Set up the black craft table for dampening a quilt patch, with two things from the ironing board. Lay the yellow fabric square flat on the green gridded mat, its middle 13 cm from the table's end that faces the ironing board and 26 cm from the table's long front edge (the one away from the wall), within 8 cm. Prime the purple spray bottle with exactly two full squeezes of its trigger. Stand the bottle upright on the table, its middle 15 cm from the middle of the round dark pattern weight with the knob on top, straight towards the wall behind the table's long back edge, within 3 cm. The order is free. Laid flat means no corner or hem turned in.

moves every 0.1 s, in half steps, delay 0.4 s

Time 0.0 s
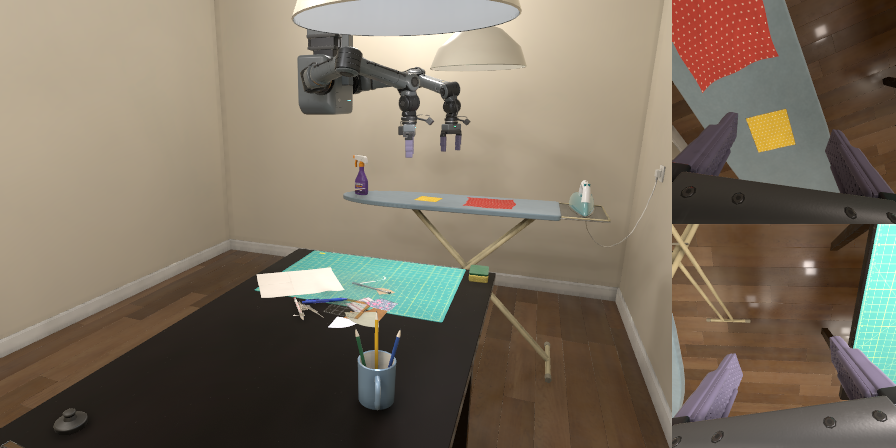C515 R582557749505600503480504402094e515463717 L648561842502600497417500444094e612469904

hold
B495500500
B483501500
B468502500
B455502500
B448502500
B447503500
B452503499
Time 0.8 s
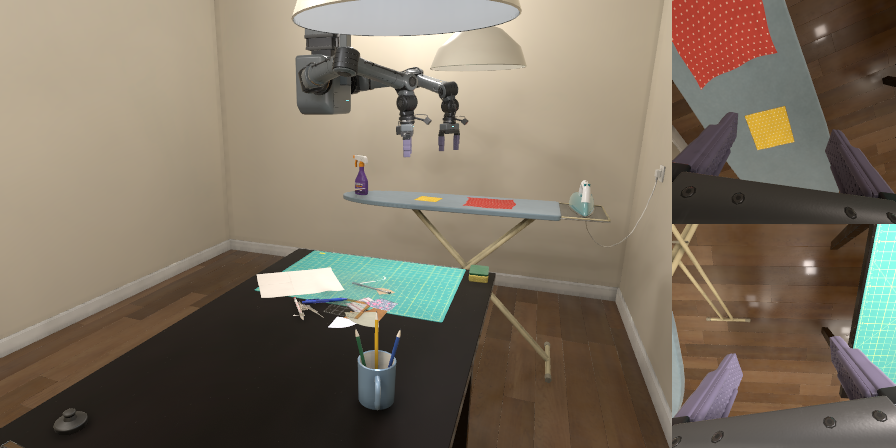C515 R578556750505600503480504402094e513463719 L644561844502600497417500444094e609469906

B462502499
B477501500
B492500500
hold
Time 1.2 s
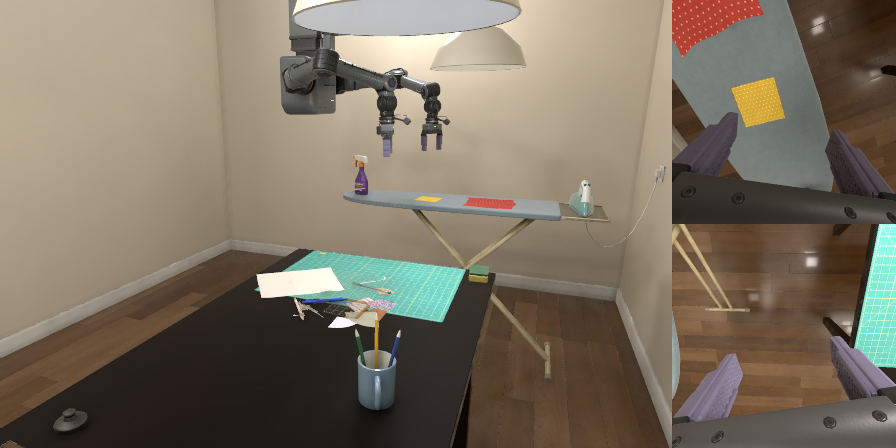C515 R557557761504600503480504402094e494463728 L624561854502600497417500445094e590469915

hold
hold
hold
hold
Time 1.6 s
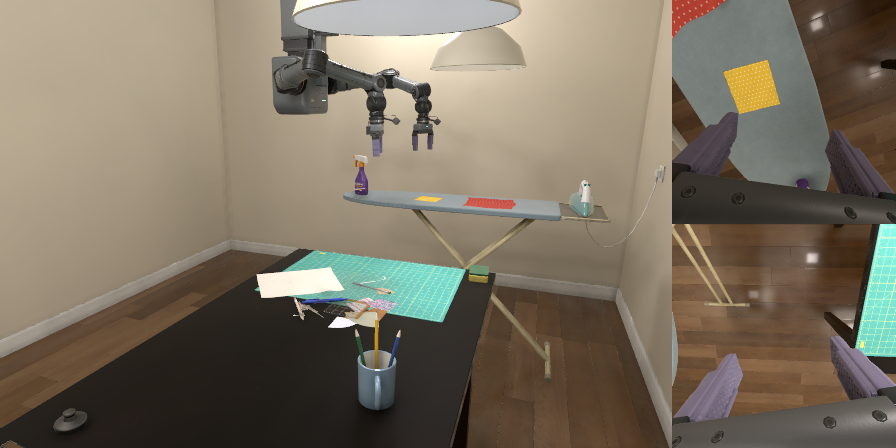C515 R549557764505600503480504402094e483463733 L616561858502600497417500445094e580469920

R497502511501498497500 L501508504497502499497
R494504527501494496500 L501518510492504496489
R490508554503490491500 L502534520486506494500
R488510575504486486500 L505548530480510492478
R483514590505482484500 L507560535475512489500
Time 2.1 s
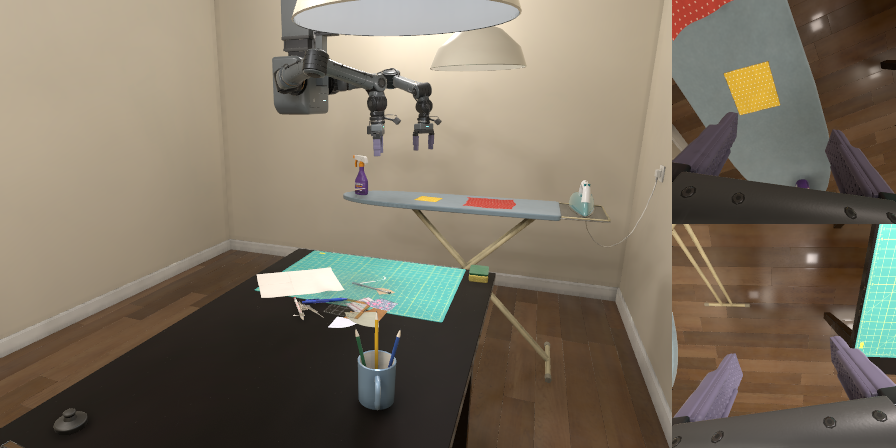C515 R550557764505600503480504402094e483463733 L617561858502600497417500445094e580469920

R483514598505480482500 L508566537471514488488
R482514600505480482500e511514503 L507566540469514489500
R482514602507480481500e520514508 L507566540470514486490
R482514600507480481500e527520512 L508566539470514486500
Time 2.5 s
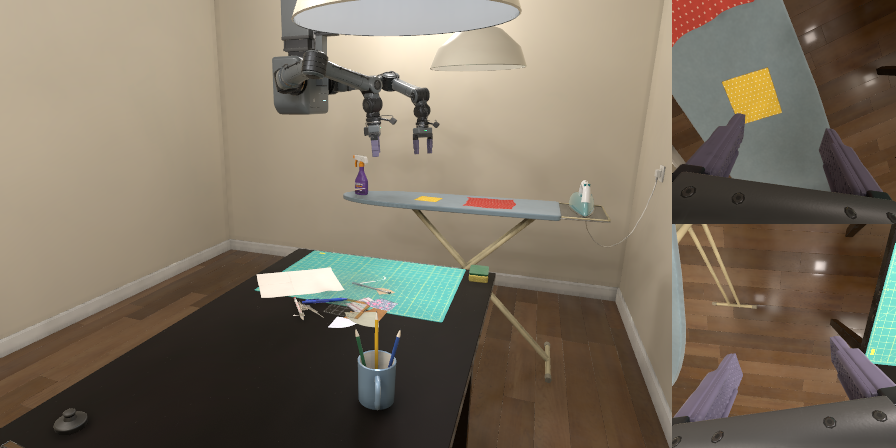C515 R548558775511599505487507401094e482465732 L617568862506599488414499449073e580474931

R480514601506480479500e535526516 L507566540469514487489
R482514602506480479500e538524521 L507566542469514487500
R480514601505480482500e547532527 L505566542470514486491
R482512600505480482500e548538533 L508556537473514488500
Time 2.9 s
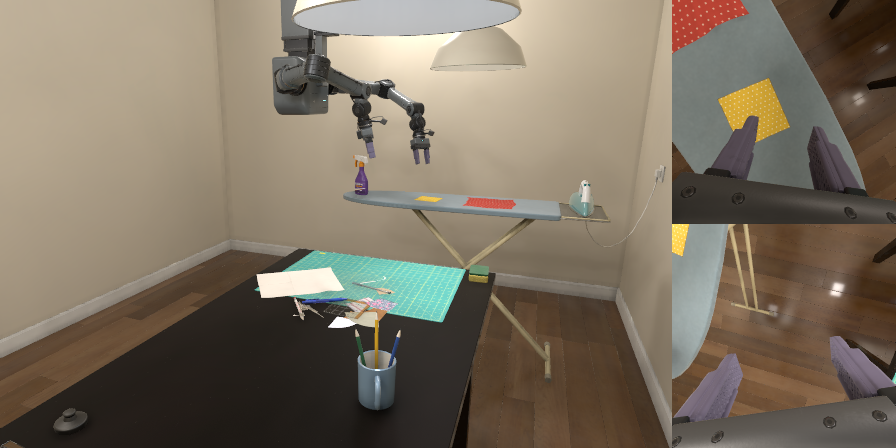C515 R544561797524596512504511401094e485469733 L619582870512593466409497459051e575483950

R481514603507480481500e549542535 L507550534477512488500
R481514603507480481500e551540542 L503536522482508491500
R480512601507480481500 L500522513488504495500
R482510602506480479500 L502510506
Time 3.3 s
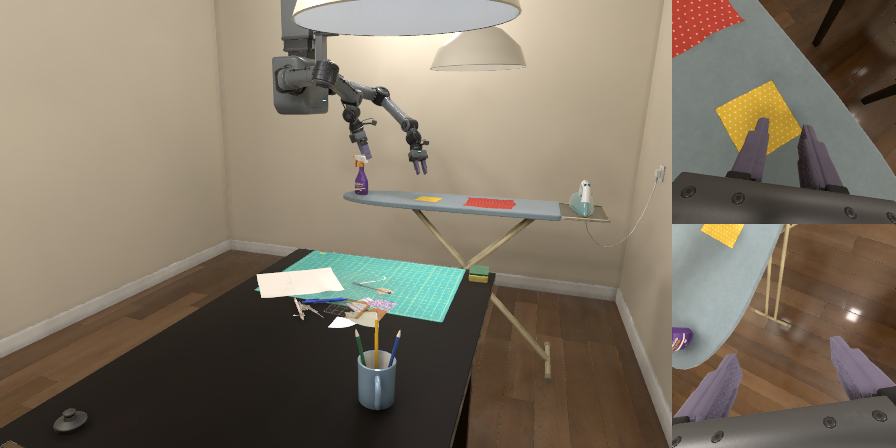C515 R540564819535591520520513403094e494474738 L620597879516582445405498469031e568493961

R480512601505480482500 L501504502500500500497
R478512602505480482500
R480512601506480479500e528554556
R479512603507480481500e530546562
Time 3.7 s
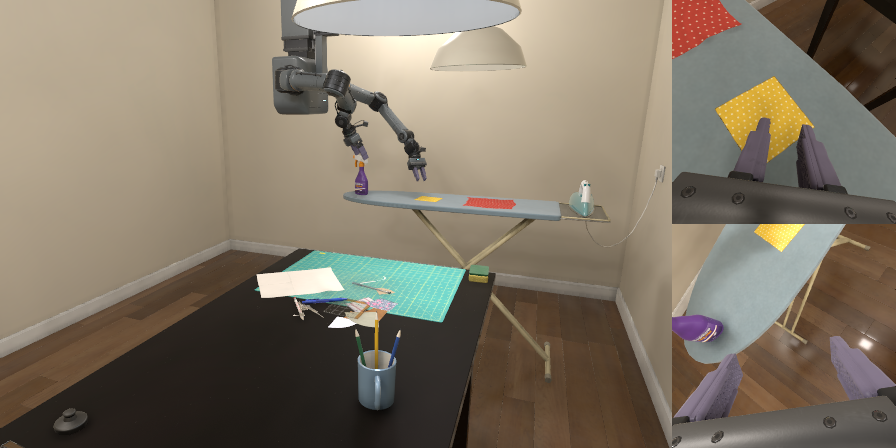C515 R535567842544585530537513408094e505484748 L621605884517573433403500476031e565500963

R479512603507480481500e533532571
R479510603507480481500e540514584
R479510599505480482500
R481510592505480482500
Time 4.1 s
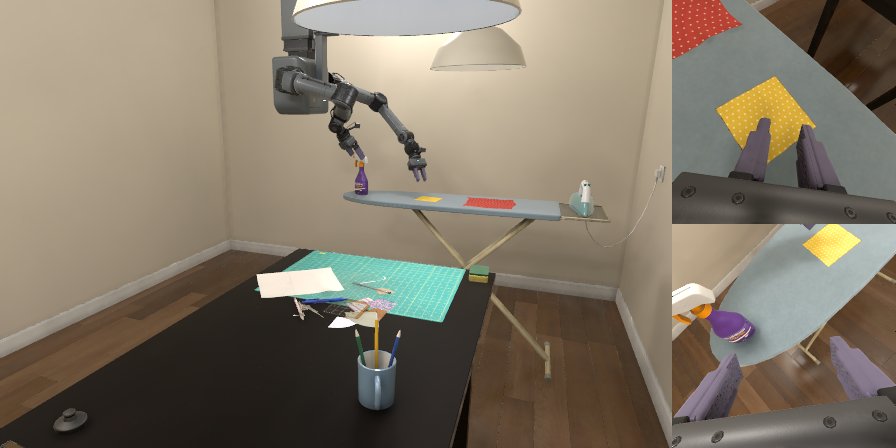C515 R531570864551576540552510415094e514496761 L621605884517573433403500476028e565500963

R483508583505484484500
R487506559505488488500e516504568
R493504536502492493500e501516529
R497502516e499512509
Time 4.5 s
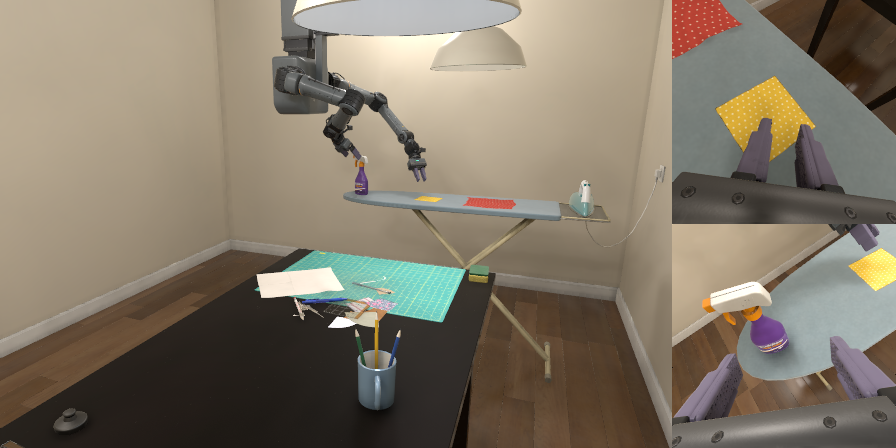C515 R526572887554567551565505424094e522501779 L621605884516573433403500476028e565500963

Re499504504
hold
hold
hold
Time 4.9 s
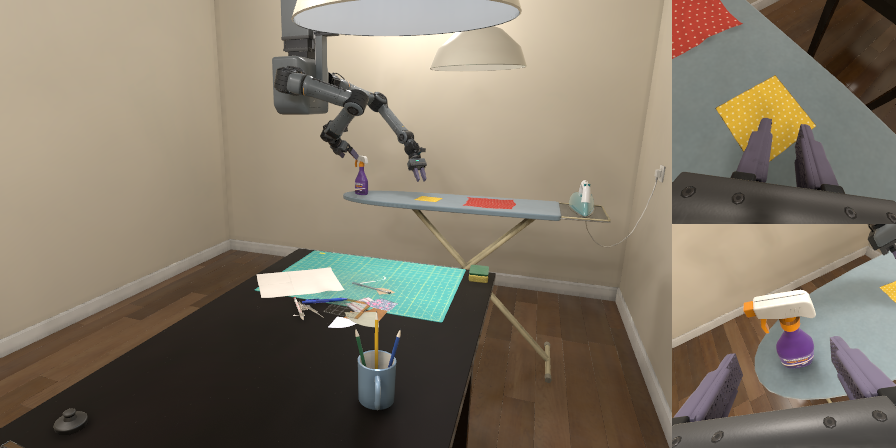C515 R523574900555561557572500431094e526501794 L621605884517573433403500476028e565500963

hold
R506510506503500497500e501504510 L497508490
R515524514508500493500e499514523 L491518480
R526544523515498487500e491538537 L484532463
R538558534519498481500e474572536 L480544450
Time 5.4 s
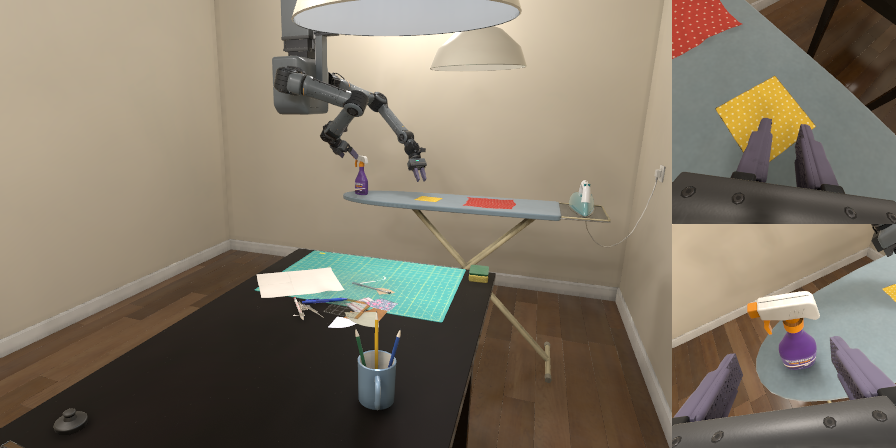C515 R523574901555560558573500431094e526502795 L621605884517573433403500476028e565500963

R543556541517500482500e461588523 L475556443500502500500
R543548543513500487500e456584512 L477560447
R540540540506500494500e460566507 L485556467
R534530535e466548507 L494548487
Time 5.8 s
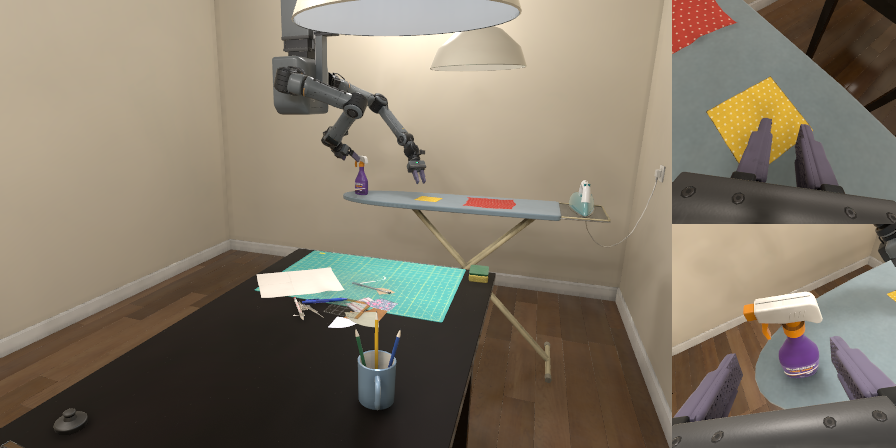C515 R525578903557556560573500431094e525506799 L620608881516573433403500476028e566503960

R528520529e472538503 L497538499
R521514520e475532502 L500528500
R511508509e485520500 L500514500
R503502503
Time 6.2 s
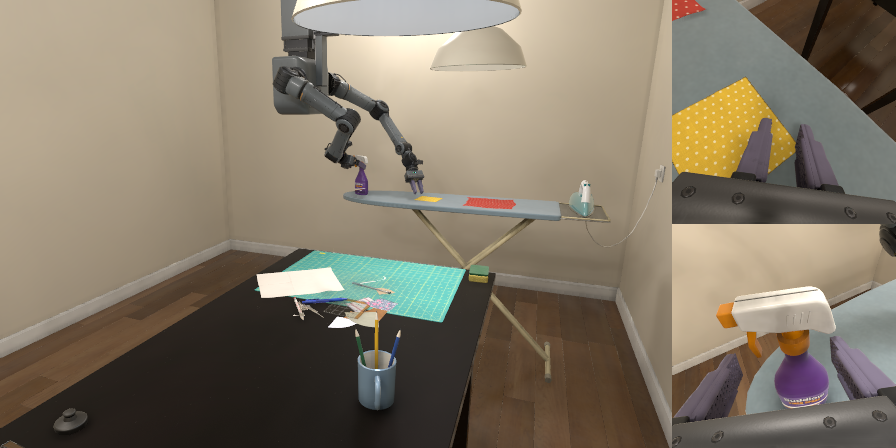C515 R535590913562542566573500432094e517523803 L615621869516573433403500477028e567512949

hold
hold
L499506503500500500490
R498500501500500500460 L499506503497500499490
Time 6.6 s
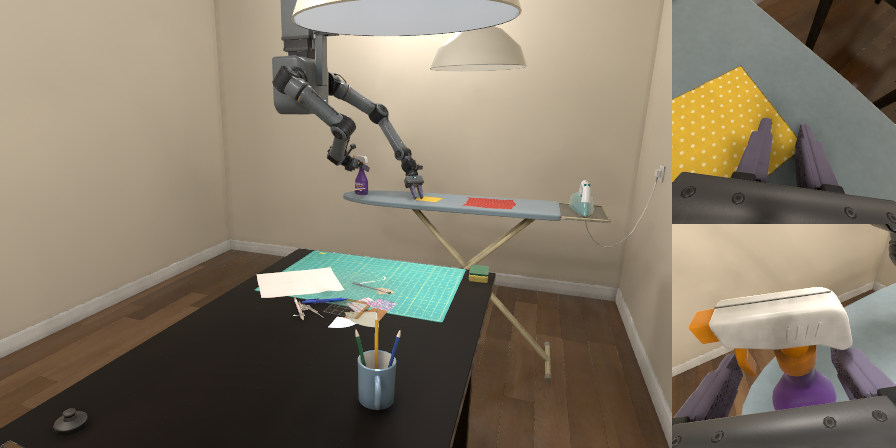C515 R540593918562542566573500432094e512530803 L615627868516572433403500477028e566517946

R498500501500500500460 L497506503500500500490
R498500501500500500460
R500500500500500500460 L498506501502500499491
R500500500500500500468 L496506501500500500491
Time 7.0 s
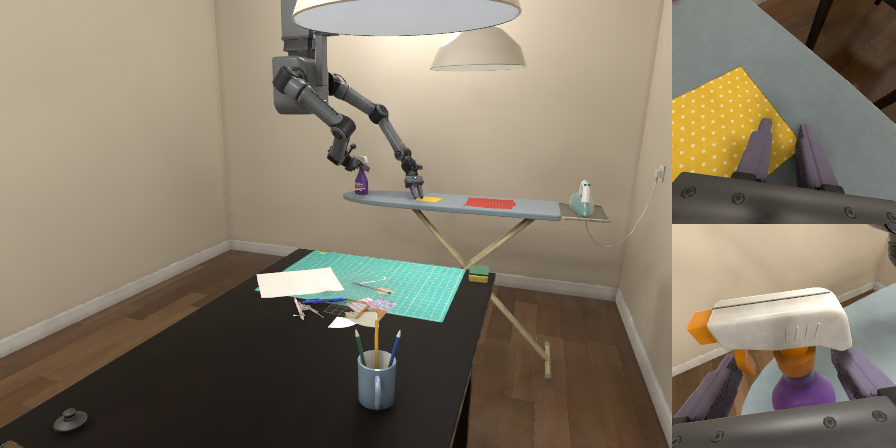C515 R540593918562542566573500432094e512530803 L615627868516572432403500477028e565517946

L496506501501500502491
hold
hold
hold
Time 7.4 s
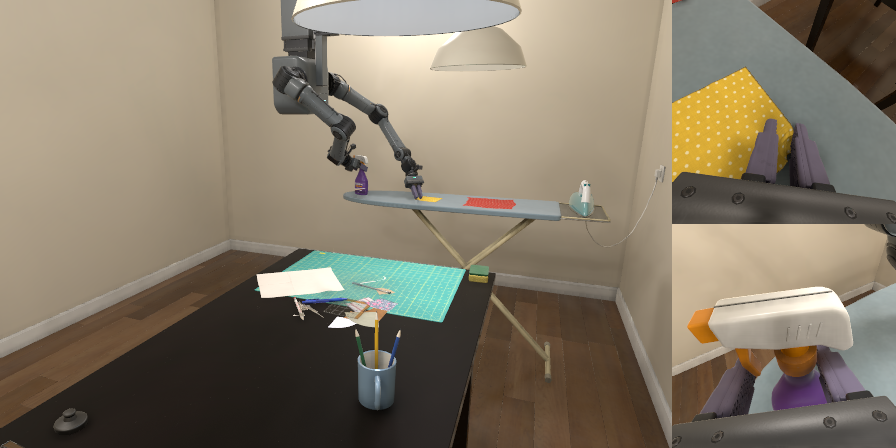C515 R540593918562542566573499432056e512530803 L615627868517571432403501477018e565517946

L496506501502500499493
R498500501503500501531
hold
L497506503501500502495
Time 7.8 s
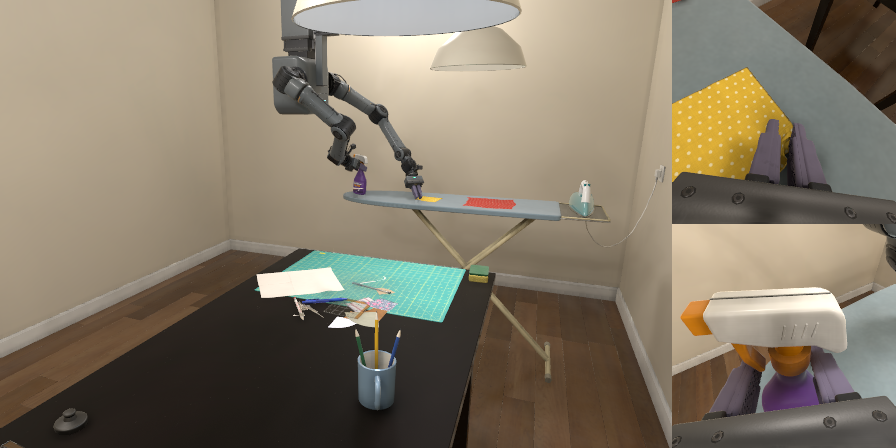C515 R540593918562542566573499432052e512530804 L615627868516571432403500477008e565517946

hold
hold
hold
hold
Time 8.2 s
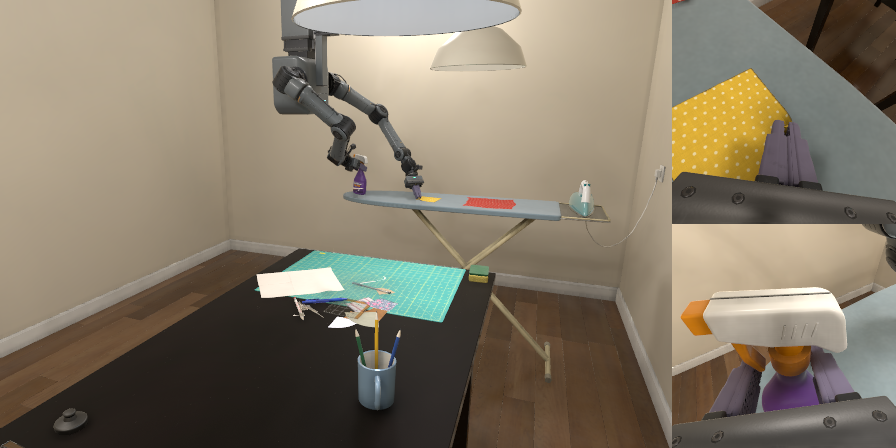C515 R540593918562542566573499432052e512530804 L615627868517571432403501477002e565517946

hold
R500500500
R500500500500500500460
hold
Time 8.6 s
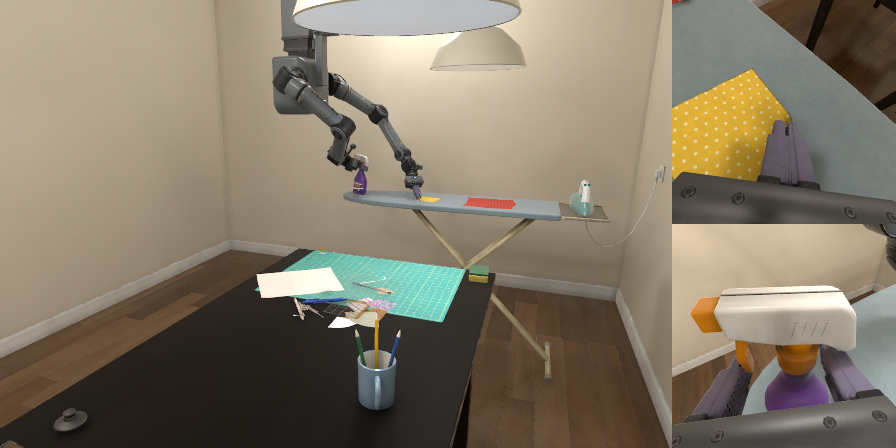C515 R540593918562542566573500432080e511530804 L615627868516571431403500477002e565517946

hold
hold
hold
hold
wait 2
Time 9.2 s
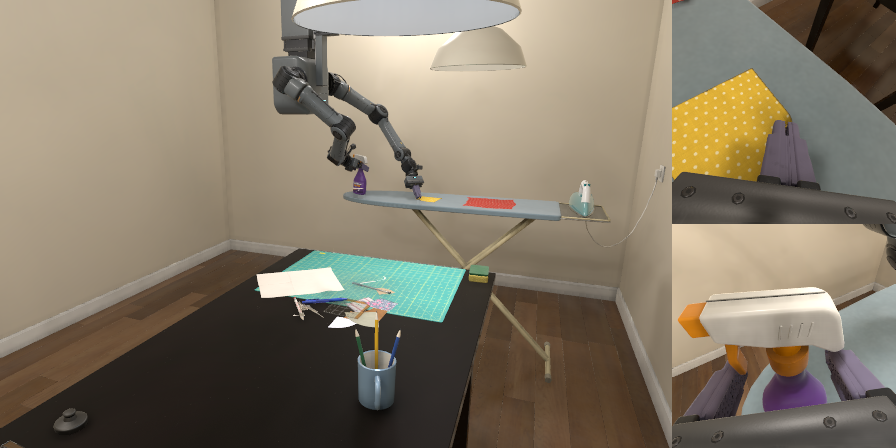C515 R540593918562541566573500432080e511530804 L615627868516571431403500477002e565517946

R496498501501500502500
hold
R498498501501500502490
hold
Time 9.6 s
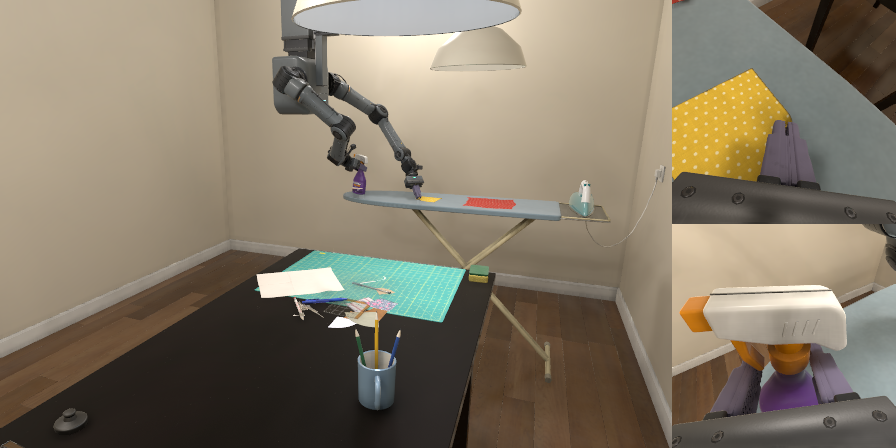C515 R540594918562542566573499432050e511530804 L615627868516571431403500477002e565517946

hold
hold
hold
hold
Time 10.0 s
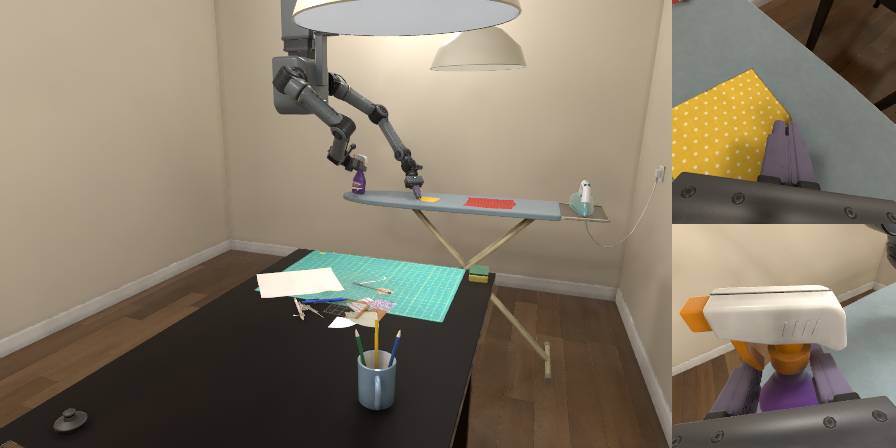C515 R540594918562542566573500432050e511530803 L615627868516571431403500477002e565517946

hold
hold
hold
hold
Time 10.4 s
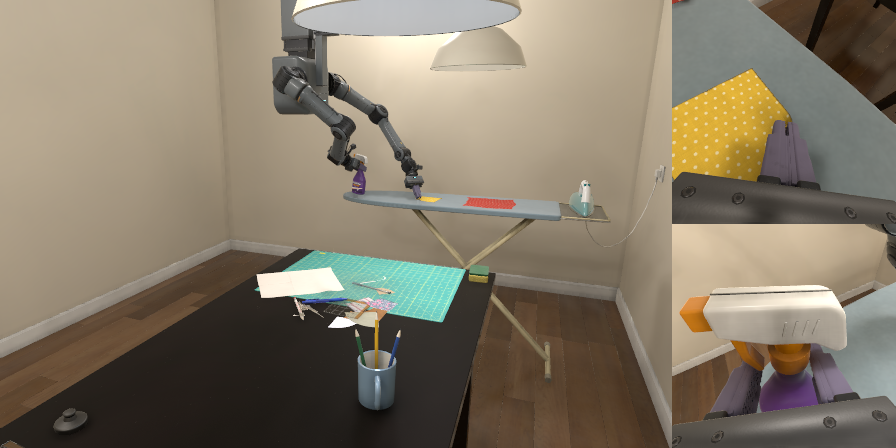C515 R540594918562542566573500432050e511530803 L615627868517571431403500477002e565517946

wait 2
R500486500499500498500e496504493 L501494504
R499468498496500495500e490510482 L510480505
R499442492493502492500e486514469 L525454505
R499420477490504489500e483514459 L536434507
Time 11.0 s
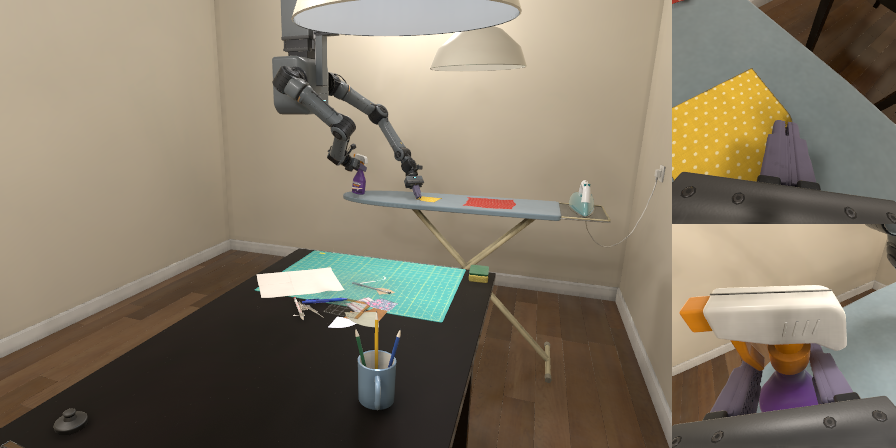C515 R540594918562542566573500432050e511530803 L615627868517571431403500477002e565517946

R497426446493510490500e489500451 L544422511
R492446416496514493500e497486446 L548416512
R490470398497518497500 L552412511
R490486392499520498500 L554412512
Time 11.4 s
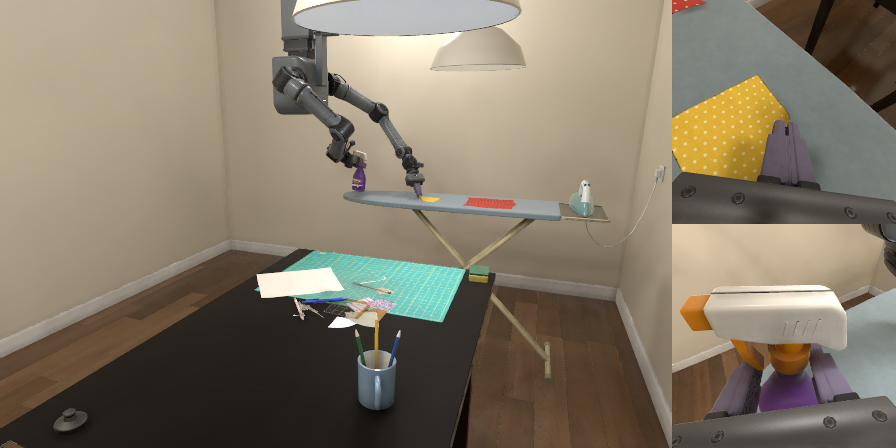C515 R540587917564542564573495431050e510532800 L617622869516571432403500477002e567514948

R490494390500520500500 L555410514
R489496388502520499500e459512438 L552412517
R487496389502520499500e426532425 L531422538502498499500
R485496389500520500500e398540417 L501438561504494501500
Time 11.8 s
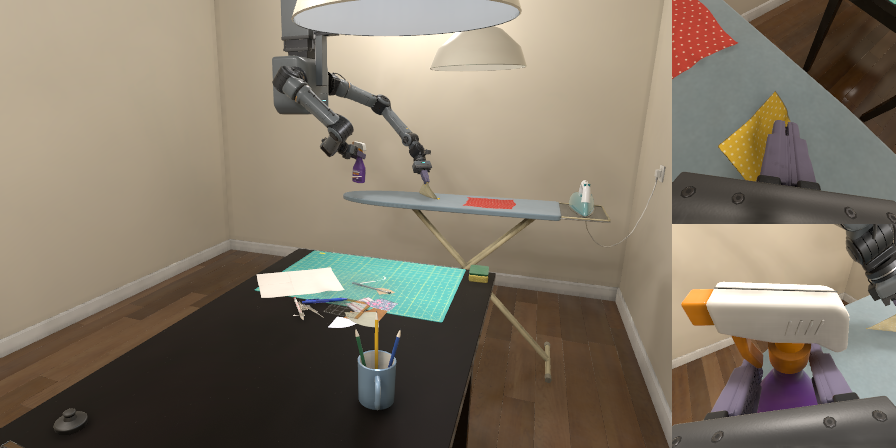C515 R538575901572542556565488425049e508530788 L628604872516571432403500477002e569502953

R485494389500520500500e383532416 L471462579505492503500
R487494389502520499500e376518420 L452482585505492503500
R487494387501520497500e391500428 L442492588505490503500
R485494387499520498500e417480436 L440494587505490503500
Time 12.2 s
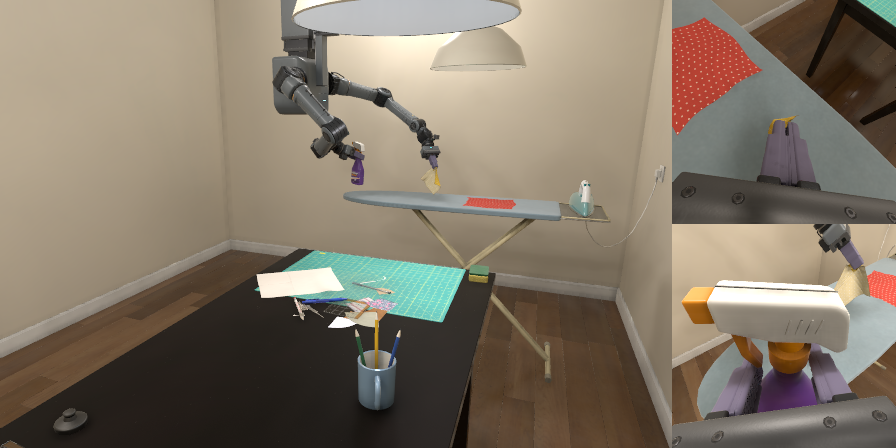C515 R536573876579542545553488416049e499533773 L638585877517572432403500476002e570492958

R487492389500520500500e415472439 L445492583505492503500
R487492389502520499500 L452492574505494503500
R485494389502520499500 L464496551505494503500
R487492389500520500500 L481498531
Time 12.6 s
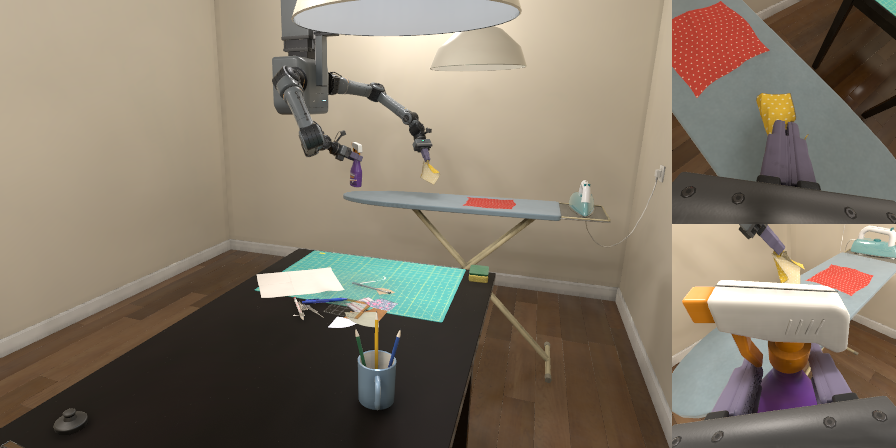C515 R533572852585542532540488409049e474536755 L628579895521575437405500469002e561485975

R487492389500520500500e447440454 L492500515
R485492387500520500500e449436460 L497500505
R485492389499520498500
R485492389499520498500
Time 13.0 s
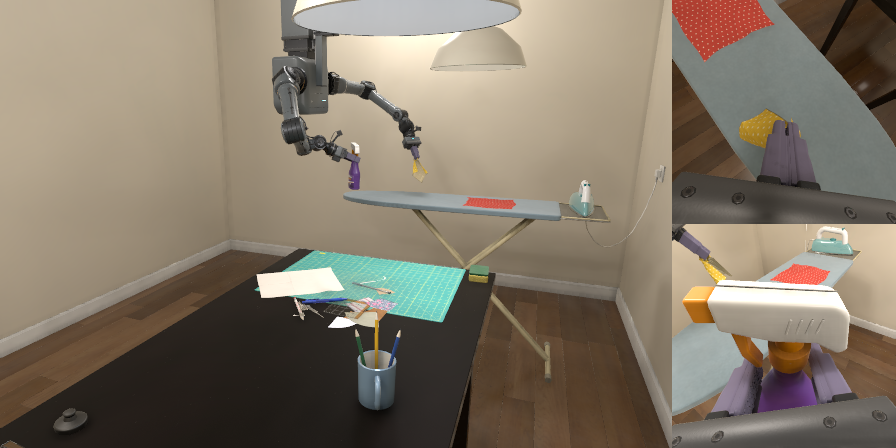C515 R530571827589542519526489404049e457528742 L618578911523577441407500464002e549482987

R485492387500520500500
R485492387500520500500e431434482
R485492387498520501500e436440491
R485492387498520501500
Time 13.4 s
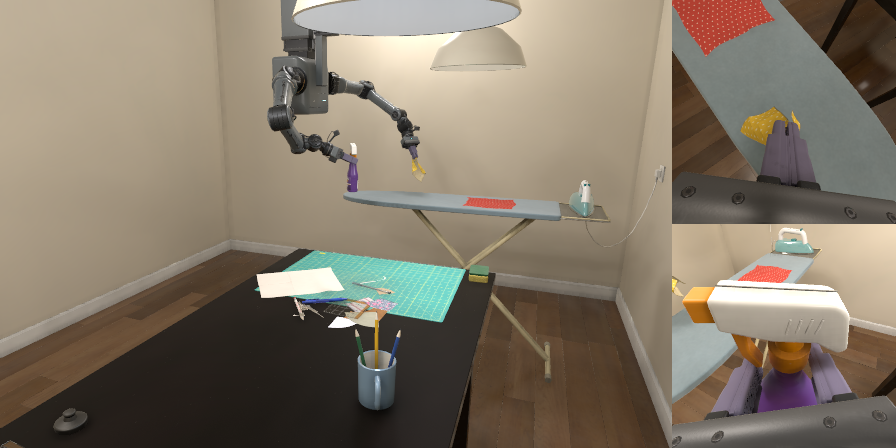C515 R526570803591542506511489401049e445514732 L617578913523578441407500464002e547482989

R485492387500520500500
R485492387499520498500
R484492390500520500500
R484490390500520500500
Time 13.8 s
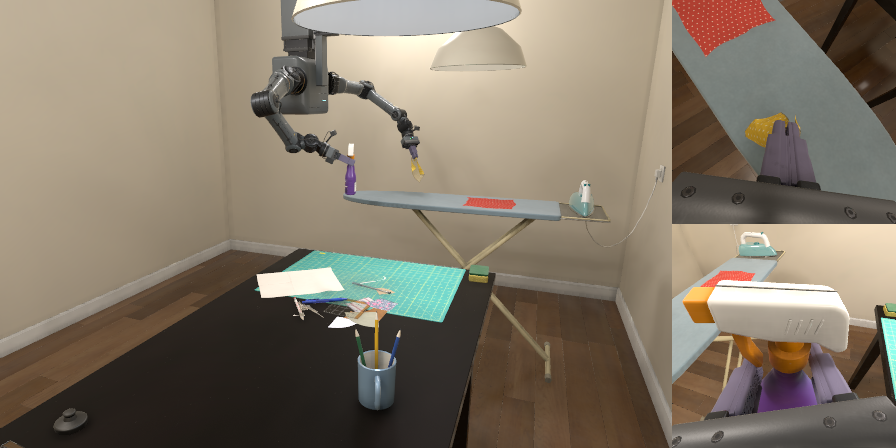C515 R523568778590542492496488401049e431500728 L617578913523578441407500464002e547482988

R483490394498520501500
R485492406498518501500
R491494432499512498500
R495494458499506498500
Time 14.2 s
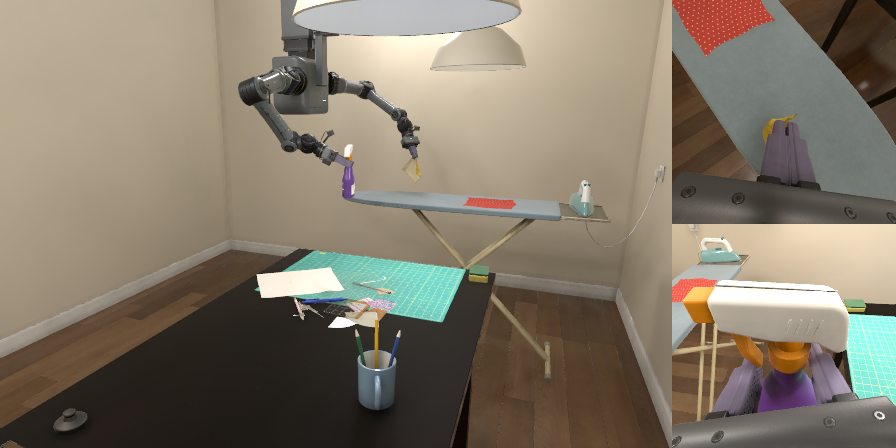C515 R520567757589542480484489402049e420488728 L617578913523578441407500464002e547482988

R498496482500504500500
R498498494
hold
hold
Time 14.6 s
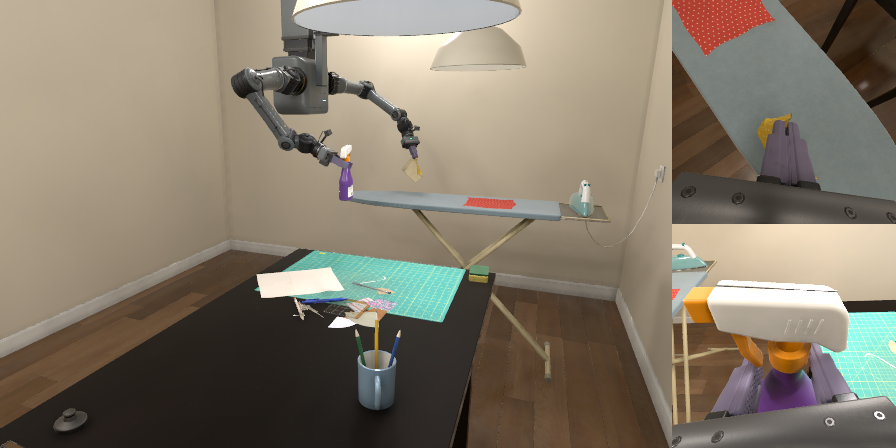C515 R517566734585542468470489405049e414481730 L617578913523578441407500463002e547482988

hold
hold
hold
hold
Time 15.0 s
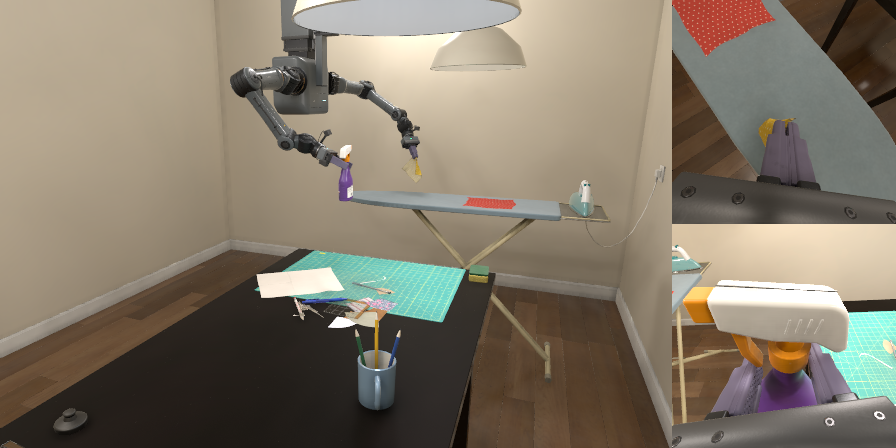C515 R516566731584542466468489406049e413481730 L617578913523578441407500463002e547482988

hold
hold
hold
hold
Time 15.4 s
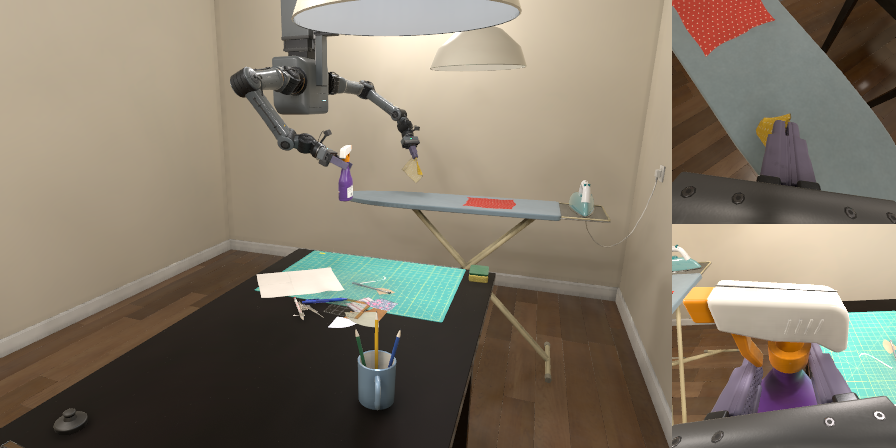C515 R516566731584542466468489406049e413481730 L617578913523578441407500463002e547482988

hold
hold
hold
hold
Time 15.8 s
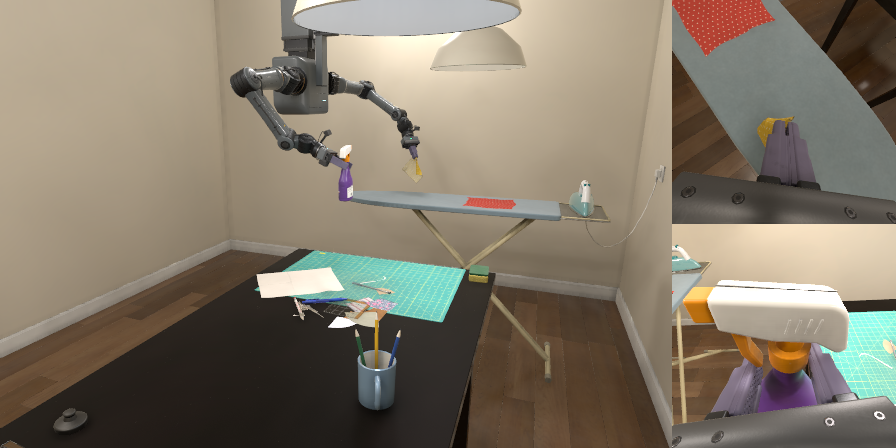C515 R516566731584542466468489406049e413481730 L617578913523578441407500463002e547482988

hold
hold
hold
hold
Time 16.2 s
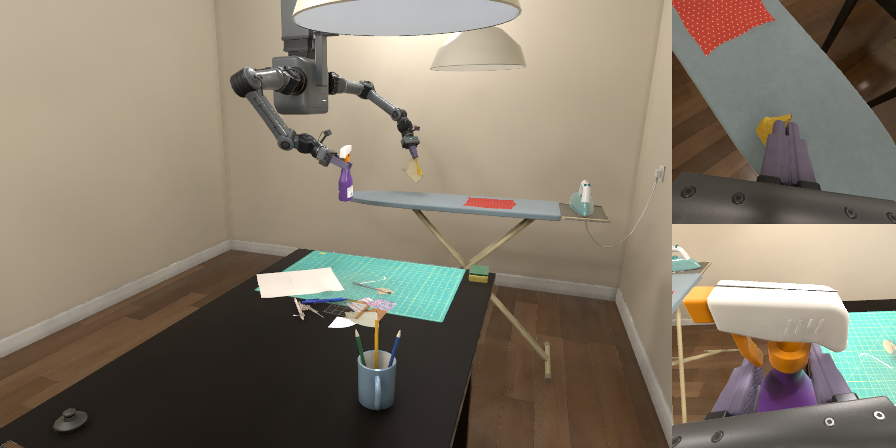C515 R516566731584542466468489406049e413481730 L617578913523578441407500463002e547482988

hold
hold
B501499500
B501496500
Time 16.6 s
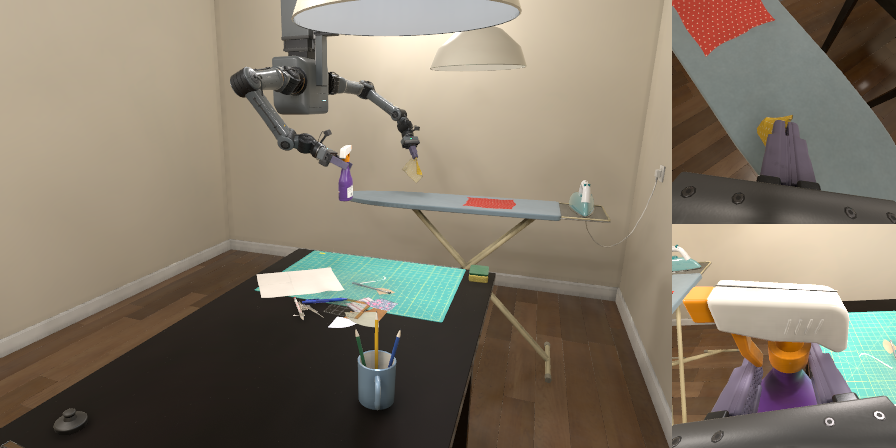C515 R516566731584542466468489406049e413481730 L617578913523578441407500463002e547482988

B501491500
R499496498 B501486500
B501482500
B501478500
B502474500
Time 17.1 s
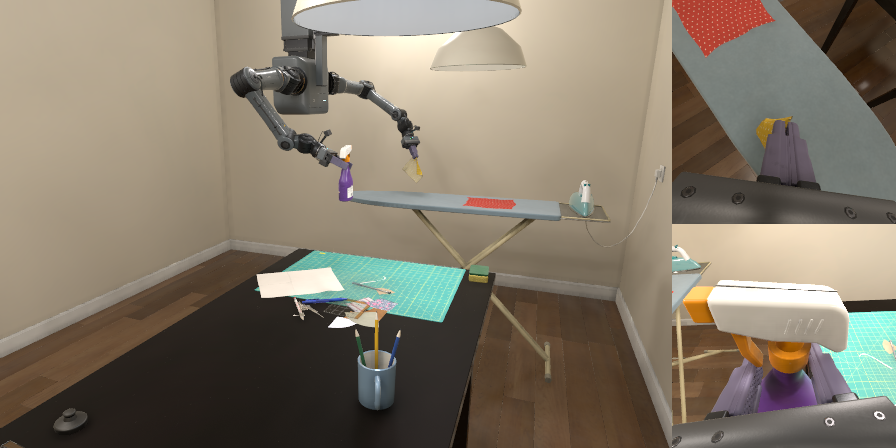C515 R516566730584542466468489406049e413481729 L617577912523578441407500463002e547482988

B503469500
B503465500
B503462500
B503458500
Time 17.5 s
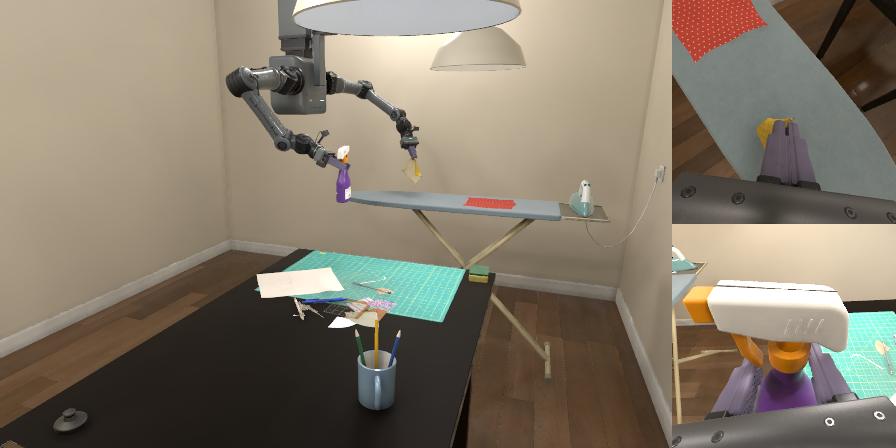C515 R513566722584542466468489406049e411481722 L614578904523578441407500463002e545482981

B503455500
B504451500
B504448500
B504444500
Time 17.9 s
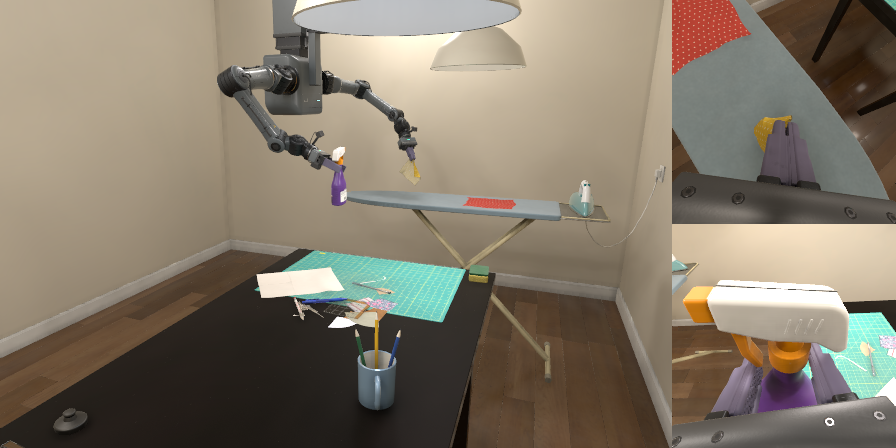C515 R508566707584542466468489406049e406481708 L609578889523578441407500463002e540482966

B505442500
B505439500
B505437500
B505435500
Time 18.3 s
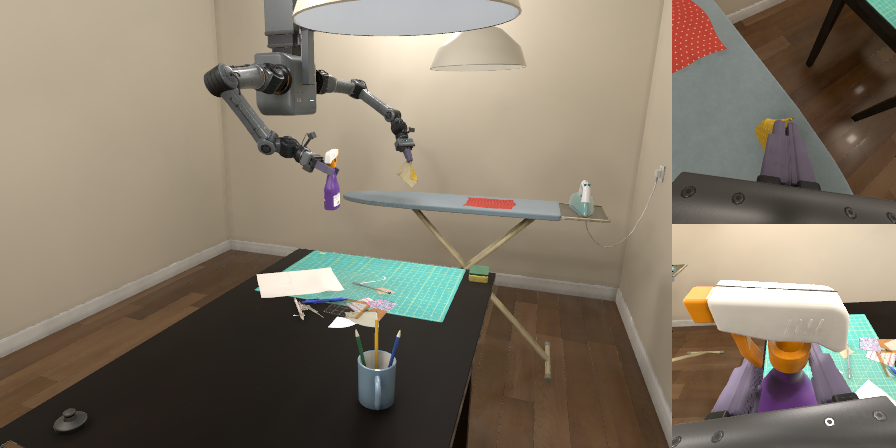C515 R501566686584542466468489406049e399481688 L601578868523578441407500463002e533482946

B505433500
B505431500
B506429499
B506428499
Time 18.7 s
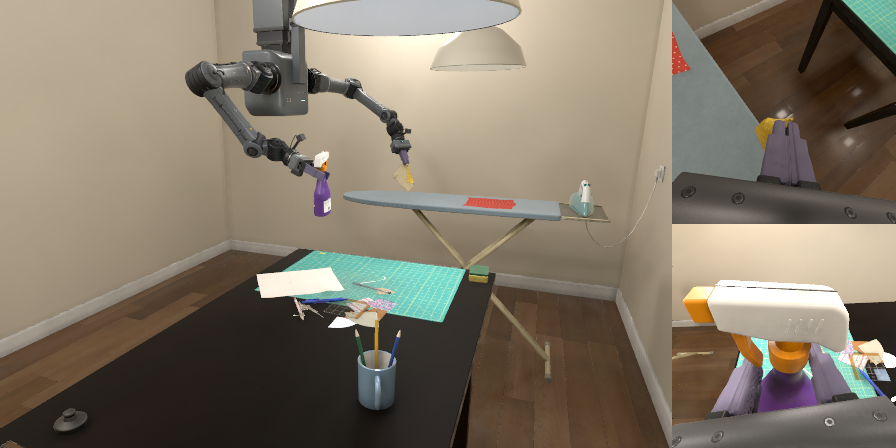C515 R492566660584542466468489406049e390481662 L592578842523578441407500463002e524482921

B506427500
B506426500
B506426500
B505426500
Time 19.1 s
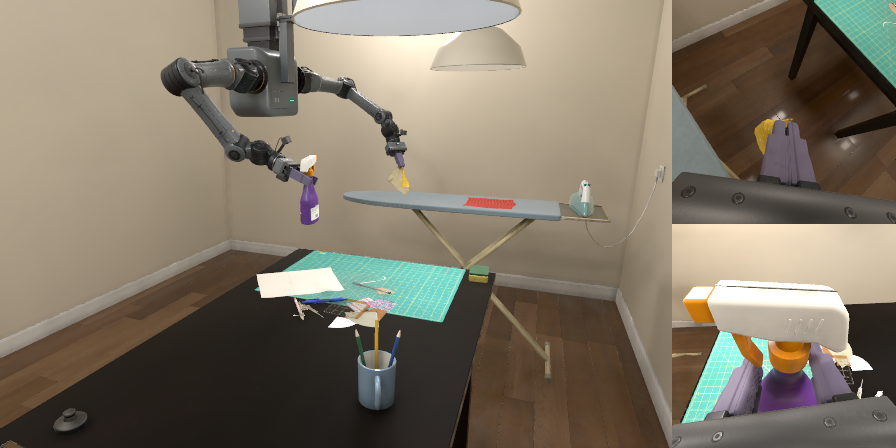C515 R482566631584542466468489406049e380481634 L583578812523578441407500464002e514482892

B505426500
B506426500
B506426500
B506427500
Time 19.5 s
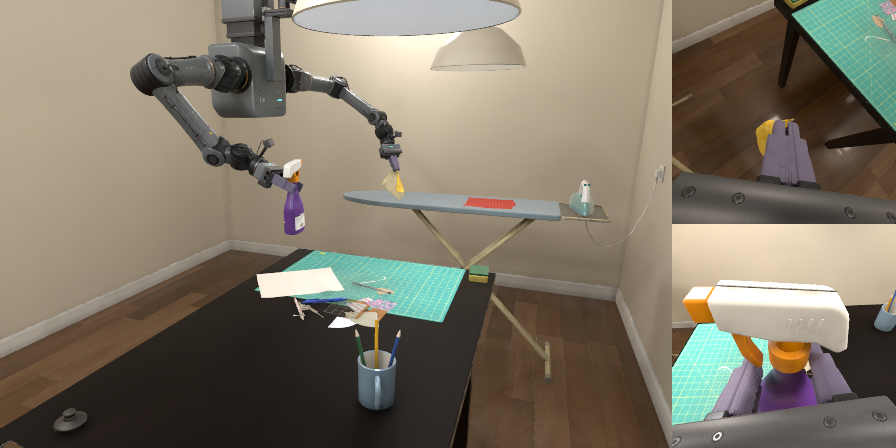C515 R471566600584542466468489406049e370481603 L572578781523578441407500464002e504482861

B506429500
B506430500
B505432500
B505434500
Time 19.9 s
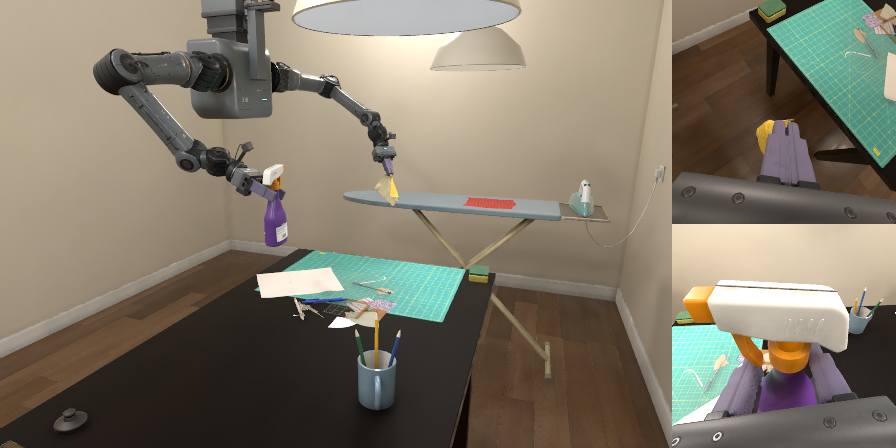C515 R461566569584542466468489406049e359481572 L561578750523578441407500464002e493482830

L500500500 B505436500
B505438500
B504440500
B504443500
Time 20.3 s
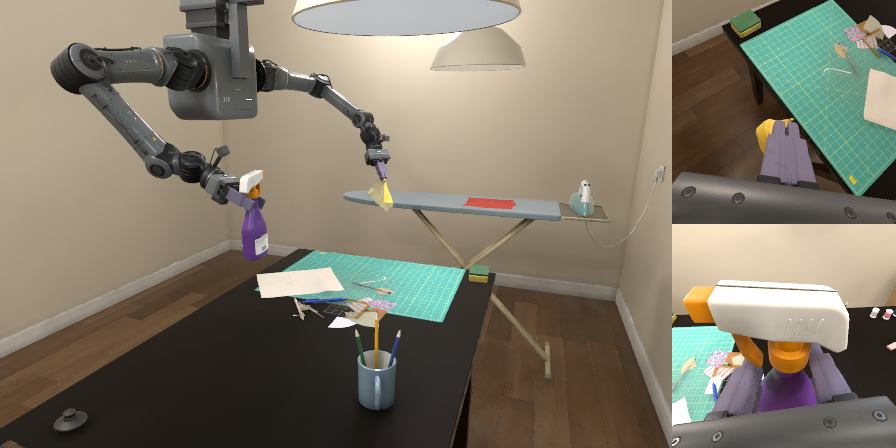C515 R450566540584542466468488406049e349481542 L551578721523578441407500464002e483482800

B504446500
B504450500
B504453500
B504456500
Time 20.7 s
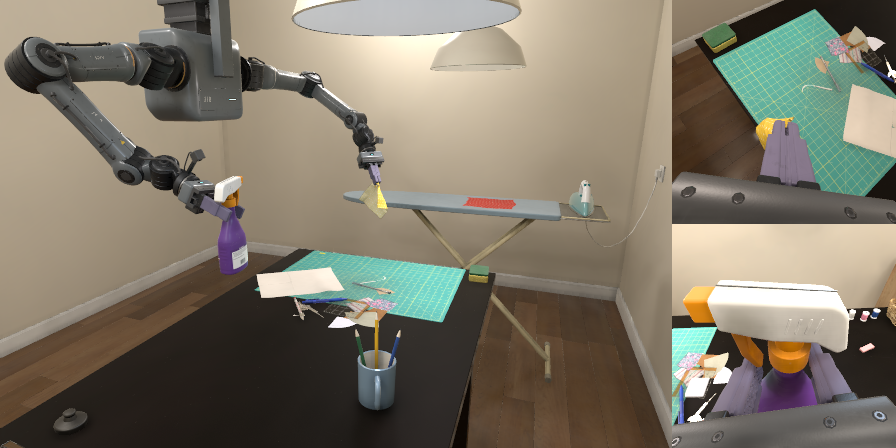C515 R442566514584542466468489406049e340481516 L542578695523578441407500464002e474482774

B503460500
B503464500
B502468500
B502472500
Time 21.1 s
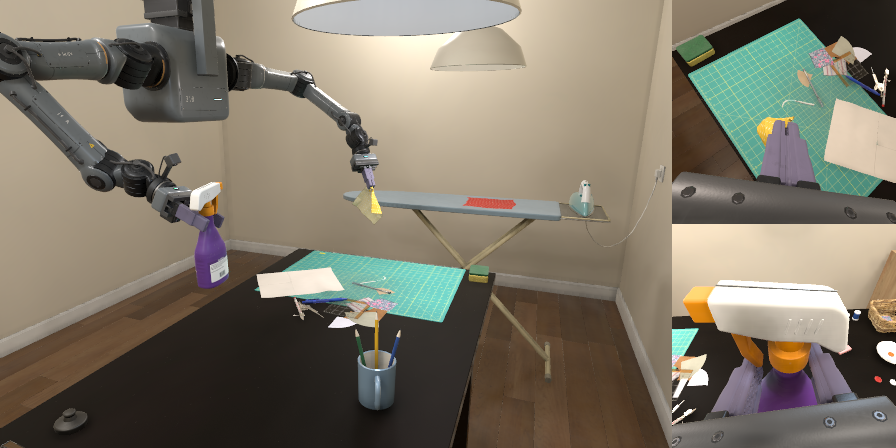C515 R435566496584542466468489406049e332481495 L536578677523578441407500464002e466482753

B502476499
B502480499
B501485500
B501489501
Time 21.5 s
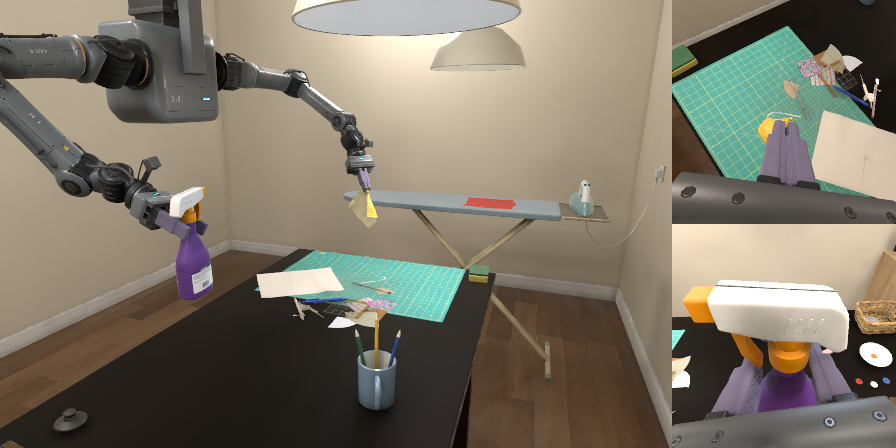C515 R429566479584542466468488406049e327481479 L530578660523578441407500464002e461482737

B501494500
hold
hold
hold
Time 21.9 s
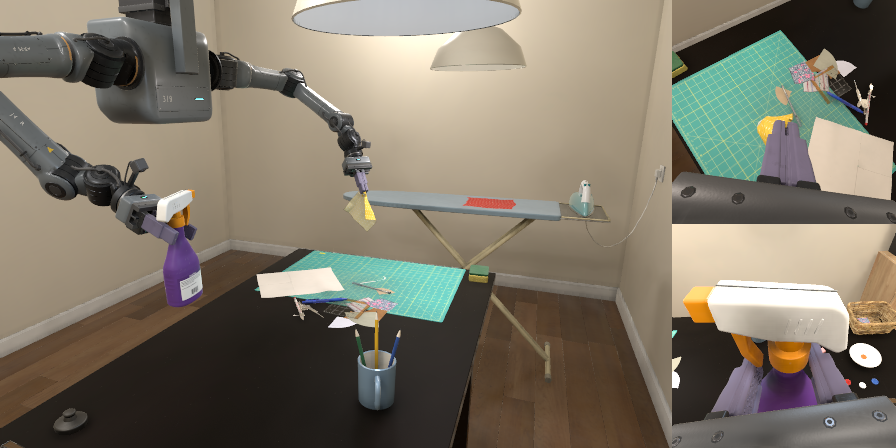C515 R427566471584542466468488406049e324481471 L527578652523578441407500464002e458482729

hold
hold
hold
hold
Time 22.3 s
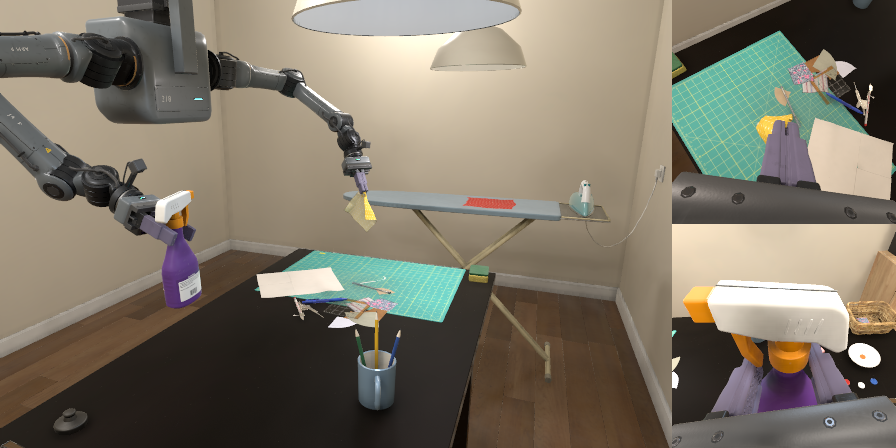C515 R426566470584542466468489406049e323481469 L527578651523578441407500464002e458482727

hold
hold
hold
hold
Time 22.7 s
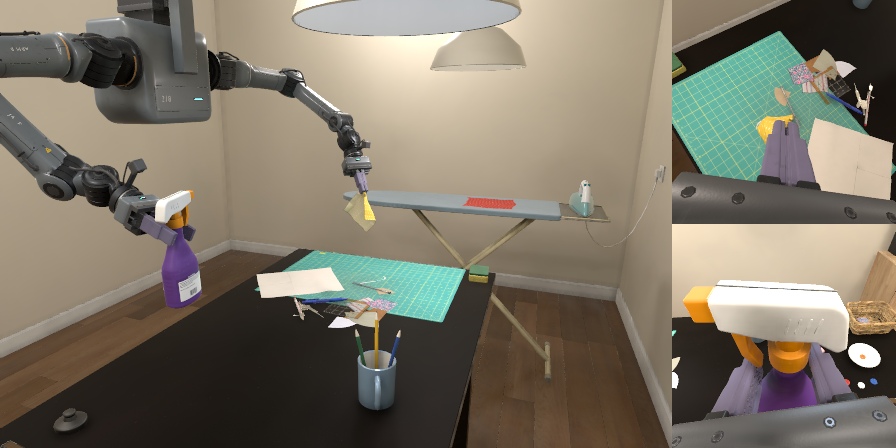C515 R426566470584542466468489406049e323481469 L527578651523578441407500464002e458482727

hold
hold
hold
R494502489 L505508509
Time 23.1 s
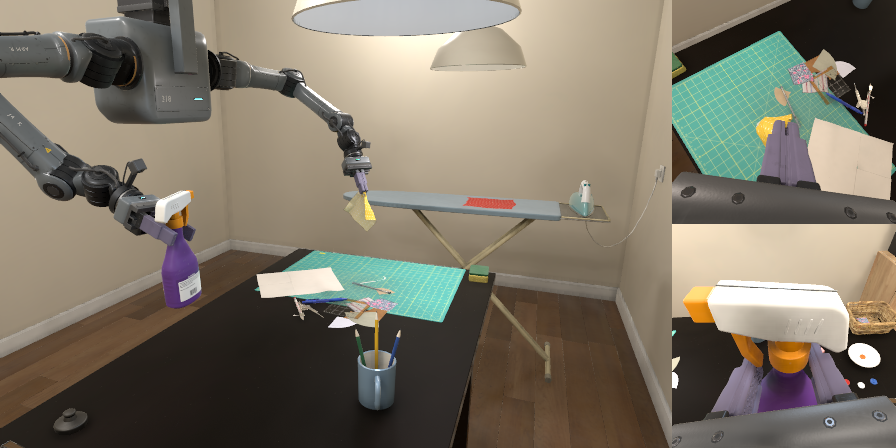C515 R426566470584542466468489406049e323481469 L527578651523578441407500464002e458482727

R489506478 L509518522
R480514458498498501500 L515534539500502500500
R474522439496498501500 L524550555500504500500
R465530425494498500500 L530560568
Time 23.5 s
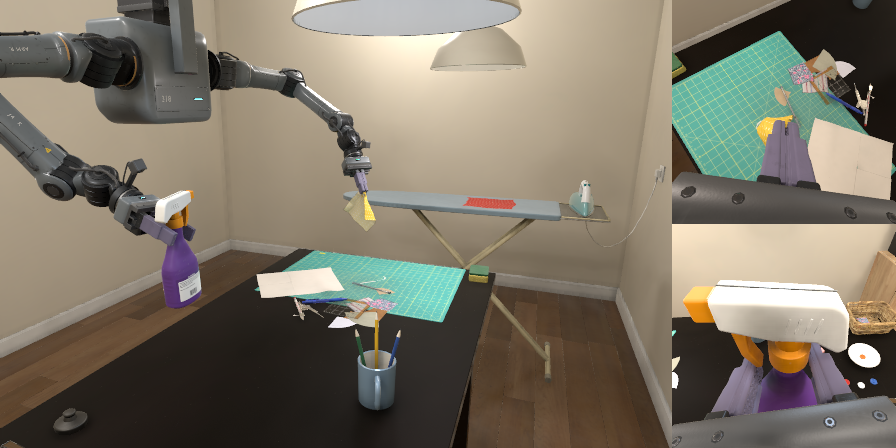C515 R426566470584542466468489406049e323481469 L527578651523578441407500464002e458482727

R464532419494498500500 L530562574499502498500
R460534416494498502504 L531564576499504498500
R462534415494498502500 L531566576500504500500
R464542419496498501500 L530568574500504500500
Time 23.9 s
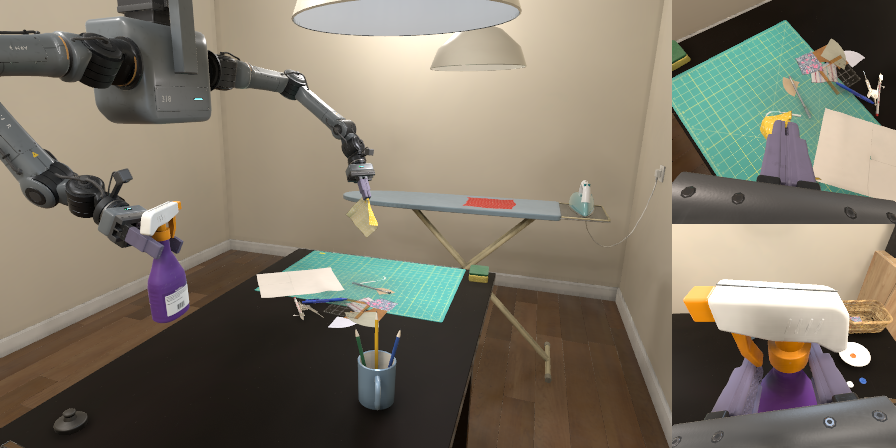C515 R422570459585542467469487406049e322479470 L532587662521578441406500466002e460484726

R466552427496498501500 L522570569499502498500
R473568442496498501500 L501572548499502498500
R481582460 L478574528
R489592480498500501500 L459566505
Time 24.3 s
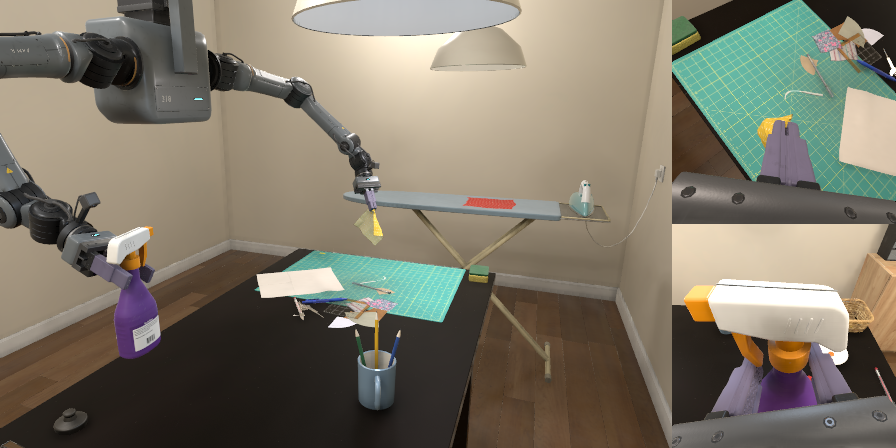C515 R413578441585541467471483406049e323481469 L538601678520577440405499469002e465491720

R496594493e558592511 L450556489
R499586498 L448550481
R501572497 L446548477
R497556499 L446548475
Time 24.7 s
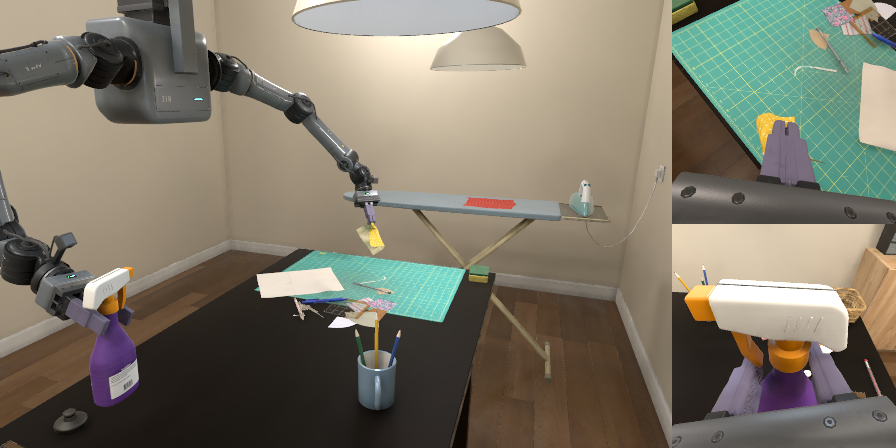C515 R408595430586541468473482405049e332493468 L536617687519577439405500470002e467506711

R498540501 L446550477
R499526498 L446550477
R499520498 L445548478
R499510498 L445548480
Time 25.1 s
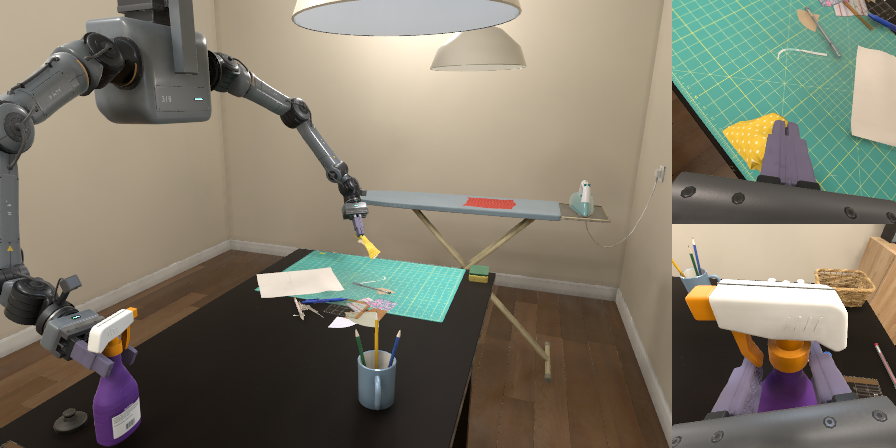C515 R408613430586541468474481405049e343512472 L525628683519577439405500470002e463511713

L447548479
L448548477
L449544479
L454534481
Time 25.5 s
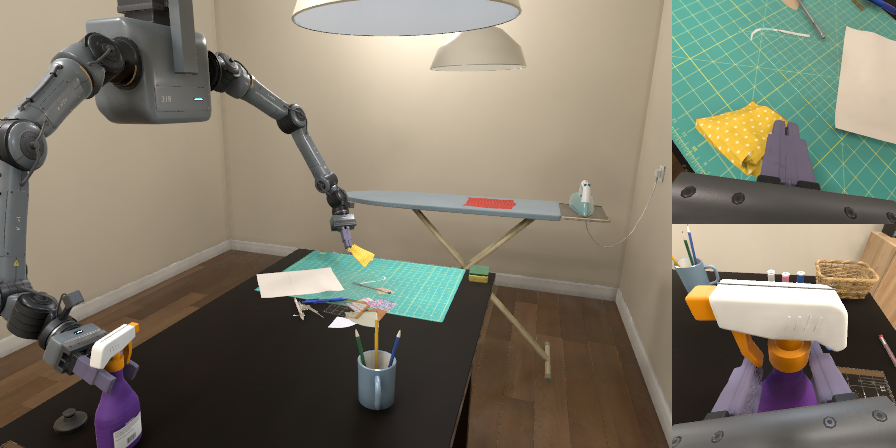C515 R408619430585541468473481406049e345521476 L513638679519577439405500470002e460516712

L463524484
L478518490
R499498498 L487514494
L495508497
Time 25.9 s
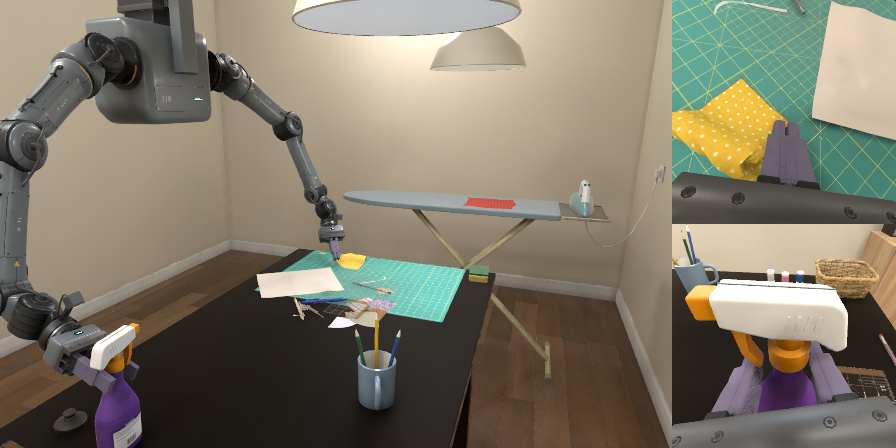C515 R408619430585541468473481406049e345521476 L501648674519577439405500470002e456523710

hold
L497506497
hold
hold
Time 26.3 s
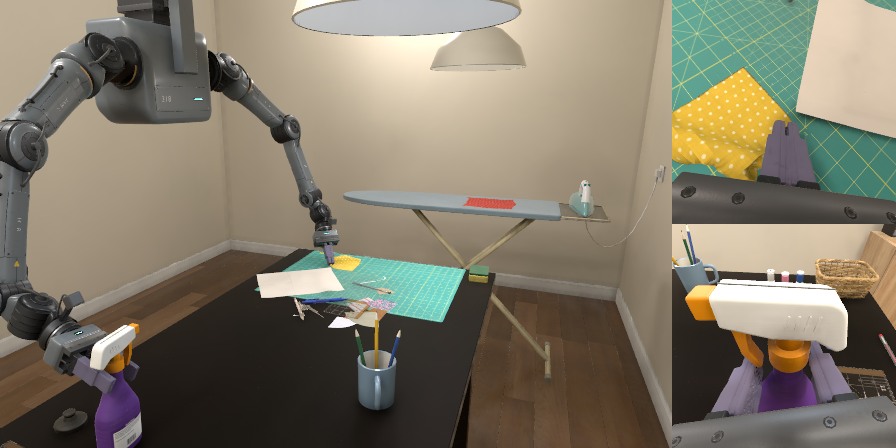C515 R408619430585541468473481406049e345521477 L497652673520577439405500470002e454526709

hold
hold
R497496497
hold
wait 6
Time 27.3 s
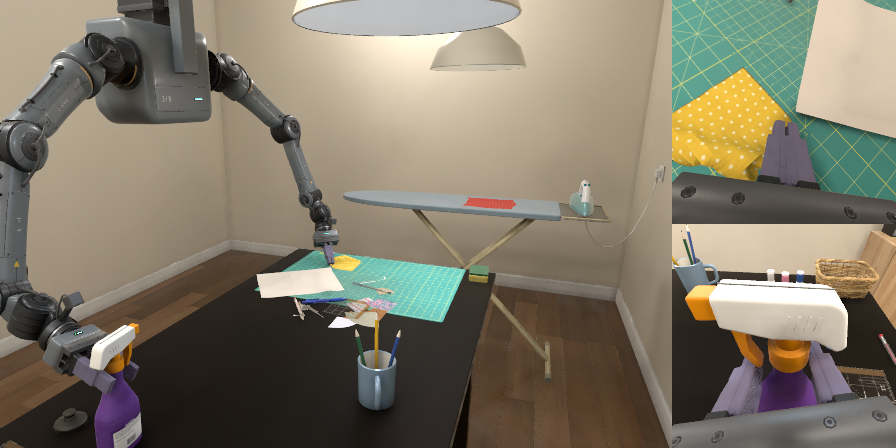C515 R408619430585541468473481406049e345521477 L497652673520577439405500470002e454526709

hold
hold
hold
hold
hold
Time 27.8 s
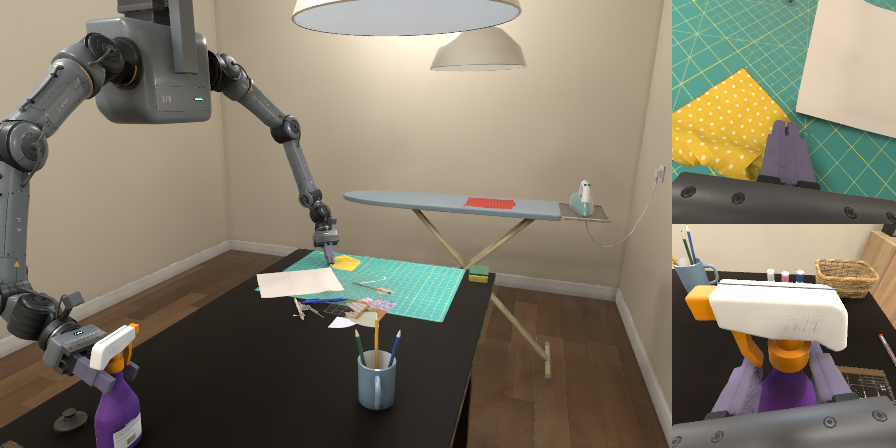C515 R408619430585541468473481406049e345521477 L497652673520577439405500470002e454526709

hold
hold
hold
hold
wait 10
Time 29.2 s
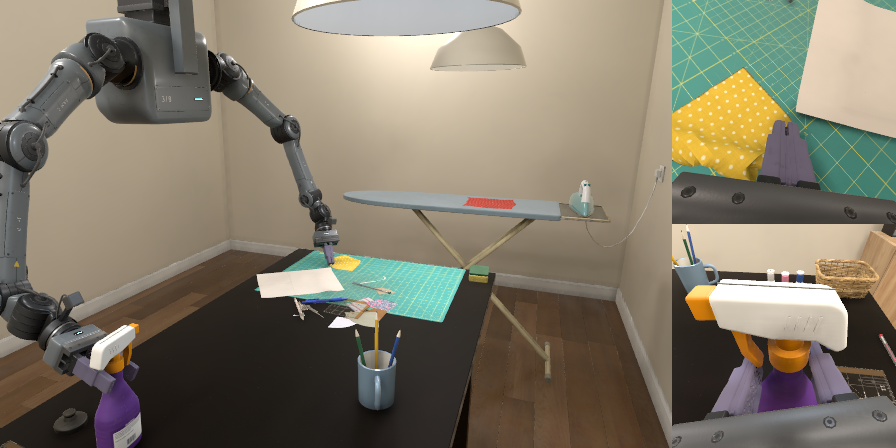C515 R408619430585541468473481406049e345521477 L497652673520577439405500470002e454526709

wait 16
L503500491501498502500
L509490482501494502500
L520478470500490500500
L529470467500488500500
L531470467500486500500
L529476467500484500500
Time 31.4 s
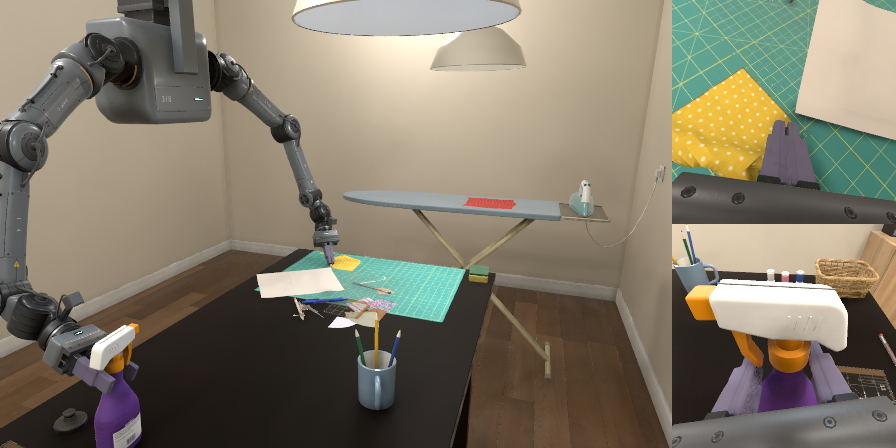C515 R408619430585541468473481406049e345521477 L497651672520577439405500469002e454526710

L526488471500482500500
L521498474500482500500
L518504477500482500500
L515510482500482500500
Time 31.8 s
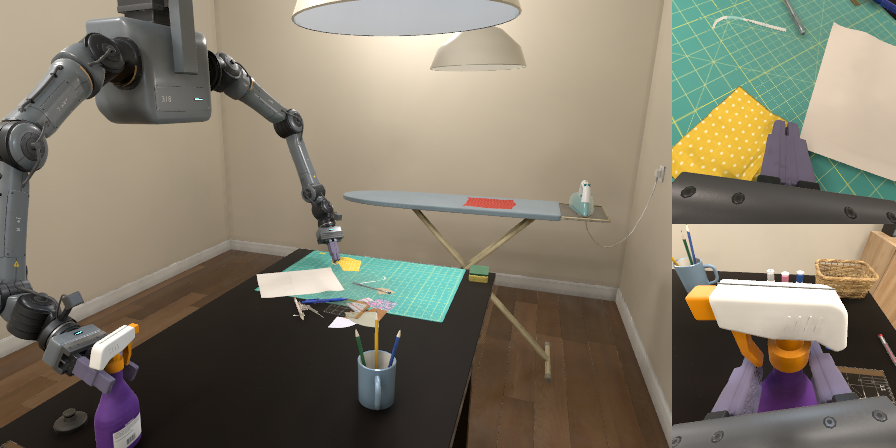C515 R408619430585541468473481406049e345521476 L504645665526577442409500459002e457521712

L514516485500482500500
L515518487499482498500e502518480
L514518485499482498500e502518479
L515518487500482500500
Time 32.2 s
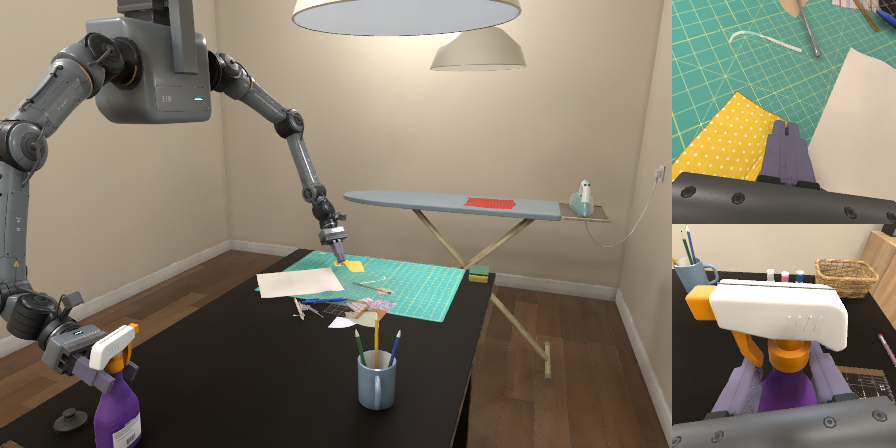C515 R408619430585541468473481406049e345521477 L508645660533577446415500447002e457521711

L513520487500484500500
L511518488500484500500
L508516491502488499500
L506512494
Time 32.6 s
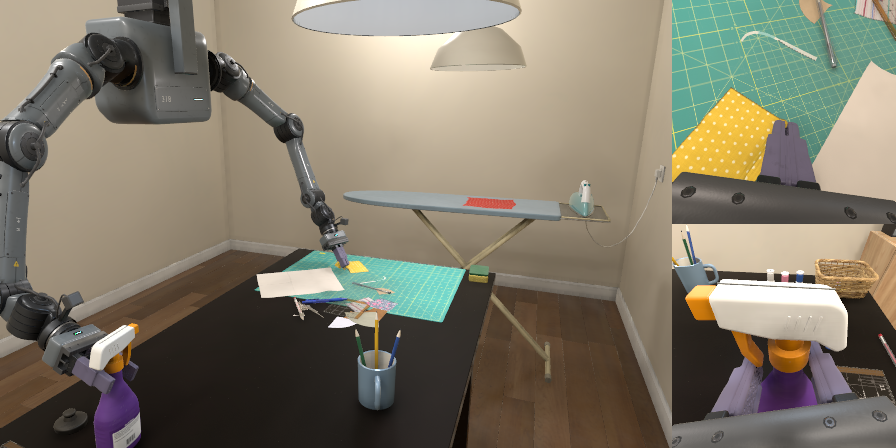C515 R408619430585541468473481406049e345521476 L511649657541577451423500436002e457525707

L501512497
hold
hold
R499498498499500498500 L499510498
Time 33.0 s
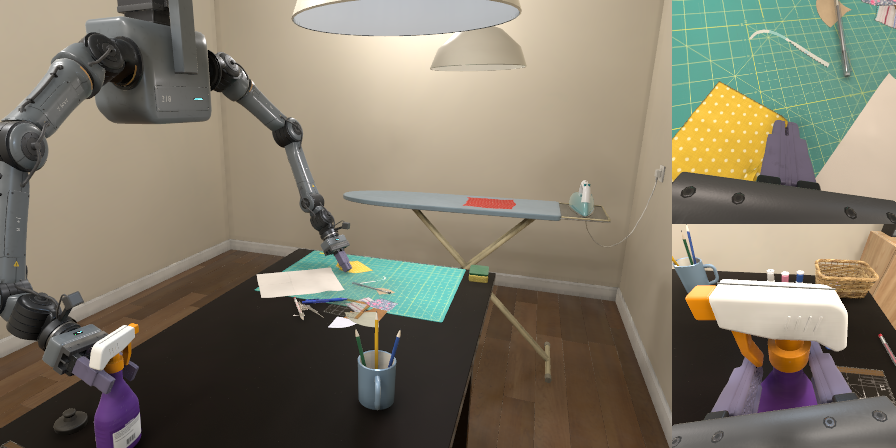C515 R408619430585541468473481406049e345521477 L513652655546577455429500429002e456529703

R499498498499500496500 L499508498
R499498498499500496500
R501498496497502497500
R501498496497502497500
R501500497499500496540 L499508498501500502540
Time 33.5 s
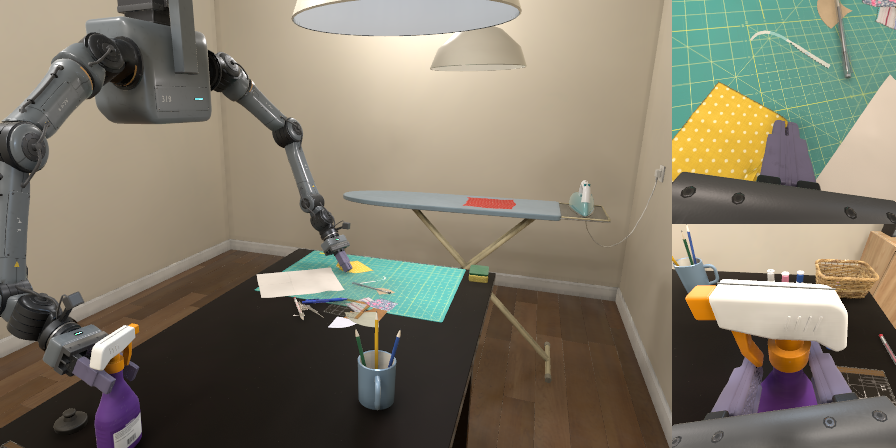C515 R408619430586540468473481406049e345522477 L514652655546577455430500429002e456529703

R499502498499500498540 L499508498501500502540
R500502500500500500540 L499508498500500500540
R500502500500500500540 L499508498500500500540
R500502500500500500540 L497508499500500500540
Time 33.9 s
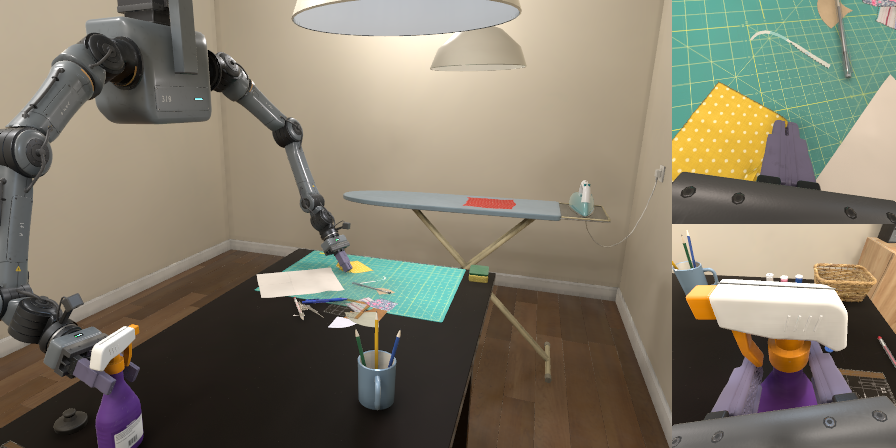C515 R408619430586537466472480406049e346525479 L514652655546577455430501429002e456529703

R500498500500500500532 L496508501503500501530
hold
R497500499 L494508500501502502500
hold
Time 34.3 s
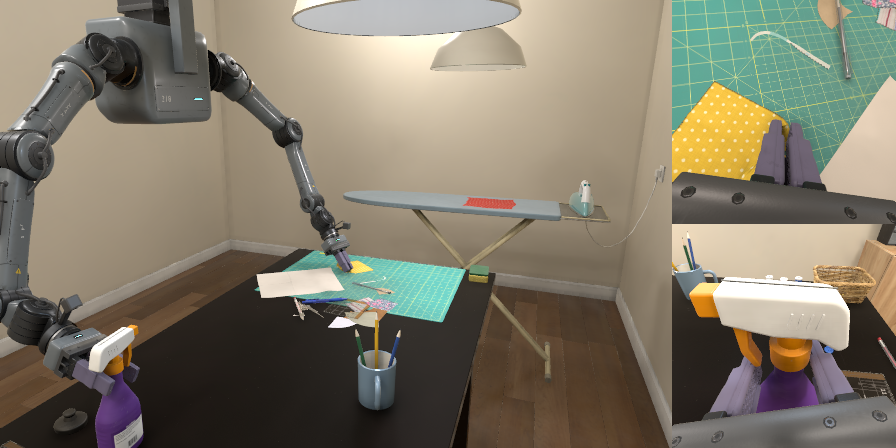C515 R408620429587537466472481406062e346526480 L514652654546576455430500429015e456529703

hold
L493506498
R489496504 L493496498
R477490507 L494482500501500502503
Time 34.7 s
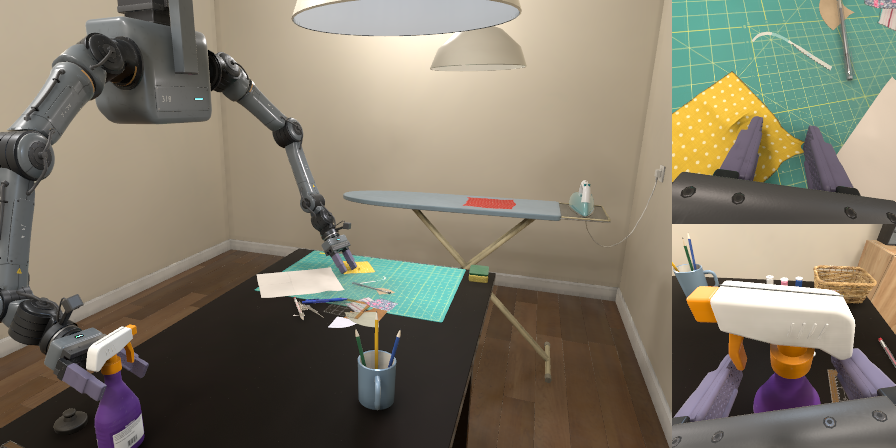C515 R409620429587536466472481406094e346526480 L514652655546577455430500429045e456529703

R462484512 L497454505500500500500
R452480520 L494434513500502500515
R441472525503502503500 L477434539
R436466525506502506500 L460444559500500500514
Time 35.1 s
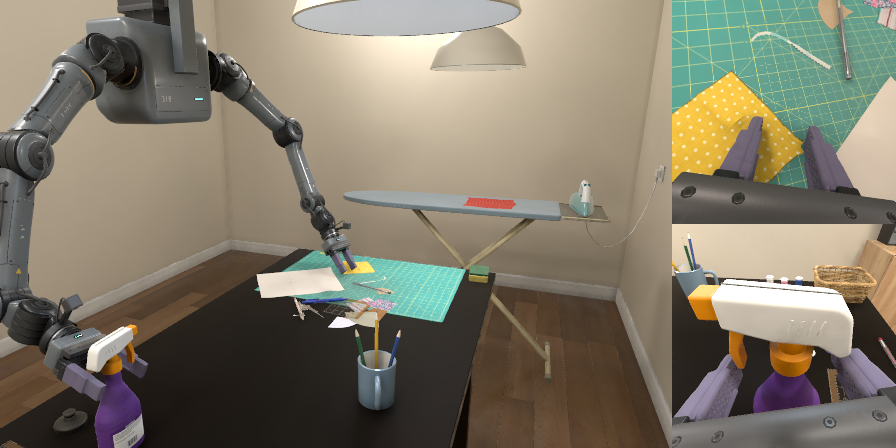C515 R408619430587536466472481406094e345525479 L514651654546577455430500429045e457528704

R441460519514504512500 L451452568
R445456520520506517500 L453456570500500500512
R451452518523508520500 L458460566
R454454519524508522500 L460466559498500501504
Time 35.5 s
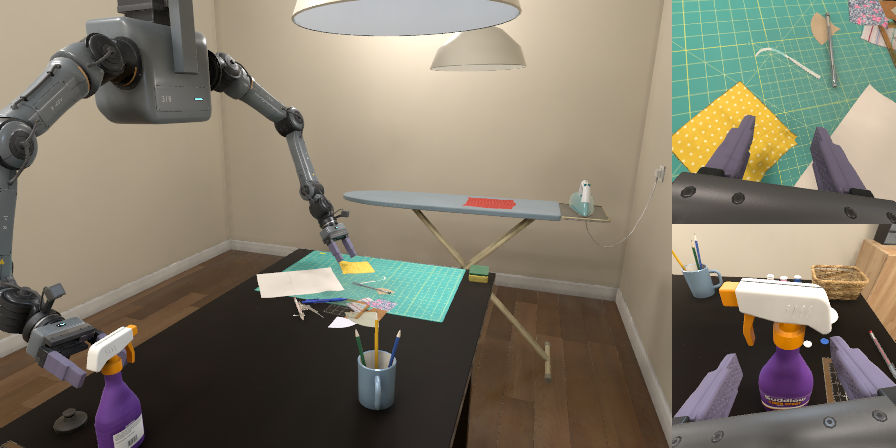C515 R397615434586538466471481406094e339518476 L512639658545577455430500429060e457517714

R459458517521508519500 L471476541
R467464515518506515500 L483486524
R478476511514504512500 L493494511
R485486507509502508500
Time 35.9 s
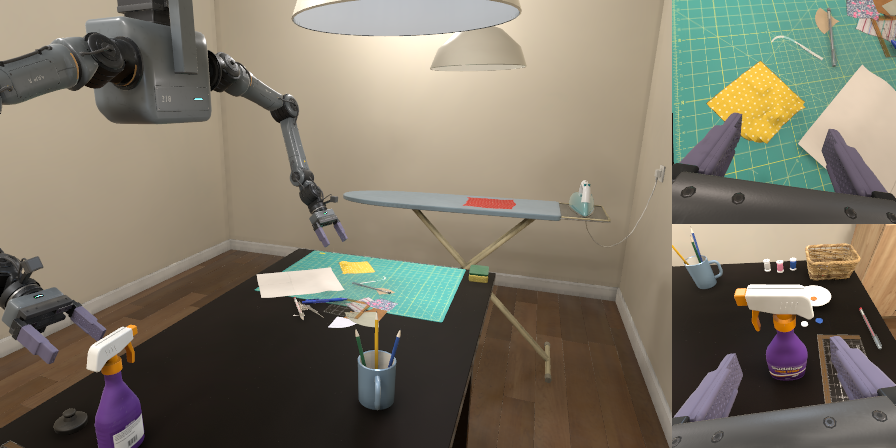C515 R385605438579552468468490406094e329496469 L501629674546577456430501429086e451505726

R492494502505500503500
hold
R500500500
hold
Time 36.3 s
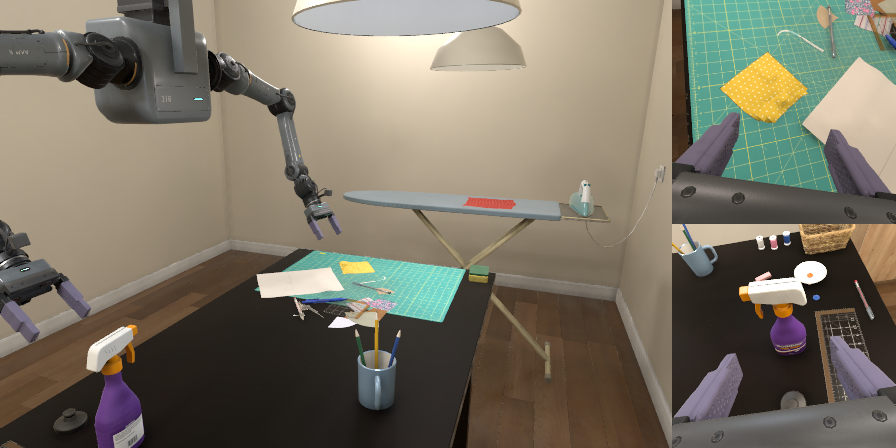C515 R378597441570565472464498407094e320478471 L497625680546577455430500429090e448500730

hold
hold
hold
R501502502
hold
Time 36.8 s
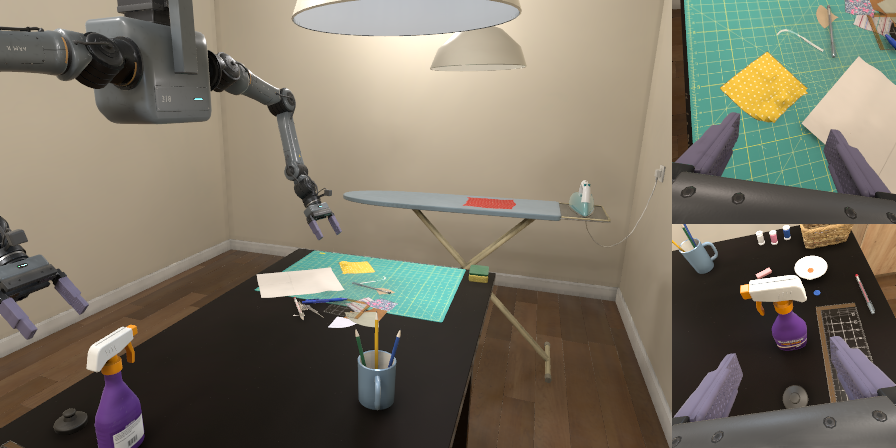C515 R377597442570567473464500407094e319476471 L497625680546577455430500429090e448500730

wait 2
L502502499503496501500
L506504498504492505495
L509508495505484509500
L513512496508476512491
L513516494509472516500
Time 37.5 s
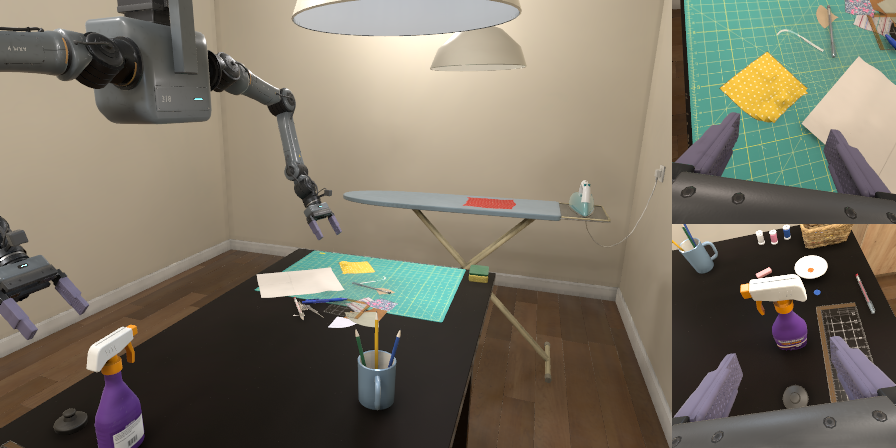C515 R377597442569567473464500407094e319477471 L497625680546577455430500429090e448500730

L515516493510470518495
L515516493512468517500
L515516493512468517496
L512516492512468517500
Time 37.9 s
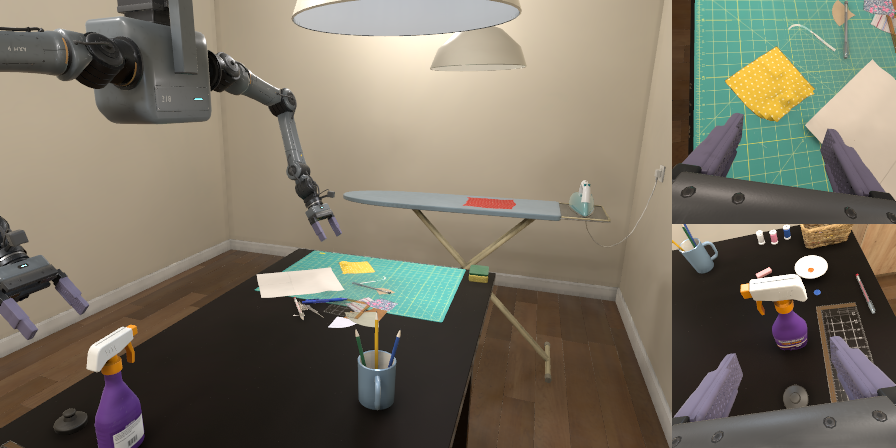C515 R377597442570567473464500407094e319477471 L499627679545581464439499421081e449501729

L515514493512468517495
L512516492512470517500
L512516492512468517496
L512514492510468518500e533522458
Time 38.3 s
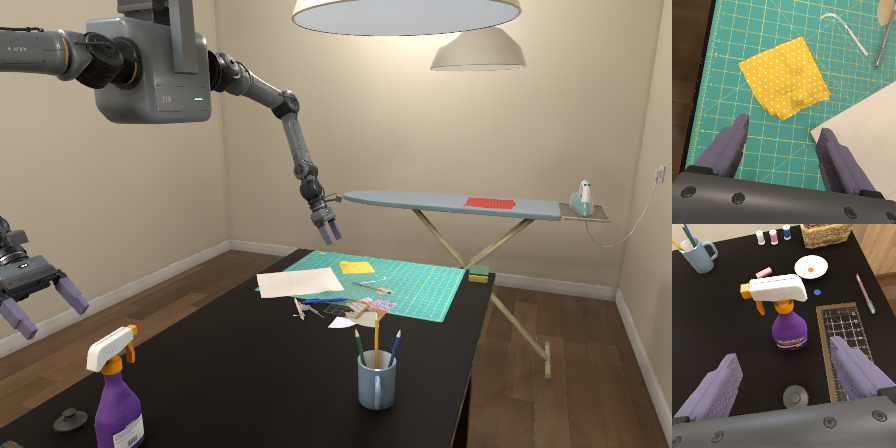C515 R377597442569567473464500407094e319477471 L502631678541589481459499409072e453503725

L512514492510468518496e530522457
L512514492512468517500
R500500500 L508516491512468517495
L510514491512470517500
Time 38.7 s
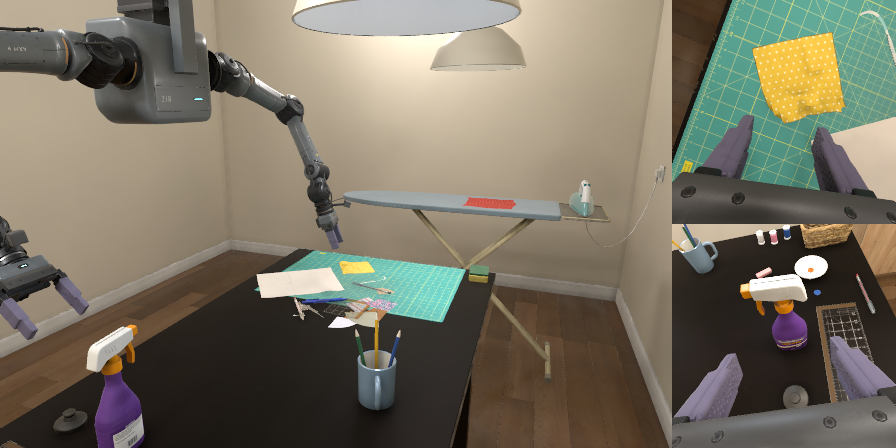C515 R377597442569567473464500407094e319477471 L504634676531595498483503402063e458508719

L512514492512470517496
L511514490510468518500
L510514491510468518496
L510514491512470517500
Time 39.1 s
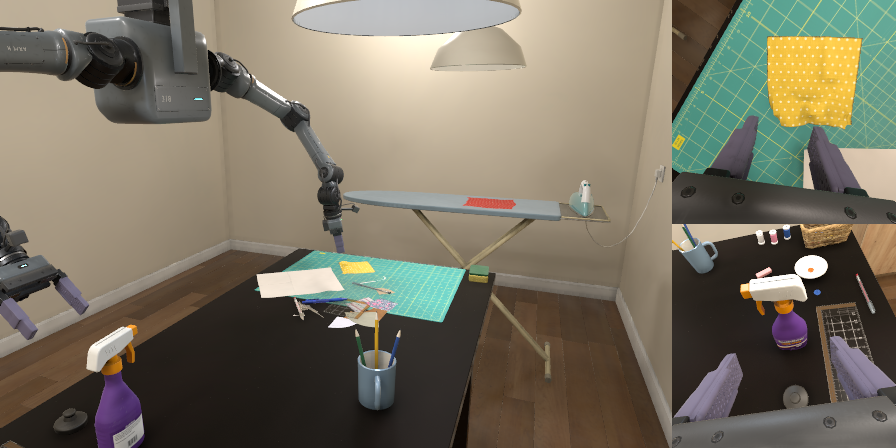C515 R377597442569567473464500407094e319477471 L507638674518598511506510401054e464514709

L510518491511472515500
L506530492507480510500
L503542497504490505500
L499540503503496503500
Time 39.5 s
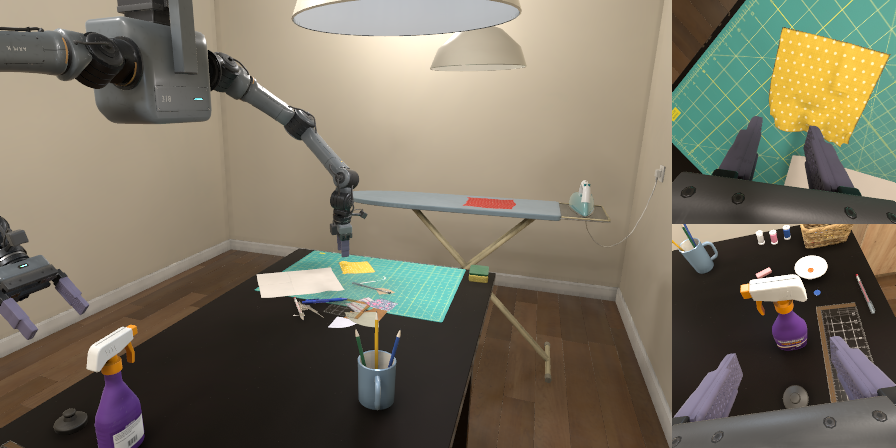C515 R377597442569567473464500407094e319477471 L509641672500598521527520406046e469521694

L501530502
L503514501
L501504502
hold
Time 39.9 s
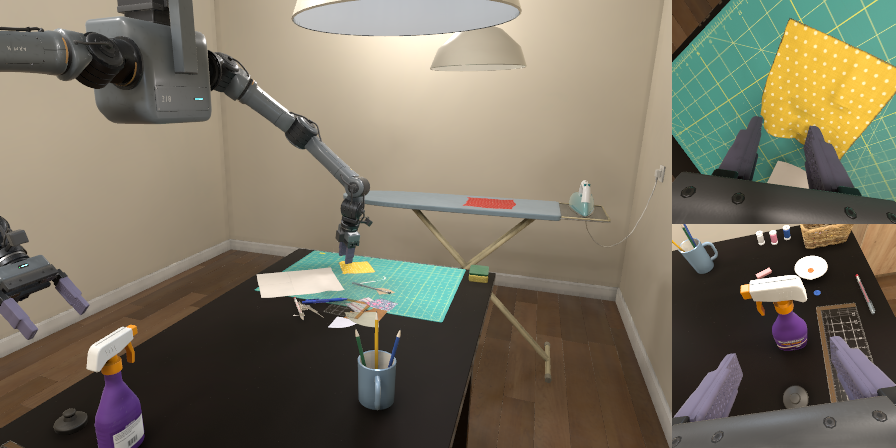C515 R377597442570567473464500407094e319477471 L511647670488596525539528412046e471528674

hold
L500502500499500498500
L502506499
L503508497
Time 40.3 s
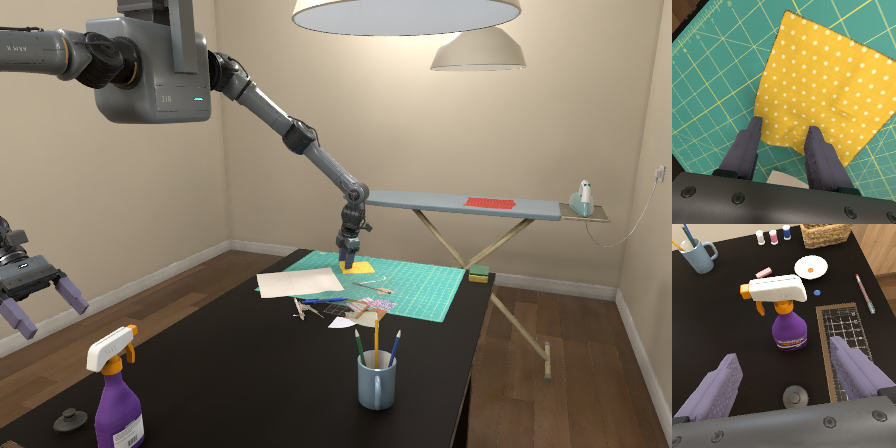C515 R377597442570567473464500407094e319477471 L510651671488596526539529413046e470531666

L503508495
L499508496499498498500
L499506492495498497500
L500506487492500496500
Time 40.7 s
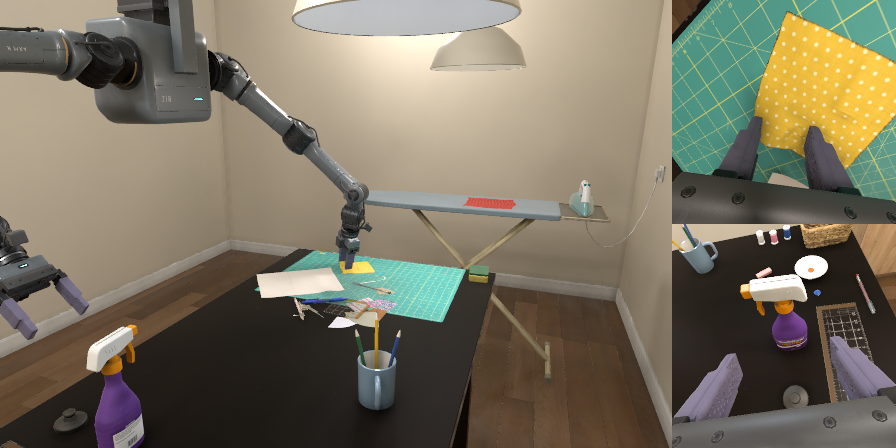C515 R377597442570567473464500407094e319477471 L511651671489596526540528413046e470531667

L503506482492500494497
L503506482492500496500
L505506482491500497500
L507506481491500497500
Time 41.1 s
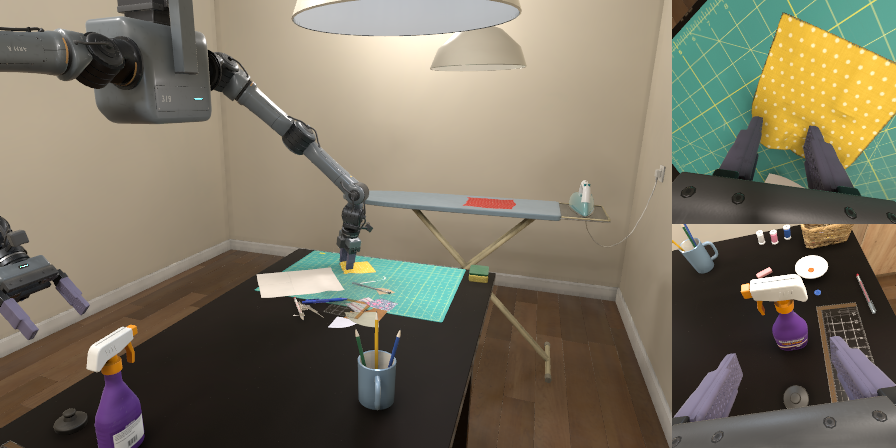C515 R377597442570567473464500407094e319477471 L512652670489596524541526412046e470531667

L506506486492500496500
L505506482492500496500
L505506482492500496503
L505506484495500497500
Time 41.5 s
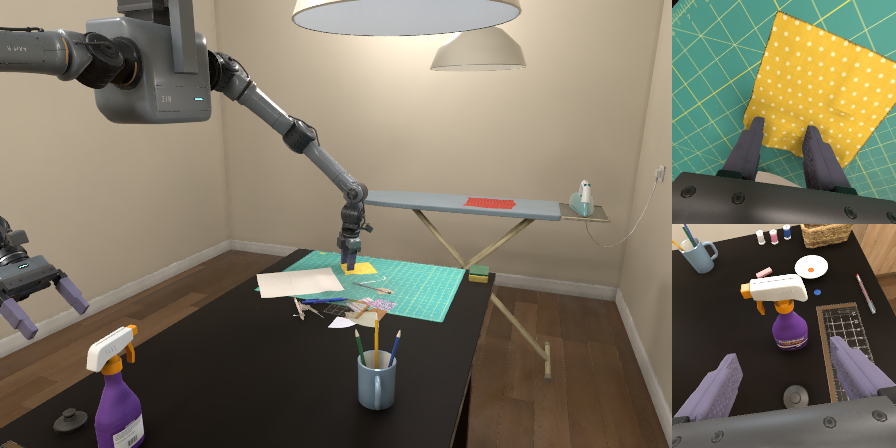C515 R377597442570567473464500407094e319477471 L513652667492598518541519411043e470531672

L503506489
hold
hold
hold
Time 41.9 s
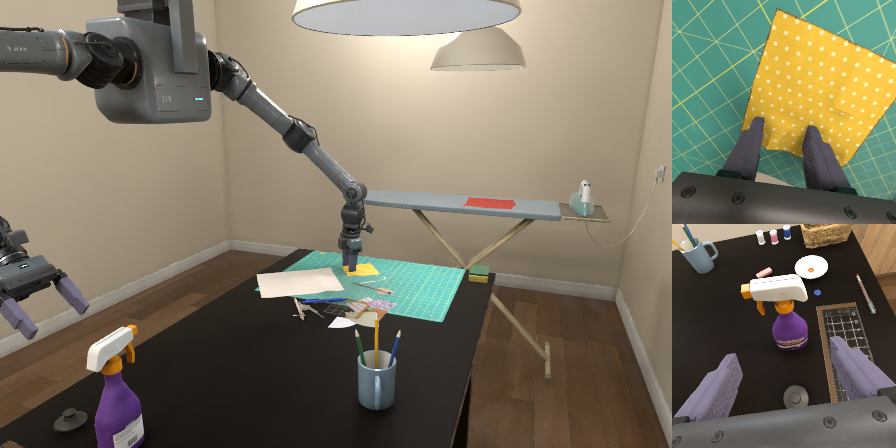C515 R377597442570567473464500407094e319477471 L514653664495599512542513410043e469531674

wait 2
L497506497496502499500
L497506497491502497500
L496506499488500495500
L496506499486500494500
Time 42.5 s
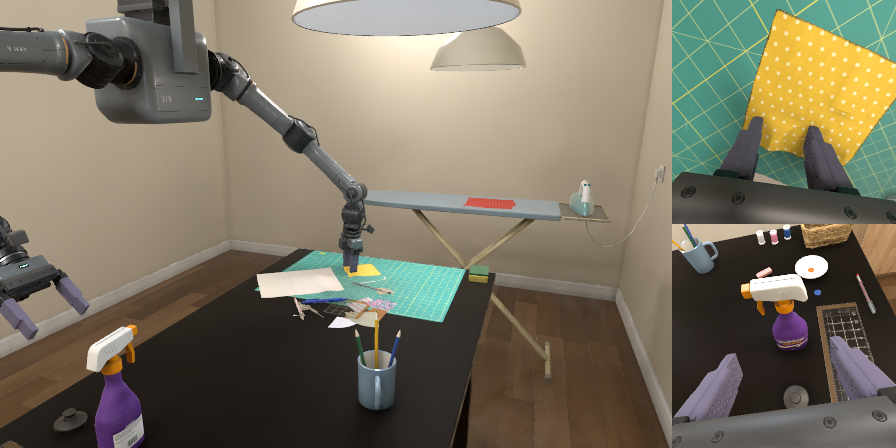C515 R377597442570567473464500407094e319477471 L515653663496599511542512410045e469531673

L496504501490500495517
L496502506
L496502508
L495504510
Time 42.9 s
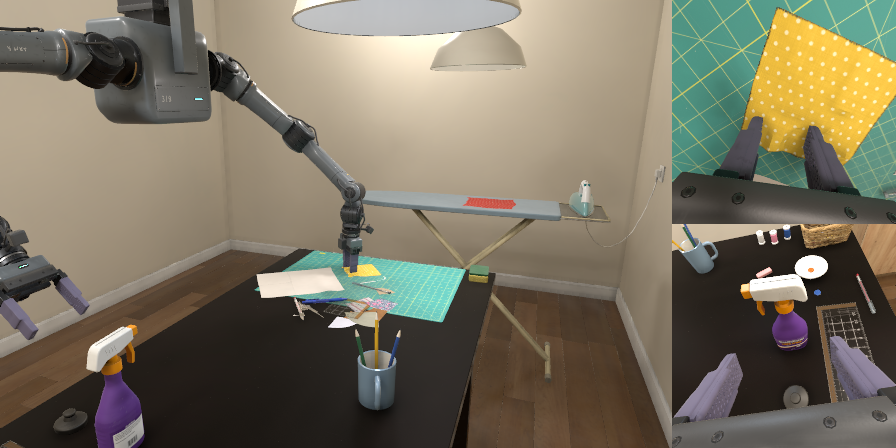C515 R377597442570567473464500407094e319477471 L515653662498600505542505409046e468530678

L493504511
L492504507
L488504514
L483504520
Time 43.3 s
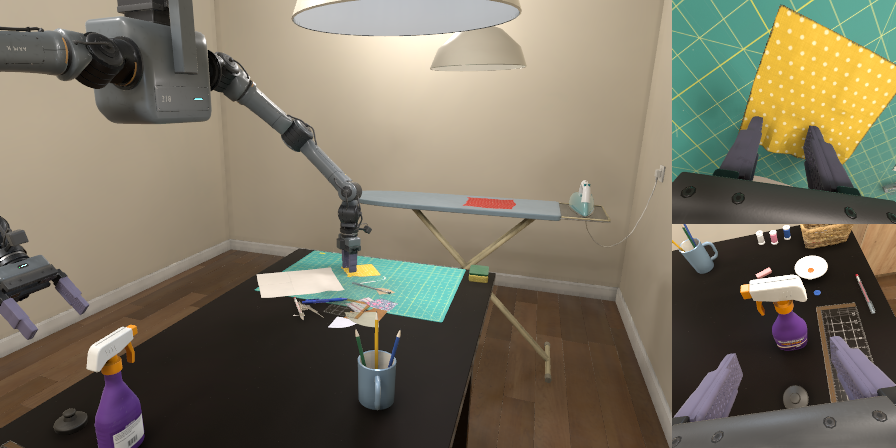C515 R377597442570567473464500407094e319476471 L514654663500600500542500409051e467530683

L480506521
L478506522
L476504524
L478504524
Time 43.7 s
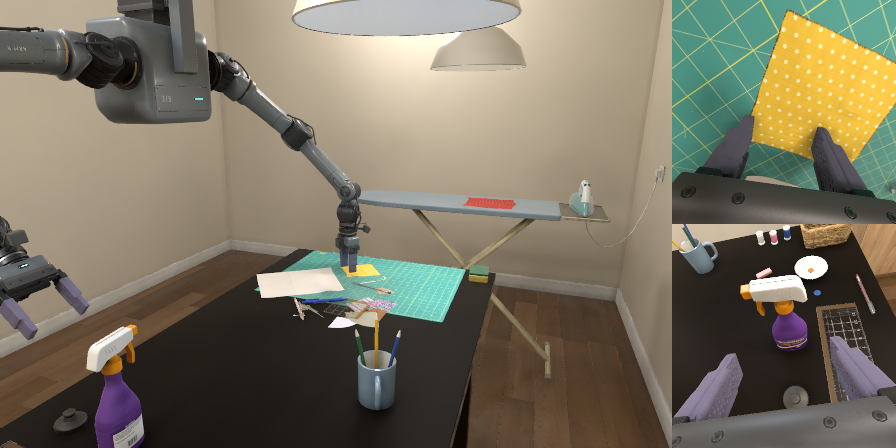C515 R377597442570567473464500407094e319477471 L513654665500600500542500409062e466530686

L483504518
hold
hold
hold
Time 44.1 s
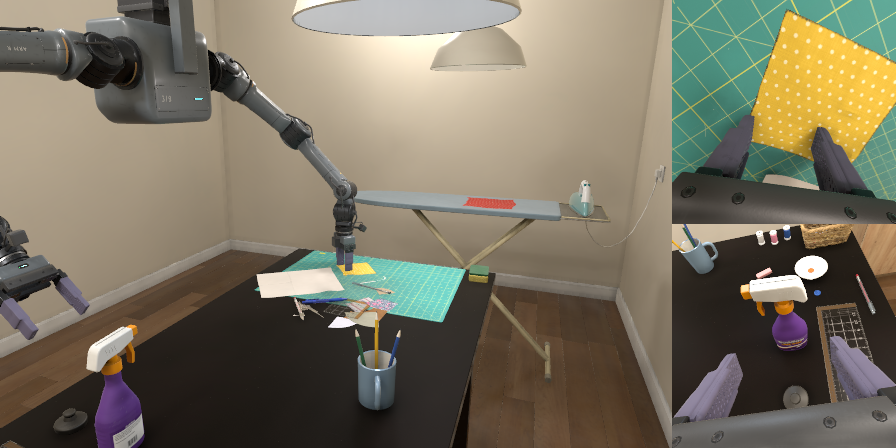C515 R377597442570567473464500407094e319477471 L509654669500600500542500409062e464529692

L498490501
L498478501500502500494
L503476495500514500495
L503480489502526499489
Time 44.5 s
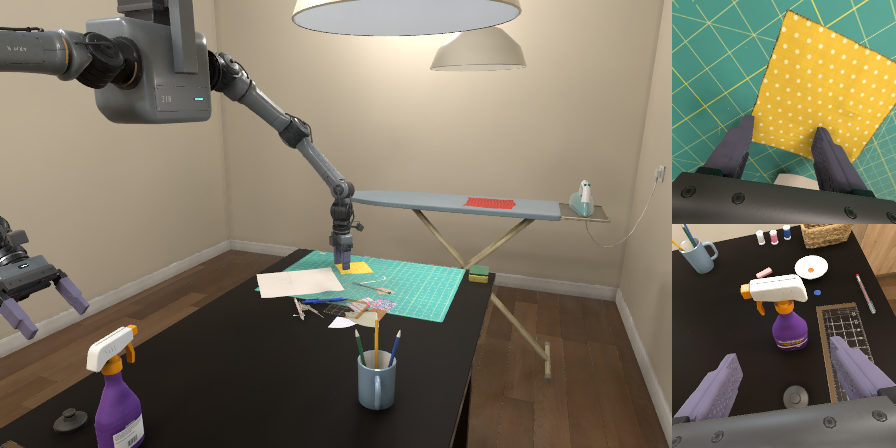C515 R377597442570567473464500407094e319477471 L508654671500600500542500409062e463528694

L502488480503532501500
L503496482504534501483
L504500480504536499500
L502500480504538499485
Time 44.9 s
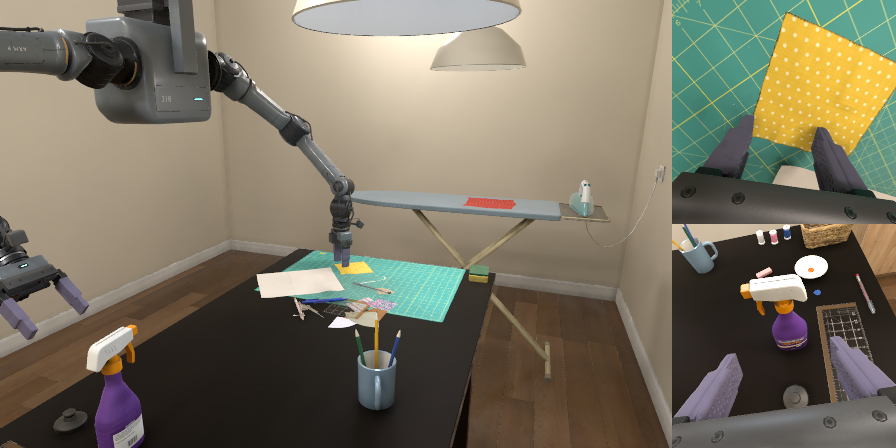C515 R377597442570567473464500407094e319477471 L507650671500600500538500407063e464526697

L504500480504538501500
L504500480504536501494
L504500480502536499500
L502500480502536499494
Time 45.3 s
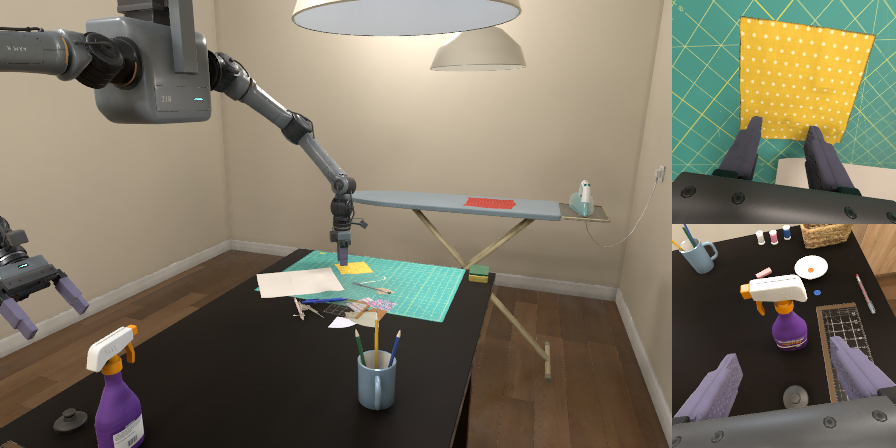C515 R377597442570567473464500407094e319476471 L508649667501600503513503401045e466525695

L503500482504536501500
L504500480504536499494
L504500480504536499500
L502500480504536501496
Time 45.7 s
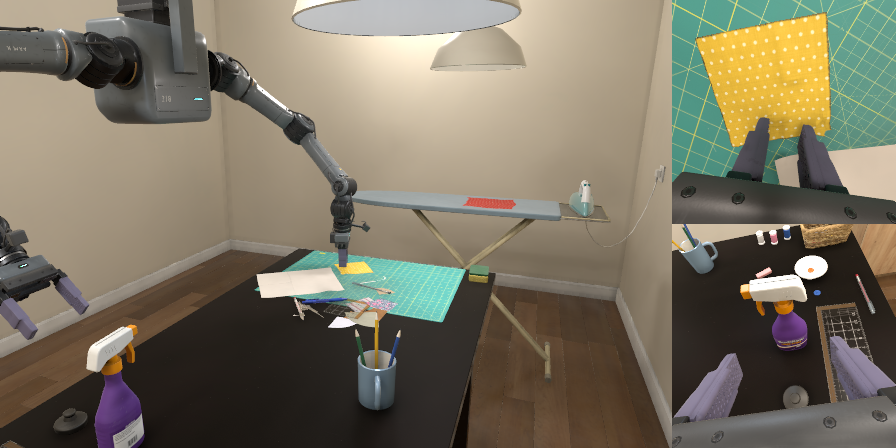C515 R377597442570567473464500407094e319477471 L509649663502600505484505401033e468524692

L505506482504532499500
L504512486502526499500
L500520494502514499500
L501522497500504500500
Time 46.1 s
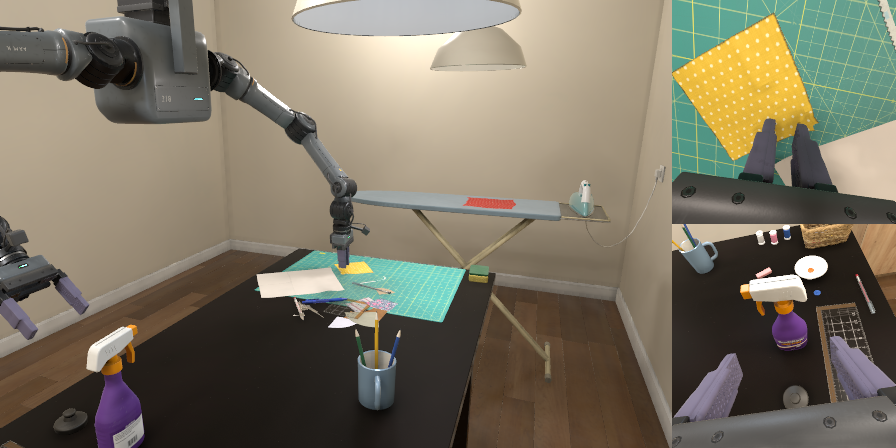C515 R377597442570567473464500407094e319477471 L509649659504600507458508410021e470524688

L497514499
L500504500500500500500
hold
hold
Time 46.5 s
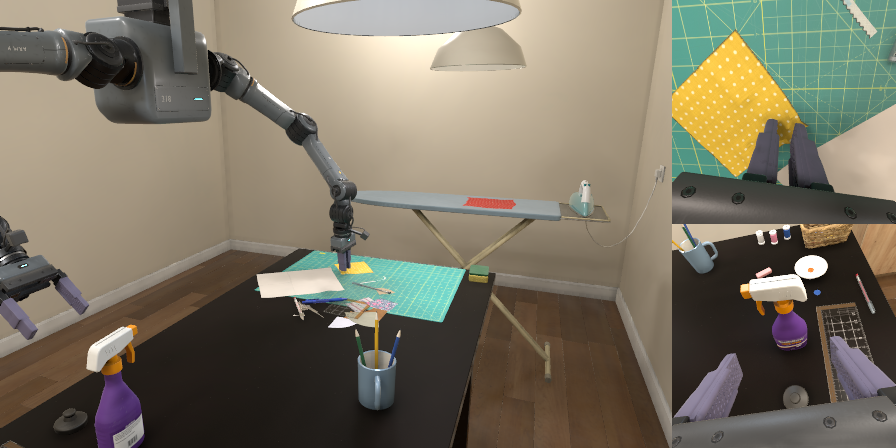C515 R377597442570567473464500407094e319477471 L510651656506599508441510420017e471525684

hold
L500502500
L501506502
L501506502
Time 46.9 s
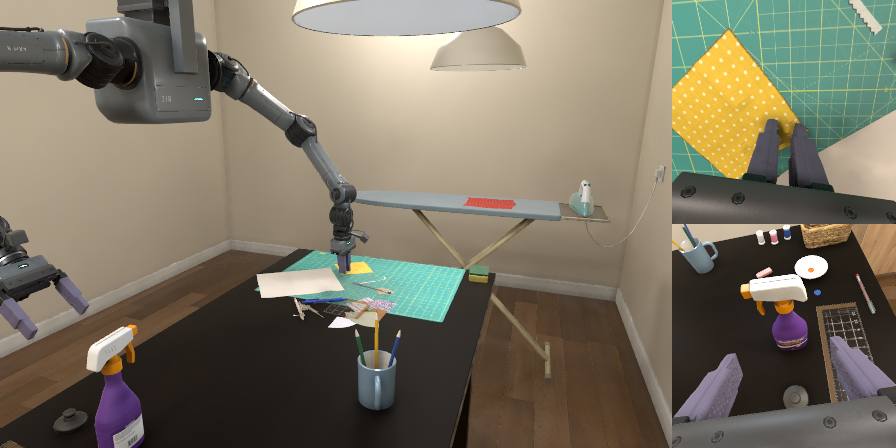C515 R377597442570567473464500407094e319477471 L510653656506600508441510420017e471526682

L501508502
L501506504
L502504506
L504504507
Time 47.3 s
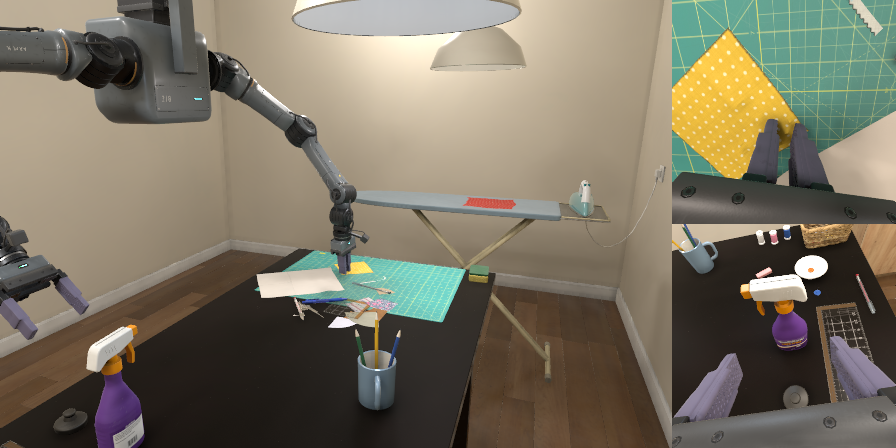C515 R377597442570567473464500407094e319476471 L510653656506600508441510420017e471526682

L505504509
L503504510
L503504510
L504504511
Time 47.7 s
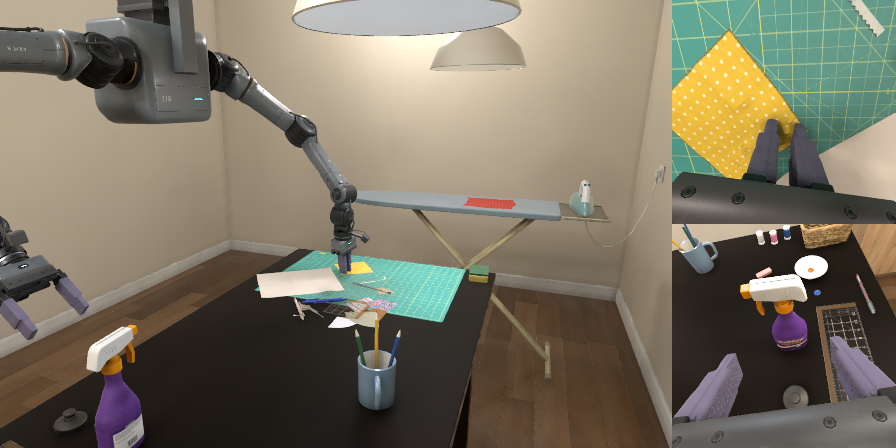C515 R377597442570567473464500407094e319477471 L511653656506600507441509420017e471526682

L504504511
L502504508
hold
hold
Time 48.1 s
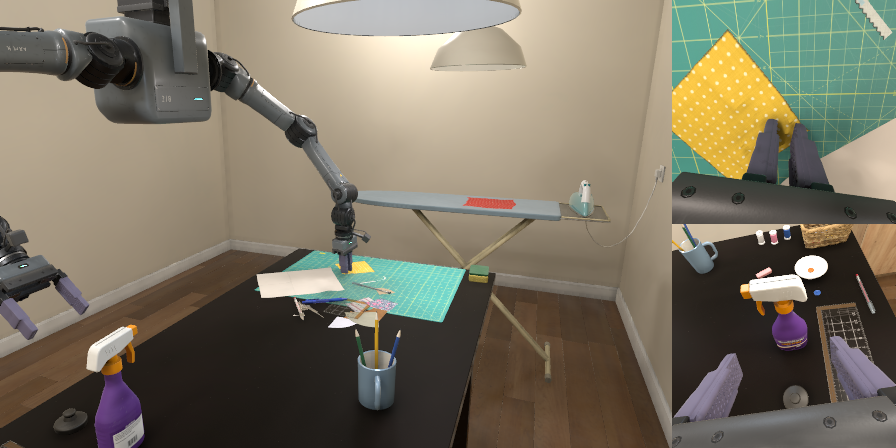C515 R377597442570567473464500407094e319477471 L512653657506600507441509420017e471526682

hold
L499506503497500503500
L499508503492498507500
L499508503490498507500
L499508503494500506507
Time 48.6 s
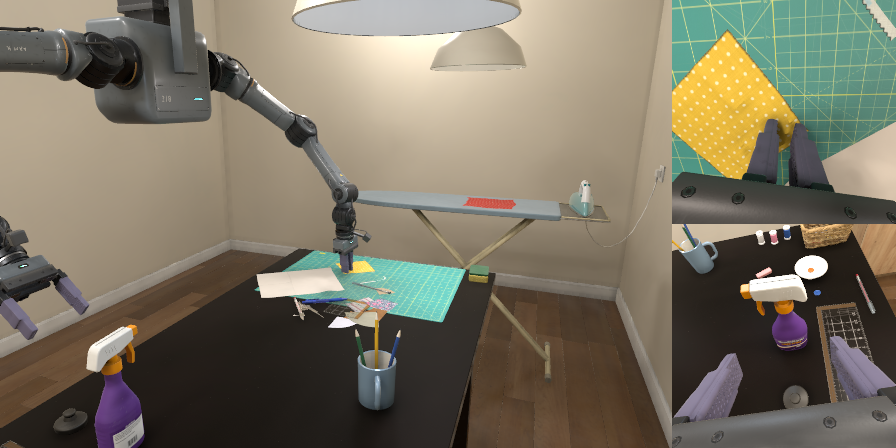C515 R377597442570567473464500407094e319477471 L512653658506600508441509420017e471526682

L499506503497500503500
hold
hold
hold
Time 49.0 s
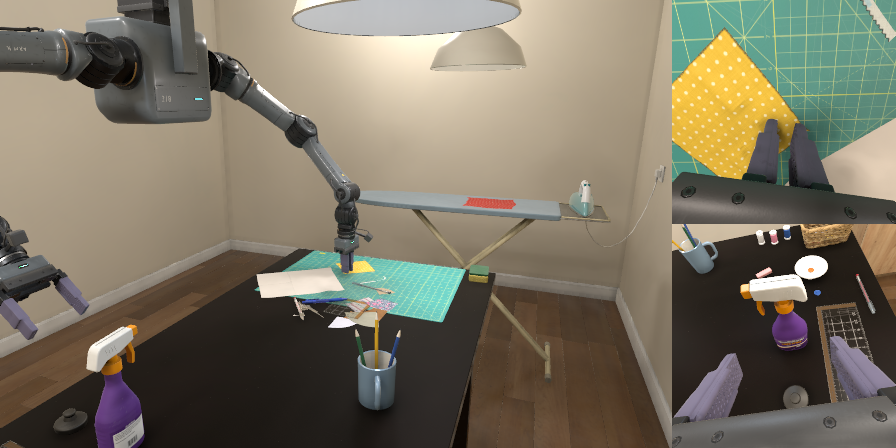C515 R377597442570567473464500407094e319477471 L512654658501600501441502419017e471526681

hold
L496504501500500500509
L496506499
L492506496500500500510
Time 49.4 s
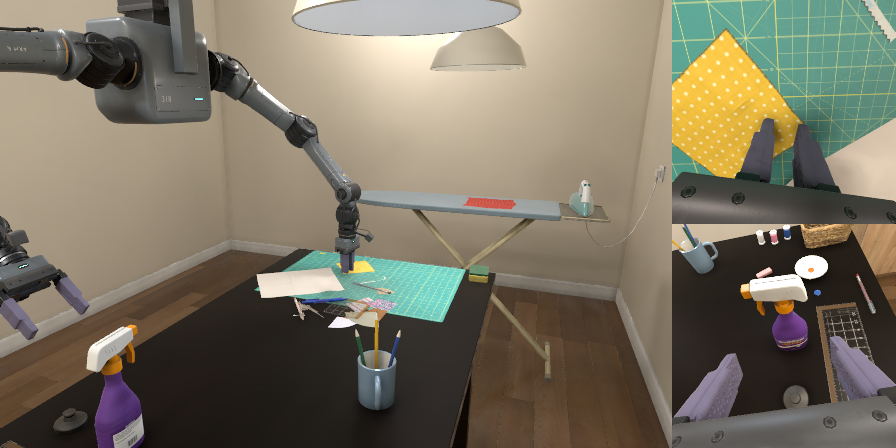C515 R377597442570567473464500407094e319477471 L513654658500600500441500419024e471527681

L491508492
L489508491
L488508489
L488508489
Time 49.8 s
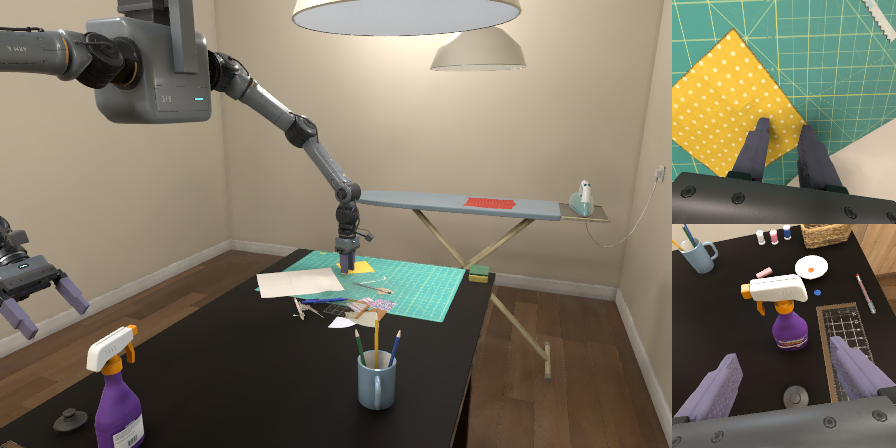C515 R377597442570567473464500407094e319477471 L513654658500600500441500419039e471527681

L489508491
L489508493
hold
hold
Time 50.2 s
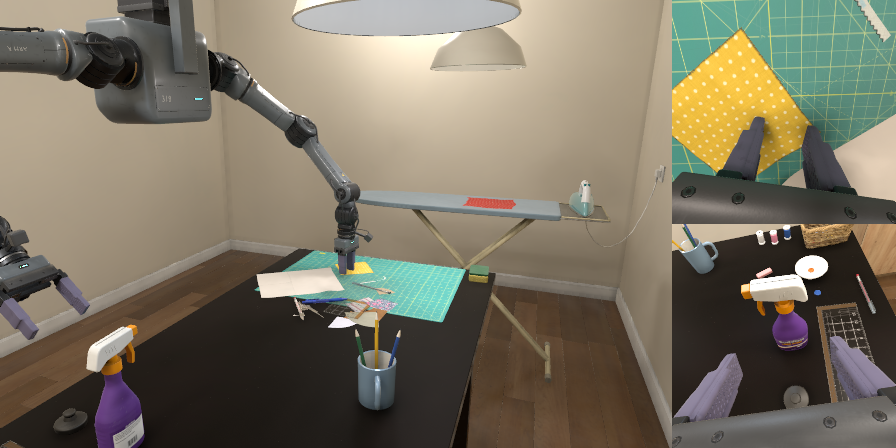C515 R377597442570567473464500407094e319477471 L512654657500600500442500419042e470527682

hold
L495492497
L491482499500500500506
L492458509498498494500
L490438520493498485516
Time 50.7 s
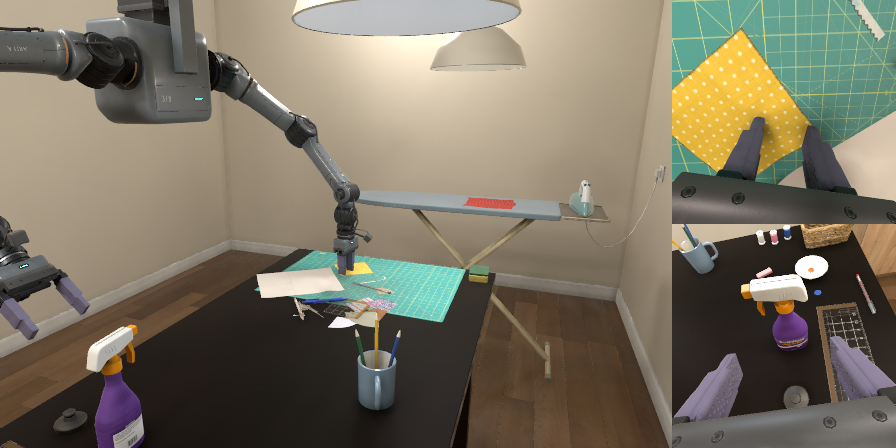C515 R377597442570567473464500407094e319477471 L511654656501600500442500419042e470527682

L483430533487496479500
L476434537481494474518
L472436538481492473500
L472434538480492471510
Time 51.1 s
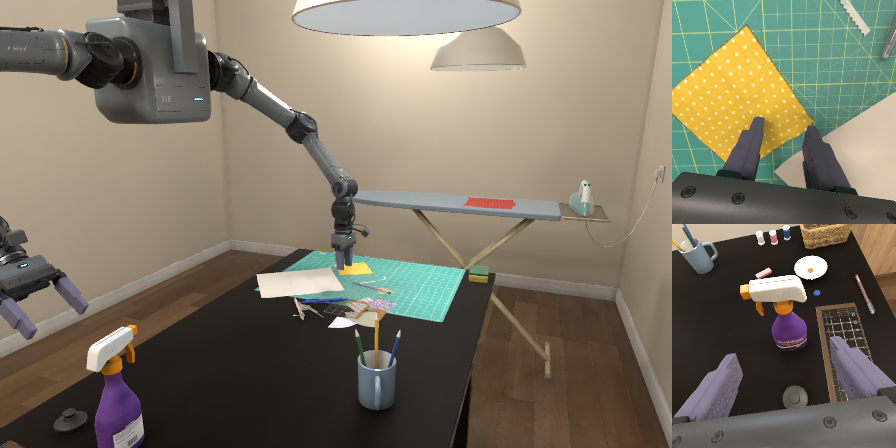C515 R377597442570567473464500407094e319477471 L509647657504600499442501419044e471523688

L474432538480494471500
L475434540480494471509
L478438536481494473500
L479446534484494476500
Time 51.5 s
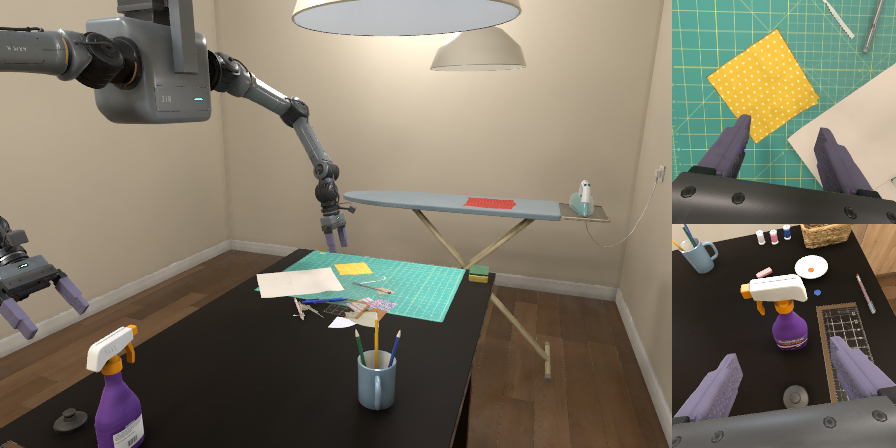C515 R377597442570567473464500407094e319476471 L504632665523596487446502416076e462510714

L485460526488496483500
L490476516492498488500
hold
L498500501499500498503
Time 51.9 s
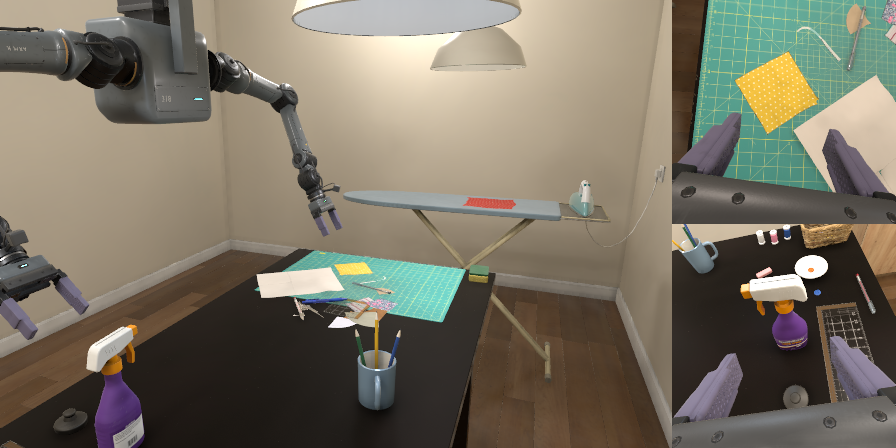C515 R377597442570567473464500407094e319477471 L499618673543587476451501413088e451497729

L502500499
hold
hold
hold
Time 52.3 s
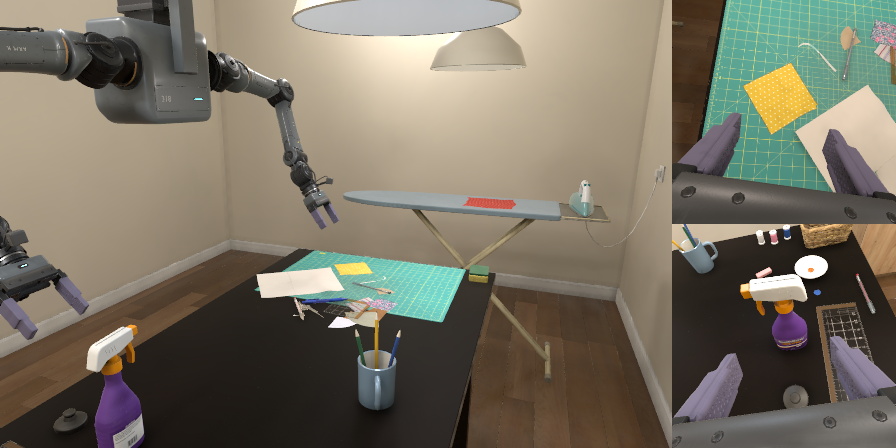C515 R377597442569567473464500407094e319477471 L497613676550582473452500412088e447492733

hold
hold
hold
hold
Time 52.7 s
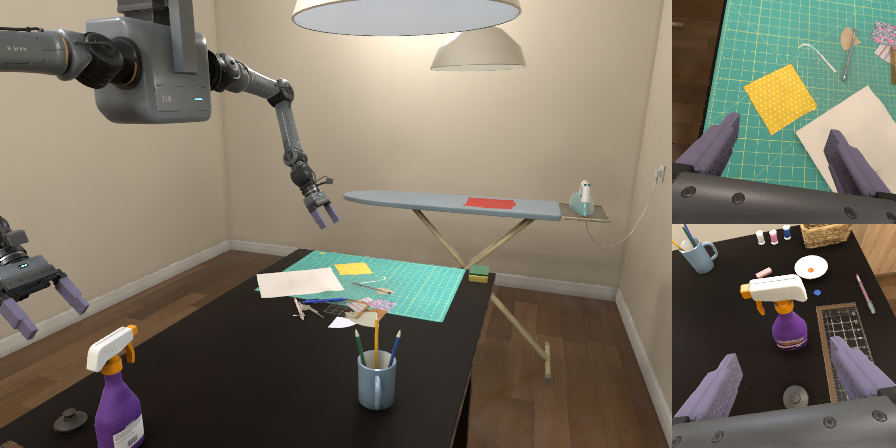C515 R377597442570567473464500407094e319477471 L497613676550582473452500412091e447492733

hold
hold
hold
hold
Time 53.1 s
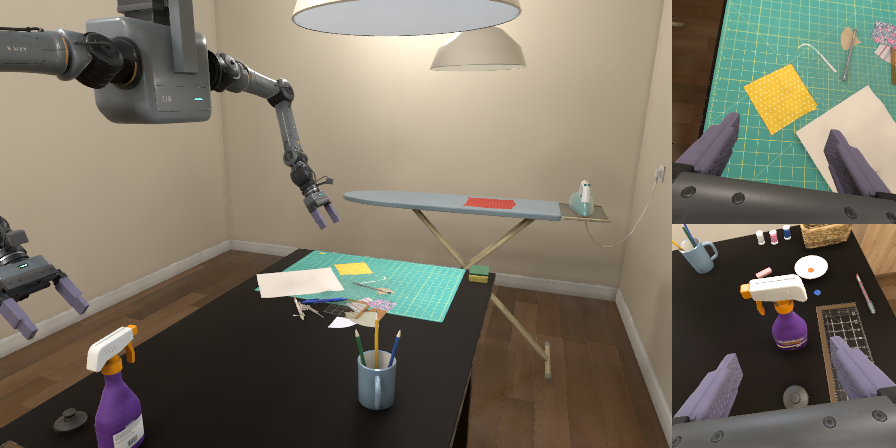C515 R377597442570567473464500407094e319477471 L497613676550582473452500412091e447492733

hold
hold
hold
hold
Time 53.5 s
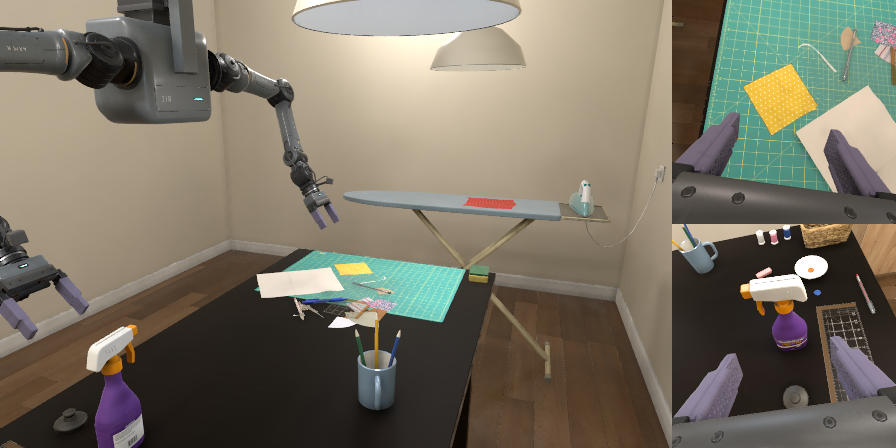C515 R377597442570567473464500407094e319477471 L497613676550582473452500412091e447492733

done
